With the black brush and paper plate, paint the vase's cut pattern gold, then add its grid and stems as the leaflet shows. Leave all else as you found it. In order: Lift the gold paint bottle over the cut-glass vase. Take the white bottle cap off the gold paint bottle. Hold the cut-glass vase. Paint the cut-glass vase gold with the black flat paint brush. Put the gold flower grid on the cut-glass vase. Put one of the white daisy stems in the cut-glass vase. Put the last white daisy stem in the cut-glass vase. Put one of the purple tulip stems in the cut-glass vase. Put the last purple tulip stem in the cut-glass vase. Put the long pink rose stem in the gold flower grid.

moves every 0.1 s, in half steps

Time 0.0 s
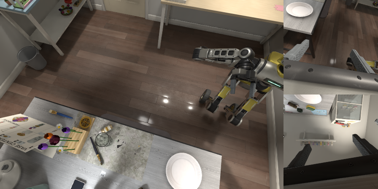C567 R631669320487535407597525496110e599697410 L698700266418554521526503596110e795718270

hold
R500494500 L500494500
R500482500e500482500 L500482500e500482500
R500464500e500464500 L500464500e500464500
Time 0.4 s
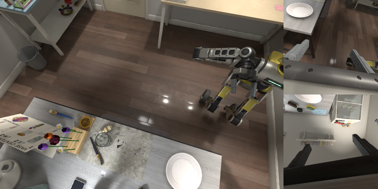C567 R631667320487535407597525496110e599696409 L698697266418554521526503596110e795716269

R500450500e500454497 L500452500e498454499
R500450500e499456492 L500450500e497454498
R500454500e499456494 L500454500e498456499
R500460500e500458503 L500458500e500458500
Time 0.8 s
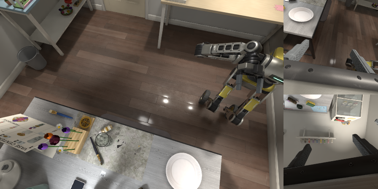C567 R631656320487535407597525496110e599686408 L698686266418554521526503596110e794707269

R500470500e502462511 L500470500e505464503
R500486500e502478511 L500486500e507478505
hold
hold
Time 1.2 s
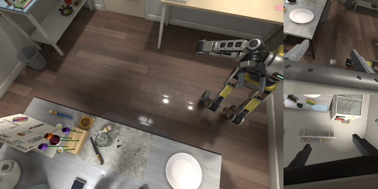C567 R631653320487535407597525496110e599681410 L698684266418554521526503596110e795701270

hold
hold
hold
B501500496
B501500489
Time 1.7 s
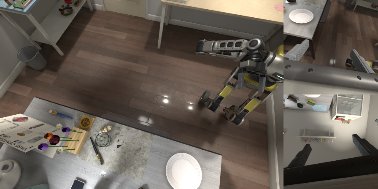C567 R631653321486535407597525495110e599681410 L697684266418554521527503596110e795702269

B502500481
B504500473
R499500502 B505500465
L498500499 B506500458
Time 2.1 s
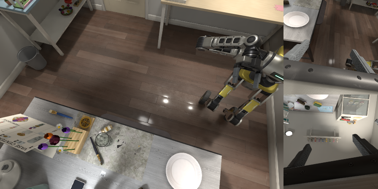C567 R625653328478535409596525486110e602681419 L687684268421554528535503593110e786702263

B507500451
L497500500 B508499445
B508499439
R499500502 B509499434
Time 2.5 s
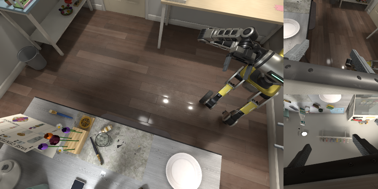C567 R616653343463535414592525470110e608681436 L666684273427554541551503586110e764702253

B509500429
B510500425
B511499422
B511499419
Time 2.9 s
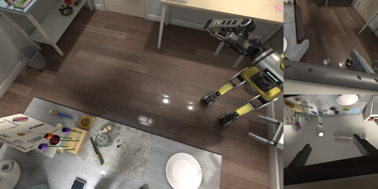C567 R609653365444535424583525450110e621681457 L642684286438554557569503572110e733702244

R499500502 B511499417
B511499416
B512499416
B512499416
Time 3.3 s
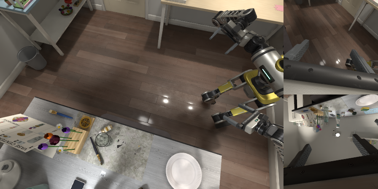C567 R606653392427535441568525431110e642681477 L618684306454554571585503553110e697702242

B511499417
B511499419
B510499422
L500500500 B510500426
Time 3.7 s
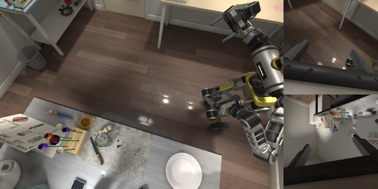C567 R610653416415535460550525417110e665681491 L602684330472554580595503531110e662702250

B509500430
B509500434
B508499440
B508499446
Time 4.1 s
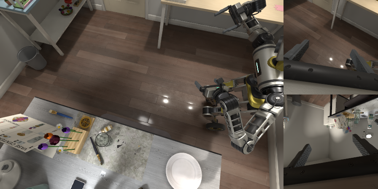C567 R618653434409535477533525409110e687681498 L593684352488554583599503513110e636702262

R498500499 B507500452
B506500459
L500500497 B504500467
B503500474
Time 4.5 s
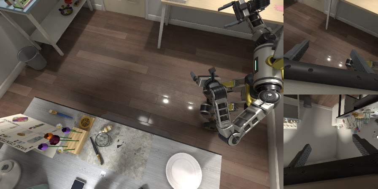C567 R623653445407535487522525406110e700681500 L590684365497554584600503501110e621702272

B502500482
R500500497 L500500497 B502500490
hold
B505500500
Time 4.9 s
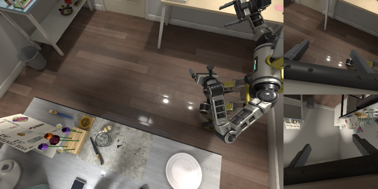C567 R625653447407535490520525405110e704681500 L589684368499554584600503499110e617702275

B512500500
B520500500
B526500500
B532500500
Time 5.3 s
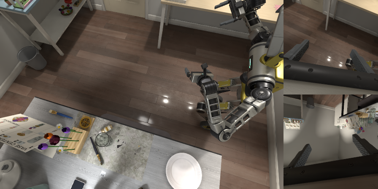C567 R616653449407535490520525405110e697681502 L581683371499554584600503499110e610702277

B538500499
R497500500 B544500499
B550500499
B554500499
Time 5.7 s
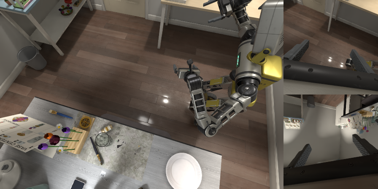C567 R598653456407535490520525405110e680681508 L562683378500554584600503498110e592702284

B559500499
B562500499
B566500499
B569500499
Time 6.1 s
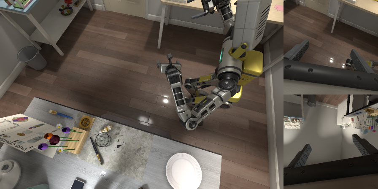C567 R572653465407535490519525405110e655681517 L536683387500554584600503498110e567702293

B571500499
B572500499
B573500499
B574500499
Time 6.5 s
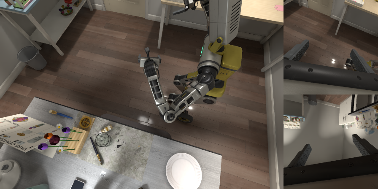C567 R543653476407535490519525405110e626681527 L507684398500554584600503498110e537702303

B574500499
B573499499
B571499499
B569500499
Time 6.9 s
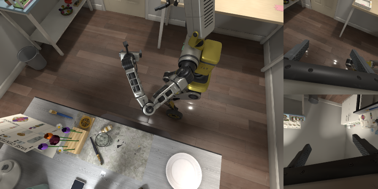C567 R514653487407535491519525405110e597681538 L477684409500554584600503497110e508702314

B566500499
B562500499
B558500499
B554500499
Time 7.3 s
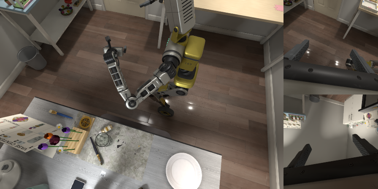C567 R489653496407535491519525405110e572681547 L453684418501554584600503497110e482702324

B550500499
B544500500
B538500500
B532500500
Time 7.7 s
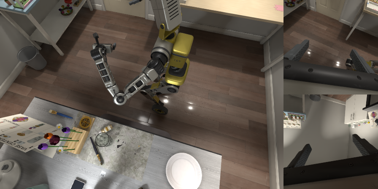C567 R472653502407535491519525405110e554681554 L435684424501554584600503497110e464702330

B526500499
B519500499
B512500500
B506500500
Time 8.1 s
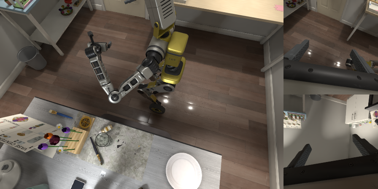C567 R465653505407535491518525405110e546681557 L428684427501554584600503497110e455702333

B503500503
B504500508
B507500515
B511500522
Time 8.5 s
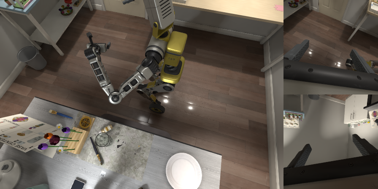C567 R461653503407535488521525406110e541681557 L427683424498554584600503500110e455702332

B514501530
R498500499 B517501537
L500500497 B520501543
B523501548
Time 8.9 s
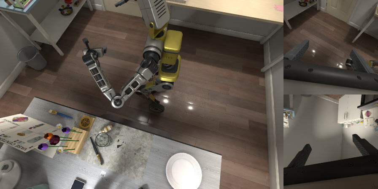C567 R445653495409535478532525409110e520681558 L420683413488554584599503512110e459702325

B526501554
R498500499 B528501559
B530502564
B532502569
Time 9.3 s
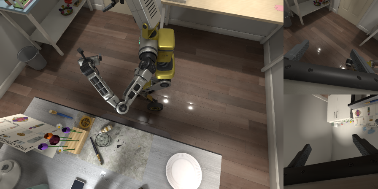C567 R422653480414535462548525416110e486681555 L413683394474554580596503529110e467702315

R500500497 B534502573
B536502577
L501502498 B537503580
B539503582
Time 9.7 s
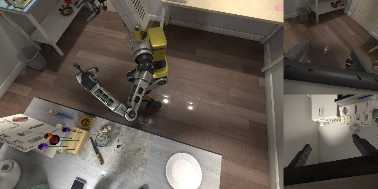C567 R398653454426535443566525429110e443681543 L409684368456554572586503551110e479702305

L501500498 B539503583
B540503585
B540503586
B540503586
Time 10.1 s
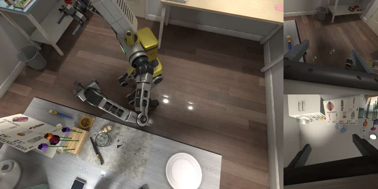C567 R379653420443535426582525448110e400681518 L411684340439554558571503571110e495702296

B540504585
B539504584
B539503582
B537502580
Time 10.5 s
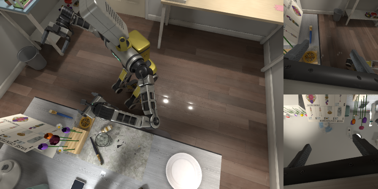C567 R369653383463535414592525470110e365681483 L420684314426554541551503586110e512702292

B536502577
B535502574
L500500500 B533502570
B531502566
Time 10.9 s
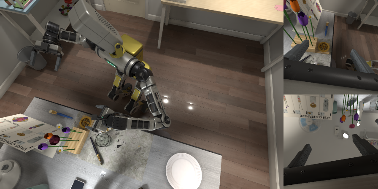C567 R368653350482535408596525491110e342681446 L432684293419554525531503595110e528702292

B528502561
B526502556
R499500502 B523501550
L499500502 B521501544
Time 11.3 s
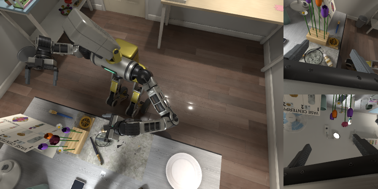C567 R372653326497535406597525507110e331681415 L445684280416554511515503599110e540702295

B518500537
B514500531
B511500524
R500500503 B508500517
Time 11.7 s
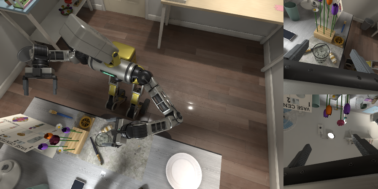C567 R376653314505535406596525515110e327681396 L452684274416554504507503600110e546702297

R499500502 L498500499 B505500510
hold
hold
hold
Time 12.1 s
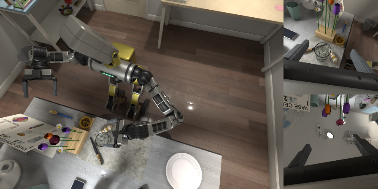C567 R376653312506535406595525516110e326681393 L453684273416554503506503600110e547702297

hold
hold
B502500507
B506500521
B511500535
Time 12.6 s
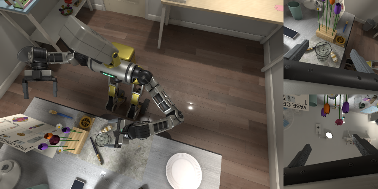C567 R377653310509535407595525518110e326681389 L455683273416554501503503600110e549702299

R502500497 B512500538
B509500528
hold
R498500503
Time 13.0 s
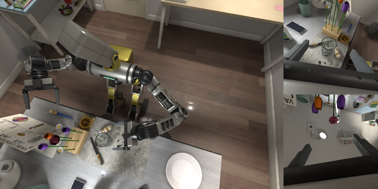C567 R383653299516535408593525526110e325681374 L463684269416554494495503600110e555702303

hold
hold
hold
R510514500506494499460 L497516508501494491460
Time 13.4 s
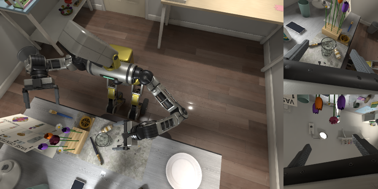C567 R383653300516535408593525526110e325681376 L463684269416554494495503600110e554702303

R521530498513486499460 L492538514504486481460
R533548494520476499460 L489570526508474467460
R539556493522472500476 L490596539511466456480
R528542495517480500500 L497612547508462454500
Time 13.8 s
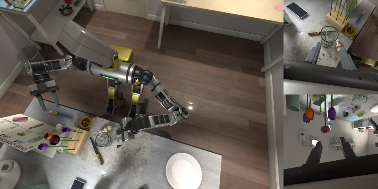C567 R389662299529546416588521542046e325683373 L461698275432572485479501598050e554699302

R514522498510490500500 L500616549505462457500
R504508501 L493612549505468462500
R502504501 L475604546505474469500
L450592543502480480500
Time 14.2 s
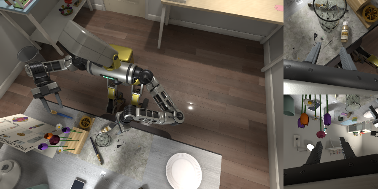C567 R391665299533549420586519547047e325684372 L459722285460588474457507590050e546703297

R500500500500498500500 L430584541499488487500
L425574538500492490500
L432564531500494493500
L453542521
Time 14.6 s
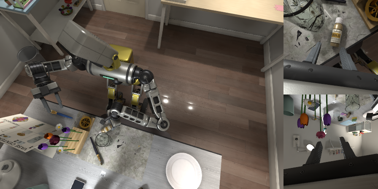C567 R391665299534550420586519548047e325684372 L444738293469591471451511586050e526713291

L475522512500498500500
L492508504
hold
hold
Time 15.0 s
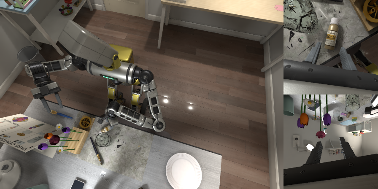C567 R391665299534549420586519548047e325684372 L441741294469591471450511586050e523715291

hold
L497508498
L493518495501500498500
L491532491
L489540488
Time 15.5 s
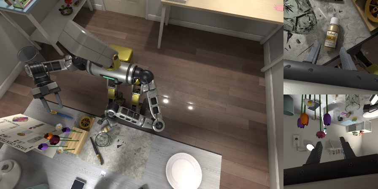C567 R391665299534549420586519548047e325684372 L439744293470591472450511586050e522717292

L488542486
L488538489
L490532490
L493524493
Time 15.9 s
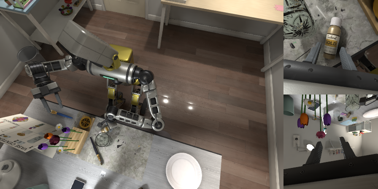C567 R391665299534549420586519548047e325684372 L437753291470591472450511586050e522720293

L496512495
hold
hold
R506502499507504490500 L500500500500500500476
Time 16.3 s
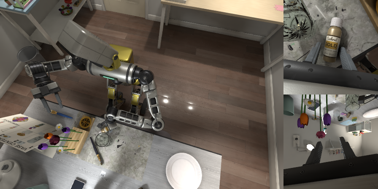C567 R391665299534549420586519548047e325684372 L436754290470591471450511586050e522720294

R511508498517510480500
R522514496528518463500 L500500500
R534518497540524450500
R539520496547528443500 L502498501
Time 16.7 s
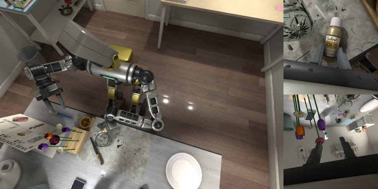C567 R395668298538556426592487538047e327684366 L436754290470591471450511586032e522720294

R539522496551532441500 L503492502
R539524496555534443500 L507478507
R539522496555536446500 L509462511
R541520497558538448500 L511448512501506506500
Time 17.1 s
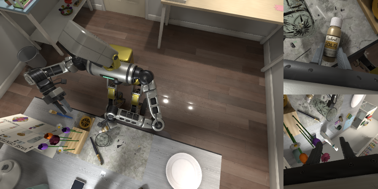C567 R404673297547565440581442501047e330684357 L438750291470591471450511586032e522719293

R540520499560540452500 L508440513501512513500
R540522499561542455500 L497434505501526527500
R538522498563542459500 L486432500500540542500
R539520496564544461500 L488432496498548552500
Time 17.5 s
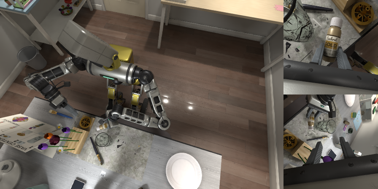C567 R412677297554572456551430450047e334683349 L437736293449584480466502594032e533715294

R541520497566546465500 L498430496496550558500
R540520499565546470500 L510420497492548560500
R537520499566546473500 L515406496490544564500
R533518498560542476500 L511398495488538560500
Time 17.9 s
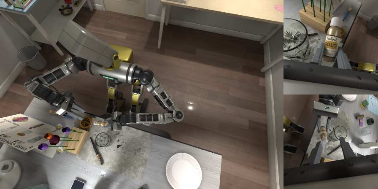C567 R421682296559576473513458410047e338682342 L439719293415553501501500600032e553711306

R528514498554536482500 L504400498488532552500
R521510498537526489500 L500430500492520536500
R511504498518514495500 L497462500496510519500
R504500501507504497500 L497486500500504507500
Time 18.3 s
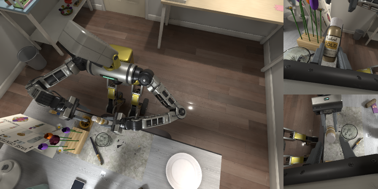C567 R426684296562577483492485402047e341681338 L439704292405528512515509598032e555713309

R500500500 L500496500500502503500
hold
hold
R506506499499502502500
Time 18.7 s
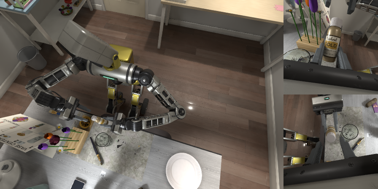C567 R426684296562577484492486401047e341681338 L439703292405527513516509598032e555713309

R511512498499504502500
R519522497500504503500
R523528494500504503500
R523528494500504503500
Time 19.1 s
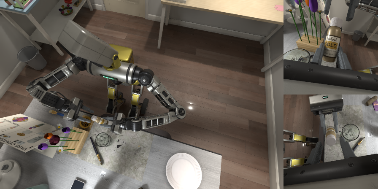C567 R429688295560578482489486402047e343682337 L439703292405527513516509598032e555713309

R519524494
R512516496
R506508499
R503502500
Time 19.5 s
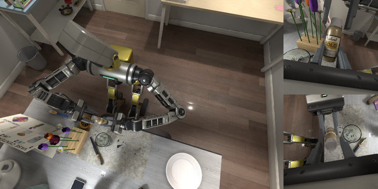C567 R432692294559578481488486402047e344683335 L439703292405527513516509598032e555713309

hold
R500500500
hold
R500500500500500500473
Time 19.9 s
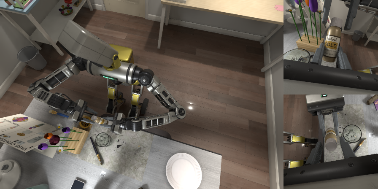C567 R432692294559578481488486402045e344683335 L439703292405527513516509598032e555713309

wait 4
R500500500500500500492
hold
R500500500497496500500
R500500500490488503500 L499500502501502498500
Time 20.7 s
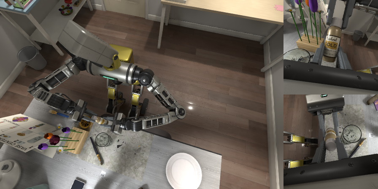C567 R432692294560578481489485402026e344683335 L439703292405527513516509598032e555713309

R500500500473464508500 L499500502506506499500
R500500500454438514500 L499502502510512497500
R502500501441422518500 L499502502512514496500
R502498501436416519500 L500502503512514496500
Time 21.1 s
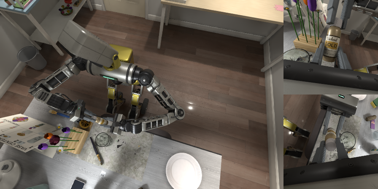C567 R432692294560578481527459413026e345685334 L439703292406527520522504598032e553714307

R502498501436416519500 L500500503510514497500
R500498500437416520500 L499502502508514496500
R500498500437416520500 L498502503508514496500
R500500500437416520500 L498502503506514495500
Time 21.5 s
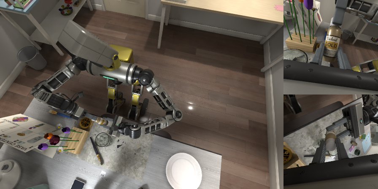C567 R432692295560578481573437472026e346688333 L439703292408526531531496595032e549716305

R502500501439416518500 L499502502507514493500
R502500501437416520500 L499504504507514493500
R503500500437416520500 L498502503508514496500
R501498498439418521500 L498502503508514496500
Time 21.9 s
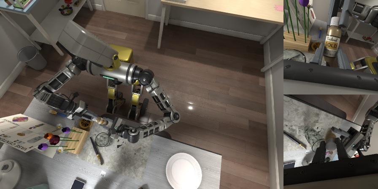C567 R432692295560578482575453547026e347691332 L439703293413526541540489591032e546716303

R501500498437418520500 L499502502509514494500
R502500501437416520500 L498502503509512494500
R502500501437416520500 L498502503509512494500
R503500500437418520500 L499502502509512494500
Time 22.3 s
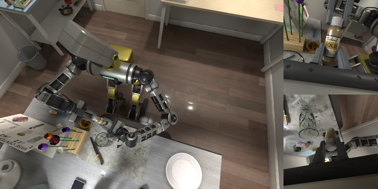C567 R432691295560578483533495594026e349692331 L439703293418524551548483586032e541717300

R501500498437418520500 L499502502509512494500
R500500500436418519500 L497502500510510492500
R500500500436418519500 L497502500510510492500
R501500498435418520500 L497502500512510494500
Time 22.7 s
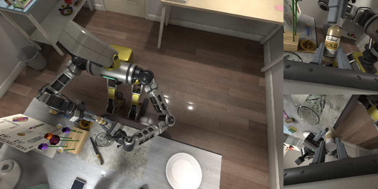C567 R432691295560578483473540588026e350694330 L439703293424523561556477579032e537717297

R501500498435418520500 L498502499512510494500
R501498498436418519500 L498502499512510494500
R500498500436418519500 L498502499512510494500
R502498501436418519500 L498502499512510496500
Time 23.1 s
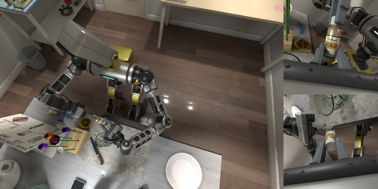C567 R432691295559579484427561530026e351695329 L440703294431521569563470572032e532717295

R502498501434418517500 L498500499512508496500
R500498500434418517500 L498500499512508496500
R501498498436418519500 L500500497512510496500
R501498498437420517500 L500500497512510496500
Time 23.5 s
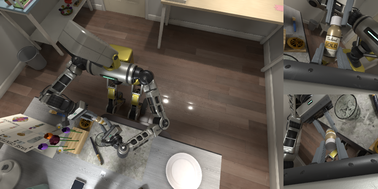C567 R432691295559579483424547455026e352696329 L440703294438517576568463564032e528717293

R500498500444430514500 L500500500510508497500
R496494502456444511500 L500500500507506497500
R489484505474468506500
R482478505490488503500 L500500500503502500500
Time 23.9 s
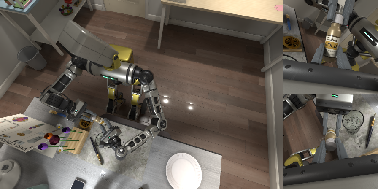C567 R431690295559578482447521418026e352697329 L440703293442514580570459558032e525717292

R484478506
R488484504
R492492501
R497496500
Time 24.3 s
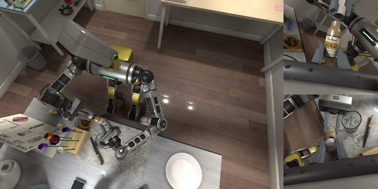C567 R428686296559578482448520417026e351695329 L440703293442514581570458558032e525717292

hold
hold
L506504499500498500500
L515510493498496499500
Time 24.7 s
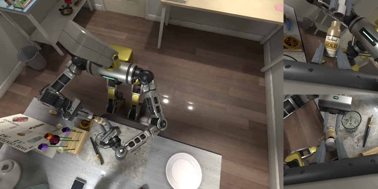C567 R428686296559578482448520417026e351695329 L440703293442514580570458558032e525717293

L538518480495490497500
L563524466490484493500
L585528452485476490500
L599528442483472486500
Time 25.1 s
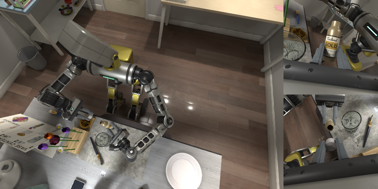C567 R428686296559578482448520417026e351695329 L452708287434522572561459568032e538715297

L605526437481468485500
L607526438481468485500
L607526438481468485500
L608528439481470485500e563460542
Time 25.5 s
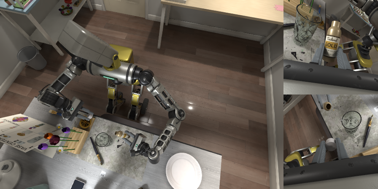C567 R428686296559578482448520417026e351695329 L475714273423539550538464586032e555709306

L611530443485472487500
L610534447485476490500
L611536453489478492500
L611538456490480493500
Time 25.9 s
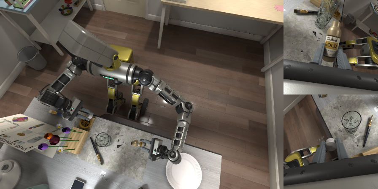C567 R428686296559578482448520417026e351695329 L499721262418549530518472594032e564702314

L613540457490480493500
L613540457489480495500
L614540455487478494500
L614538453486472492500
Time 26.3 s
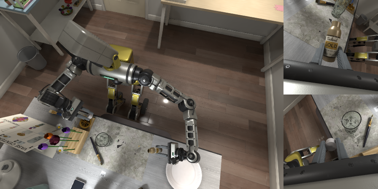C567 R428686296559578482448520417026e351695329 L524730253417555513502479598032e567700318

L613538450484464491500
L613538447480454491500
L615536444478448490500
L616534442475446490500
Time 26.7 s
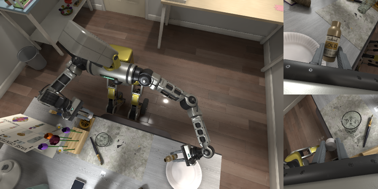C567 R428686296559578482448520417026e351695329 L548737242422559480470493595032e570698322

L610530447477450491500
L598526454480456493500
L567518467486468495500
L535510481492482497500
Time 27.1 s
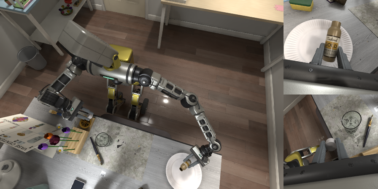C567 R428686296559579482448520417026e351695329 L569743233436558449443508582032e571699324

L513504492496492499500
hold
hold
hold
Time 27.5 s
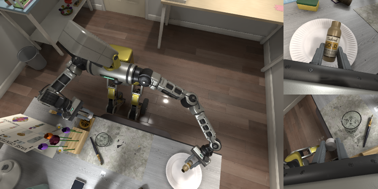C567 R428686296559579482448520417026e351695329 L570743232438557446440510579032e571699325

hold
hold
L498498499
hold
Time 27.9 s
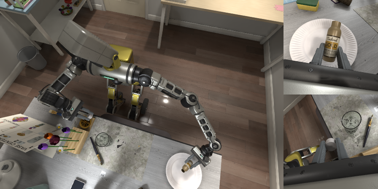C567 R428686296559579482448520417026e351695329 L570743232438557446440510579032e571699325

L498500499
hold
hold
hold
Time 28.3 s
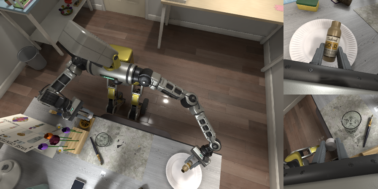C567 R428686296559579482448520417026e351695329 L570743232438557446440510579032e571699325

hold
hold
hold
hold
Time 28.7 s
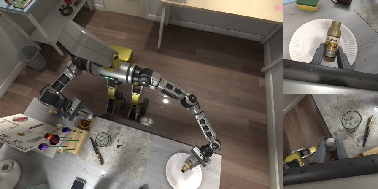C567 R428686296559579482448520417026e351695329 L570743232438557446440510579032e571699325

hold
hold
hold
hold
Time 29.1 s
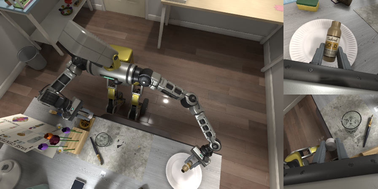C567 R428686296559579482448520417026e351695329 L570743232438557446440510579032e571699325

hold
hold
hold
hold
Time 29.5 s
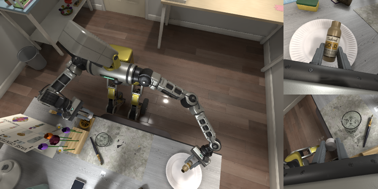C567 R428686296559579482448520417026e351695329 L570743232438557446440510579032e571699325

hold
hold
hold
hold
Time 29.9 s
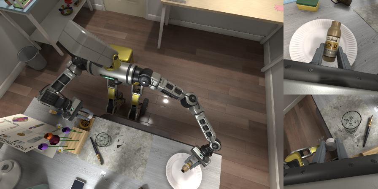C567 R428686296559579482448520417026e351695329 L570743232438557446440510579032e571699325

hold
hold
hold
hold
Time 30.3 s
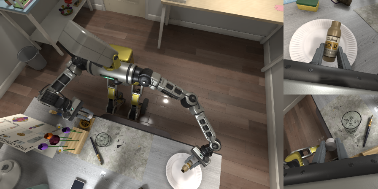C567 R428686296559579482448520417026e351695329 L570743232438557446440510579032e571699325

hold
hold
hold
hold
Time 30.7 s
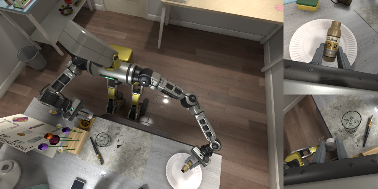C567 R428686296559579482448520417026e351695329 L570743232438557446440510579032e571699325

hold
hold
hold
hold
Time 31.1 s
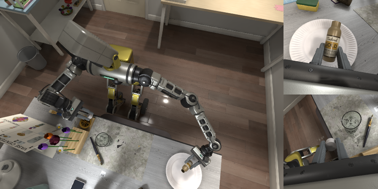C567 R428686296559579482448520417026e351695329 L570743232438557446440510579032e571699325

hold
hold
hold
hold
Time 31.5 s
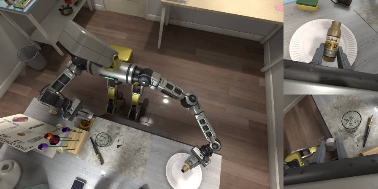C567 R428686296559579482448520417026e351695329 L570743232438557446440510579032e571699325

hold
hold
hold
hold
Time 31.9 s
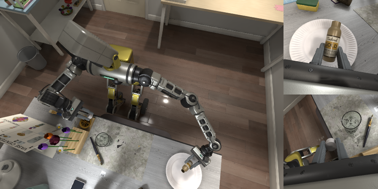C567 R428686296559579482448520417026e351695329 L570743232438557446440510579032e571699325

hold
hold
hold
hold
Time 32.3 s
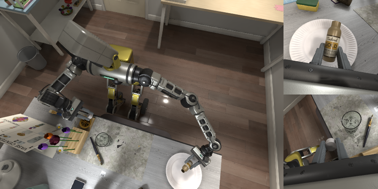C567 R428686296559579482448520417026e351695329 L570743232438557446440510579032e571699325

hold
hold
hold
hold
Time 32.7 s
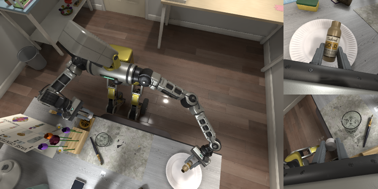C567 R428686296559579482448520417026e351695329 L570743232438557446440510579032e571699325

hold
hold
hold
hold
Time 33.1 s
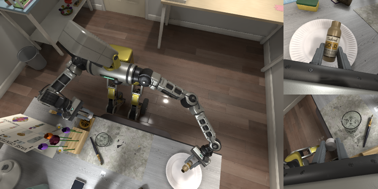C567 R428686296559579482448520417026e351695329 L570743232438557446440510579032e571699325

L502502501505500493500
L503504502509500487500
L505504503517500475500
L508506506524500466500
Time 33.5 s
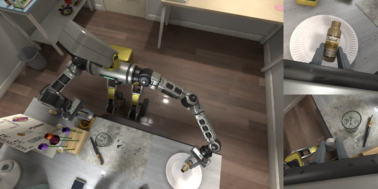C567 R428686296559579482448520417026e351695329 L571744232444567451441510580032e572697324

L510504507526500460500
L508498506527500458500
L505488503527500458500
L503480502527500458500
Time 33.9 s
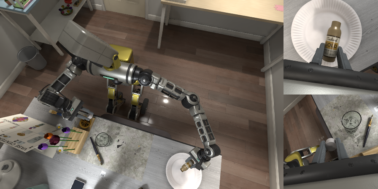C567 R428686296559579482448520417026e351695329 L572744233468589467445511582032e571694322

L504476501525498461500
L503478500521498466500
L502486501513500478500
L502492501505500489500
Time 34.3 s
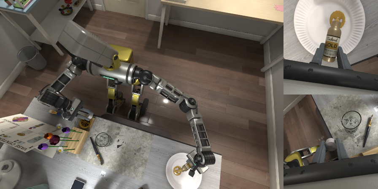C567 R428686296559579482448520417026e351695329 L573739234491598481447512584032e567694315

L502498501502500497500
hold
hold
hold
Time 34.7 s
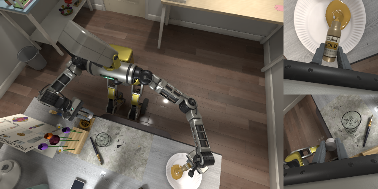C567 R428686296559578482448520417026e351695329 L573739234493598482447512584032e567694315

hold
L500502500498500503500
L500510500491500513500
L498516499483502525500
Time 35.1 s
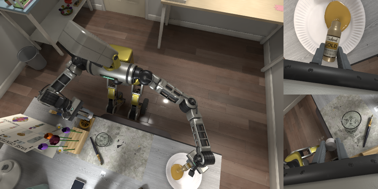C567 R428686296559578482448520417026e351695329 L573740234489597479446512583032e568694316

L497522500478502536500
L496522499473500545500
L495520497470500547500
L495514494470500547500
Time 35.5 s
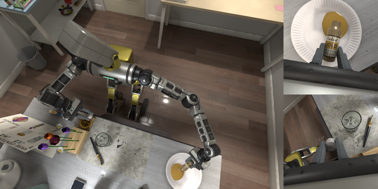C567 R428686296559578482448520417026e351695329 L572745233461584462444511582032e572694323

L495508494473498542500
L493506495479498534500
L495502497486500520500
L496500499493500510500
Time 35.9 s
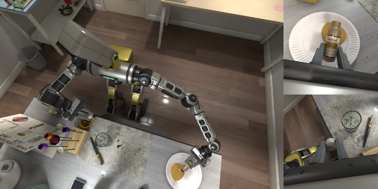C567 R428686296559579482448520417026e351695329 L571746232443565449440510580032e571698324

L497500500
hold
hold
hold
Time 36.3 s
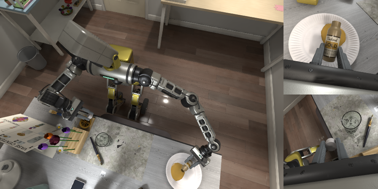C567 R428686296559579482448520417026e351695329 L571746232442563448440510579032e571698325

hold
hold
hold
hold
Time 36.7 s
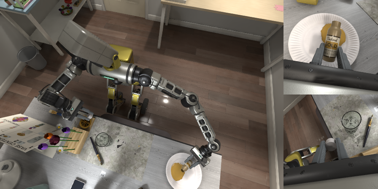C567 R428686296559579482448520417026e351695329 L571746232442563448440510579032e571698325

hold
hold
hold
hold
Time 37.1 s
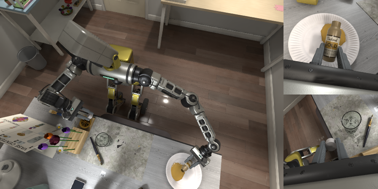C567 R428686296559579482448520417026e351695329 L571746232442563448440510579032e571698325

hold
hold
hold
hold
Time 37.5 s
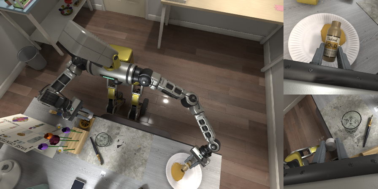C567 R428686296559579482448520417026e351695329 L571746232442563448440510579032e571698325

hold
hold
hold
hold
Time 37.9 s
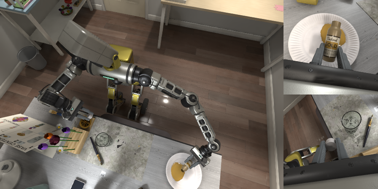C567 R428686296559579482448520417026e351695329 L571746232442563448440510579032e571698325

hold
hold
hold
hold
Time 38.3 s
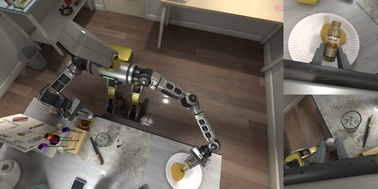C567 R428686296559579482448520417026e351695329 L571746232442563448440510579032e571698325

hold
L484496506503506502500
L462488515508514503500
L430478527514522505500
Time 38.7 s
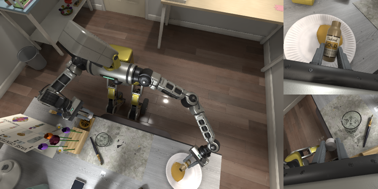C567 R428686296559579482448520417026e351695329 L567745234439564453444507582032e572698325

L403468537518532505500
L389464544521538508500
L384462548523538509500
L381462551523540509500
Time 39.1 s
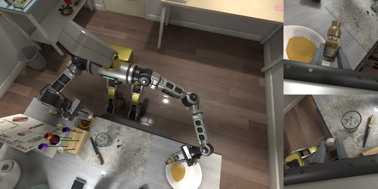C567 R428686296559579482448520417026e351695329 L545738242428566479466492594032e572695325

L383460552523540509500
L385462554522538510500
L387466557521536512500e482514473
L388470563521536515500e481516475
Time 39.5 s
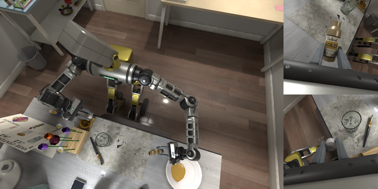C567 R428686296559579482448520417026e351695329 L520730254422561511494475597032e569698320

L389472564520534517500
L391474565519534515500
L391472565519532515500
L390470563519532515500
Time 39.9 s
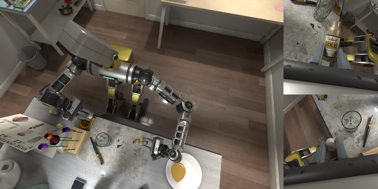C567 R428686296559579482448520417026e351695329 L496724268422549539521462590032e564704314

L390468560517530517500
L389464554515528518500
L390462550513528519500
L389460547512528518500
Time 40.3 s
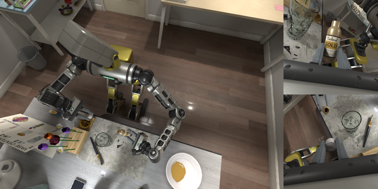C567 R428686296559579482448520417026e351695329 L472717280428534561545457578032e552712305

L389462547513526519500
L392462546513524519500
R500502500 L399462544513524516500
R504506498 L414462535510520514500e424506469
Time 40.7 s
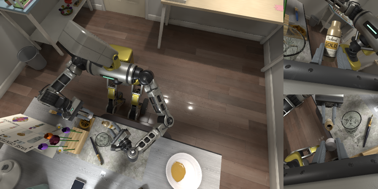C567 R428686296559579482448520417026e351695329 L449709289438519576565457563032e533718296

R507510497 L434468527506512509500
R508512499 L462478515504504505500
R506510499 L484488506
R504506498 L497494500500500500500
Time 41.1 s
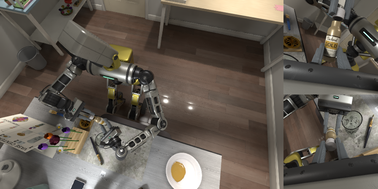C567 R430688295559578482448520417026e352696329 L440704293442513580570458558032e525717293

R501502498 L500498500
hold
hold
hold
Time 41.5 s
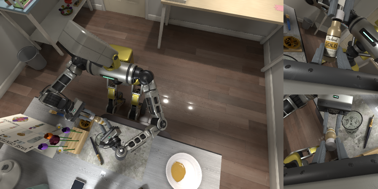C567 R430689295559579482448520417026e352696329 L440703293442514580570458558032e525717293

hold
hold
L503500500
hold
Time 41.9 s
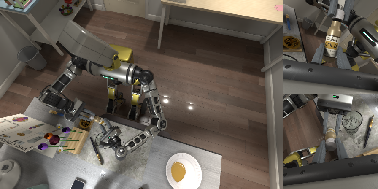C567 R430689295559578482448520417026e352696329 L440703293442514580570458558032e525717293

hold
hold
hold
hold
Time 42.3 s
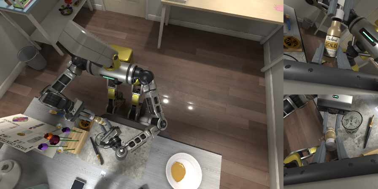C567 R430689295559579482448520417026e352696329 L440703293442514580570458558032e525717293

hold
hold
hold
hold
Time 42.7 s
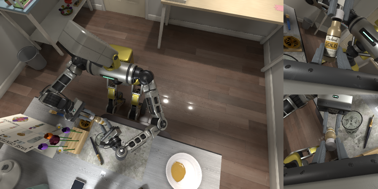C567 R430689295559579482448520417026e352696329 L440703293442514580570458558032e525717293

hold
hold
hold
hold
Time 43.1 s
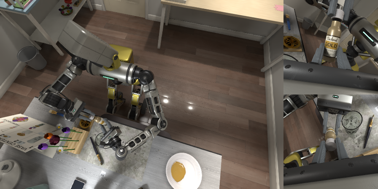C567 R430689295559579482448520417026e352696329 L440703293442514580570458558032e525717293

hold
hold
hold
hold
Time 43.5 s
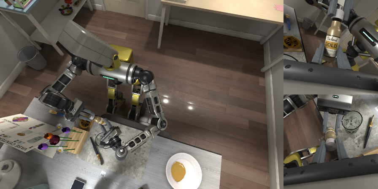C567 R430689295559579482448520417026e352696329 L440703293442514580570458558032e525717293

hold
hold
hold
hold
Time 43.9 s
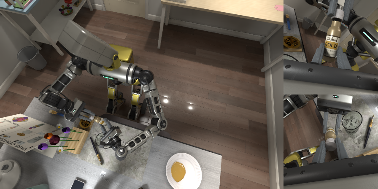C567 R430689295559579482448520417026e352696329 L440703293442514580570458558032e525717293

hold
hold
hold
hold
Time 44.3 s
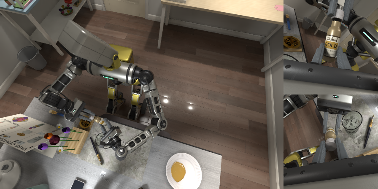C567 R430689295559578482448520417026e352696329 L440703293442514580570458558032e525717293

hold
hold
hold
hold
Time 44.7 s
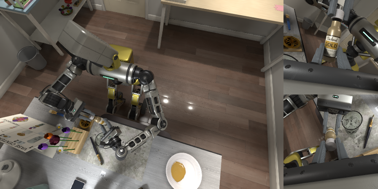C567 R430689295559579482448520417026e352696329 L440703293442514580570458558032e525717293

hold
hold
hold
hold
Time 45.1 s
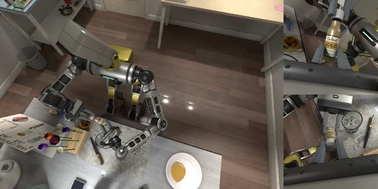C567 R430689295559579482448520417026e352696329 L440703293442514580570458558032e525717293

hold
hold
hold
hold
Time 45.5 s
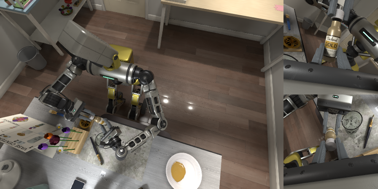C567 R430689295559579482448520417026e352696329 L440703293442514580570458558032e525717293

hold
hold
hold
hold
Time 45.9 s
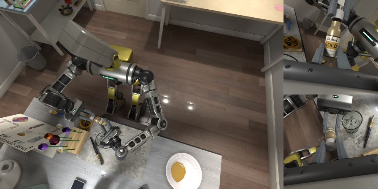C567 R430689295559579482448520417026e352696329 L440703293442514580570458558032e525717293

hold
hold
hold
hold
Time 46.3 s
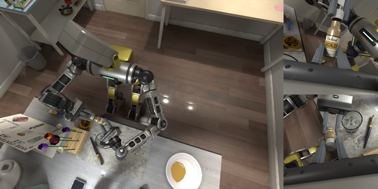C567 R430689295559579482448520417026e352696329 L440703293442514580570458558032e525717293

hold
hold
hold
hold
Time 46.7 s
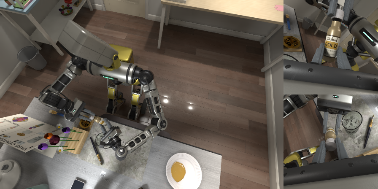C567 R430689295559579482448520417026e352696329 L440703293442514580570458558032e525717293

hold
hold
hold
hold
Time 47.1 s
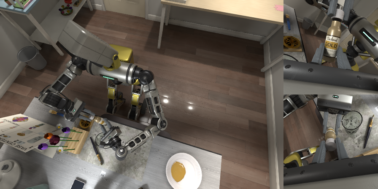C567 R430689295559579482448520417026e352696329 L440703293442514580570458558032e525717293

hold
hold
hold
hold
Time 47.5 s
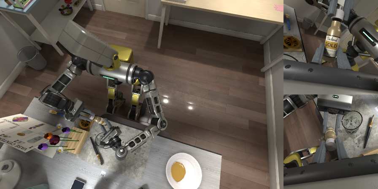C567 R430689295559579482448520417026e352696329 L440703293442514580570458558032e525717293

hold
hold
hold
hold
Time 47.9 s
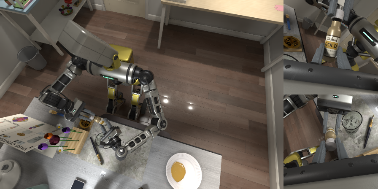C567 R430689295559579482448520417026e352696329 L440703293442514580570458558032e525717293

hold
hold
hold
hold
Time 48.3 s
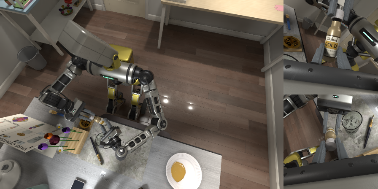C567 R430689295559579482448520417026e352696329 L440703293442514580570458558032e525717293

hold
hold
hold
hold
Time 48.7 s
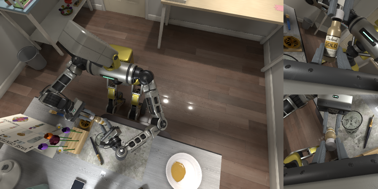C567 R430689295559579482448520417026e352696329 L440703293442514580570458558032e525717293

hold
hold
hold
hold
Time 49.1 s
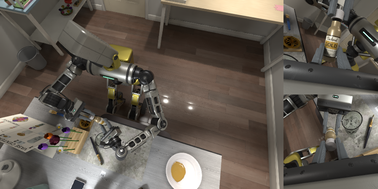C567 R430689295559579482448520417026e352696329 L440703293442514580570458558032e525717293

hold
hold
hold
hold
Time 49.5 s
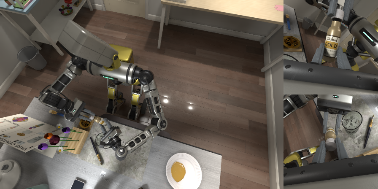C567 R430689295559579482448520417026e352696329 L440703293442514580570458558032e525717293

hold
hold
hold
hold
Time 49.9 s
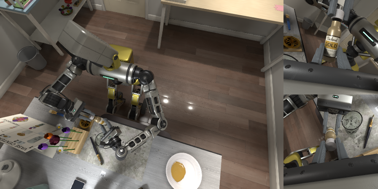C567 R430689295559579482448520417026e352696329 L440703293442514580570458558032e525717293

hold
hold
hold
hold
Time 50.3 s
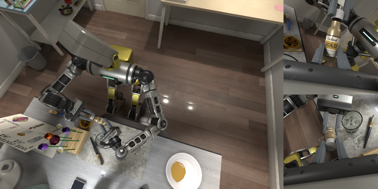C567 R430689295559579482448520417026e352696329 L440703293442514580570458558032e525717293

hold
hold
hold
hold
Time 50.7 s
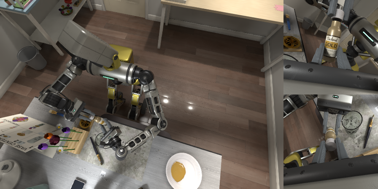C567 R430689295559579482448520417026e352696329 L440703293442514580570458558032e525717293

hold
hold
hold
R503502500501500498500
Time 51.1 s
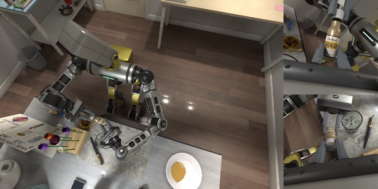C567 R430689295559579482448520417026e352696329 L440703293442514580570458558032e525717293

R504502498
R504502498501498498500
hold
hold
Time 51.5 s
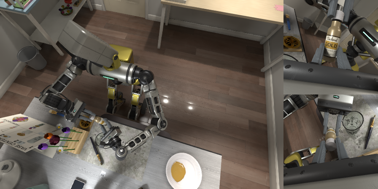C567 R430689295560578483449521417026e352697329 L440703293442514580570458558032e525717293

hold
hold
hold
hold
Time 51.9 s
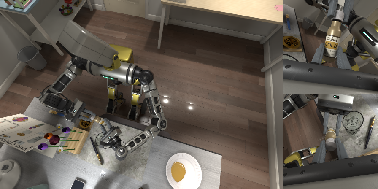C567 R430689295560578483449521417026e352697329 L440703293442514580570458558032e525717293

hold
hold
hold
hold
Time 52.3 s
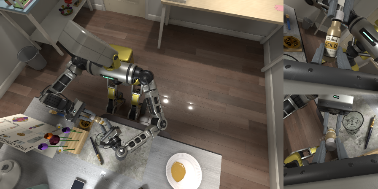C567 R430689295560578483449521417026e352697329 L440703293442514580570458558032e525717293

hold
hold
hold
hold
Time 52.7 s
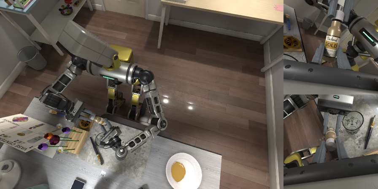C567 R430689295560578483449521417026e352697329 L440703293442514580570458558032e525717293

hold
hold
hold
hold
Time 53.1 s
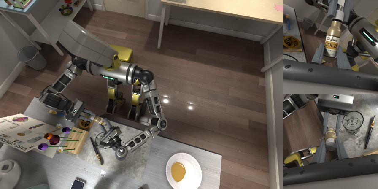C567 R430689295560578483449521417026e352697329 L440703293442514580570458558032e525717293

hold
hold
hold
hold
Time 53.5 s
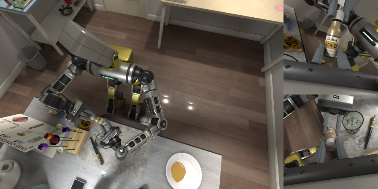C567 R430689295560578483449521417026e352697329 L440703293442514580570458558032e525717293

hold
hold
hold
hold
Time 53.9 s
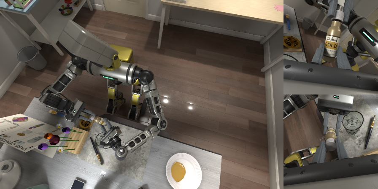C567 R430689295560578483449521417026e352697329 L440703293442514580570458558032e525717293

hold
hold
hold
hold
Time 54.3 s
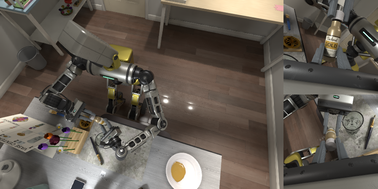C567 R430689295560578483449521417026e352697329 L440703293442514580570458558032e525717293

hold
hold
hold
hold
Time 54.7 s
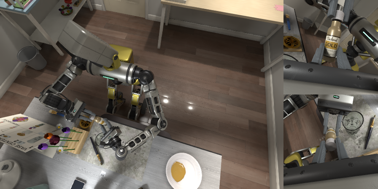C567 R430689295560578483449521417026e352697329 L440703293442514580570458558032e525717293

hold
hold
hold
hold
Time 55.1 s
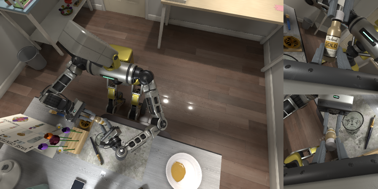C567 R430689295560578483449521417026e352697329 L440703293442514580570458558032e525717293

hold
hold
hold
hold
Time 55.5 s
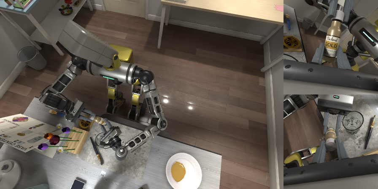C567 R430689295560578483449521417026e352697329 L440703293442514580570458558032e525717293

hold
hold
hold
hold
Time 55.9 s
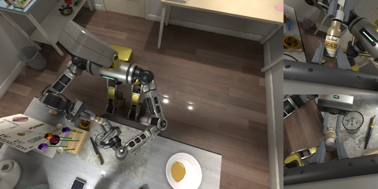C567 R430689295560578483449521417026e352697329 L440703293442514580570458558032e525717293

hold
hold
hold
hold
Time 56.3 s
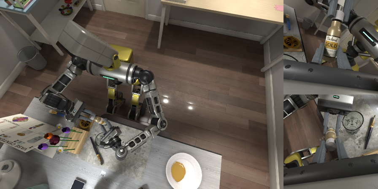C567 R430689295560578483449521417026e352697329 L440703293442514580570458558032e525717293

hold
hold
hold
hold
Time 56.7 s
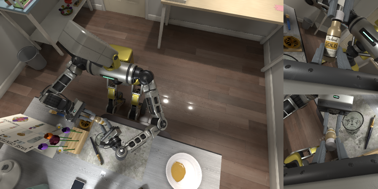C567 R430689295560578483449521417026e352697329 L440703293442514580570458558032e525717293

R500502500502500501500
R503506500
R507508497
R508510499
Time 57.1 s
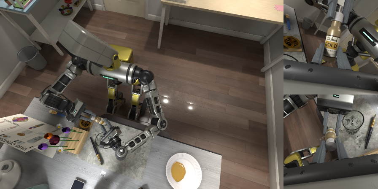C567 R431690295560578483449521417026e353697329 L440703293442514580570458558032e525717293

R508510499
R508512499
L496496502
hold
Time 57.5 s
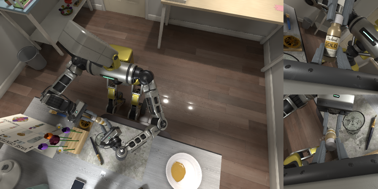C567 R432691294560578483449521417026e353698329 L440704293442514580570458558032e525717293

hold
R501500498
hold
hold
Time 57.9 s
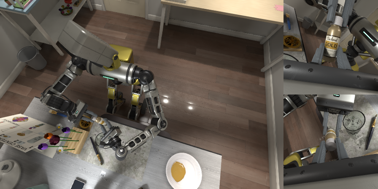C567 R432691294559579484449521417026e353698328 L440703293442515580570458558032e525717293

hold
hold
hold
hold
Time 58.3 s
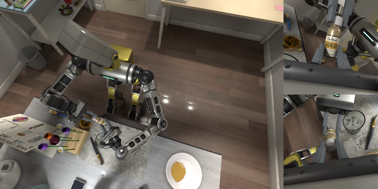C567 R432691294559579484449521417026e353698328 L440704293442515580570458558032e525717293

hold
hold
hold
R500502500512518496500 L500500500499498502492
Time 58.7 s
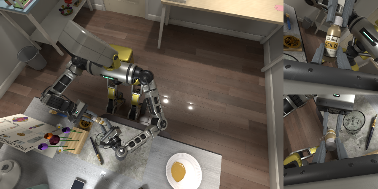C567 R432691294559579484449521417026e353698328 L440703293442514580570458558032e525717293

R500502500526538491500 L500500500498494503500
R501500498544558487500 L500498500494492505500
R501500498556574483500 L498498499492488504500
R501500498561582482500 L498498499492486504500
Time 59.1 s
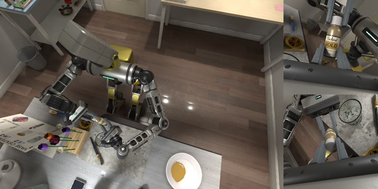C567 R432692294559579484425547453026e352697329 L440704293437517576567462564032e528717294

R502502501561584482500 L497500500492488504500
R502502501561584482500 L498500499492488504500
R503502500559580482500 L498500499492486501500
R503500500544560487500 L498500499494488501500
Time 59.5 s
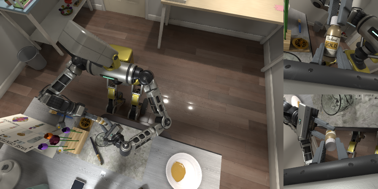C567 R432692294560579484426562526026e351695330 L440704293431521569562469572032e532717295

R503500500529540491500 L498500499497492500500
R503500500522530493500 L497500500498494499500
R502500501519528494500 L497500500498494499500
R503500500519528494500 L497502500498494499500
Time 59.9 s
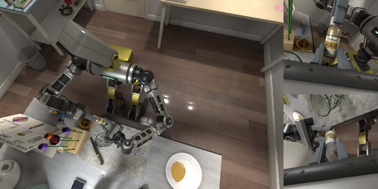C567 R432692294560578484440558555026e350695330 L440703293428522566560472575032e534717296

R503502500522532493500 L498502499498494499500
R503500500537550489500 L498502499496492499500
R503500500549568486500 L496502499494488501500
R501500498544560487500 L496502499494490501500
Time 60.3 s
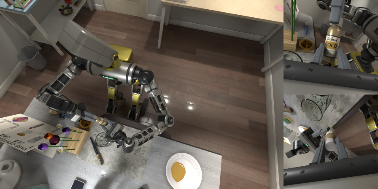C567 R432692294560578484469542585026e350694331 L440703293424523561556476579032e537717298

R503500500530540492500 L497502500496492499500
R503500500522530493500
R503500500519528494500 L499502502498496499500
R503500500519528494500 L497502500497496498500
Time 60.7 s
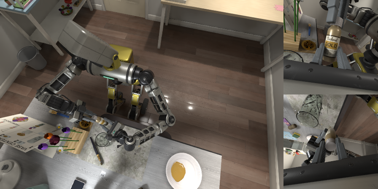C567 R432692294560578484495524597026e349693331 L440703293421523557553478582032e539718299

R503500500523532494500 L497502500497494498500
R503500500537550489500e500498500 L497502500496492499500
R503500500549566486500 L497502500493488500500
R503500500544558487500 L497502500493490500500
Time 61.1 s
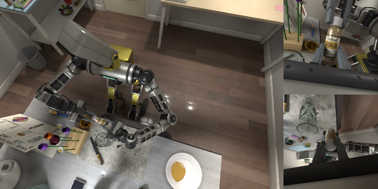C567 R432692294560578483530497595026e348692331 L440703293418525551548482586032e541717300

R503500500530540492500 L499502502496494499500
R501500498522530493500 L496504502497496498500
R501500498521528495500 L496502502497496498500
R503500500521528495500 L498502503497496498500
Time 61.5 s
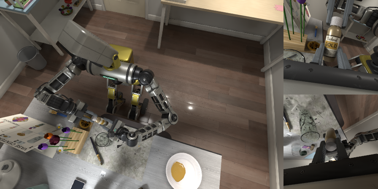C567 R432692294560578483553477582026e348691332 L440703292416525547545485588032e543717301

R504500498523530494500 L499502502496496499500
R504502498537550489500 L499504502493494500500
R501502498552570485500 L498504503491490499500
R501500498561580482500 L498502503490490500500
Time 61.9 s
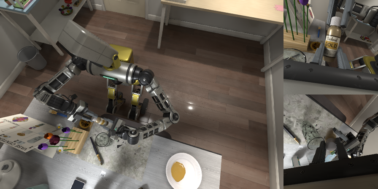C567 R432692294560578483574454549026e347690332 L440703292413526541539489591032e546717303

R501500498560580484500 L498500503490490500500
R501500498545562488500 L499502502492494501500
R501500498530540492500 L498502503493496500500
R501500498522530493500 L498502503496498499500
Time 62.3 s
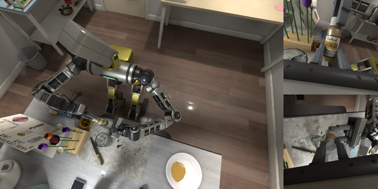C567 R432692294560578482579439494026e346688333 L439704292410527533533494594032e548716304

R501500498522528493500 L499502504496498499500
R501500498522526493500 L500502503496498499500
R501500498523530492500 L499502502494496501500
R501500498537550489500 L499502502492494501500
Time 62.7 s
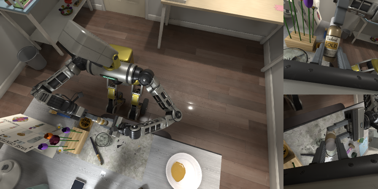C567 R432692294560578483572438468026e346687333 L439704292409528530530496595032e550716305

R501500498553570483500 L499500502490492503500
R501500498561580482500 L499500502490490503500
R498500499563582480500 L499500502489490502500
R501500498561582482500 L499500502488488504500
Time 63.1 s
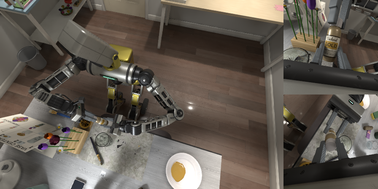C567 R432692294560578483531458415026e345684334 L439704292406529520522503598032e553714307

R501500498556576483500 L500500500489488505500
R500500500494494501500 L500500500500502500500
hold
hold
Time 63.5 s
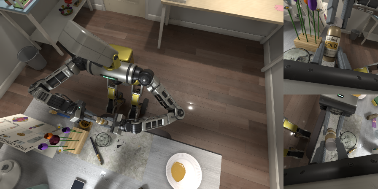C567 R432692294559579482519465408026e344684335 L439704292406529517520506598032e553714308

L502500501503502500500
hold
R500500500497496500500
L500500500503504500500
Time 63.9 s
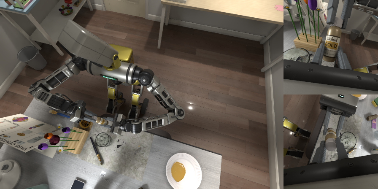C567 R432692294559579482519465408026e344684334 L439704292406529518520505598032e553714308

hold
R500500500499496502500 L500500500503502500500
hold
hold
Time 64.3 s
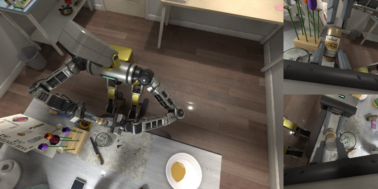C567 R432692294559579483520465409026e345684334 L439704292406528518520505598032e553714308

hold
hold
hold
hold
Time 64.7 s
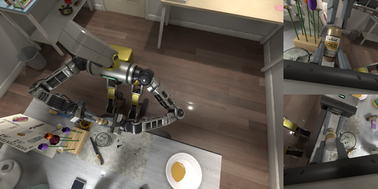C567 R432692294559579483520465409026e345684334 L439704292406529518520505598032e553714308

hold
hold
hold
hold
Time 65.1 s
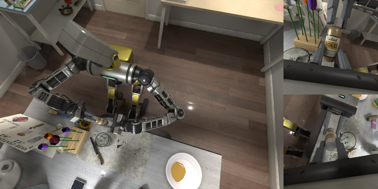C567 R432692294559579483520465409026e345684334 L439704292406529518520505598032e553714308

hold
hold
hold
hold
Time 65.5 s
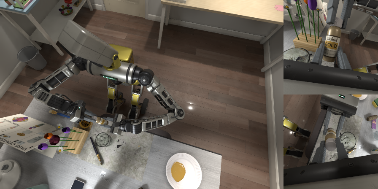C567 R432692294559579483520465409026e345684334 L439704292406529518520505598032e553714308

hold
hold
hold
hold
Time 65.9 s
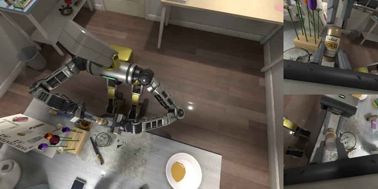C567 R432692294559579483520465409026e345684334 L439704292406529518520505598032e553714308

hold
hold
hold
hold
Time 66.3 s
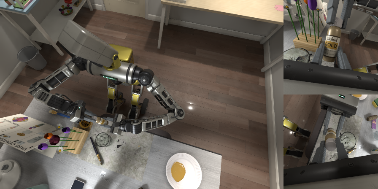C567 R432692294559579483520465409026e345684334 L439704292406529518520505598032e553714308

hold
hold
hold
hold
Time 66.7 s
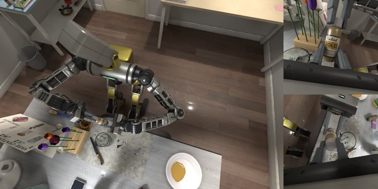C567 R432692294559579483520465409026e345684334 L439704292406529518520505598032e553714308

hold
hold
hold
hold
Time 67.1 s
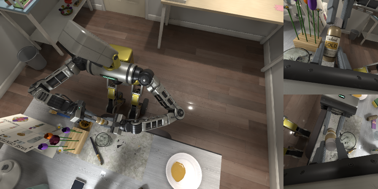C567 R432692294559579483520465409026e345684334 L439704292406529518520505598032e553714308

hold
hold
hold
hold
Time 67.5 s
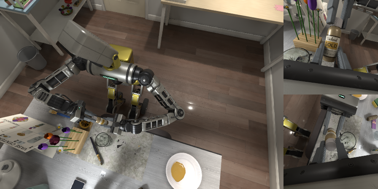C567 R432692294559579483520465409026e345684334 L439704292406529518520505598032e553714308

hold
hold
hold
hold
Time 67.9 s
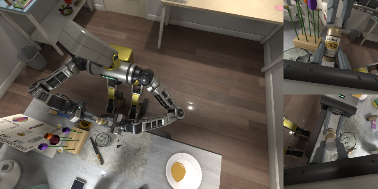C567 R432692294559579483520465409026e345684334 L439704292406529518520505598032e553714308

hold
hold
hold
hold
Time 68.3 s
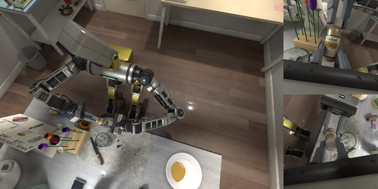C567 R432692294559579483520465409026e345684334 L439704292406529518520505598032e553714308

hold
hold
hold
hold
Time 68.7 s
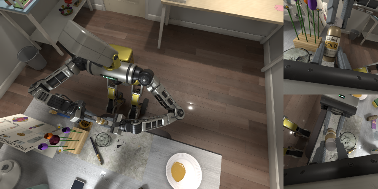C567 R432692294559579483520465409026e345684334 L439704292406529518520505598032e553714308

hold
hold
hold
hold
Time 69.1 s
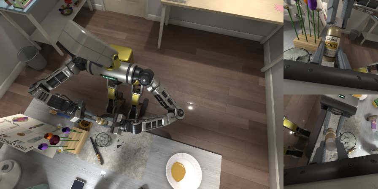C567 R432692294559579483520465409026e345684334 L439704292406529518520505598032e553714308

hold
hold
hold
hold
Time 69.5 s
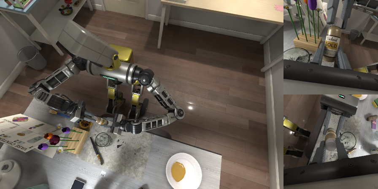C567 R432692294559579483520465409026e345684334 L439704292406529518520505598032e553714308

hold
hold
hold
hold
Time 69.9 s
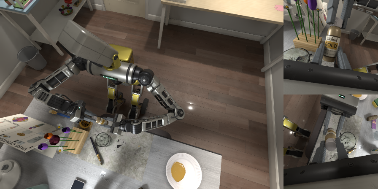C567 R432692294559579483520465409026e345684334 L439704292406529518520505598032e553714308

hold
hold
hold
hold
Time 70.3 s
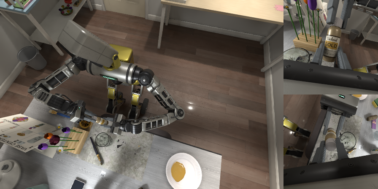C567 R432692294559579483520465409026e345684334 L439704292406529518520505598032e553714308

hold
hold
hold
hold
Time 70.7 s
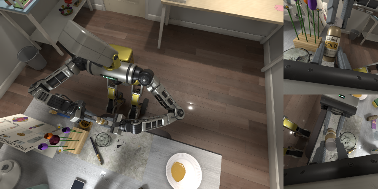C567 R432692294559579483520465409026e345684334 L439704292406529518520505598032e553714308

hold
hold
hold
hold
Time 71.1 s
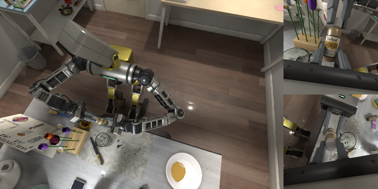C567 R432692294559579483520465409026e345684334 L439704292406529518520505598032e553714308

hold
hold
hold
hold
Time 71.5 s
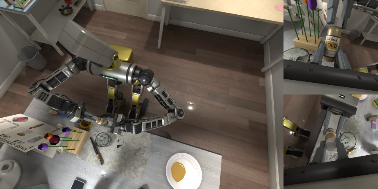C567 R432692294559579483520465409026e345684334 L439704292406529518520505598032e553714308

hold
hold
hold
hold
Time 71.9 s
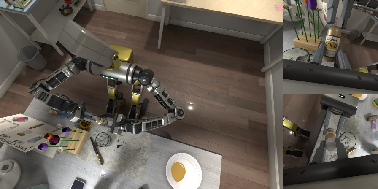C567 R432692294559579483520465409026e345684334 L439704292406529518520505598032e553714308

hold
hold
hold
hold
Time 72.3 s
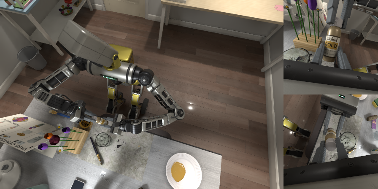C567 R432692294559579483520465409026e345684334 L439704292406529518520505598032e553714308

hold
hold
hold
hold
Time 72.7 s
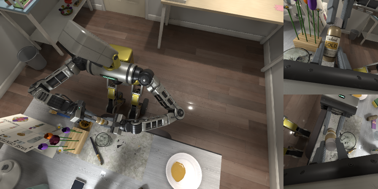C567 R432692294559579483520465409026e345684334 L439704292406529518520505598032e553714308

hold
hold
hold
hold
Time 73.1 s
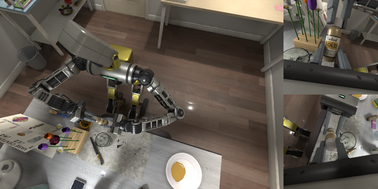C567 R432692294559579483520465409026e345684334 L439704292406529518520505598032e553714308

L499500502500500500523
hold
hold
hold
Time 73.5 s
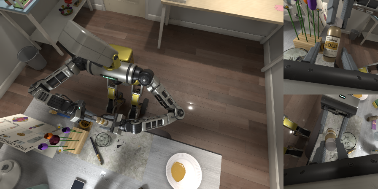C567 R432692294559579483521464409026e345684334 L439704292406529518520505598055e553714308

L503500500
R500500500501502498500 L506498499
L512496496
L531492495501500498500
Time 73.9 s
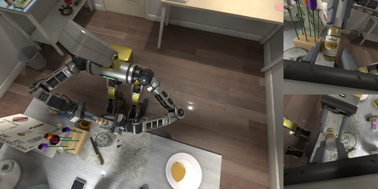C567 R432692294559579483520465409026e345684334 L440703292406528518520504598055e554714308

R500504500500500503500 L551490487503496495500
R500518500503502510500 L565498477513486482500
R499542502506502519500 L566514468525474468500
R498574503513504534500 L561534458536460455500
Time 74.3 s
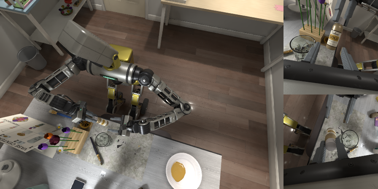C567 R432697294553583484522468408026e346683333 L453703287409539512510493599055e563705314

R498598503517506546500 L556548451543446445500
R496610502519508553500 L557552447543436442500
R493610503519508553500 L558552448538428446500
R495600504516508548500 L559550446533422450500
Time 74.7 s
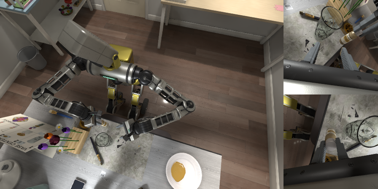C567 R431719295520598495525490404026e356682325 L465714277430571492459469586055e565697313

R496584502510506538500 L561548448528418453500
R497560500506502523500 L561546448520414458500
R499538502503500510500 L562546450513410460500
R499524502 L560544452505410465500
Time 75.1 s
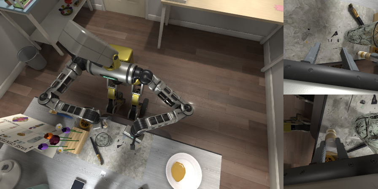C567 R431733295500600500523500403026e363684320 L479724266468591473410480538055e560696307

R500518500 L555538456499416470500
R500510500 L544530465494434477500
R500504500 L530520477494456484500
L514510490499478492500
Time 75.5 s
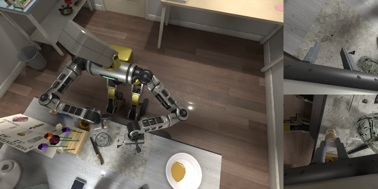C567 R431736295500600500523500403026e363686320 L488730258501593463400497490055e554698301

hold
hold
hold
hold
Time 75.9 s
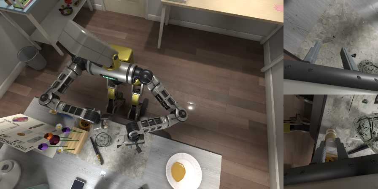C567 R431736295500600500523500403026e363686320 L489731258503593463401499487055e553699301

hold
L499500502
hold
hold
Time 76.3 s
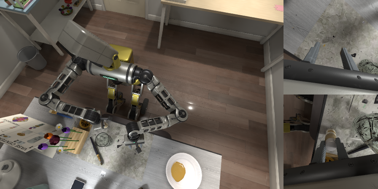C567 R431736295500600500523500403026e363686320 L489731258503593463401499487055e553699301

hold
hold
hold
hold
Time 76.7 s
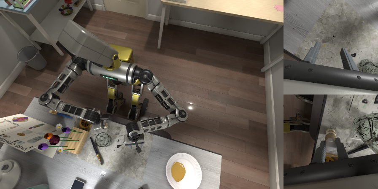C567 R431736295500600500523500403026e363686320 L489731258503593463401499488055e553699301

hold
hold
hold
hold
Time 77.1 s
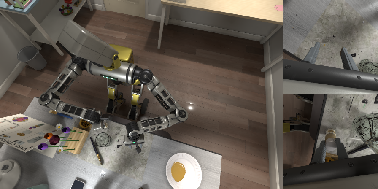C567 R431736295500600500523500403026e363686320 L489731258503593463401499488055e553699301

hold
hold
hold
hold
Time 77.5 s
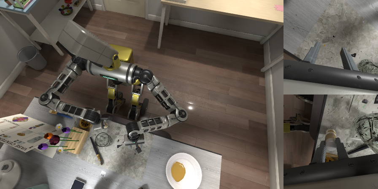C567 R431736295500600500523500403026e363686320 L489731258503593463401499488055e553699301

hold
hold
hold
hold
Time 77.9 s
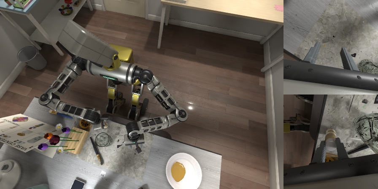C567 R431736295500600500523500403026e363686320 L489731258503593463401499488055e553699301

hold
hold
hold
hold
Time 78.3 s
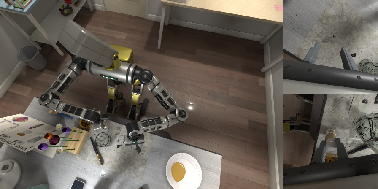C567 R431736295500600500523500403026e363686320 L489731258503593463401499487055e553699301

hold
hold
hold
hold
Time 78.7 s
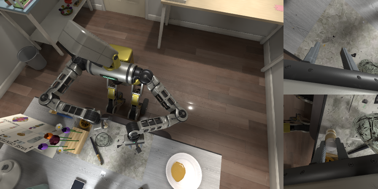C567 R431736295500600500523500403026e363686320 L489731258503593463401499488055e553699301

hold
hold
hold
hold
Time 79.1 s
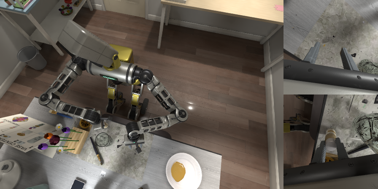C567 R431736295500600500523500403026e363686320 L489731258503593463401499488055e553699301

hold
hold
hold
hold
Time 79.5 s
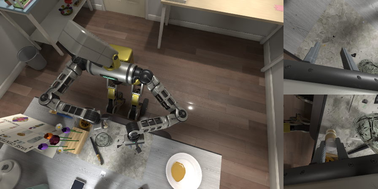C567 R431736295500600500523500403026e363686320 L489731258503593463401499488055e553699301

hold
hold
hold
hold
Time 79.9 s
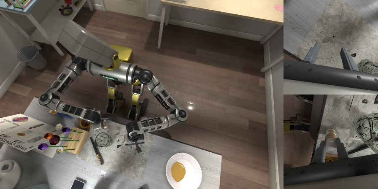C567 R431736295500600500523500403026e363686320 L489731258503593463401499488055e553699301

hold
hold
hold
hold
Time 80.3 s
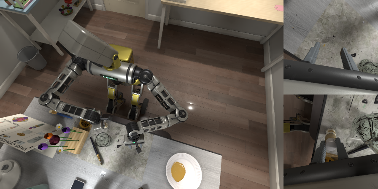C567 R431736295500600500523500403026e363686320 L489731258503593463401499488055e553699301

hold
hold
hold
hold
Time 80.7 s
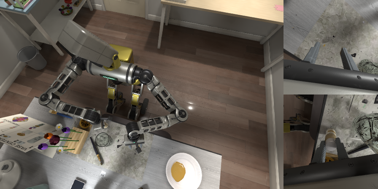C567 R431736295500600500523500403026e363686320 L489731258503593463401499488055e553699301

hold
hold
hold
hold
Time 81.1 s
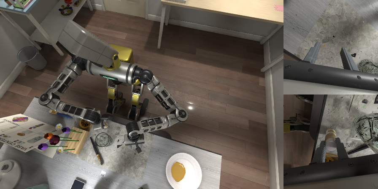C567 R431736295500600500523500403026e363686320 L489731258503593463401499488055e553699301

hold
hold
hold
hold
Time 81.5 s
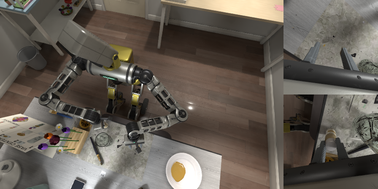C567 R431736295500600500523500403026e363686320 L489731258503593463401499488055e553699301

hold
hold
hold
hold
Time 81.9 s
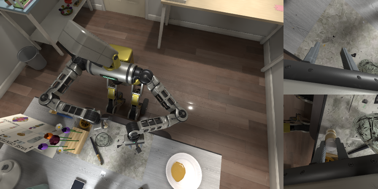C567 R431736295500600500523500403026e363686320 L489731258503593463401499488055e553699301

hold
hold
hold
hold
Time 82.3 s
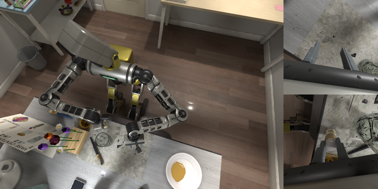C567 R431736295500600500523500403026e363686320 L489731258503593463401499488055e553699301

hold
hold
R500500500500500500540
R500500500500500500540
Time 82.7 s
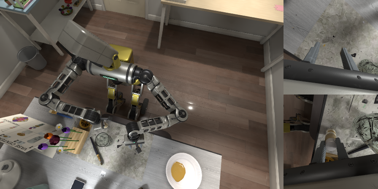C567 R431736295500600500523500403039e363686320 L489731258503593463401499488055e553699301

R500500500500500500540
R500500500500500500540
R500500500500500500532
hold
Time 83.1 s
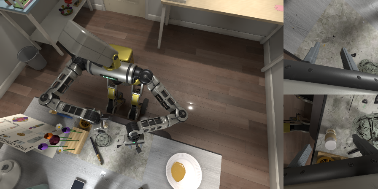C567 R431736295500600500523500403110e363686320 L489731258503593463401499488055e553699301

hold
R500494500
R500484500
R500460500500502500500
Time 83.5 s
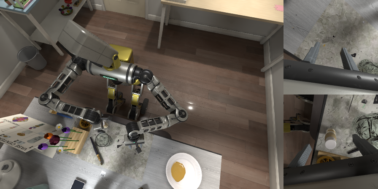C567 R431734295500600500523500403110e363685320 L489731258503593463401499488055e553699301

R498436503502504501500
R489416505502510501500e497442505
R485410504500516500500e488426514
R492424480500520500500e501434508
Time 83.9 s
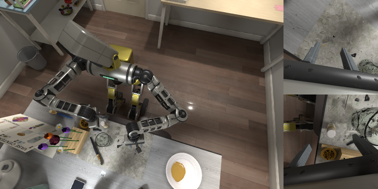C567 R429718296500600500516500401110e362674321 L489731258503593463401499487055e553699301

R505446447500520500500e529442496
R524466414502520501500e557460481
R536476396500522500500
R540484401499528502500
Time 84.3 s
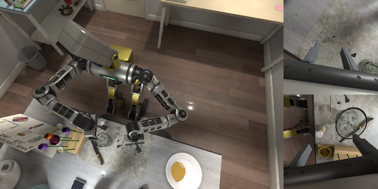C567 R433709280500600501501501400110e373665318 L489731258503593463401499487055e553699301

R536488418499534502500 L500502500
R524490448497528500500
R513496475497516500500
hold
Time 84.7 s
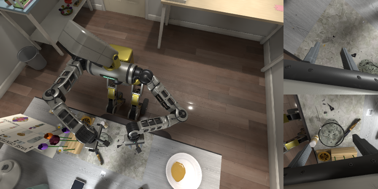C567 R439706268500600501482501402110e386664315 L489731258503593463401499488055e553699301

R501502498498502499500
hold
R500500500500500500500
hold
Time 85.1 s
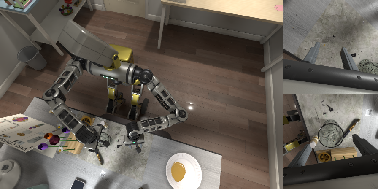C567 R439706268500600500481500402110e386664315 L489731258503593463401499488055e553699301

hold
hold
hold
hold
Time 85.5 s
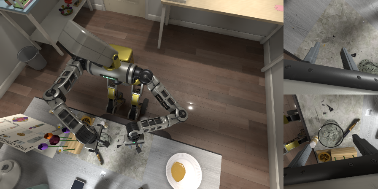C567 R439706268500600500481500402110e386664315 L489731258503593463401499488055e553699301

hold
hold
hold
hold
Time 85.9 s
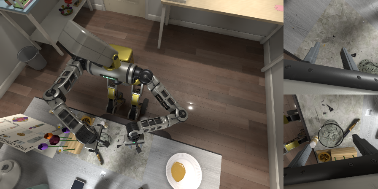C567 R439706268500600500481500402110e386664315 L489731258503593463401499487055e553699301

hold
hold
hold
hold
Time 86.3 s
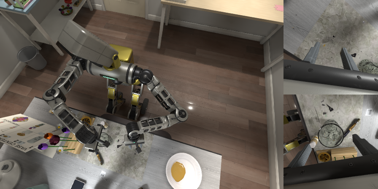C567 R439706268500600500481500402110e386664315 L489731258503593463401499487055e553699301

hold
hold
hold
hold
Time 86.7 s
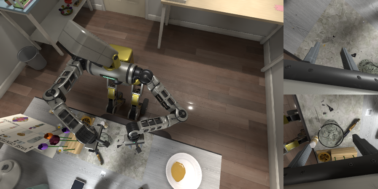C567 R439706268500600500481500402110e386664315 L489731258503593463401499488055e553699301

hold
hold
hold
hold
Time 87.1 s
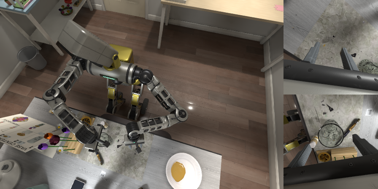C567 R439706268500600500481500402110e386664315 L489731258503593463401499488055e553699301

hold
hold
hold
hold
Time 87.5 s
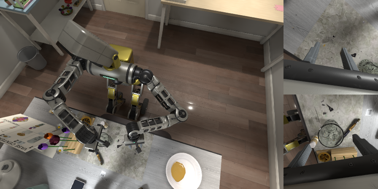C567 R439706268500600500481500402110e386664315 L489731258503593463401499488055e553699301

hold
hold
hold
hold
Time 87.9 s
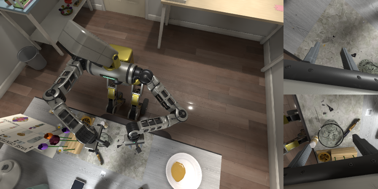C567 R439706268500600500481500402110e386664315 L489731258503593463401499488055e553699301

hold
hold
hold
hold
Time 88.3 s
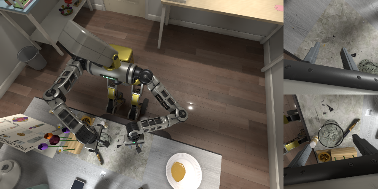C567 R439706268500600500481500402110e386664315 L489731258503593463401499488055e553699301

hold
hold
hold
hold
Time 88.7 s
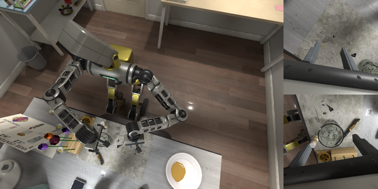C567 R439706268500600500481500402110e386664315 L489731258503593463401499488055e553699301

hold
hold
hold
hold
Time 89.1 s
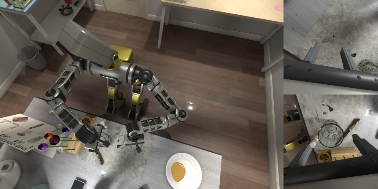C567 R439706268500600500481500402110e386664315 L489731258503593463401499488055e553699301

hold
hold
hold
hold
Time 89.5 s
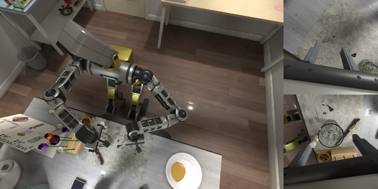C567 R439706268500600500481500402110e386664315 L489731258503593463401499488055e553699301

hold
hold
hold
hold
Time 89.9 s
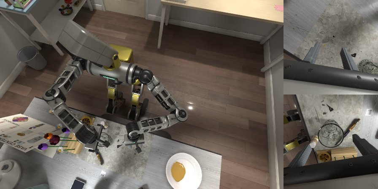C567 R439706268500600500481500402110e386664315 L489731258503593463401499488055e553699301

hold
hold
hold
hold
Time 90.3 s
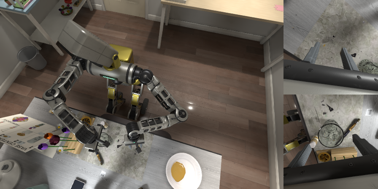C567 R439706268500600500481500402110e386664315 L489731258503593463401499488055e553699301

hold
hold
hold
hold
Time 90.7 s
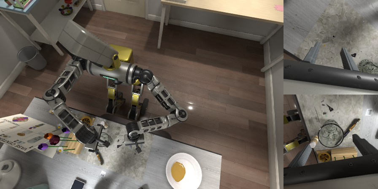C567 R439706268500600500481500402110e386664315 L489731258503593463401499488055e553699301

hold
hold
hold
hold
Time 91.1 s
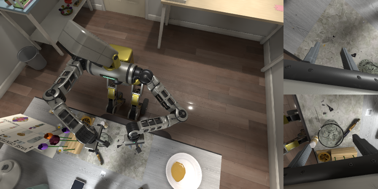C567 R439706268500600500481500402110e386664315 L489731258503593463401499488055e553699301

hold
hold
hold
hold
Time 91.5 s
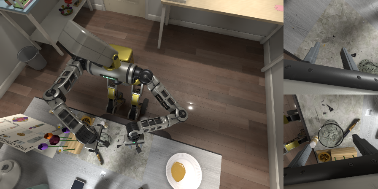C567 R439706268500600500481500402110e386664315 L489731258503593463401499488055e553699301

hold
hold
hold
hold
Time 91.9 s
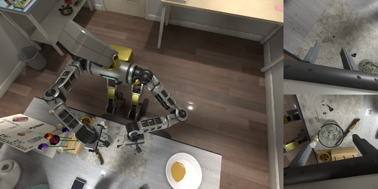C567 R439706268500600500481500402110e386664315 L489731258503593463401499488055e553699301

hold
hold
hold
hold
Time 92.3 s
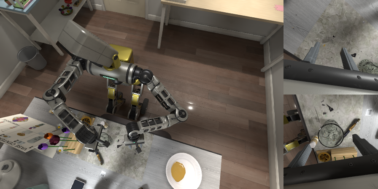C567 R439706268500600500481500402110e386664315 L489731258503593463401499488055e553699301

hold
hold
hold
hold
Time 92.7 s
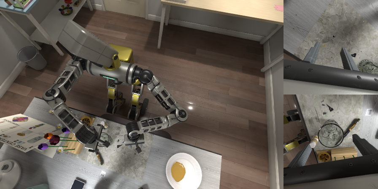C567 R439706268500600500481500402110e386664315 L489731258503593463401499488055e553699301

hold
hold
hold
hold
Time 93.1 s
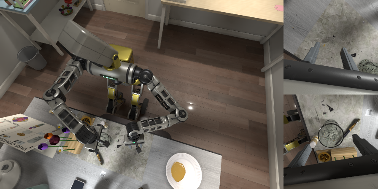C567 R439706268500600500481500402110e386664315 L489731258503593463401499488055e553699301

hold
hold
hold
hold
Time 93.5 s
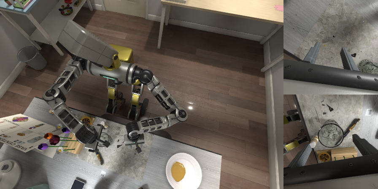C567 R439706268500600500481500402110e386664315 L489731258503593463401499488055e553699301

hold
hold
hold
hold
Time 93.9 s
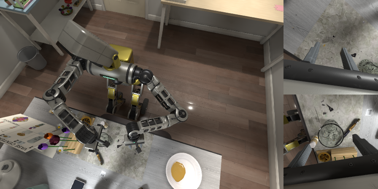C567 R439706268500600500481500402110e386664315 L489731258503593463401499488055e553699301

hold
hold
hold
hold
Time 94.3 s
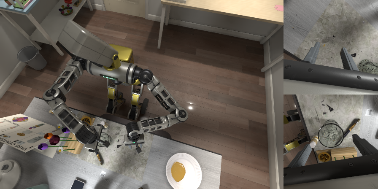C567 R439706268500600500481500402110e386664315 L489731258503593463401499488055e553699301

hold
hold
hold
hold
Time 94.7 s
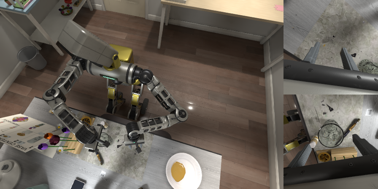C567 R439706268500600500481500402110e386664315 L489731258503593463401499488055e553699301

hold
hold
hold
hold
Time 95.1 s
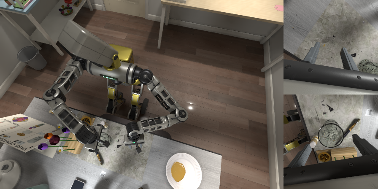C567 R439706268500600500481500402110e386664315 L489731258503593463401499488055e553699301

hold
hold
hold
hold
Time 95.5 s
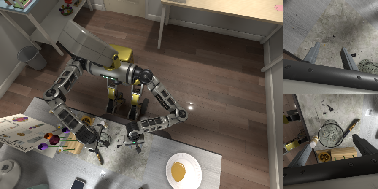C567 R439706268500600500481500402110e386664315 L489731258503593463401499488055e553699301

hold
hold
hold
hold
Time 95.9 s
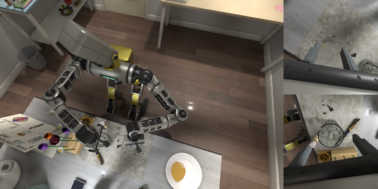C567 R439706268500600500481500402110e386664315 L489731258503593463401499488055e553699301

hold
hold
hold
hold
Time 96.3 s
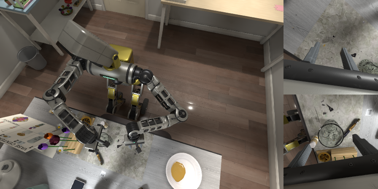C567 R439706268500600500481500402110e386664315 L489731258503593463401499488055e553699301

hold
hold
hold
hold
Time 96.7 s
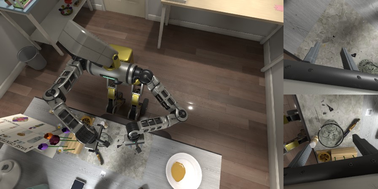C567 R439706268500600500481500402110e386664315 L489731258503593463401499488055e553699301

hold
hold
hold
hold
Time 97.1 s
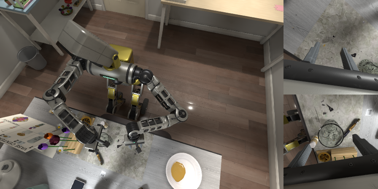C567 R439706268500600500481500402110e386664315 L489731258503593463401499488055e553699301

hold
hold
hold
hold
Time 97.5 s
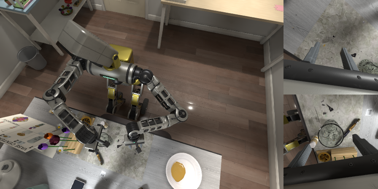C567 R439706268500600500481500402110e386664315 L489731258503593463401499488055e553699301

hold
hold
hold
hold
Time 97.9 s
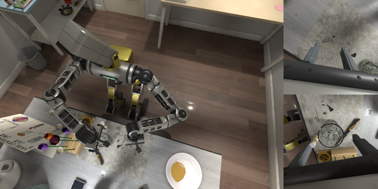C567 R439706268500600500481500402110e386664315 L489731258503593463401499488055e553699301

hold
hold
hold
hold
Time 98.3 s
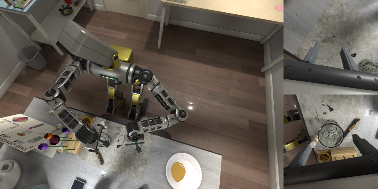C567 R439706268500600500481500402110e386664315 L489731258503593463401499488055e553699301

hold
hold
hold
hold
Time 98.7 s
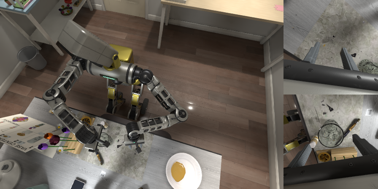C567 R439706268500600500481500402110e386664315 L489731258503593463401499488055e553699301

hold
hold
hold
hold
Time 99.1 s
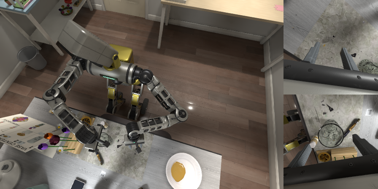C567 R439706268500600500481500402110e386664315 L489731258503593463401499488055e553699301

hold
hold
hold
hold
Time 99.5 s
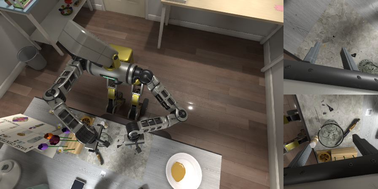C567 R439706268500600500481500402110e386664315 L489731258503593463401499488055e553699301

hold
hold
hold
R500508500
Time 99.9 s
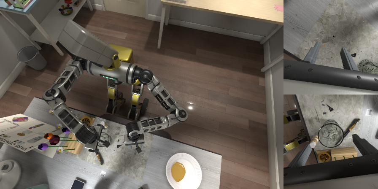C567 R439706268500600500481500402110e386664315 L489731258503593463401499488055e553699301

R500518500
R500532500
R499542502
R498540499
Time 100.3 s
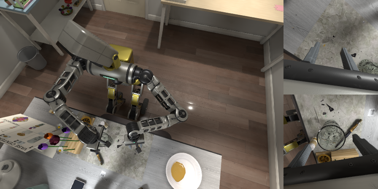C567 R439713268500600500481500402110e385667314 L489731258503593463401499488055e553699301

R498534499
R500524500
R500514500
hold
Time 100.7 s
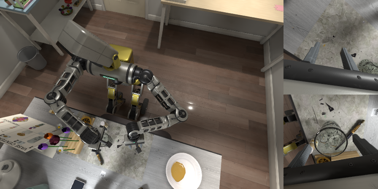C567 R439718268500600500481500402110e384669314 L489731258503593463401499488055e553699301

hold
R502500501
hold
hold
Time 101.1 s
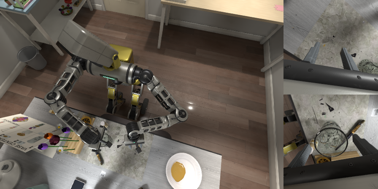C567 R439718268500600500481500402110e384669314 L489731258503593463401499487055e553699301

hold
hold
hold
hold
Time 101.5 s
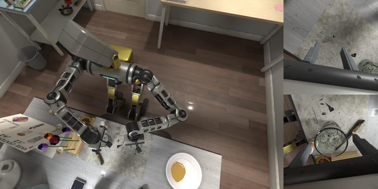C567 R439718268500600500481500402110e384669314 L489731258503593463401499488055e553699301

hold
hold
hold
hold
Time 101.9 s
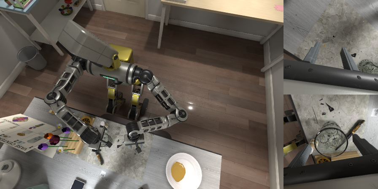C567 R439718268500600500481500402110e384669314 L489731258503593463401499488055e553699301

hold
hold
hold
hold
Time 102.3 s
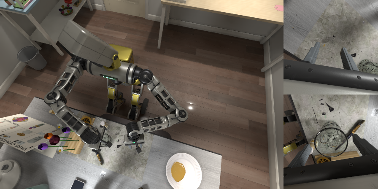C567 R439718268500600500481500402110e384669314 L489731258503593463401499488055e553699301

hold
hold
hold
hold
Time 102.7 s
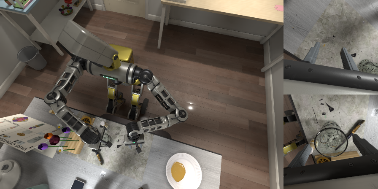C567 R439718268500600500481500402110e384669314 L489731258503593463401499488055e553699301

hold
hold
hold
hold
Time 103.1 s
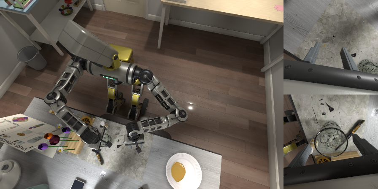C567 R439718268500600500481500402110e384669314 L489731258503593463401499488055e553699301

hold
hold
hold
hold
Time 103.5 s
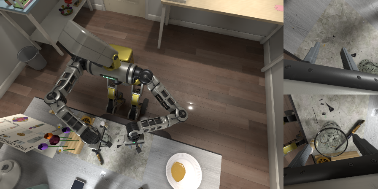C567 R439718268500600500481500402110e384669314 L489731258503593463401499488055e553699301

hold
hold
hold
hold
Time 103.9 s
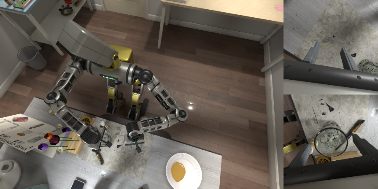C567 R439718268500600500481500402110e384669314 L489731258503593463401499488055e553699301

hold
hold
hold
hold
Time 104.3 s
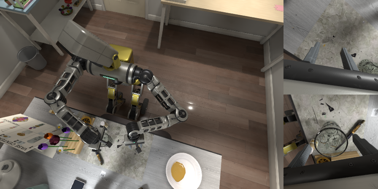C567 R439718268500600500481500402110e384669314 L489731258503593463401499488055e553699301

hold
hold
hold
hold
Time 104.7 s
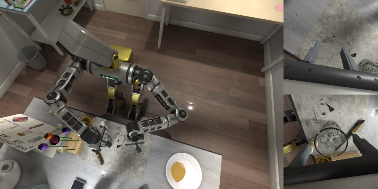C567 R439718268500600500481500402110e384669314 L489731258503593463401499488055e553699301

hold
hold
hold
hold
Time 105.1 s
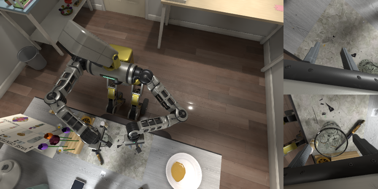C567 R439718268500600500481500402110e384669314 L489731258503593463401499488055e553699301

hold
hold
hold
hold
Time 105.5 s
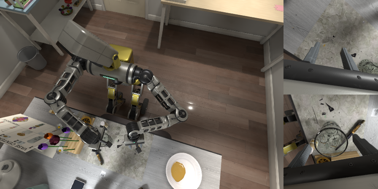C567 R439718268500600500481500402110e384669314 L489731258503593463401499488055e553699301

hold
hold
hold
hold
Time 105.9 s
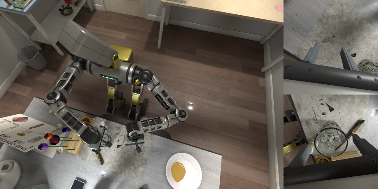C567 R439718268500600500481500402110e384669314 L489731258503593463401499488055e553699301

hold
hold
hold
hold
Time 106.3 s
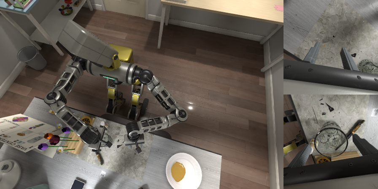C567 R439718268500600500481500402110e384669314 L489731258503593463401499488055e553699301

hold
hold
hold
hold
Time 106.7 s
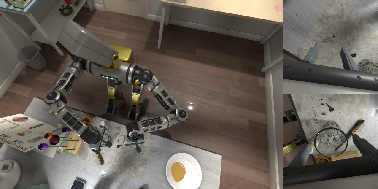C567 R439718268500600500481500402110e384669314 L489731258503593463401499488055e553699301

hold
hold
hold
hold
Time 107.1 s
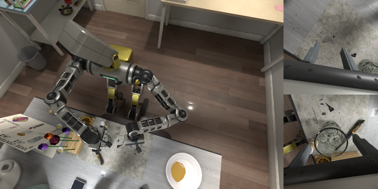C567 R439718268500600500481500402110e384669314 L489731258503593463401499488055e553699301

hold
hold
hold
hold
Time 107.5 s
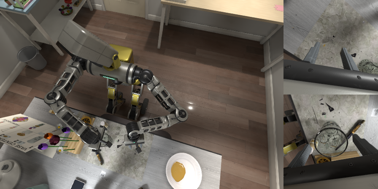C567 R439718268500600500481500402110e384669314 L489731258503593463401499488055e553699301

hold
hold
hold
hold
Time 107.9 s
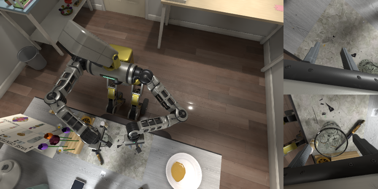C567 R439718268500600500481500402110e384669314 L489731258503593463401499488055e553699301

hold
hold
hold
hold
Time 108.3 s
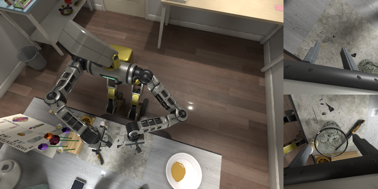C567 R439718268500600500481500402110e384669314 L489731258503593463401499488055e553699301

hold
hold
hold
hold
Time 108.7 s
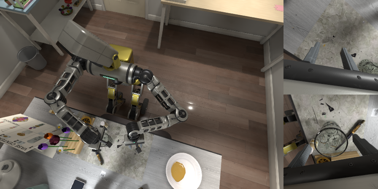C567 R439718268500600500481500402110e384669314 L489731258503593463401499488055e553699301

hold
hold
hold
hold
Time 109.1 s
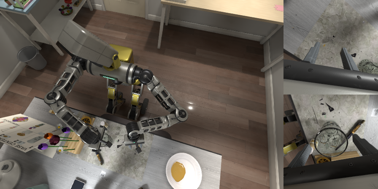C567 R439718268500600500481500402110e384669314 L489731258503593463401499488055e553699301

hold
hold
hold
hold
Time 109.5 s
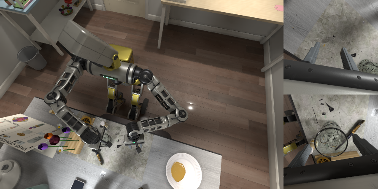C567 R439718268500600500481500402110e384669314 L489731258503593463401499488055e553699301

hold
hold
hold
hold
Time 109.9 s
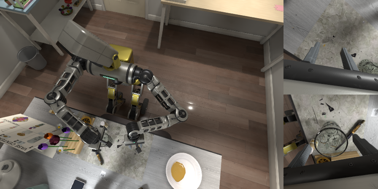C567 R439718268500600500481500402110e384669314 L489731258503593463401499488055e553699301

hold
hold
hold
hold
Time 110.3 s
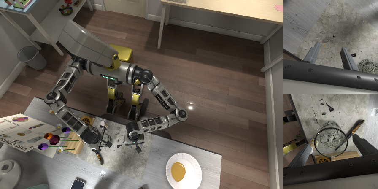C567 R439718268500600500481500402110e384669314 L489731258503593463401499488055e553699301

hold
hold
hold
hold
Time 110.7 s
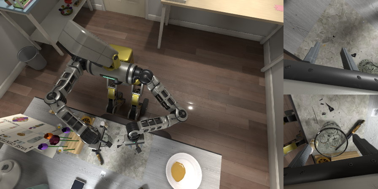C567 R439718268500600500481500402110e384669314 L489731258503593463401499488055e553699301

hold
hold
hold
hold
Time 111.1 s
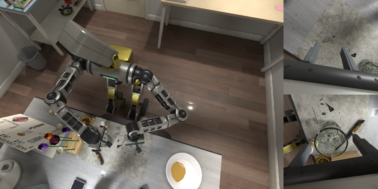C567 R439718268500600500481500402110e384669314 L489731258503593463401499488055e553699301

hold
hold
hold
hold
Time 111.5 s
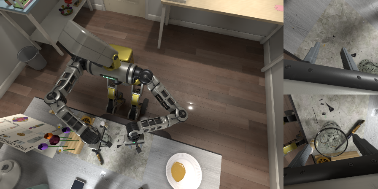C567 R439718268500600500481500402110e384669314 L489731258503593463401499488055e553699301

hold
hold
hold
hold
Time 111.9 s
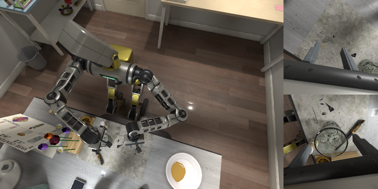C567 R439718268500600500481500402110e384669314 L489731258503593463401499488055e553699301

hold
hold
hold
hold
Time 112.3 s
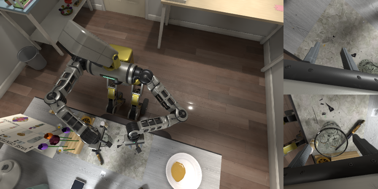C567 R439718268500600500481500402110e384669314 L489731258503593463401499488055e553699301

hold
hold
hold
hold
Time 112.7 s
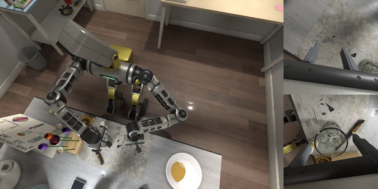C567 R439718268500600500481500402110e384669314 L489731258503593463401499488055e553699301

hold
hold
hold
hold
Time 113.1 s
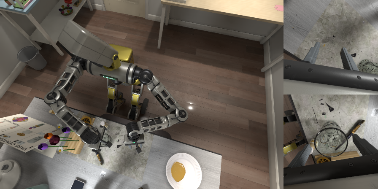C567 R439718268500600500481500402110e384669314 L489731258503593463401499488055e553699301

hold
hold
hold
hold
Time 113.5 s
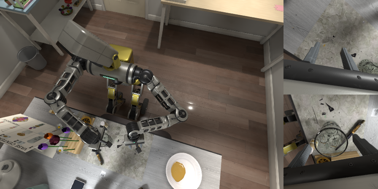C567 R439718268500600500481500402110e384669314 L489731258503593463401499488055e553699301

hold
hold
hold
hold
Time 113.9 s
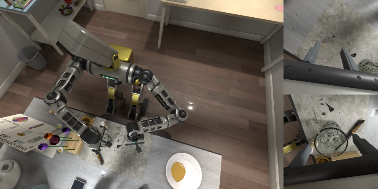C567 R439718268500600500481500402110e384669314 L489731258503593463401499488055e553699301

hold
hold
hold
hold
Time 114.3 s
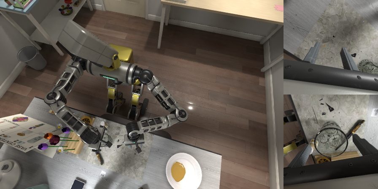C567 R439718268500600500481500402110e384669314 L489731258503593463401499488055e553699301

hold
hold
hold
hold
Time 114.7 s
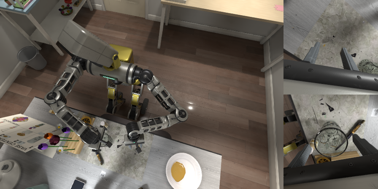C567 R439718268500600500481500402110e384669314 L489731258503593463401499488055e553699301

R500500500500500500460 L500500500500500500477
R500500500500500500460
R500500500500500500460
R500500500500500500490
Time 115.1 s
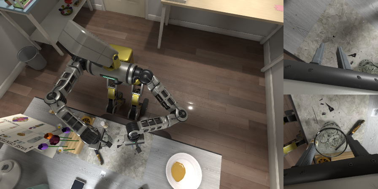C567 R439718268500600500481500402083e384669314 L489731258503593463401499488032e553699301

R500500500500500500490
R500500500500500500490
hold
R500498500
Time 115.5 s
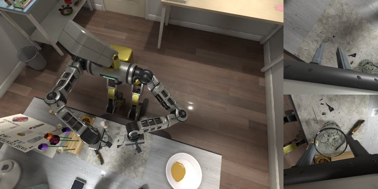C567 R439718268500600500481500402083e384669314 L489731258503593463401499488032e553699301

R500496500
R499484502
R499468504500498500500
R496448512498494499500
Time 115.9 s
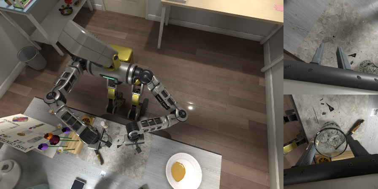C567 R439715268500600501482501402083e384668314 L489731258503593463401499488032e553699301

R493430520498490499500
R489418526500488500500
R487414532500486500500e487442522 L497500500
R487418540499484502500e483428532 L484502499500496500500
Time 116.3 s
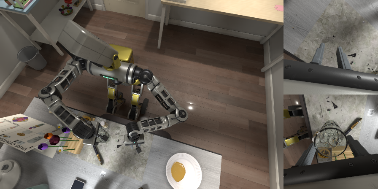C567 R437700274500600500490500400083e381659318 L489731258503593463401498488032e553699301

R487424547499484502500e478434536 L466506496502494501500
R486440561500484500500e470438540 L435514489506488502500
R486456573500484500500e460450543 L407522484509482504500e409510446
R480468581500484500500e457452548 L386524481509480504500e392498444
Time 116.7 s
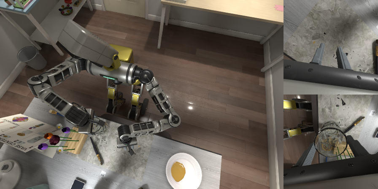C567 R434687286500600500502500400083e375646326 L476734255505594468402498479032e540701292

R479474583500482500500e454464548 L382524481509480504500e388484451
R478482570500482500500e458480536 L379524481509478504500e381486461
R481490552500482500500e466494525 L379524481509478504500
R488496528 L379526481510478502500
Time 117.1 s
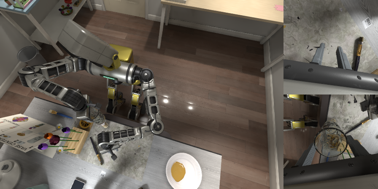C567 R429683301500600499516500401083e366641334 L450739251507597476407498463032e514699284

R495498511 L382526481510478502500
L389522481508480503500
R500496500500498500500 L401520485506482502500
L432514489503486502500
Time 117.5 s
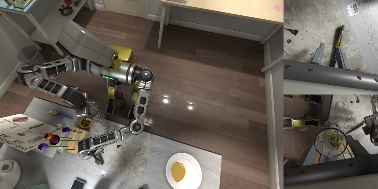C567 R428683302500600500517500402083e365641334 L427744247510598484414500450032e487698285

R500498500 L463508494
L488502496499498502500
L497500498
L498500499500500500500
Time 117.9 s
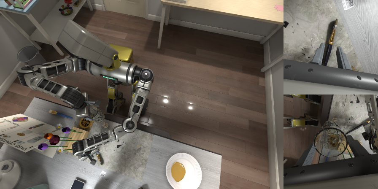C567 R428683302500600500518500402083e365641334 L422745247510598485415500447032e481697287

L500500500
hold
L499504504
L495512511502500501500
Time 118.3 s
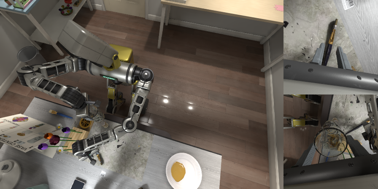C567 R428683302500600500518500402083e365641334 L422745247510598485415500447032e481697287

L487520522502502501500
L483528532
L485532529500502500500
L489532519
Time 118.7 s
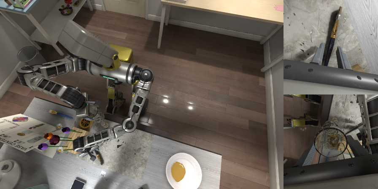C567 R428683302500600500518500402083e365641334 L419751252509598485415500448032e480701288

L493526510
L498520503
L502514501
hold
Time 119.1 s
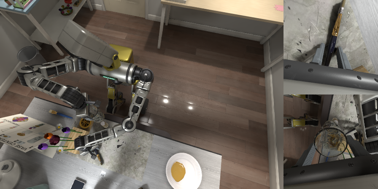C567 R428683302500600500518500402083e365641334 L418756253509599485415500448032e480703289

hold
hold
hold
hold
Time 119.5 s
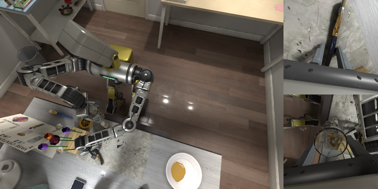C567 R428683302500600500518500402083e365641334 L418756253509599485415500448032e480703289

L501498498
hold
hold
hold
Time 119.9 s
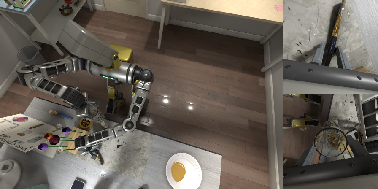C567 R428683302500600500518500402083e365641334 L418755253509599485415500448032e480703289

L500500500500500500468
hold
hold
hold
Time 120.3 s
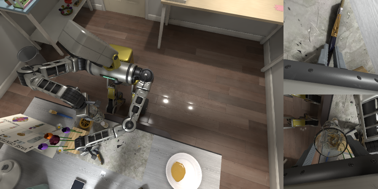C567 R428683302500600500518500402083e365641334 L418756253509599485415500448014e480703289

hold
hold
L500498500
L500494500
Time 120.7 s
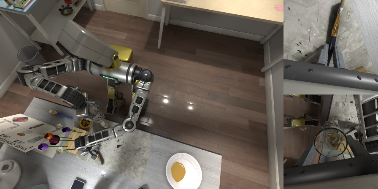C567 R428683302500600500518500402083e365641334 L418755253509599485415500448014e480703289

L501482498
L503464495
L514450488500502503500
L528438478503502510500
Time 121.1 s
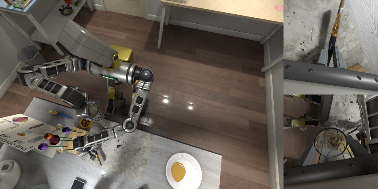C567 R428683302500600500518500402083e365641334 L419749252508599485414499448014e481700288

R505498496500502500500 L549440471505504521500
R514498488500506500500 L573450476509510536500
R527498472500510500500 L592460484512514550500
R544500455500516500500 L603464489513514558500
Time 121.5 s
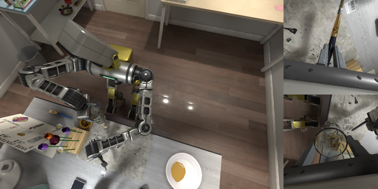C567 R431683300500600500514500401083e368641333 L433737247483598491414481453014e505701284

R553510445500518500500 L606468491514516561500
R557526442500518500500 L611470492515516559500
R555540446500518500500 L612474493513512551500
R552550451498518499500 L615486493510506538500
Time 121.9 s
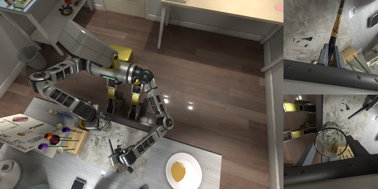C567 R443689288500600500500500400083e382643325 L457731245444583503424450459014e536708293

R550556452498516499500 L617500494508500527500
R549560451500516500500 L619510493508498520500
R549562451500516500500 L621514494507496515500e558504546
R548562453500516500500 L623514495506496512500
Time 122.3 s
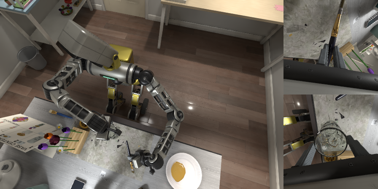C567 R454702277500600500488500401083e395650319 L483732244431572506434440455014e552709304

R544558458500516500500 L622514497506492512500
R538552463500514500500 L621510494505486513500
R527544472497510500500 L622506493504478515500
R515532486 L622502490502468518500
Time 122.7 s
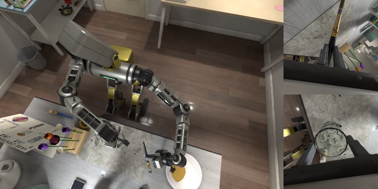C567 R462714269500600500478500402083e407659316 L509734243423564501445436447014e562707313

R505522496 L622498490502460518500
R500514500 L623496488500458517500
R500510500 L616496488500460517500
L599498491500466514500
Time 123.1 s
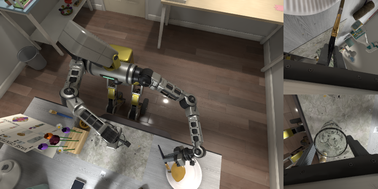C567 R462718269500600499478499403083e407661315 L535734241418553478473430434014e571701325

R500500500 L572498494499474512500
R499500502 L539498496500486507500
L514500498500494503500
hold
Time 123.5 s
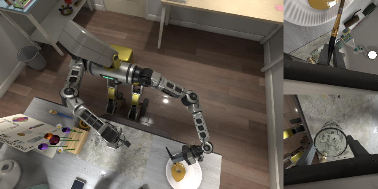C567 R462718269500600499478499403083e407661315 L545733240419548467485429431014e573699327

hold
R500500500502500501500
hold
hold
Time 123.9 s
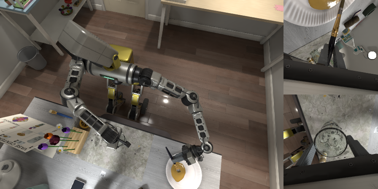C567 R462718268500600500478500403083e408661315 L545733240419548467485429431014e573699328

L502508501
L502520501
L499530502501500498500
L499532502
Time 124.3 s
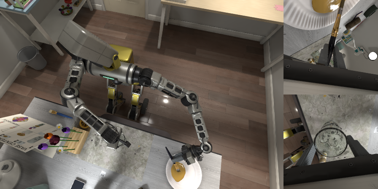C567 R463718268500600500478500403083e408661315 L545737240419549467485429431014e572700327

L500524500
L500516500
hold
hold
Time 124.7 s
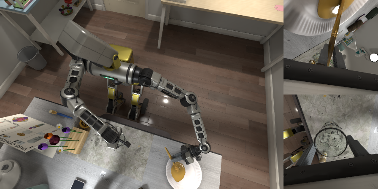C567 R462718268500600500478500403083e408661315 L545741240419549467485429431014e571702327

hold
hold
hold
hold
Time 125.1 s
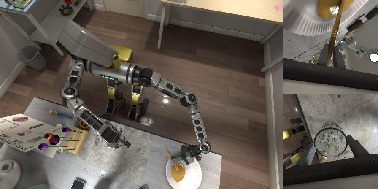C567 R462718268500600500478500403083e408661315 L545741240419549467485429431014e572702327

L500488500
L498476503500502500500
L480462522500514503500
L456454545498526506500
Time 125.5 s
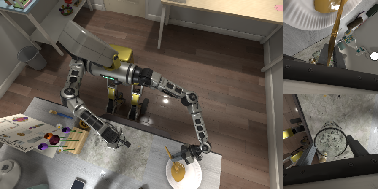C567 R463718268500600500478500403083e408661315 L543736242418548471483429432014e572700328

L430456573497542508500
L411468596498554510500
L402492605497558515500
L403514608496558517500e498522506
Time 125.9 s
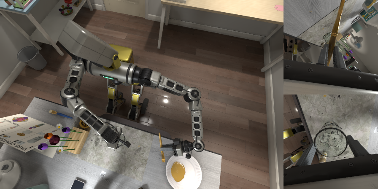C567 R462718269500600500478500403083e408661315 L526730260409542500466426443014e575694331

L404530606497556518500
L403534603496552519500
L399530600497550522500
L398524597497546522500
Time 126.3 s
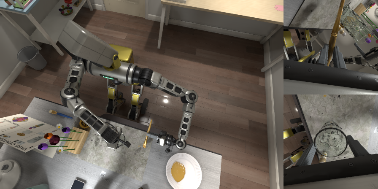C567 R463718269500600500478500403083e408661315 L505736282411529535458419460014e572705331

L403520583498540520500
L411516565497534518500
L429510528499522512500
L452504496499510504500
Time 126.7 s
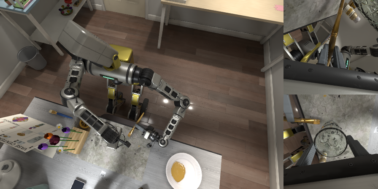C567 R462718269500600500478500403083e408661315 L486740295419519556460413472014e564719327

L473498483499504502500
L486490488
L495484494
L498478496
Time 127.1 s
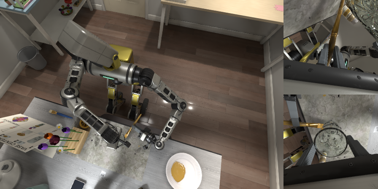C567 R462718268499600499478499403083e408661315 L482738293421519558459413472014e561721324

R500500503501500498500 L500476497499498502500
L500474500
L500474500
R503500502 L500474500
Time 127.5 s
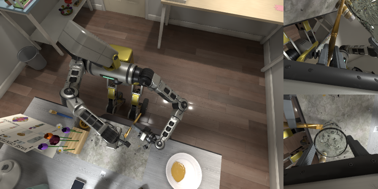C567 R462718268499600499477499403083e407661315 L482733293420519557459413472014e562719324

L501474498
L501472498
L500472500
L500474500
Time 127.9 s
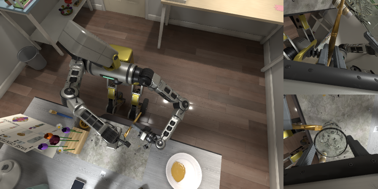C567 R462718268499600499477499403083e408661315 L483728293420519557459413472014e564717324

L500474500
L500474500
L500474497
L500474497
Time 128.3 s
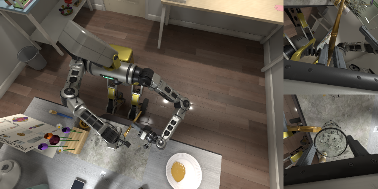C567 R462718268499600499477499403083e408661315 L483723293420519557459413472014e564715323

L498474499
L500474500
L500476500
L500480497
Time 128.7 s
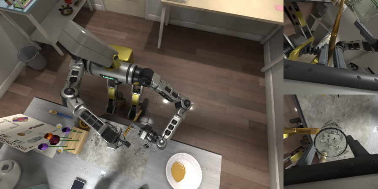C567 R462718268499600499477499403083e408661315 L483718294420519557459413472014e565713323

L500480497
L498480499
L498480499
L498482499
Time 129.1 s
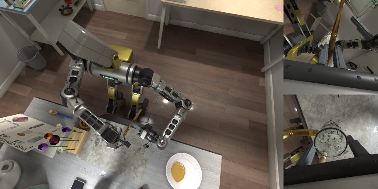C567 R462718268499600499477499403083e407661315 L483714294420519557459413472014e566712323

L500482497
L500480497
L500482500
L503484502
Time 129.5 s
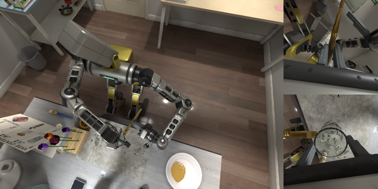C567 R462718268499600499477499403083e407661315 L483711294421519558459413472014e566710322

L509490509
L512494514
L512500514
L509502509
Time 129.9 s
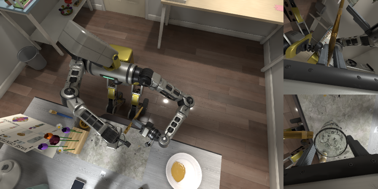C567 R462718269500600500478500403083e408661315 L485709296420519557460413472014e569707325

hold
hold
hold
L514506488506496499500
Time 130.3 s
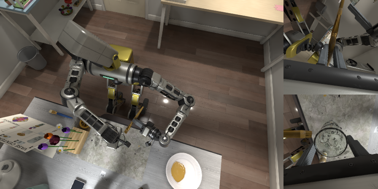C567 R462718269500600500478500403083e408661315 L486709297420519557460413472014e569707325

L529516472511488498500
R500500500500498500500 L554530447518478498500
R500500500500492500500 L575542428525470496500
R500500500501478498500 L586546411527464492500
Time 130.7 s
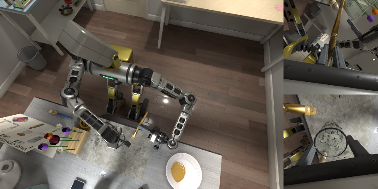C567 R463718269500600500480500402083e407661315 L497715286412513546464418456014e571705328

R500500500500464500500 L590542402526458487500
R498500499500450500500 L592536396522450479500
R498500499500440500500 L594532390516444470500
R498500499498436499500 L598530388507442466500
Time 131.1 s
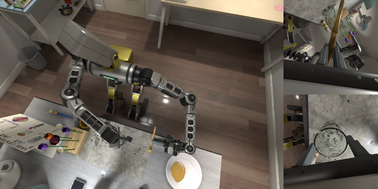C567 R462718269500600501515501401083e407662315 L516723265404521516473432432014e572703327

R500500500498438499500 L602534393500442466500
R501500498500450500500 L605540405488446465500
R501500498500464500500 L603548418480454466500
R501500498500480497500 L580550441481468472500
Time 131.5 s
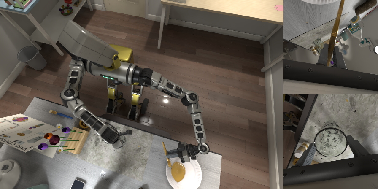C567 R462718269500600500550501413083e407663315 L538732245413543478484432428014e572699327

R500500500 L548550463487480484500
R500500500500498500500 L523540482494490491500
L507528493498496496500
hold
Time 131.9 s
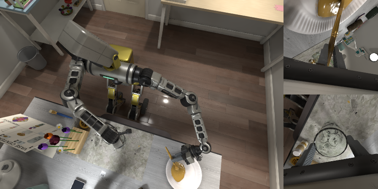C567 R462718269500600500553501415083e407663315 L545740240419549468485429431014e572701327

hold
L500500500
hold
hold
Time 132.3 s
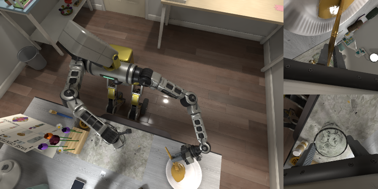C567 R462718269500600500553501415083e407663315 L545741240419549468485429431014e572702327

hold
hold
L500488500
L495476504499502502500
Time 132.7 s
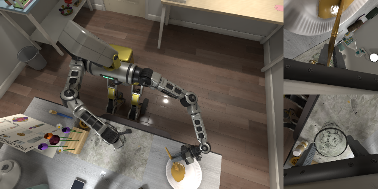C567 R462718269500600500553501415083e407663315 L545740240419549468485429431014e572701327

L476464520498514503500
L451460542499530504500
L423466568499548509500
L404480589496558512500
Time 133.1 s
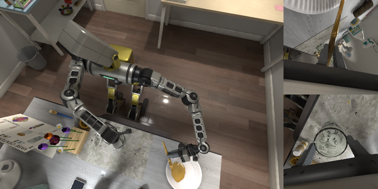C567 R462718269500600500553501415083e407663315 L535732248412546484474428436014e573698328

L397500602496554512500
L398516604496546512500
L401526604498542513500e505506518
L403528603497540515500e499524512
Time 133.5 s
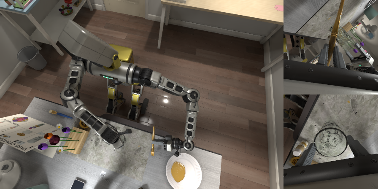C567 R462718269500600500553501415083e407663315 L513735270409537516460423450014e574698331

L402524605496544519500
L402520605497550525500
L407516591497550525500
L416512571497544522500
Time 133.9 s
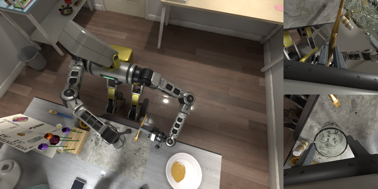C567 R462718269500600500553501415083e407663315 L493739291414524546459415466014e570711330

L435506533498528513500
L455502498500512507500
L474496484
L486492488500500500500
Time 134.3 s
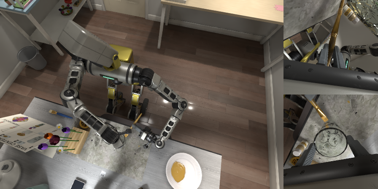C567 R462718269500600501553501415083e407663315 L482739294420518557461412472014e562721325

L495486494
L500478497
L500474500
R503500502501500498500 L500474500
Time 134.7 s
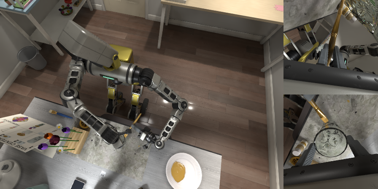C567 R462718268499600500553500415083e407663315 L482736293420519557460413472014e562719324

L500474500
L501474498
L500474500
L500474500
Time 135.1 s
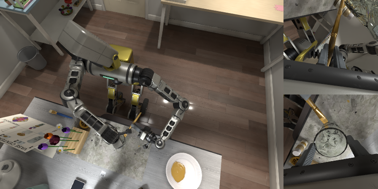C567 R462718268499600500553500415083e407663315 L482731294420519557460413472014e564717324

L500474500
L500474500
L500474500
L501474498
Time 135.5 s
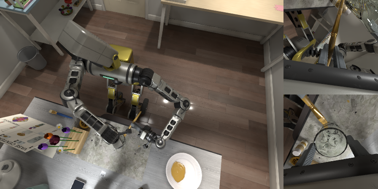C567 R462718268499600500553500415083e407663315 L482725294420519557459413472014e565715324

L501474498
L500474500
L500476500
L498476499
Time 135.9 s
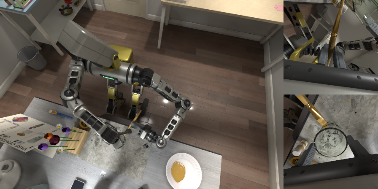C567 R462718268499600500553500415083e407663315 L483720294420519557459413472014e566713323

L498478499
L498480499
L500482500
L501482498
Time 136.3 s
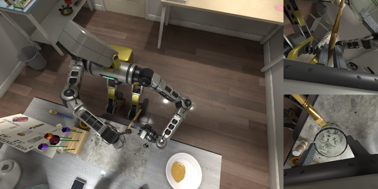C567 R462718268499600500553500415083e407663315 L483716294420519557460413472014e566712323

L501482498
L498480499
L498480499
L500482500
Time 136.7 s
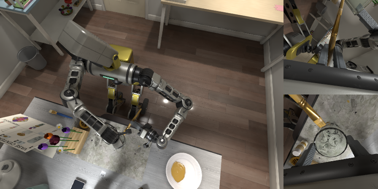C567 R462718268500600500553500415083e407663315 L483713294420519557459413472014e566710323

L500484500
L503486502
L509490509
L514496515
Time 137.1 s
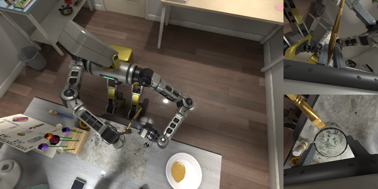C567 R462718269500600500553500415083e407663315 L484710295420518557460412473014e568708324

R500500500 L512500514
L509500509
hold
hold
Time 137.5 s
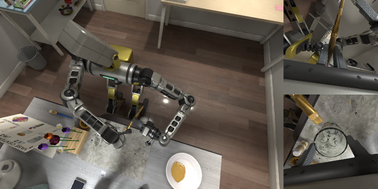C567 R462718269500600500553500415083e407663315 L486709297420518557461412472014e570706326

hold
L511508488506496499500
L529516472511488498500
R500500500500498500500 L554530447519480497500
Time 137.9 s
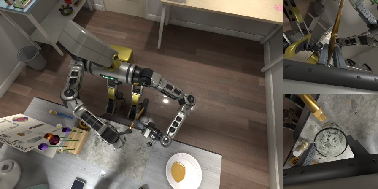C567 R462718269500600500553500415083e407663315 L488711294418517554461414467014e571705327

R500500500500494500500 L573542427525472496500
R498500499500478500500 L586546411527464492500
R498502499498462499500 L592544403526456487500
R500502500498448499500 L592536396522450479500
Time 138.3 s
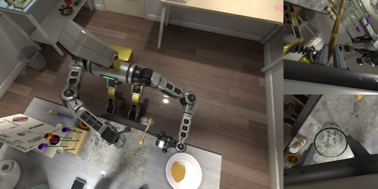C567 R462718269500600500566501425083e407664314 L506720277407513534468424443014e572704328

R501502498500440497500 L594530390518446471500
R501502498498436499500 L598530388508442467500
R501502498498438499500 L602534393500442466500
R501502498501450498500 L605540402488448465500
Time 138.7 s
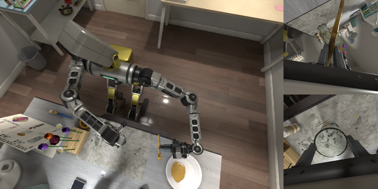C567 R462718269500600500592501461083e406665314 L527727254406533497480435427014e572700327

R501502498500464497500 L603546416481454465500
R503502500500480497500 L580550438482466473500
R502502501 L554550462487478481500
L524544480
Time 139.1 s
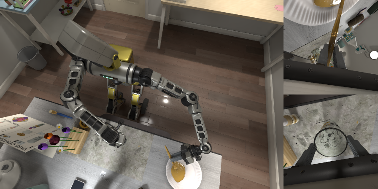C567 R462718269500600500597501477083e406665314 L544737241418548469485430430014e572700327

L507530493
hold
L500504500
hold
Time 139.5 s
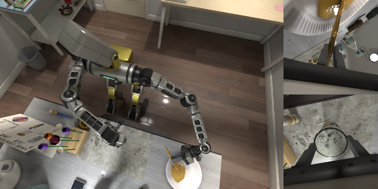C567 R462718269500600500597500477083e406665314 L545741240419549468485429431014e571702326

hold
hold
hold
L500502500
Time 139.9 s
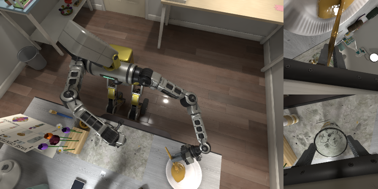C567 R462718269500600500597500477083e406665314 L545741240419549468485429431014e571702326

hold
hold
L498492499
L495478504500502500500
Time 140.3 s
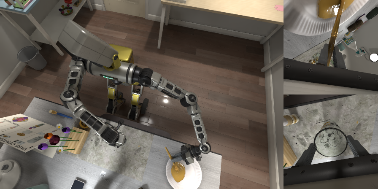C567 R462718269500600500597500477083e406665314 L545740240419549468485430431014e571701326

L475462519498518503500
L448456539494536508500
L416460564494558513500
L397468584491572516500
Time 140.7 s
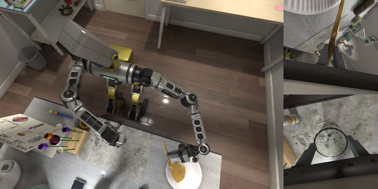C567 R462718269500600500597500477083e406665314 L535732248411544488472426439014e571701325

L394488599491570516500
L403506608493560517500
L409522612496550517500
L412528612499544516500
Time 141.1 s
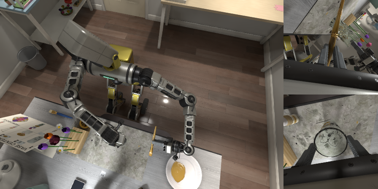C567 R462718269500600500597500477083e406665314 L513732270410534526458419459014e571704326

L409528610499538516500
L406528603500536517500
L407526588503532517500
L410524569504526515500
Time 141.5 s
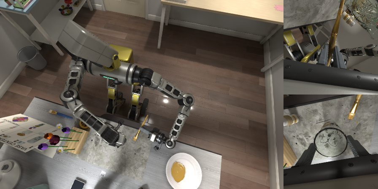C567 R462718269500600500597500477083e406665314 L493738291417523550458414470014e569711328

L428516533503516510500
L450508499
L471500485
L485492487499500502500
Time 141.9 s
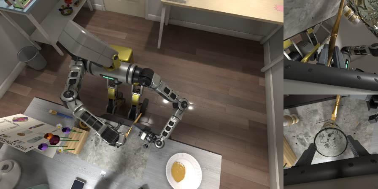C567 R462718269500600500597500477083e406665314 L482740294420519556460413472014e563719324

L495486494
R503502500501498498500 L498480496
L500474497
R503502502 L500472497
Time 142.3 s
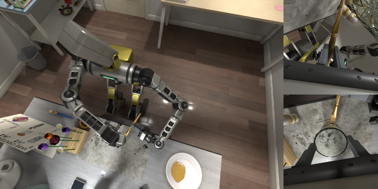C567 R462718268499600500597501478083e407665314 L481737294420519557459413472014e563719324

L500472497
L500472497
L498472499
L498472499
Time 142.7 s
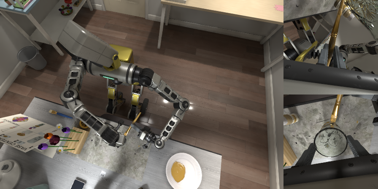C567 R462718268499600500597501478083e406665314 L481731294420519557459413472014e564716323

L500472497
L501472498
L501472498
L500474497
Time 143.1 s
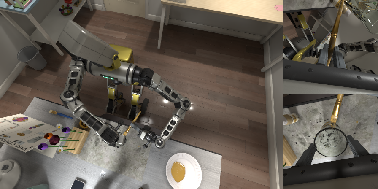C567 R462718268499600500597501478083e406665314 L482726294420519557460413472014e565714323

L500474497
L498472499
L500474500
L500474500
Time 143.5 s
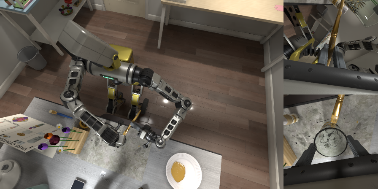C567 R462718268500600500597500478083e406665314 L482721294420519557459413472014e566712323

L500478497
L500480497
L500480497
L498480499
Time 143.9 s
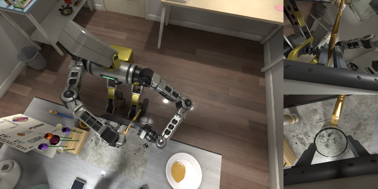C567 R462718268500600500597500478083e406665314 L482717294420519557459413472014e566711323

L498480499
L501480498
L501480498
L498482499
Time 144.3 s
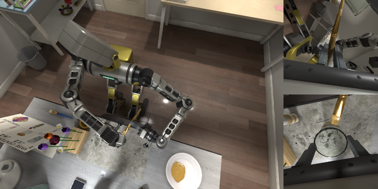C567 R462718268500600500597500478083e406665314 L482713294420519557459413472014e567709322

L500482500
L503484502
L509488509
L512496514
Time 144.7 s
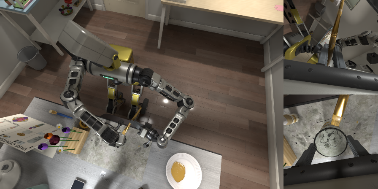C567 R462718268499600500597501478083e406665314 L483710295419519556461412473014e568707323

L512500514
L509500509
L505500503
hold
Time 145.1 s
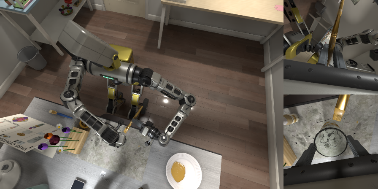C567 R462718268499600500598501478083e406665314 L485710297419519556461412473014e570704325

hold
L512508486504494501500
L529516469507486500500
R502502501501498498500 L552528443512474501500
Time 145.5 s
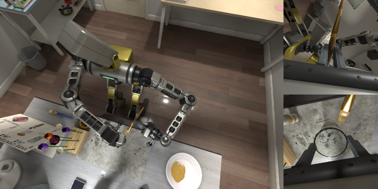C567 R462718268499600500598501478083e406665314 L488711294417517553462413468014e571703327

R502502501501494498500 L571540420516464501500e509494519
R503502502501480498500 L584546408519458501500e505500513
R503502502501462498500 L590546402521454498500
R502502501501448498500 L597538399520450489500
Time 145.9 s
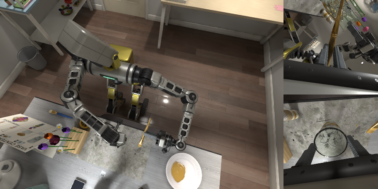C567 R463718269500600500600500493083e407665314 L505720276405511528475419448014e573702330

R500502500500440497500 L601534397517446480500
R502502501501436498500 L605532398511446471500
R500502500501436498500 L609536400507448466500
R501502498501448498500 L608540405500450461500
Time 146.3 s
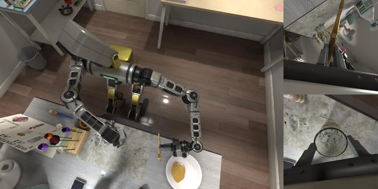C567 R462718269500600500593500537083e406666314 L527728255404529492484428433014e573698329

R500502500501462498500 L602544413495456462500
R502502501501480498500 L577546435495466469500
R502502501501492498500 L550548457498478482500
L523540477500488490500
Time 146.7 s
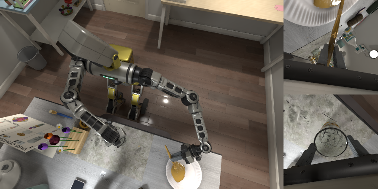C567 R462718269499600500585500553083e406667314 L544737241418547469486429431014e572700327

L506528492
L500514500
L500506500
hold
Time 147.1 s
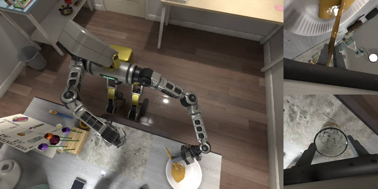C567 R462718269499600500585500553083e406667314 L545741240419549467486429431014e571701326

hold
L499490502
L495478504500504500500
L474462516500518500500
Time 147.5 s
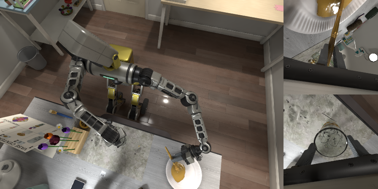C567 R462718269499600500585500553083e406667314 L545739240419549468485429431014e572700327

L447454531500536503500
L415454553503558507500
L391464573504574508500
L390484587501572508500
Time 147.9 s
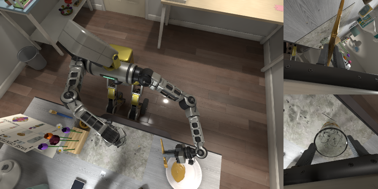C567 R462718269499600500585500553083e406667314 L528730251411546502462429440014e568702321

L402504598499562512500
L414524609501550516500
L419536612502540518500
L418536611500534522500
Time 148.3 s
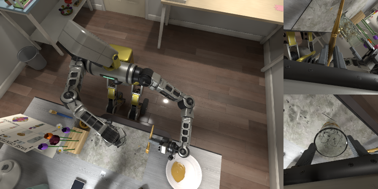C567 R462718269499600500585500553083e406667314 L509733273415537536449425458014e568706323

L413530607497532525500
L410526598495528528500
L412522585498524528500
L428516547498518520500
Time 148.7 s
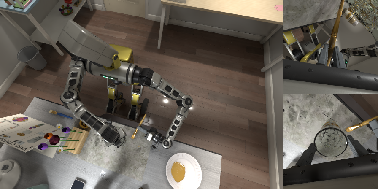C567 R462718269499600500585500553083e406667314 L490739293419523553457415470014e567713327

L444510510499510512500
L465502490499504504500
L480494486
L492488490
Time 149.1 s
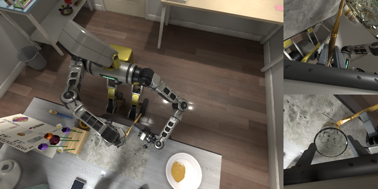C567 R462718269499600500585501553083e406667314 L482740294421519558459413473014e562719323

L495482494
L498476496
L498472496
L500472497
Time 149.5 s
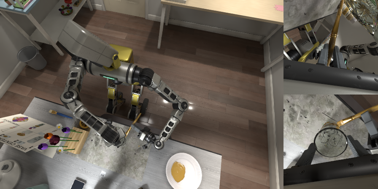C567 R462718269499600500585501553083e406667314 L481736293421519558458414472014e562718323

L500472497
L500472497
L498472499
L498472499
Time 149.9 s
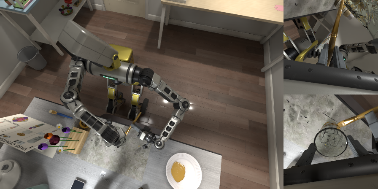C567 R462718269499600500585501553083e406667314 L482731294421520558458413472014e564716323

L500472497
L500472497
L500472497
L498472499
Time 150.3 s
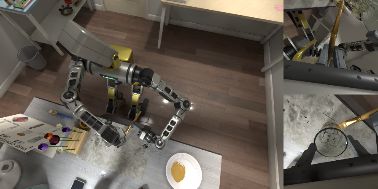C567 R462718269499600500585501553083e406667314 L482725294421520558458413472014e565714323

L498472499
L500472497
L500472497
L500474497
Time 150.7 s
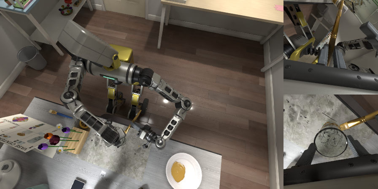C567 R462718269499600500585500553083e406667314 L482720294421519558458413472014e566712322

L500478497
L500480497
L498480499
L498480499
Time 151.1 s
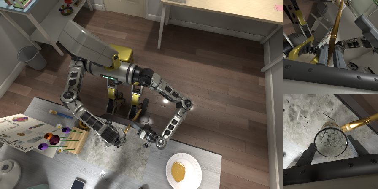C567 R462718269500600500585500553083e406667314 L482716294421520558458413472014e566710322

L498480499
L498480496
L500480497
L500480497
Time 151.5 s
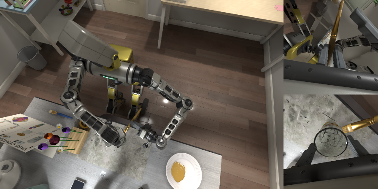C567 R462718269500600500585500553083e406667314 L482713294421519558459413472014e567709322

L500480500
L507486505
L512492511
L512498514
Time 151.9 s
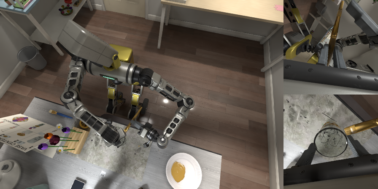C567 R462718269499600500585500553083e406667314 L484710296420519557460412473014e568706323

L509498511
L505500506
hold
hold
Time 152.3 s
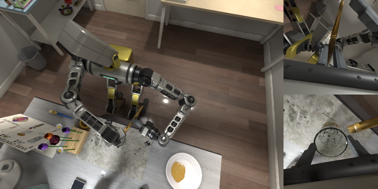C567 R462718269499600500585500553083e406667314 L485710297420519557460412473014e570704325

L515508489501496496500
L534516472502490490500
R502502501501498498500 L562528450505482479500
R502502501502494497500 L584540432508476471500
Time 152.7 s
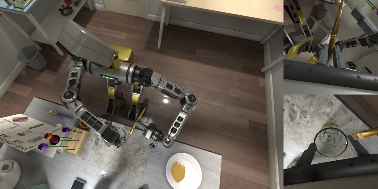C567 R462718269500600500584500554083e406667314 L492713291418524552455416468014e572701326

R500502500502480497500 L596546418507470469500
R500502500502462497500 L600548409505466469500
R503502500502448497500 L596550401502460472500
R503502500502438497500 L592550396500454478500
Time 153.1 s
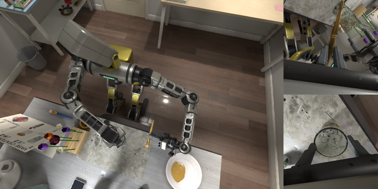C567 R462718269500600500569500573083e406667313 L513723273414541532449429452014e572698326

R503502500501434498500 L594544393499444484500
R500502500501438498500 L599538393495436489500
R500502500502450497500 L601534397493432493500
R500502500504462498500 L596534404492434494500
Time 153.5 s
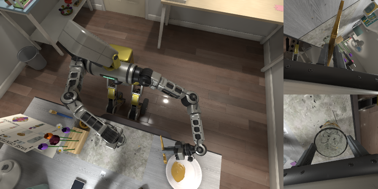C567 R462718269500600500532500595083e406668313 L534731251413548492468431435014e572698326

R502502501503478500500 L576538426492448497500
L549542451494466498500
L523538474498482499500
L507530490
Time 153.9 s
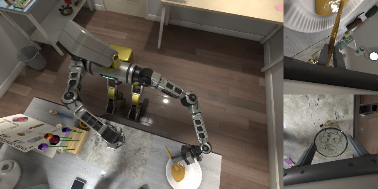C567 R462718269499600500522500597083e406668313 L545739240419549467485429431014e572700326

L501516498
hold
L500500500
hold
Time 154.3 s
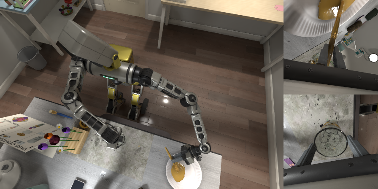C567 R462718269499600500522500597083e406668313 L545741239419549467486429431014e571701326

L500498500
L500490500
L495478504500502500500
L476464517499512502500
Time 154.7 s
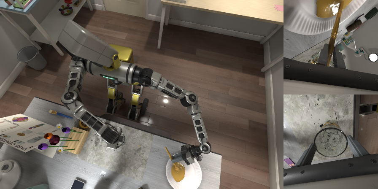C567 R462718269499600500522500597083e406668313 L545739240419549467485429431014e572700327

L450454536499526504500
L420456559497540508500
L398466580498552510500
L396488596497558515500
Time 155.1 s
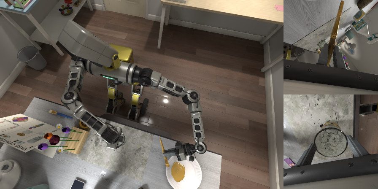C567 R462718269499600500522500597083e406668313 L529730251411545490471427438014e573696328

L404510606496560517500
L409526612496560519500
L410532611497556522500
L407532606497550522500
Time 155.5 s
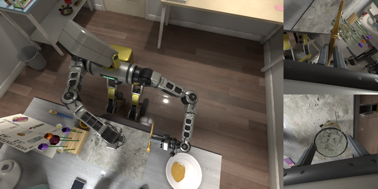C567 R462718269499600500522500597083e406668313 L509734274409533527458420456014e572702329

L403528601497544522500e478562500
L403524591496540519500
L408520575499534516500
L426512536499522512500
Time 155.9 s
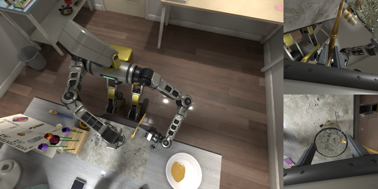C567 R462718269499600500522500597083e406668313 L489739293418521553459414471014e566715327

L447506502500510507500
L468500487
L482496487500500500500
L492488490
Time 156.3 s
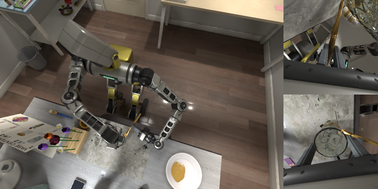C567 R462718268499600500522501597083e406668313 L481740293420519557459413472014e561721323

L496480492
L498474496
L500472497
L500470497
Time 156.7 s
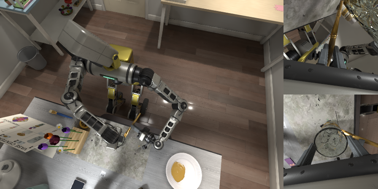C567 R462718268499600500522501597083e406668313 L481736293420519557459413472014e562719323

L500470497
L500470497
L501472496
L500472497
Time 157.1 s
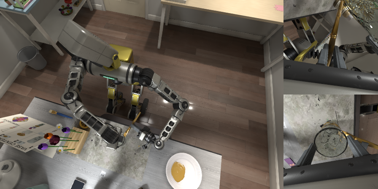C567 R462718268499600500522500597083e406668313 L481731293421519558459414472014e563717323

L500472497
L500470497
L500470497
L500472497
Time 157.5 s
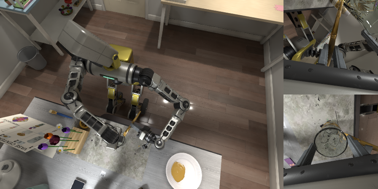C567 R462718268499600500522500597083e406668313 L481725293421519558458414472014e564715322

L500472497
L500472497
L500472497
L500476497
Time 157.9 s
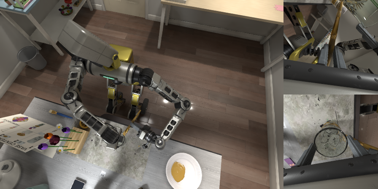C567 R462718268499600500522500597083e406668313 L481720294421519558459414472014e565713322

L498478496
L498478496
L500478497
L500478497
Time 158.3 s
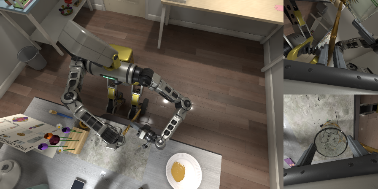C567 R462718268499600500522500597083e406668313 L481716294421519558459414472014e565712322

L500480497
L500478497
L501478496
L500480497
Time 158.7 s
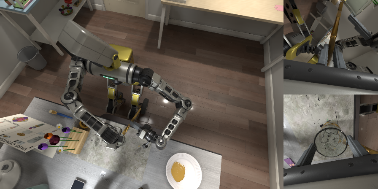C567 R462718268499600500523500597083e406668313 L482713294421519558458414472014e566710321

L501482498
L507486505
L512492511
L512498514
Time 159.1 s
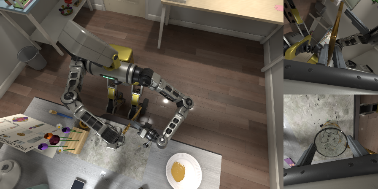C567 R462718268499600500523500597083e406668313 L483710295420519557460412473014e568708323

L510500510
hold
hold
hold
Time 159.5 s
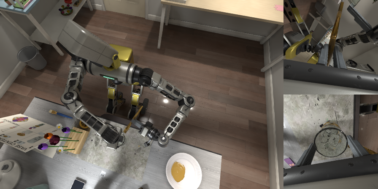C567 R462718269499600500523500597083e406668313 L484710296420519557460412473014e569706324

L515506489503496495500
L532514471507492490500
R500502503504498498500 L559526446514484480500
R500502503504492498500 L582536428518478474500
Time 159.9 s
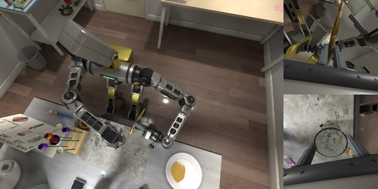C567 R462718269500600500522500598083e406668313 L491713290418522553456417465014e570704325

R502502501503478500500 L596538416521470470500
R502502501503462500500 L600538406517464468500
R502502501504448498500 L600534399513454468500
R499502502504440498500 L601528395505446469500
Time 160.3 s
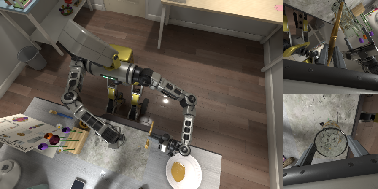C567 R462718269499600500497500600083e406669313 L512721271412535533452434443014e570701324

R500502503503436500500 L602530393498440472500
R502502501501436498500 L603534394493438475500
R502502501503448500500 L600544402484440484500
R500502500503462500500 L596552411477446491500
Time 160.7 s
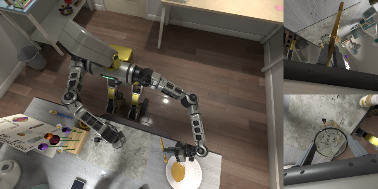C567 R462718269499600500455500589083e406669313 L534728250413550493470437428014e572698325

R500502503503480500500 L576558433478458497500
R499502502503492500500 L551556455484472499500
L526544477491484499500
L509532491
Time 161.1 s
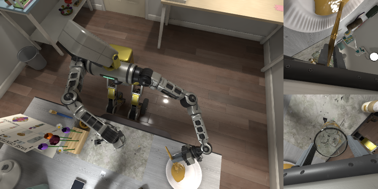C567 R462718269499600500447500585083e406669313 L546739239418549469485430431014e571701325

L501516498
L498508499
hold
hold
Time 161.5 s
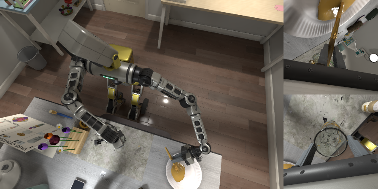C567 R462718269500600500447500585083e406669313 L546741239419549468485429431014e571702325

hold
L499488502
L497476505500502500500
L478462521499512502500
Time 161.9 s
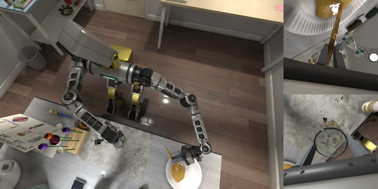C567 R462718269500600500447500585083e406669313 L545739240419549468485429431014e571701326

L454456541499524504500
L426456568497540508500
L407464588498552510500
L399486600495556514500
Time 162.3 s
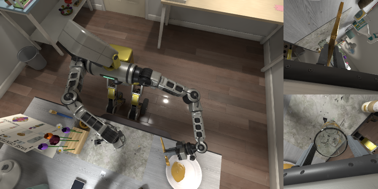C567 R462718269500600500447500585083e406669313 L531730253411545490470427438014e574695329

L399506603496556517500
L399524603496556519500
L399532603496554519500
L399532603496550519500
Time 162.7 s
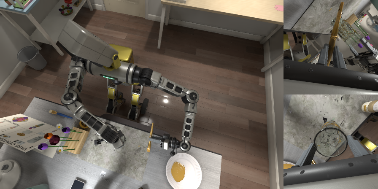C567 R462718269500600500447500585083e406669313 L509734274409533526458421455014e573700329

L401528599497546522500
L405526587497542522500
L412522570497536518500
L429514536499524512500
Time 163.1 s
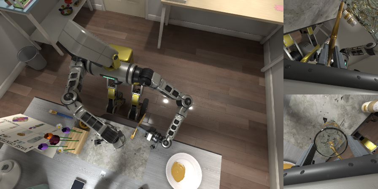C567 R462718269500600500447500585083e406669313 L489740293418521553459414470014e567714327

L450506502500512507500
L470500487
L484494489
L493486493
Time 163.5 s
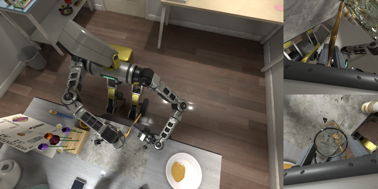C567 R462718269499600500447500585083e406669313 L481740293420519558459413472014e561720323

L497478493
L499472494
L498472496
L498472496
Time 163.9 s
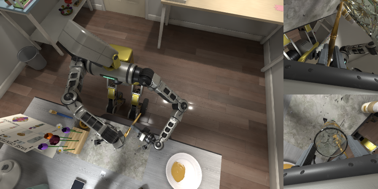C567 R462718269499600500447500585083e406669313 L481736293421519558458414472014e562718322

L500472497
L500472497
L500472497
L500472497
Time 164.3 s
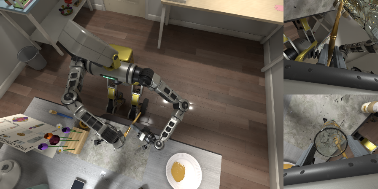C567 R462718268499600500447500585083e406669313 L481731293420519557459413472014e563716322

L501470498
L500470497
L500472497
L500472497
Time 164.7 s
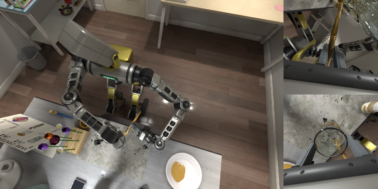C567 R462718269499600500447499585083e406669313 L481725293420519558459413472014e564714322

L500472497
L500472497
L500474497
L500476497
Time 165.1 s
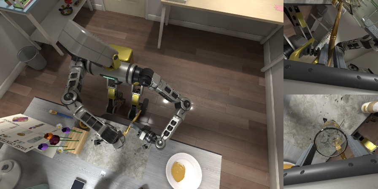C567 R462718269499600500447499585083e406669313 L482720293420519557459413472014e565712322

L500476497
L500478497
L500480497
L500480497
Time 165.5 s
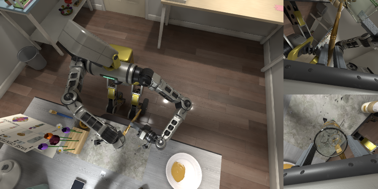C567 R462718269499600500447499585083e406669313 L482716293420519558459413472014e565711321

L500478497
L500478497
L500480497
L498480499
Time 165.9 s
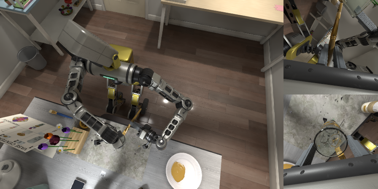C567 R462718269499600500447499585083e406669313 L482713293421519558459413472014e566709321

L502482501
L508486506
L514492512
L512498514
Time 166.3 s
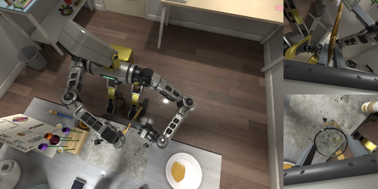C567 R462718269499600500447499585083e406669313 L483710295420519557460412473014e568707323

L509500509
hold
hold
hold
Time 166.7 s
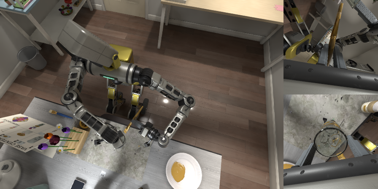C567 R462718269499600500447499585083e406669313 L484710296420519557460412473014e569705324

L515506489500496497500
L532514471500490493500
R502502501503498500500 L559524446500480486500
R502502501503492500500 L582532425500472478500
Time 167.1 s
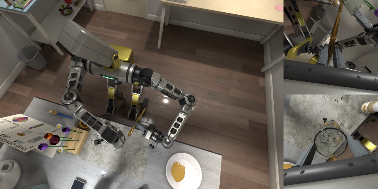C567 R462718269499600500447499585083e406669313 L491713290417523550458415469014e571702326

R502502501503478500500 L596538411500468478500
R502502501503462500500 L600540406500466478500
R500502500503448500500 L601542405501464481500
R499502502503440500500 L600542402501460484500
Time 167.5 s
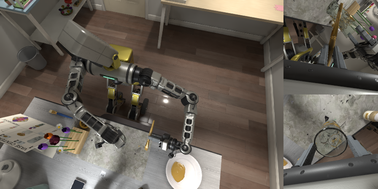C567 R463718269500600501427500568083e406670313 L512721271411536529455422458014e572699326

R499502502502436501500 L600544399503450485500
R499502502502438501500 L600544399505440486500
R499502502502450501500 L600544402505432486500
R499502502502464501500 L597546409504430488500
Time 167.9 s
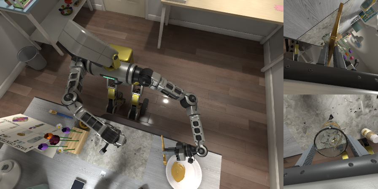C567 R463718269500600500405500531083e406670313 L534730250411544493469427439014e571700325

R497502500500480503500 L575548431501444491500
R497502500500492503500 L549550454500462493500
L524542476501480496500
L506530492
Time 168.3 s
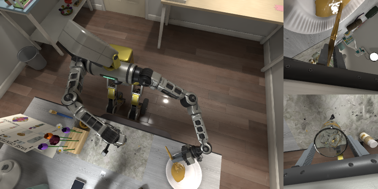C567 R463718269501600501402501522083e406671313 L546740239419549468485429431014e571701326

L498516499
hold
hold
hold
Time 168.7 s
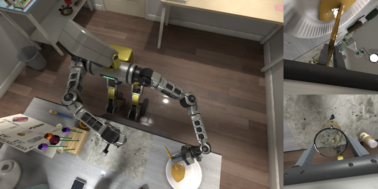C567 R463718269501600501402501522083e406671313 L546742239419549467485429431014e571702325

L500488500
L496476502500502500500
L478462521499512502500
L454454541499524504500
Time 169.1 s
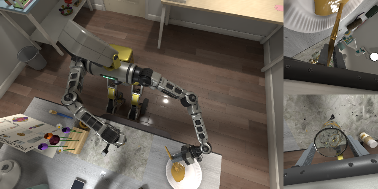C567 R463718269501600501402501522083e406671313 L544737241418549470483429432014e572699327

L426456568499540509500
L405466590498552510500
L397486602496558512500
L398506604496558517500
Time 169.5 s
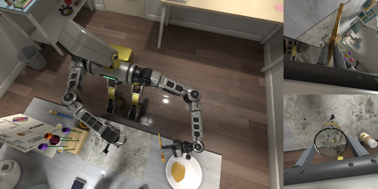C567 R463718269501600501402501522083e406671313 L525730258410543499466426442014e574694330

L399524603496556519500
L401532604498554520500
L402532602497550522500e481566496
L401528599497546522500
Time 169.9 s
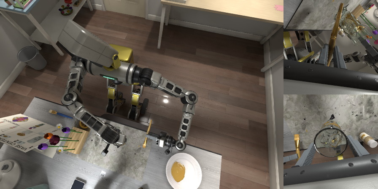C567 R463718269501600501402501522083e406671313 L504736280411530534458419460014e572704329

L404524589498542520500
L412520570497536518500
L431514532498524513500
L451506500500512507500
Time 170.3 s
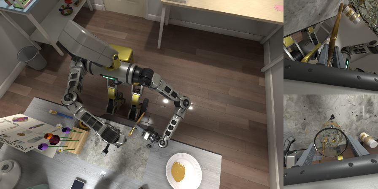C567 R463718269501600501402501522083e406671313 L486740294419519556460413472014e564718326

L470498484
L485494487
L495486494
L498480496
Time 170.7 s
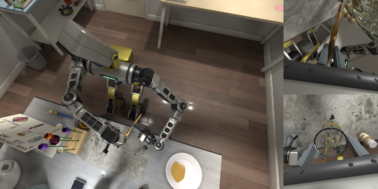C567 R462718269500600500402500522083e406670313 L482739292421519558459413472014e561721323

L500474497
L500474497
L500474497
L501474498
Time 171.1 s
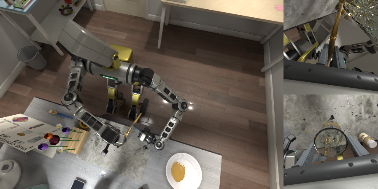C567 R462718269500600500402500522083e406670313 L482734292420519557459413472014e562719323

L500472500
L500472500
L500474500
L500474500
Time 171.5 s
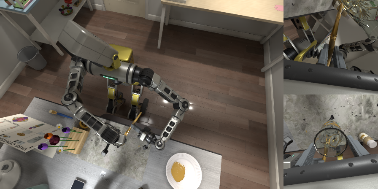C567 R462718269500600500402500522083e406670313 L482729292420519557459413472014e563716322

L500474500
L501476498
L501476498
L500474500
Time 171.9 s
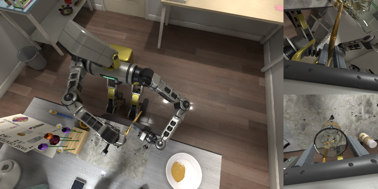C567 R462718269500600500402500522083e406670313 L482724293420519557459413472014e564714322

L500474500
L500476500
L500480500
L500482500
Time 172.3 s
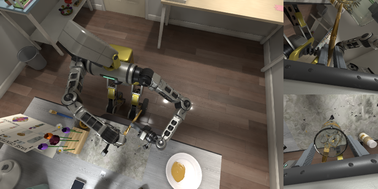C567 R462718269500600500402500522083e406670313 L482719293420519557459413472014e565712322

L501482498
L500482497
L498482499
L500482500
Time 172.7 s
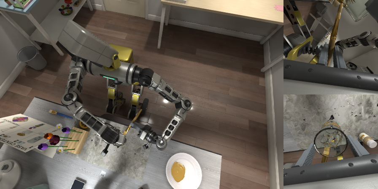C567 R462718269500600500402500522083e406670313 L482715293420519557459413472014e565711322

L500482500
L500482500
L500484500
L503486502
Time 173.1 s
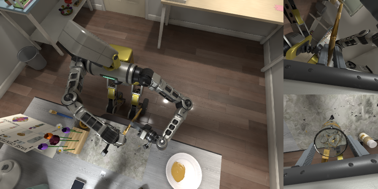C567 R462718269500600500402500522083e406670313 L483712293420519557459413472014e566710321

L509490509
L514496515
L512500514
L509500509
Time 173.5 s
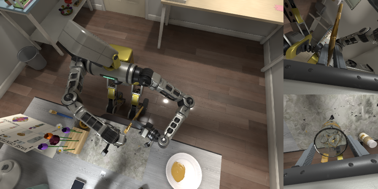C567 R462718269500600500402500522083e406670313 L485710295420519557460412472014e569707324

hold
hold
hold
L514508488500496497500
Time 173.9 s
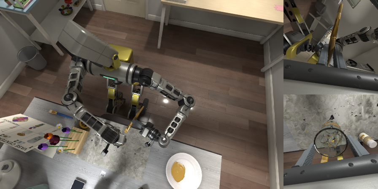C567 R462718269500600500402500522083e406670313 L485710296420518557460413472014e569706324

L529518472500488493500
R502502501502498501500 L555532449501478488500
R502502501502494501500 L578544427503470485500
R500502500502480501500 L592550413503466482500
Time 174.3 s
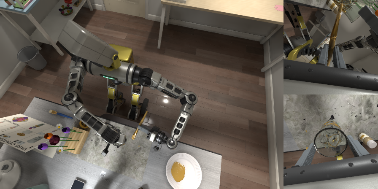C567 R463718269500600500402500520083e406670313 L496716286414524545458416465014e572701327

R499502502502462501500 L597550407501462481500
R497502500502448501500 L595542398502456480500
R497502500502440501500 L594536393505450479500
R498502499500436503500 L596532391504444481500
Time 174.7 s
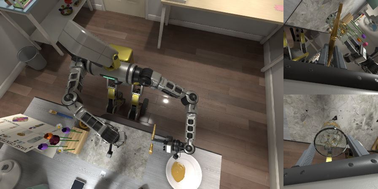C567 R463718269500600501401500485083e406671313 L517726265408536517460423450014e572700327

R498502499499438502500 L599532396503440482500
R498502499499448502500 L606536404503438485500
R497502498499464502500 L602540413504440488500
R497502498499480502500 L580544434504454491500
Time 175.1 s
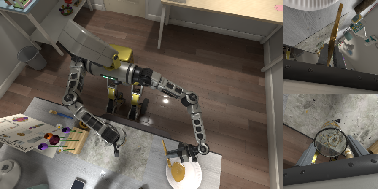C567 R463718269500600501414500450083e406671313 L539733245414546479478428434014e572699326

L553546456502470494500
L524540476501484496500
L507528490
L498516499
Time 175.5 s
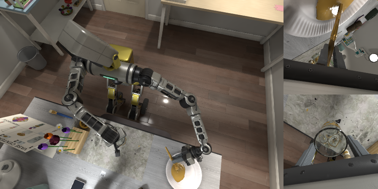C567 R463718269500600501415501447083e406671313 L546741239419549468485429431014e570703325

hold
L500502500
hold
hold
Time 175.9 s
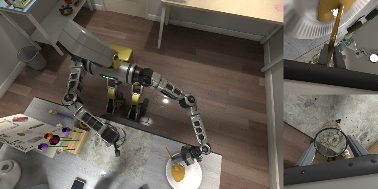C567 R463718269500600501415501447083e406671313 L546742239419549468485429431014e570703325

hold
L500490500
L495478504500502500500
L476462520500512503500
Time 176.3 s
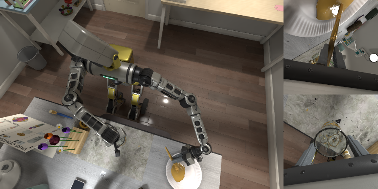C567 R463718269500600501415501447083e406671313 L546740239419549468484429431014e571702325

L454454541499524504500
L427456569497538508500
L405464590498550510500
L399486600497556515500
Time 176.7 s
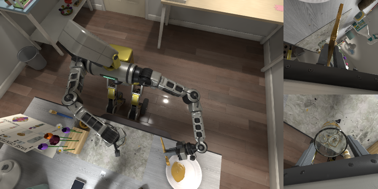C567 R463718269500600501415501447083e406671313 L531731252411545489471427438014e574695329

L399504603496556517500
L399522603496556519500
L399532603496554519500
L400534601496550519500
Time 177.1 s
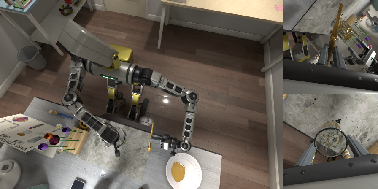C567 R462718269500600501415501447083e406671313 L509734274409533525459421455014e573701329

L401528599497546522500
L403524591497542522500
L411522575499538519500
L428514537499526512500
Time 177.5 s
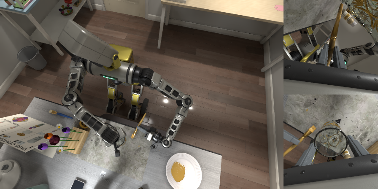C567 R462718269500600501415501447083e406671313 L489740293417521552459414469014e567714327

L447506502498512506500
L469500485
L485494487
L493486493
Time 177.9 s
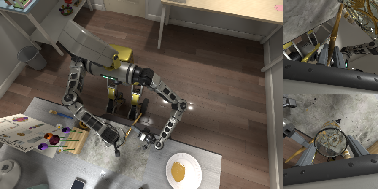C567 R462718269500600501415500447083e406671313 L481740292420519557460413472014e561720323

L498480496
L500476497
L501476498
L500476500
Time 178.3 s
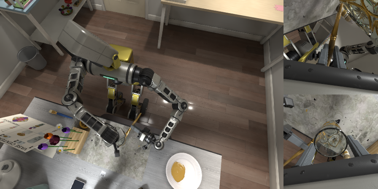C567 R462718269500600501415500447083e406671313 L481736292420519557459413472014e562719323

L500474500
L500474500
L501474498
L500474500
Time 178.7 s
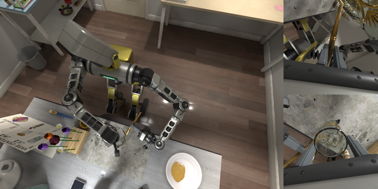C567 R462718269500600500415500447083e406671313 L481731292420519557459413472014e563716323

L500474500
L502476501
L502476501
L500476500
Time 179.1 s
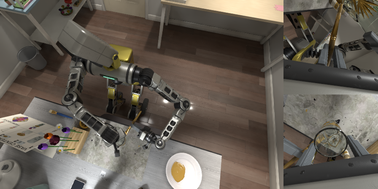C567 R462718269499600500415500447083e406671313 L481725293420519556460413472014e564714322

L500476500
L500476500
L500478500
L500480500
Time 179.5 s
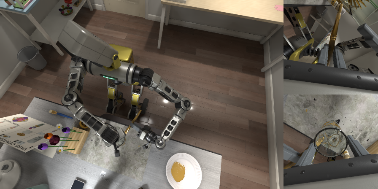C567 R462718269499600500415500447083e406671313 L482720293420519557459413472014e565712322

L501480498
L501482498
L500482500
L500482500
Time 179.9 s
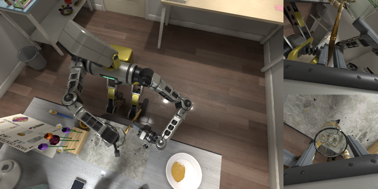C567 R462718269500600500415500447083e406671313 L482716293420519557459413472014e566711322

L500482500
L500484500
L500484500
L502484501
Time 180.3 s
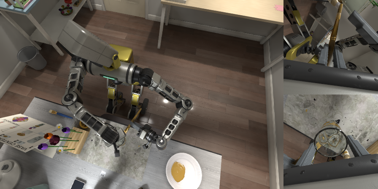C567 R462718269500600500415500447083e406671313 L482713293420519557459413472014e566710322

L503484502
L509490509
L512496514
L512500514
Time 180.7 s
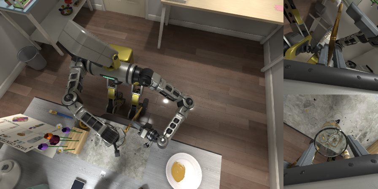C567 R462718269499600500415500447083e406671313 L483711295420519556460413472014e568707323

L509500509
L505500503
L502500501
hold
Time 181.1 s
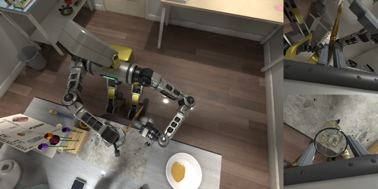C567 R462718269499600500415500447083e406671313 L485710296420519556460413472014e569706324

hold
hold
hold
R502496501
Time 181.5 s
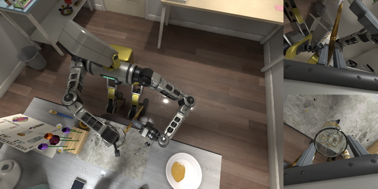C567 R462718269499600500415500447083e406671313 L485710296420519556460413472014e569706324

R499488502 L502500501
R491468506 L505498506
R480450511 L505498511500500497500
R462438522 L490508500496496485500
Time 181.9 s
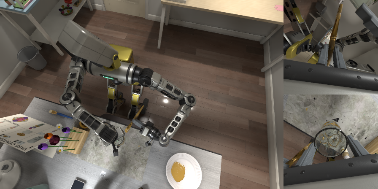C567 R460713270499600500415500447083e404668313 L485710297420520556459413472014e570704325

R448434532 L469520485492492470500
R438430537 L438534464488490455500
R436428539 L414544445483486444500
R434428539e433448526 L404548431481482440500
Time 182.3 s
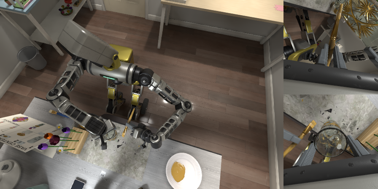C567 R448699277499600500415499447083e390661315 L474717290427548549436427476014e562709314

R433430541e434446532 L406550429481480440500
R430436541e432450538 L408552429480478442500
R424448542e431456542 L411554425477476445500
R417464542e422474545 L411552425476476447500
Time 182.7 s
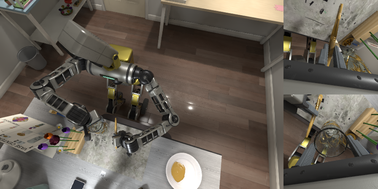C567 R433686286499600500415500447083e375651323 L454728274449581530415456473014e539708295

R416478544e421492543 L412552427475474446500
R424502547 L411550428471472448500
R438524550502502501500 L410548433469472449500
R453550553 L411546435468472451500
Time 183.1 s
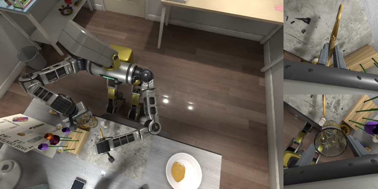C567 R417686296499600500415499448083e358652331 L435738259480598505409484461014e510702284

R465568554 L417546444469474454500
R472570551500500500500 L436546463475480466500
R478560546e460528526 L455548483483488479500
R487538530e475514519 L477548498491494491500
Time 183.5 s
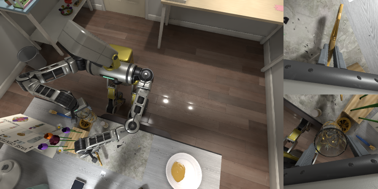C567 R410701306499600500415499448083e347660337 L421748251507599487414500449014e483697286

R492518514e489506509 L490544508
R499506504 L497534505500500500500
L498522503
L500512503
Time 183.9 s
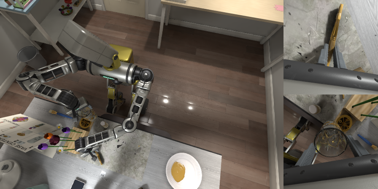C567 R409704308499600500415499448083e346661338 L419755251509599485414500448014e481700288

R500496500 L502506501
hold
hold
L500502500502500501518
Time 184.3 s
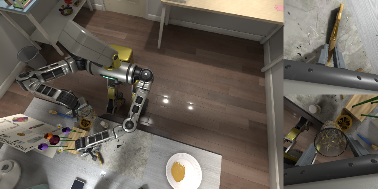C567 R409704308499600500415499448083e346661338 L419755251509598485414500449014e481700288

hold
hold
hold
R500496500
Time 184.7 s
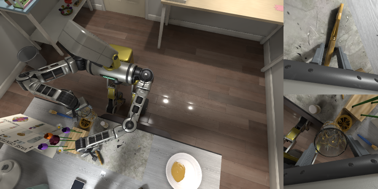C567 R409704308499600500415499448083e346661338 L419756251508599486414500449032e481701288

R501490491 L500496500
R507478480 L500492500
R515462461500498500500 L502478497
R518448447500496500500 L507464493
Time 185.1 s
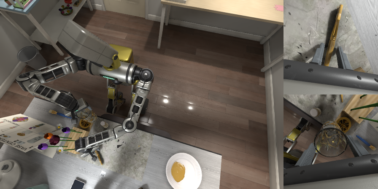C567 R411700304499600501415500447083e349659336 L419754251508599486414500448032e481700288

R522442437498494499500 L519444479497506500500
R524446434498494499500 L535430468492516501500
R529462430498494499500 L559426461484534506500
R536482428 L581428461474552509500
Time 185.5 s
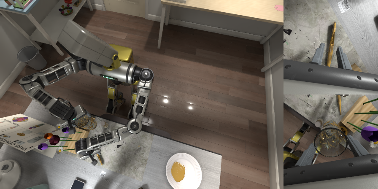C567 R416689290500600501417500444083e359655329 L427740245504598479408495460032e491694284

R543506428499494502500e564496464 L592430462467564509500
R547524433499492502500e563506466 L596432467461568507500
R546542444498494499500e555518467 L596432467456568503500
R547556457498494499500e545528470 L596432467452566498500
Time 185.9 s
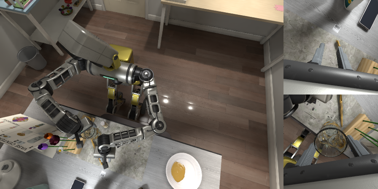C567 R426694276500600500420500440083e373656321 L447725238483588455402486511032e524690284

R547568467e541532473 L588434471455558495500
R547572474500496500500e539534476 L578442476457550495500
R542568478500496500500e535532481 L553462483471534497500
R534560482500496500500e530530485 L529482491484518499500
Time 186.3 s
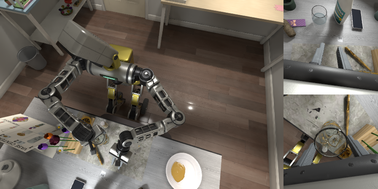C567 R435709269500600500422500438083e381663316 L463713233466573440412498548032e547688294

R521544488e519522491 L510492497
R511530495 L503496500498502499500
R503518500
R502516501 L500500500
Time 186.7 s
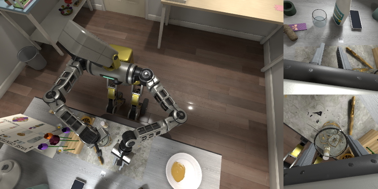C567 R438717268500600500422500437083e384667315 L465712232464571439414500551032e548688295

R500508500
hold
R500498500
hold
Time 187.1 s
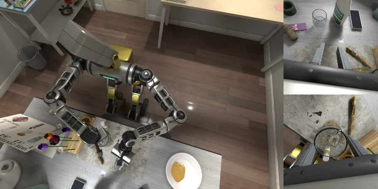C567 R438718268500600500422500437083e384668314 L465712232464571439414500551032e548688295

hold
R499500502500500500527
hold
hold
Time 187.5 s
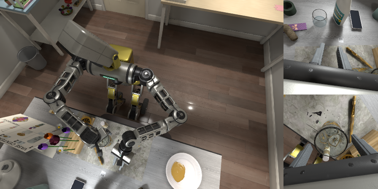C567 R438718268500600500422500437110e383668314 L465712232464571439414500551032e548688295

hold
R500498500
R500490500
R499478504500502500500
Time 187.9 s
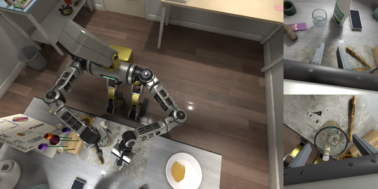C567 R438717268500600500422500437110e384668314 L465712232464571439414500551032e548688295

R494468513497508500500
R480474532494522501500
R464496558490542503500
R449518577487556505500
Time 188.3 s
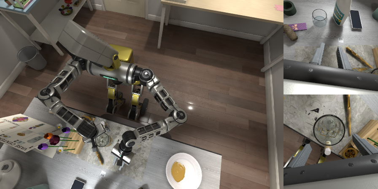C567 R434713275498600496413496451110e376664318 L465712232464571439414500551032e548688295

R432534584485564504500
R418542579484566501500
R407544570484564501500e411498557
R404552560483564500500
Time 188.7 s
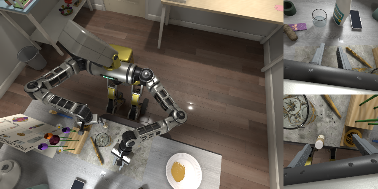C567 R418721291492599486400491496110e356663328 L465712232464571439414500551032e548688295

R407562552481566499500
R416570546481566496500
R428574540481562496500
R445562530483548496500
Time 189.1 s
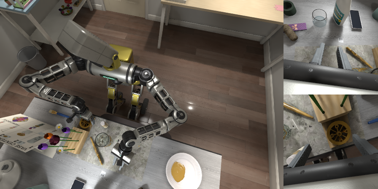C567 R400735301485596477410497544110e342670340 L465712232464571439414500551032e548688295

R469538517490530498500
R485518507496516499500
R495506504
hold
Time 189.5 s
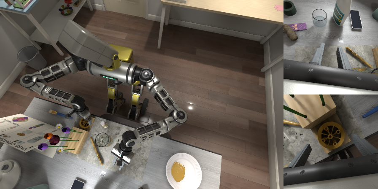C567 R395741304482595474418500557110e339673343 L465712232464571439414500551032e548688295

hold
hold
R498508496
R496518495
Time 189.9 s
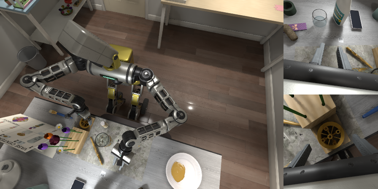C567 R395741303482595474417500556110e339673343 L465712232464571439414500551032e548688295

R495532494
R494540491
R492540490
R494534491
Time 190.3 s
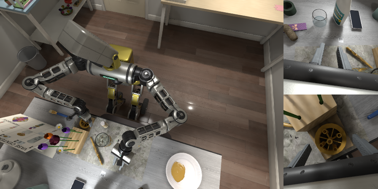C567 R393749302482595474417500556110e339677342 L465712232464571439414500551032e548688295

R495524494
R496514495
R500506497
R500502500
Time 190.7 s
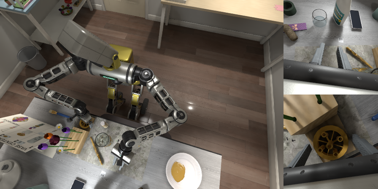C567 R393753300482595474417500556110e339679341 L465712232464571439414500551032e548688295

hold
hold
R500500500500500500473
hold
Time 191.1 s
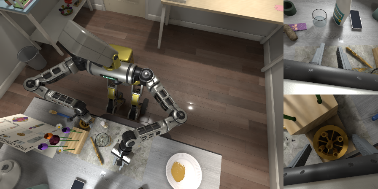C567 R393753301482595474417500556101e339680341 L465712232464571439414500551032e548688295

hold
hold
hold
hold
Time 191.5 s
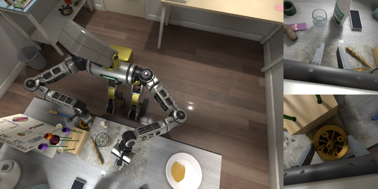C567 R393753301482595474417500556086e339680341 L465712232464571439414500551032e548688295

R500498500
R500492500
R503478500500498500500
R507458500500496500500
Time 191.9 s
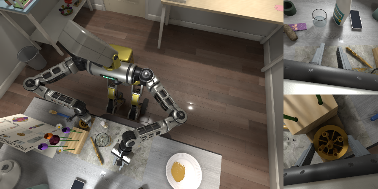C567 R393751301483595474417500556086e339679342 L465712232464571439414500551032e548688295

R519438501503490500500e506458499
R537422504503480500500
R553414501503470500500
R562410495501466498500
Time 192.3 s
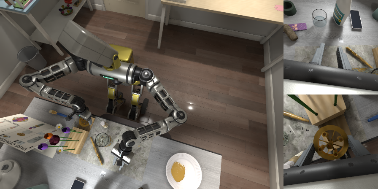C567 R400735301487596474410500544086e341669340 L465712232464571439414500551032e548688295

R568414479501462498500
R572422460500460500500
R572428446500462500500
R572434438500462500500
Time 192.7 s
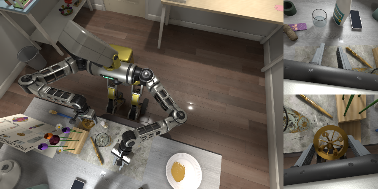C567 R415718294495596471401500517086e350661334 L465712232465571439414500551032e548688295

R571446430500464500500
R572462421498468499500
R570478417497470498500
R564488418496474499500e566504461
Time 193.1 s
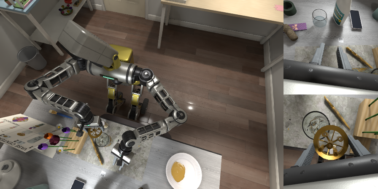C567 R431709278503596471400500492086e364660324 L465712232465571439414500551032e548688295

R550500432497480500500e558504470
R533512457497488500500
R515520479498494499500
R504522491498498499500
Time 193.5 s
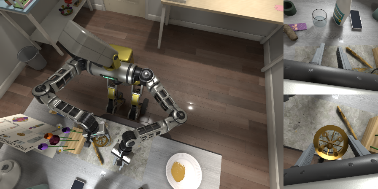C567 R439711268506595470402500481086e373661319 L465712232464571439414500551032e548688295

R500518497
hold
hold
hold
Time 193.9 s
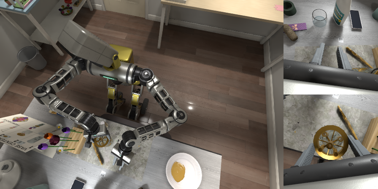C567 R439713267506595470402500481086e373662319 L465712232464571439414500551032e548688295

hold
hold
R500504500
R497506500
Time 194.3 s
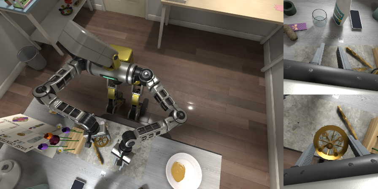C567 R439713267506595470402500481086e373662319 L465712232464571439414500551032e548688295

R497510500
R500512500
R500512500
R500512500
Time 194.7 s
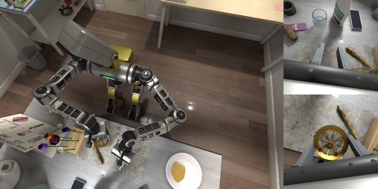C567 R438716267506595470402500481086e372664319 L465712232464571439414500551032e548688295

R500508500
R500504500
hold
hold
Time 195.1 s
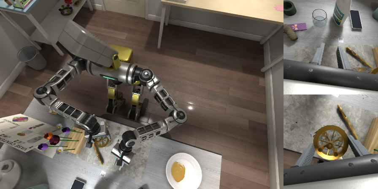C567 R438717267506595470402500481086e372664319 L465712232464571439414500551032e548688295

R500502500500500500524 L500500500500500500491
hold
hold
hold
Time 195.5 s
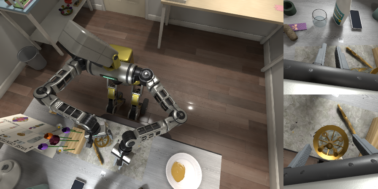C567 R438717267506595470402500481110e372664319 L465712232464571439414500551023e548688295

R500498500 L489500502499504502500
R499496502 L471498507499514504500
R499486504 L441496515500528510500
R500472507 L405494524500546517500
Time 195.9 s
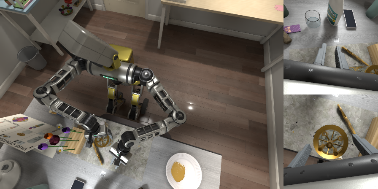C567 R438716268506595470402500481110e372664319 L458712234456569443420497560023e547689294

R494456513501506496500 L381492531500558522500
R482444519503518485500 L370490536497562525500
R468438529506536470500 L367488536492564529500
R452434537510554454500 L367486536490562532500
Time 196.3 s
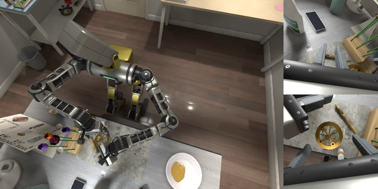C567 R435704272512595470401511495110e365660323 L431710241424558469455488588023e536694289

R441436542516566443500 L369486538488560535500
R435440545521570439500 L370484539486558537500
R429448546526570438500e407518584 L383486535486552537500
R420456544534570438500 L403488530488544531500
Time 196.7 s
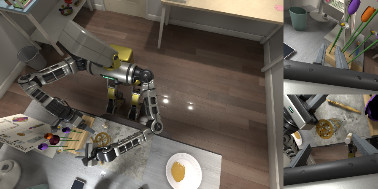C567 R421692281538588471425548546110e344663339 L404707248406534502498490599023e514706286

R417462542541566438500 L433492522491530523500
R415466541545562439500 L466496510494516513500
R419468539550558439500 L490500503
R424468539554554440500 L499498502
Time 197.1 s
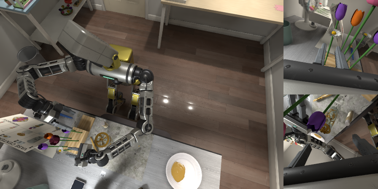C567 R403684290562574473480548586110e330671358 L395706251404524515514495599023e503709286

R429468536557550442500 L500500500500500500500
R434468532558544448500
R447474527549532458500
R466484518531520473500
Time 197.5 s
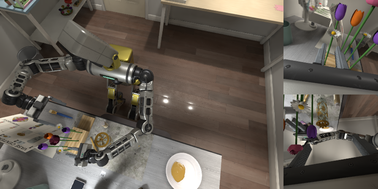C567 R389677297579557477522509597110e326676372 L395706251404524515514495599023e503709286

R484492509515510486500
R496498502506502495500
R500500500
hold
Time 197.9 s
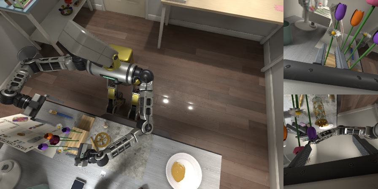C567 R387676298582553478526500596110e325677374 L395706251404524515514495599023e503709286

hold
L494500501
L486500502
L474500506
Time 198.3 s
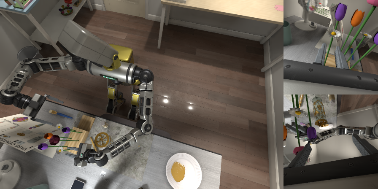C567 R387676298582553478526500596110e325677374 L394706251404524515514495599023e502709286

L467500506
L465500505
L468498504
L479498502
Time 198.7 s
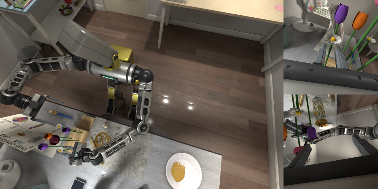C567 R387676298582553478526500596110e325677374 L386706253404524515514495599023e496708286

L489500502
hold
hold
hold
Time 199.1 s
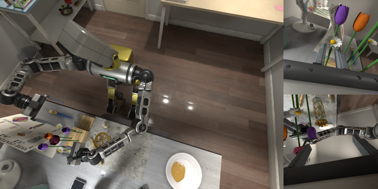C567 R387676298582553478526500597110e325677374 L385706253404524515514495599023e495708286

L500500500500500500476
hold
hold
hold
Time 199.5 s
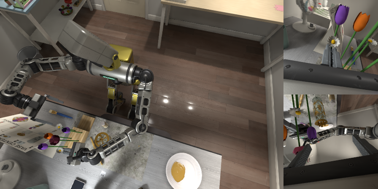C567 R387676298582553478526500597110e325677374 L385706253404524515514495599002e495708286

hold
hold
L500496500
L500488500
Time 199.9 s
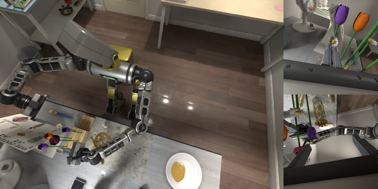C567 R387676298582553478526500596110e325677374 L385705253404524515514495599001e495707286

L501472498
L501454498
L503434495
L505422493500502500500
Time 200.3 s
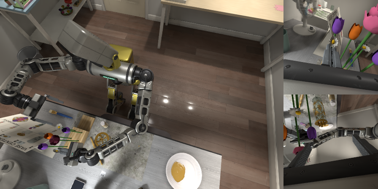C567 R387676298582553478526500596110e325677374 L385696252404524515514495599001e494702285

L510422482501504498500
L520434468501508496500
L540446467499514494500
L563454483499518494500
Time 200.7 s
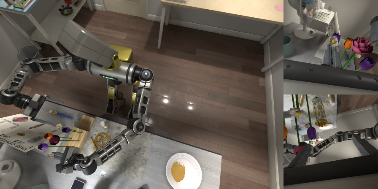C567 R387676298582553478526500596110e325677374 L390682247406526521520495598001e491690283

L580456505502518494500
L590454521502516494500
L590448536499516494500
L583442546499516494500
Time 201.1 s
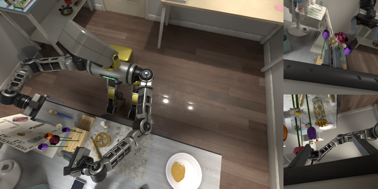C567 R387676298582553478526500597110e325677374 L408672251410530532532493595001e501686282

L573436549502514494500
L565436550502514494500
L552452544501512496500
L536478532
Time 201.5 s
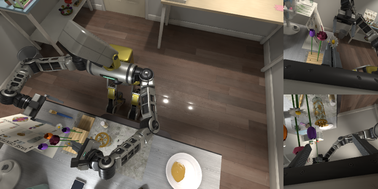C567 R387676298582553478526500597110e325677374 L422659261415533541540492591001e510681282

L522504518501504498500
L510520507
L502520504
L500512500
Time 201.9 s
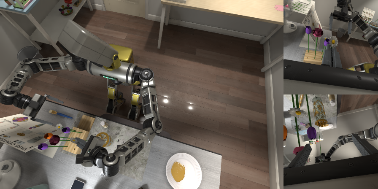C567 R387676298582553478526500596110e325677374 L425661263416534542542491590001e513684282

R500500500
hold
hold
L500502500
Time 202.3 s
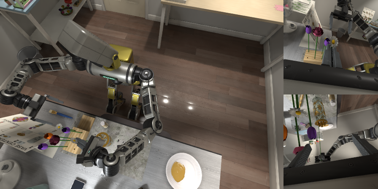C567 R387676298582553478526500596110e325677374 L425662263416534542542491590001e513684282

L500504500
L501510498
L501516498
L503526500
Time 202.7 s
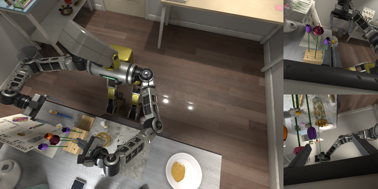C567 R387676298582553478526500596110e325677374 L425664263416534542542491590001e514685282

L504538501
L506560502
L508580503
L509590504
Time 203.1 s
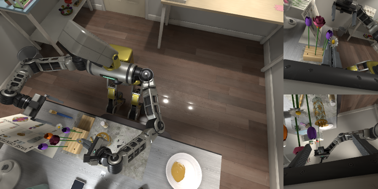C567 R387676298582553478526500597110e325677374 L427676263416534542542491590001e518693283

L509592504
L511592505
L511590505
L508582506
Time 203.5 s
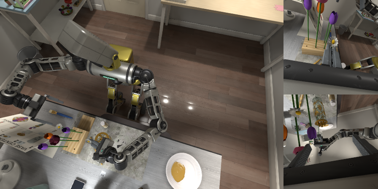C567 R387676298582553478526500596110e325677374 L429696265416534542542491590001e524705287

L505568503
L504544501
L503520500
L502506501
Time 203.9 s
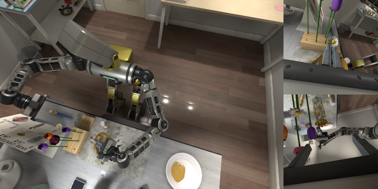C567 R387676298582553478526500596110e325677374 L430706265416534542542491590001e525710289

hold
L500500500
hold
R497502500500500500460 L500500500500500500513
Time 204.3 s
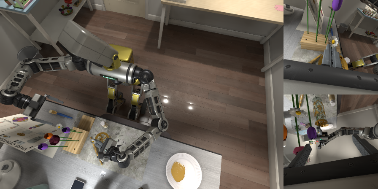C567 R387676298582553478526500596110e325677374 L430706265416534542542491590001e525710289

R487512501500502500460
R471524499500504497460
R451548497500508493460e495512538
R434568493500510490461 L501500498
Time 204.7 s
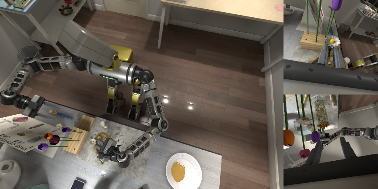C567 R381682298582551475529499596033e324678378 L430706265416534542542491590014e526710289

R435584481498512489500 L510498492
R450592467499512487500 L522498489
R478586458499514487500 L537500482
R502570455499514487500 L549504476498498499500
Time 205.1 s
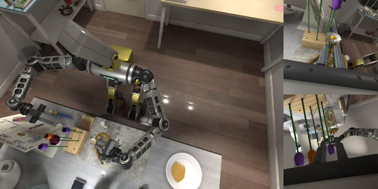C567 R371700291584543467538497593025e324684381 L434706263416534542542491590014e528709290

R510542468500510490500 L566506468497494500500
R508520481499506494500 L581508464493488503500
L595512462490484503500
L601514461490482503500
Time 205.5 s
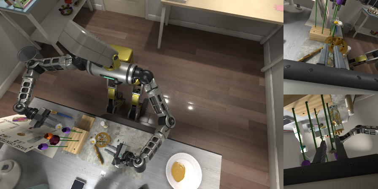C567 R373706287585538463542495591025e324686379 L451708255412534534534496594014e538709294

L581512468493486503500
L552508478494490501500
L522504489
L508502496
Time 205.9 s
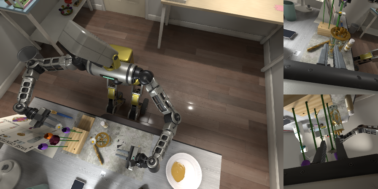C567 R372706287584539463542495591025e324686379 L464709250410535525527500596014e545709299

L500500500500500500500
hold
R501500498
R505500496
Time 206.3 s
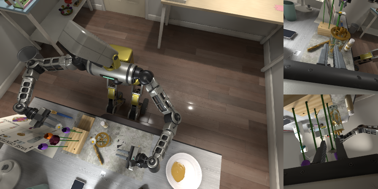C567 R373706287584539463542495591025e324686379 L464709250410535525527500596014e545709299

R513500492
R521500488
R529500483503500500500
R530500485
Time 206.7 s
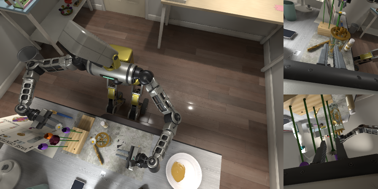C567 R377706284584539463542495591025e325686376 L464709250410535525527500596014e545709299

R528500488
R519500494
R510500497
hold
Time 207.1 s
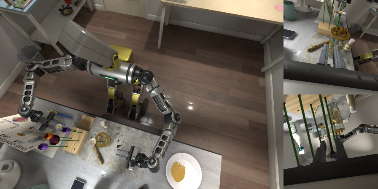C567 R381706283584539463542494591025e325686374 L464709250410535525527500596014e545709299

hold
hold
R500500500500500500476
hold
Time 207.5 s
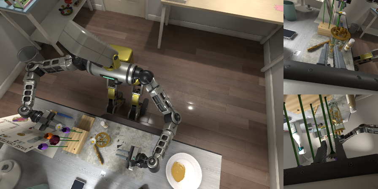C567 R381706282584539463542494591006e325686374 L464709250410535525527500596014e545709299

hold
hold
hold
hold
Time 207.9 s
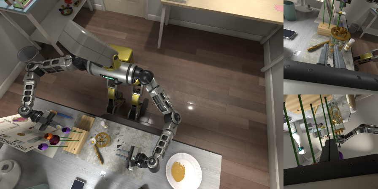C567 R381706282584539463542494591001e325686374 L464709250410535525527500596014e545709299

R500494500
R498488499
R498472499
R497454498
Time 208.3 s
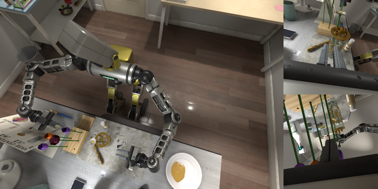C567 R381703282584539463542494591001e325686374 L464709250410535525527500596014e545709299

R497436498
R500424497e503474492
R515422503499500502500e502472494
R537434514498500503500e500474503
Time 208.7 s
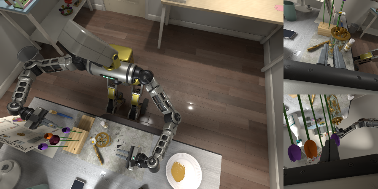C567 R381688282584539463542495591001e325681373 L464709250410535525527500596014e545709299

R563450522497502505500
R584460530495504507500
R595466528495506507500
R597464514497506505500
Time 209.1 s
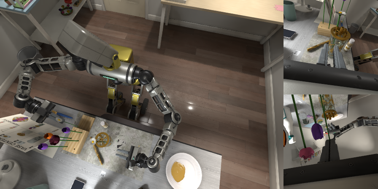C567 R398679288581542460545499589001e325677373 L464709250410535525527500596014e545709299

R596458499497504505500
R596454484497502505500
R596452477497504505500
R595454472497504505500e543432432
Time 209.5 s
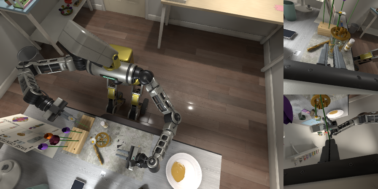C567 R419669285578544456547503588001e330668361 L464709250410535525527500596014e545709299

R596458467497504505500
R595460462497504505500
R595464459497504505500
R590468458497504505500
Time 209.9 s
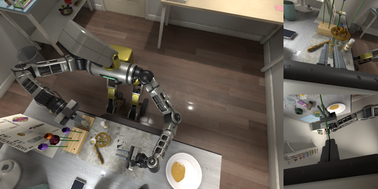C567 R439661278575546453549507587001e343653346 L464709250410535525527500596014e545709299

R574480464497504505500
R550496474
R525512486
R507520493
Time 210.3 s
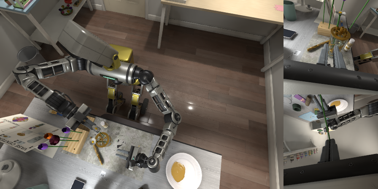C567 R451659272573548452550510586001e353648339 L464709250410535525527500596014e545709299

R500520497
R498514499
hold
hold
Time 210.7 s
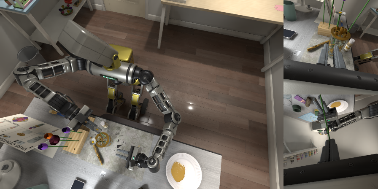C567 R451662272573547451550510586001e352649339 L464709250410535525527500596014e545709299

hold
R498502499
R498504499
R498508499
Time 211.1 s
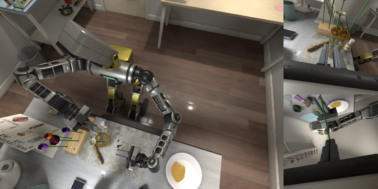C567 R451663272574547451550510586001e352649339 L464709250410535525527500596014e545709299

R498514499500502503500
R498526499
R497538500500500500500
R492562497e488518499
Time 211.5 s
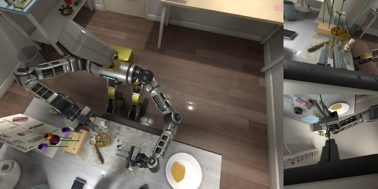C567 R451668272573548451551510585001e351650339 L464709250410535525527500596014e545709299

R489580495e488520499
R491590496
R491592496
R491592496
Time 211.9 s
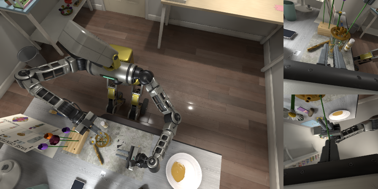C567 R449686271573548451551510585001e349655338 L464709250410535525527500596014e545709299

R491590496
R491582496
R492568497e501514491
R497544498
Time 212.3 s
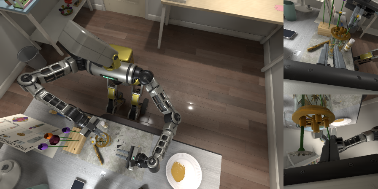C567 R447704270573548451551510586001e349660336 L464709250410535525527500596014e545709299

R498520499
hold
R500502500
hold
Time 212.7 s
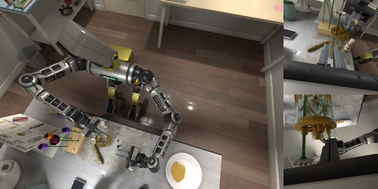C567 R447706269573548451551510585001e349661335 L464709250410535525527500596014e545709299

hold
R500500500500500500513 L487490505501496498510
L470478511501492498500
L446458521502486494500
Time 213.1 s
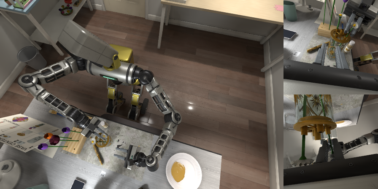C567 R447706270573548451551510586014e349661335 L461707251409535523524500597024e546708299

R496500502 L424442528502480490500
R488500506 L411432533502476490500
R478500514 L409434536502476490500
R467500523 L404444543502474490500
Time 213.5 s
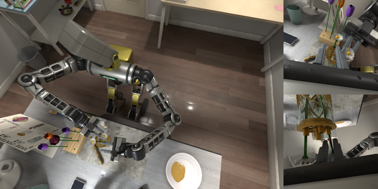C567 R444706271573548451551510585014e347661337 L443694258410542509508496600024e543702294

R457502533 L402458549502472490500
R445506547501496498500 L401480555504472491500
R436512560502494497500 L402502556503472492500
R427520576501492496500 L405528556503474492500
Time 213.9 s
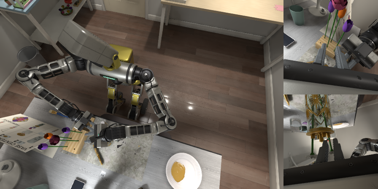C567 R433708281574547453549509587014e336667349 L422690269413549491487495599024e533694288

R423524585501492496500 L410548552502478494500
R417524581502490494500 L420554544502480497500
R411522565502488494500 L435550537502482497500
R403518530501486491500 L458534525
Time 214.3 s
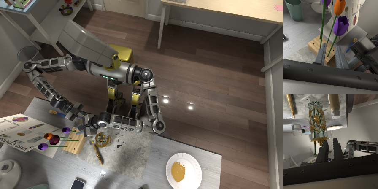C567 R415712297579544458544506590014e325682375 L404700279417552480473494596024e518696284

R395512497501486491500 L480516511501494498500e478500497
R388506475501484491500 L494506501
R384500467502484490500
R382490469502486490500e501502481
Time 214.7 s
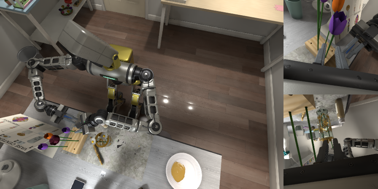C567 R392714294586539468534502594014e324687381 L402702280418553478470494595024e515696283

R388482475501488491500e502498472
R406478481501490496500e502496472
R429484487501492496500
R461490492
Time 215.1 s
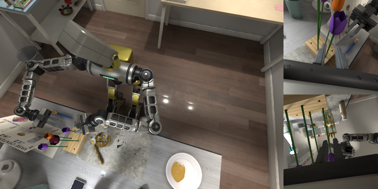C567 R371710290590534474527500596014e325686376 L402702280418553478470494595024e515696283

hold
hold
hold
hold
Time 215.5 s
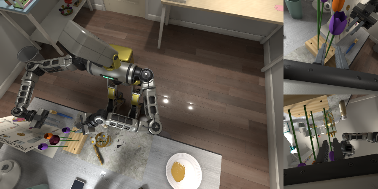C567 R370710290591534475527500596014e325686375 L402702280418553478470494595024e515696283

R500500500
L497500498
L491500496
L482500495500500497500
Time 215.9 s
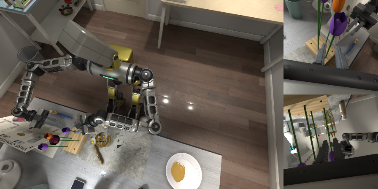C567 R370710290591534475527500596014e325686375 L401702280418553478470494595024e514696283

L471500492
L468500490
L470500491
L477498494
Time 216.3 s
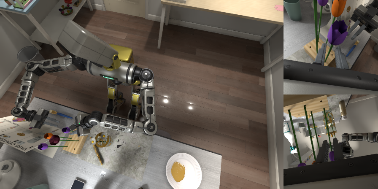C567 R370710290591534475527500596014e325686375 L395702278419554478470494595024e508695282

L488498496
L496500499
hold
hold
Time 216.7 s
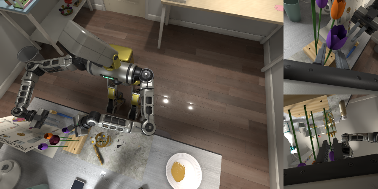C567 R370710290591534475527500596014e325686375 L393702278419554478470494595024e506695282

L500500500500502500476
hold
L501500498500500500500
hold
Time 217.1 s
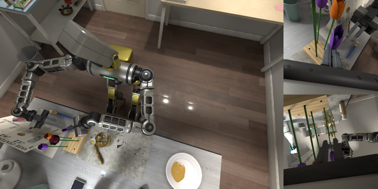C567 R370710290591534475527500596014e325686375 L393702278419554478471494595001e506695282

L500500500
hold
L500496500
L500488500
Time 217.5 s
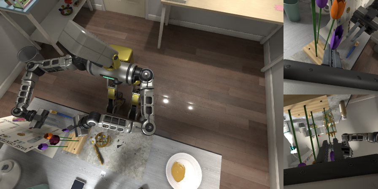C567 R370710290591534475527500596014e325686375 L393702278419554478470494595001e506695282

L501472498
L501454498
L502434497
L503422495
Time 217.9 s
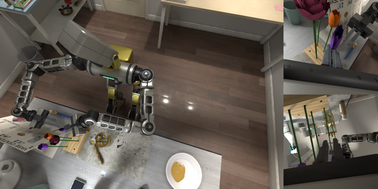C567 R370710290591534475527500596014e325686375 L393693277419554478470494595001e505690282

L515414496500504500500
L534416497500510500500
L556420497502518501500
L572424499502522501500
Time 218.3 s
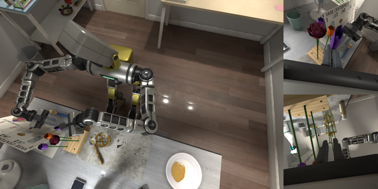C567 R370710290591534475527500596014e325686375 L400675276417554484477494597001e508681282

L582428498502526501500
L587434497502530501500
L590442490502532504500
L594450485502534504500
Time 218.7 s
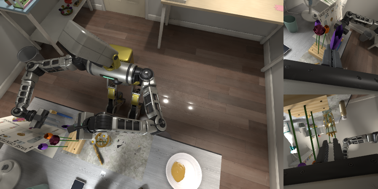C567 R370710290591534475527500596014e325686375 L419660276415553502498493600001e519679283

L591460471502534504500
L582470452502532504500
L566482437502528504500
L553490425502522504500
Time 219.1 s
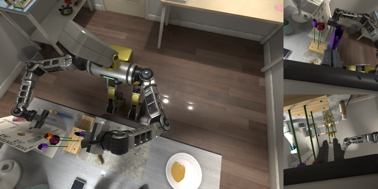C567 R370710290591534475527500596014e325686375 L436653267416549523522492597001e522679283

L537504433500516503500
L521518456500510503500
L508526479500504500500
L502528494
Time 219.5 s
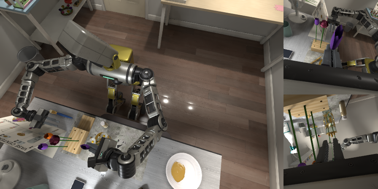C567 R370710290591534475527500596014e325686375 L442655257417547531530492595001e519678283

L500520500
hold
L498504499
hold
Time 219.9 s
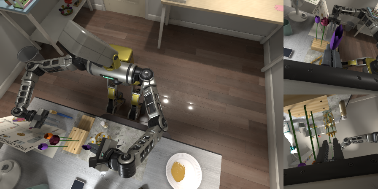C567 R370710290591534475527500596014e325686375 L442658257417548530530492595001e520680283

L500500500
L500500500
L500502500
L498506499
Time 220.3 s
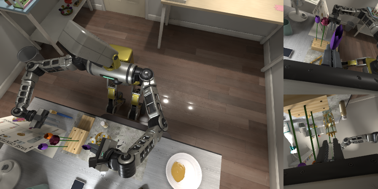C567 R370710290591534475527500596014e325686375 L442658257417548530530492595001e520680283

L498510499
L499520502
L500532503
L499548504
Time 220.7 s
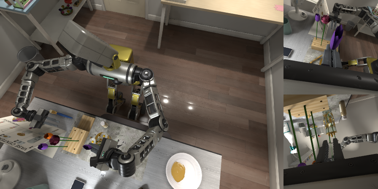C567 R370710290591534475527500596014e325686375 L442662257417548530530492595001e521683283

L495570507
L494586508
L496592509
L496592509
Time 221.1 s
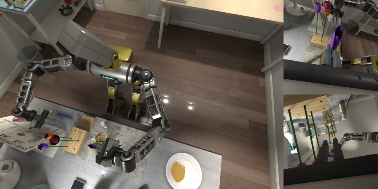C567 R370710290591534475527500596014e325686375 L441679259417548530530492595001e526695285

L496592509
L496586509
L497576508501500498500
L498556506
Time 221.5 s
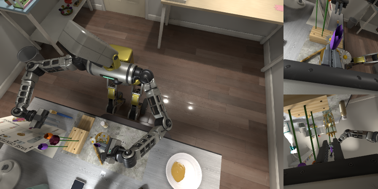C567 R370710290591534475527500596014e325686375 L440698261417548530530492595001e530705289

L499532504
L499514502
L500504500
hold
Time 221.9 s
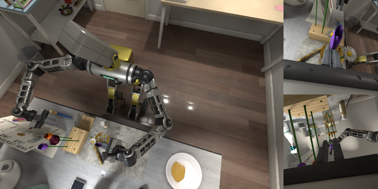C567 R370710290591534475527500596014e325686375 L440702261418548530530491595001e531707290

hold
R498494482502506501510 L500500500500500500513
R494488459503514502500
R488476426505528503500
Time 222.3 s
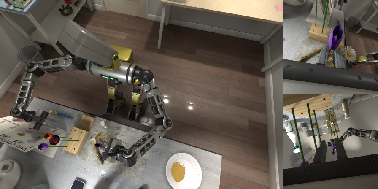C567 R369708286589535471531499595024e325686373 L440702261418548530530491595014e531707290

R482468400508538503500 L503500500
R482466397508540503500 L512500496
R484472411506536502500 L524500490
R488480443502524501500 L535500485
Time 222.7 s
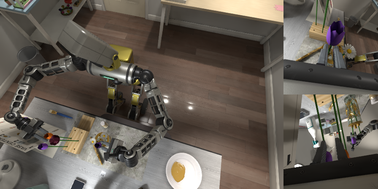C567 R366702265578539451555495583024e327683365 L442702260418548530530491595014e533707291

R494492474500512500500 L539504476499500504500
R497498493 L528516456498498510500
L512526438496496517500
L493532429495494521500
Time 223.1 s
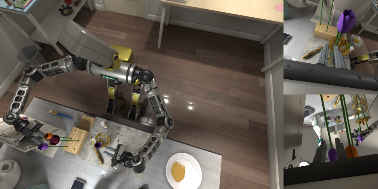C567 R365701262575539447559495580024e327683363 L448705252414543528529495596014e533709291

L485532434495494521500
L487522459498496513500
hold
R500500500 L498500499
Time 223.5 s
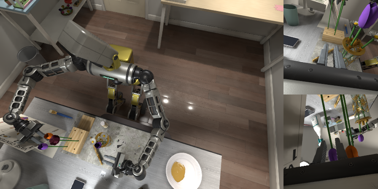C567 R365701262575539447559495580024e327683363 L446710243409534525527499596014e527711290

hold
R501500498
R503500495e503492495
R510500490502500501500
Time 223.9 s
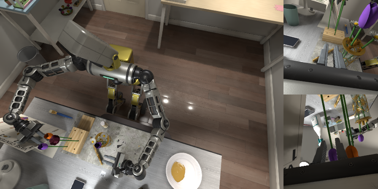C567 R365701262575539447559495580024e328682363 L446710242409534525527499596014e527711290

R517500483503502500500
R523502477
R526502477
R524500483
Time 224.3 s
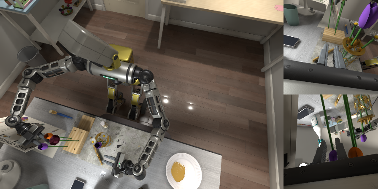C567 R370701257575539447560494580024e329682359 L446710242409534525526499596014e527711290

R517498490
R509498494
R502500497
hold
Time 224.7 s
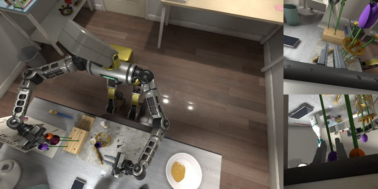C567 R372701256575539447560494580024e330682357 L446710242409534525526499596014e527711290

hold
hold
R500500500500500500476
hold
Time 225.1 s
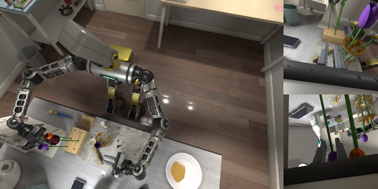C567 R372701256575539447560494580021e330682357 L446710242409534525526499596014e527711290

hold
hold
hold
hold
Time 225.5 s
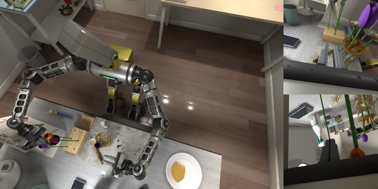C567 R372701256575539447560494580001e330682357 L446710242409534525526499596014e527711290

R500496500
R500488500
R498472499
R498454499
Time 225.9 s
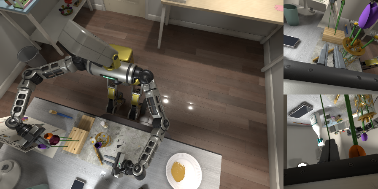C567 R372698256575539447560494580001e330681357 L446710242409534525527499596014e527711290

R498436499
R497422500
R508418510500498500500
R526422526497494500500e500466510
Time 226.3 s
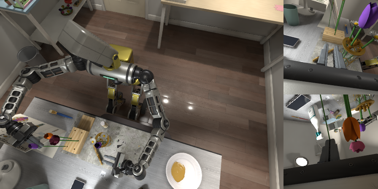C567 R372683256575539447560494580001e330675356 L446710242409534525527499596014e527711290

R545432544497490500500
R561440560497490500500
R571444566496488502500
R575446567494486501500
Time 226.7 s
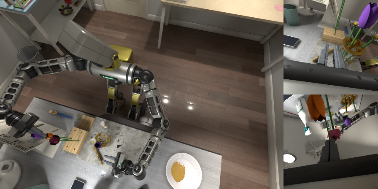C567 R384669268578539452554497584001e329670362 L446710243409534525527499596014e527711290

R580454556494484501500
R586464541494480501500
R598470524492476501500e515478471
R607474511490476500500
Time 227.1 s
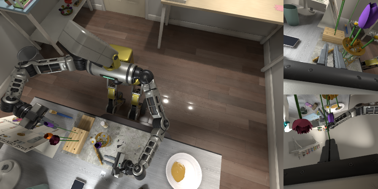C567 R403661277584538461541502591001e330666361 L446710242409534525527499596014e527711290

R609470505491478499500
R607468507493482500500
R597468507493486500500
R585474508496488499500
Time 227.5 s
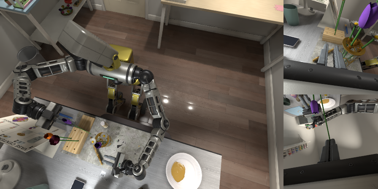C567 R426654279589536471528507596001e337661349 L446710242409534525527499596014e527711290

R561492504498492499500e524482473
R533512498498496499500
R513522499
R502520497
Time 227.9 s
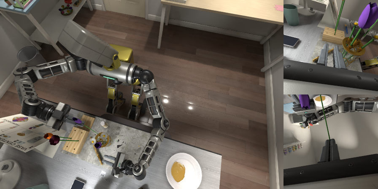C567 R434655279590535474524508597001e341659345 L446710242409534525527499596014e527711290

R500512497
R500506500
hold
hold
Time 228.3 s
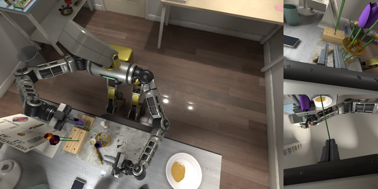C567 R435657279590535474524508597001e340660345 L446710242409534525526499596014e527711290

hold
R498502499
R500504497
R500508497
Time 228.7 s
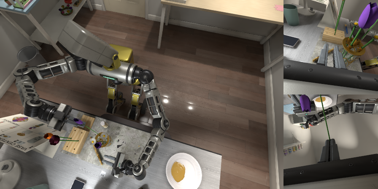C567 R434657279590535474525508597001e340661345 L446710242409534525526499596014e527711290

R500514497
R501526496
R501538496
R502560494
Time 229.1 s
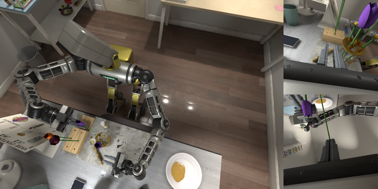C567 R435662278590535474524508597001e340663345 L446710242409534525526499596014e527711290

R504580491
R504590491
R506592492e493542495
R504592491e497542493
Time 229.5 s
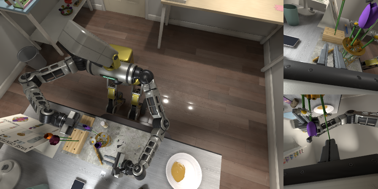C567 R435681276590535474525508597001e338672343 L446710242409534525527499596014e527711290

R504590491e501540491
R504582491
R505568493 L500498500
R502544497
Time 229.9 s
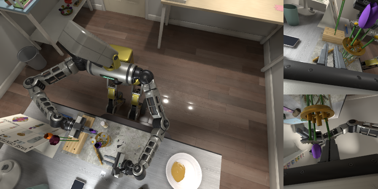C567 R436698274590535474524508597001e338681342 L446710242409534525526499596014e527711290

R500520497499500502500
R498506499
R500502500
hold
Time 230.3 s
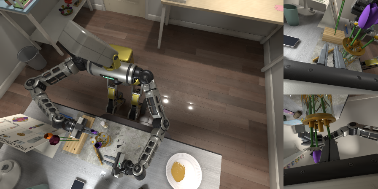C567 R436701274590535474524509597001e338682342 L446709242409534525526499596014e527711290

hold
R500500500500500500513 L490486500500496500510
L477468501498490499500
L459440503500482497500
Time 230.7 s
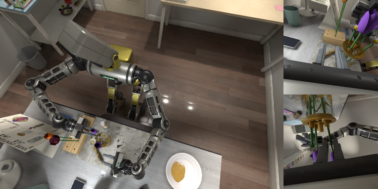C567 R436701274590535474524509597014e338682342 L444706242409535522523500597024e528710290

R497500500 L445418505502476494500
R488500504 L434402507502472494500
R475498507 L431398508503470495500
R462498512 L434404515503468495500
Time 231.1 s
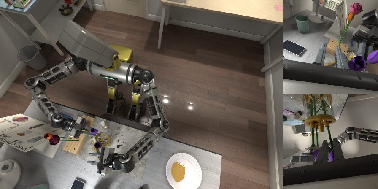C567 R434701275590535474524509597014e337682344 L430687244408538504504498600024e525701286

R450500519501500498500 L439414528503466495500
R435498530502500497500 L449438555503464495500
R423498544505500496500 L458460581502462497500
R411494557507502497500e461498590 L465478595503460500500
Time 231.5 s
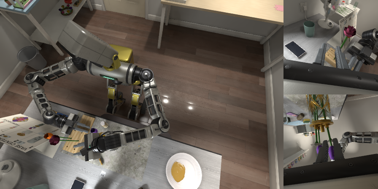C567 R420700281590534474525507597014e331685355 L419673255411542481477496597024e524691284

R408496565510502497500 L464492597503460500500e480470493
R421494557510502497500 L452516572503464500500e449484489
R441498542507500497500 L439540538503470500500e430500488
R468498521 L431556508502476501500e428516491
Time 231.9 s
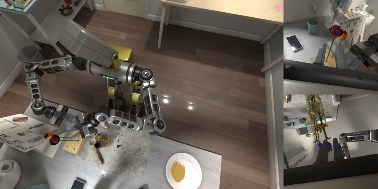C567 R404699293591534475527501596014e325684373 L409676270419543459453496588024e516687282

R488500506 L434560493502482501500e432524496
L454546490502490501500e456522501
R500500500 L475526494500494500500e477514501
L490510498e490504500
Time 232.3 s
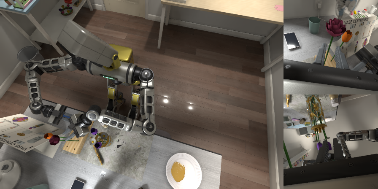C567 R402699293591534475526501596014e325684374 L398685268423543452445495583024e505691282

hold
hold
hold
hold
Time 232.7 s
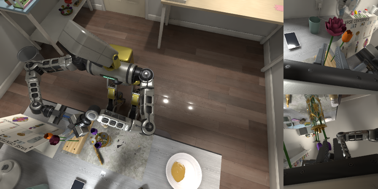C567 R402699294591534475526501596014e325684374 L398686268424543452445495583024e505691282

hold
L495500497502500501500
L490500490
L480500483502500501500
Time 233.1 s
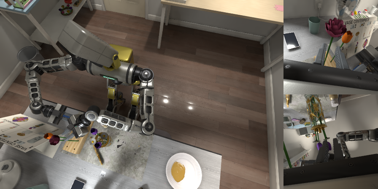C567 R402699294591534475526501596014e325684374 L397686267423543452445494583024e504691282

L472500481
L471500482
L476500486
L485500490
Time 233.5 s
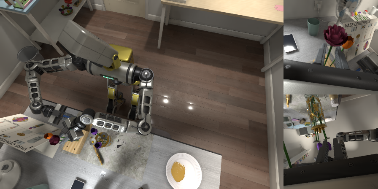C567 R402699294591534475526501596014e325684374 L391686264423543452445494583024e499691282

L492500494
hold
hold
hold
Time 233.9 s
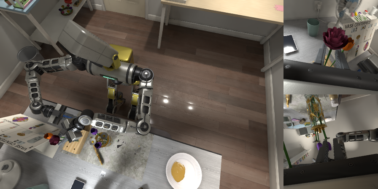C567 R402699294591534475526501596014e325684374 L390686263423543452445494583024e499690282

L500500500500500500476
hold
hold
hold
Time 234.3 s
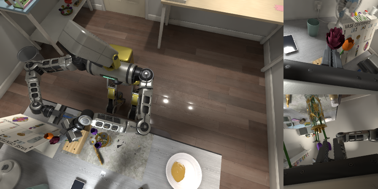C567 R402699294591534475526501596014e325684374 L390686263423543452445494583002e499690282

hold
hold
L500496500
L501488498
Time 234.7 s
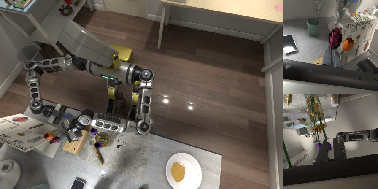C567 R402699294591534475526501596014e325684374 L390686263423543452445494583001e499690282

L501472498
L502454497
L502434497
L503420495
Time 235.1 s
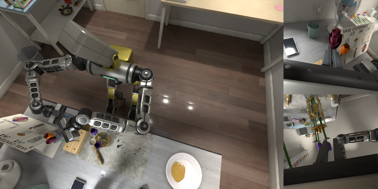C567 R402699294591534475526501596014e325684374 L391676262423543452445494583001e497685282

L514412498
L530410499500502500500
L546410500498504499500
L557412503498506499500
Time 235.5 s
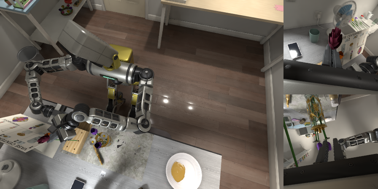C567 R402699294591534475526501596014e325684374 L396657262423543453446494584001e499674282

L565412504498506499500
L568412504497504500500
L566410500497504500500
L564410496498504499500
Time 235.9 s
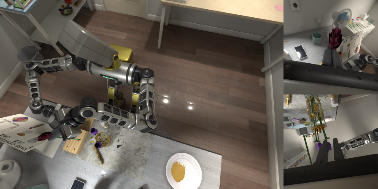C567 R402699294591534475526501596014e325684374 L411638263421542455449496586001e506665284

L562410492498504499500
L563410490498502499500
L562420492498502499500
L557436496498504499500
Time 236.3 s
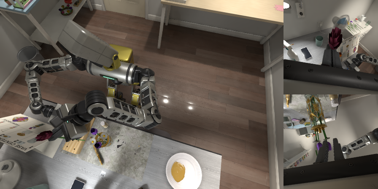C567 R402699294591534475526501596014e325684374 L424619261420542457451497587001e510655287

L549478503498504499500
L542530513497504500500
L535570520497504500500
L528584522498504499500
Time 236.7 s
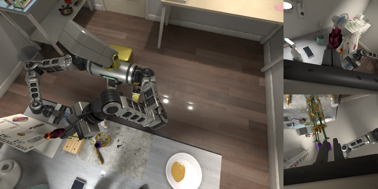C567 R402699294591534475526501596014e325684374 L434623264419541459454499589001e518660286

L518578520
L510560514
L504542505500502500500
L502528501
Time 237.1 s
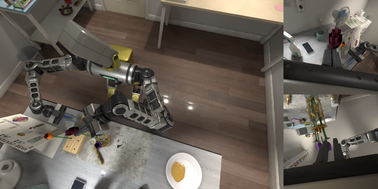C567 R402699294591534475526501596014e325684374 L436636267418541460455499589001e526670286

L500516500
L500506500
hold
hold
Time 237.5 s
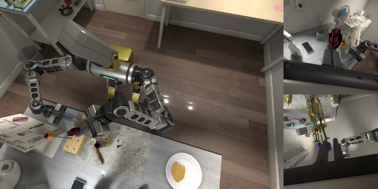C567 R402699294591534475526501596014e325684374 L436638267418542460456499590001e527672286

hold
L500502500
L500504500500500497500
L498508499
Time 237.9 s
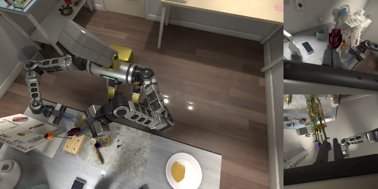C567 R402699294591534475526501596014e325684374 L436639266419542460456500590001e527672286

L498514499
L500526500
L501538498
L501560498
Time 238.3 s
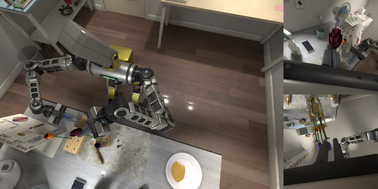C567 R402699294591534475526501596014e325684374 L436644266419542460456500590001e528675286

L500580500
L500592500
L500594500
L500594500
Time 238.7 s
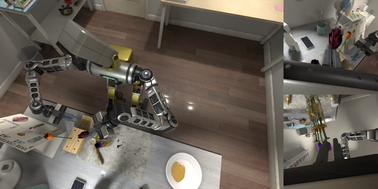C567 R402699294591534475526501596014e325684374 L436663266419542460455500590001e535687288

L500592500
L500588500
L500578500
L502556501
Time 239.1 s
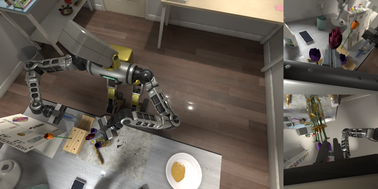C567 R402699294591534475526501596014e325684374 L436681266419542460456500590001e541698292

L502532501
L500514500
hold
hold
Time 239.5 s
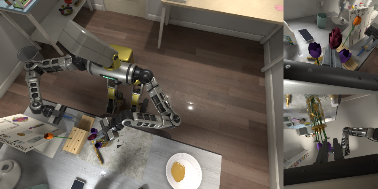C567 R402699294591534475526501596014e325684374 L436686266419542460456500590001e542700293

hold
L500500500500500500513
hold
hold
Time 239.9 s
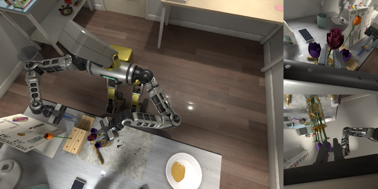C567 R402699294591534475526501596014e325684374 L436686266419542460456500590014e542700293

hold
hold
hold
L505500503
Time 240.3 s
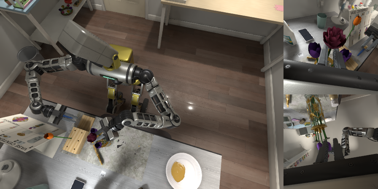C567 R402699294591534475526501596014e325684374 L436686266419543460456500590014e542700293

L516500509
L530500513
L542500520
L549500524
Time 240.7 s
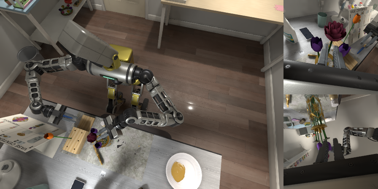C567 R402699294591534475526501596014e325684374 L442686269419542460456500590014e548700297

L549500524
L538500519
L524500512
L511500505
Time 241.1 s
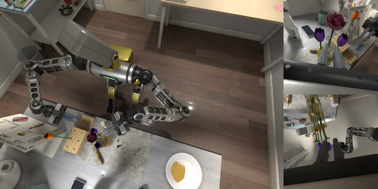C567 R402699294591534475526501596014e325684374 L450686273419542460455500590014e557698304

hold
hold
hold
R484500506502500501540 L515490496500500500540
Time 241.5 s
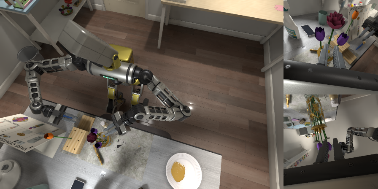C567 R402699294591534475526501596014e325684374 L451686274419542460456500590014e557698305

R463500511502500501540 L533478491500500500540
R430500520500500500540 L559460482500500500540
R403500527500500500536 L580446476500500500536
R391500531 L594436473
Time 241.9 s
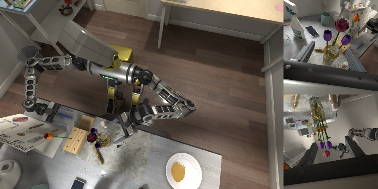C567 R388699297591534475527500596088e324684382 L462678270419542460456500590090e565693312

R399500529 L593436475
R425500521 L574446478
R454500514 L552462485e516480523
R479502505 L527482492e508488513
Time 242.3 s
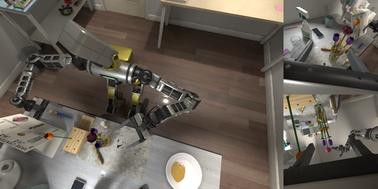C567 R372699302591534475527500596090e324684388 L479666266419542460456500590090e571687320

L510494497
hold
hold
hold
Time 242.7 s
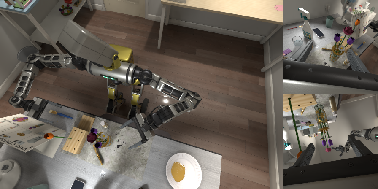C567 R371700302591534475526500596090e324684388 L480665266419542460456500590090e571687320

hold
hold
hold
hold
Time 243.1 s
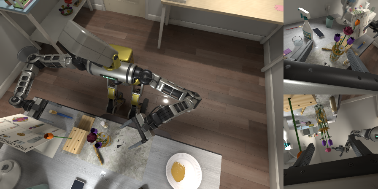C567 R371699302591534475526500596090e324684388 L480665266419542460456500590090e571687320

hold
hold
hold
hold
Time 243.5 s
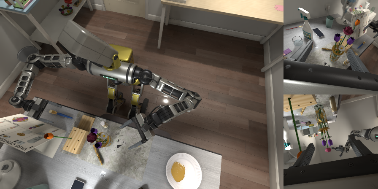C567 R371699302591534475526500596090e324684388 L480665266419542460456500590090e571687320

hold
hold
hold
hold
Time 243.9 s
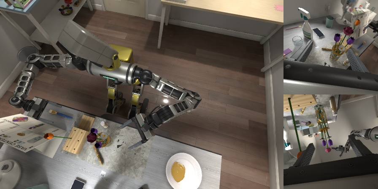C567 R371699302591534475526500596090e324684388 L480665266419542460456500590090e571687320

done
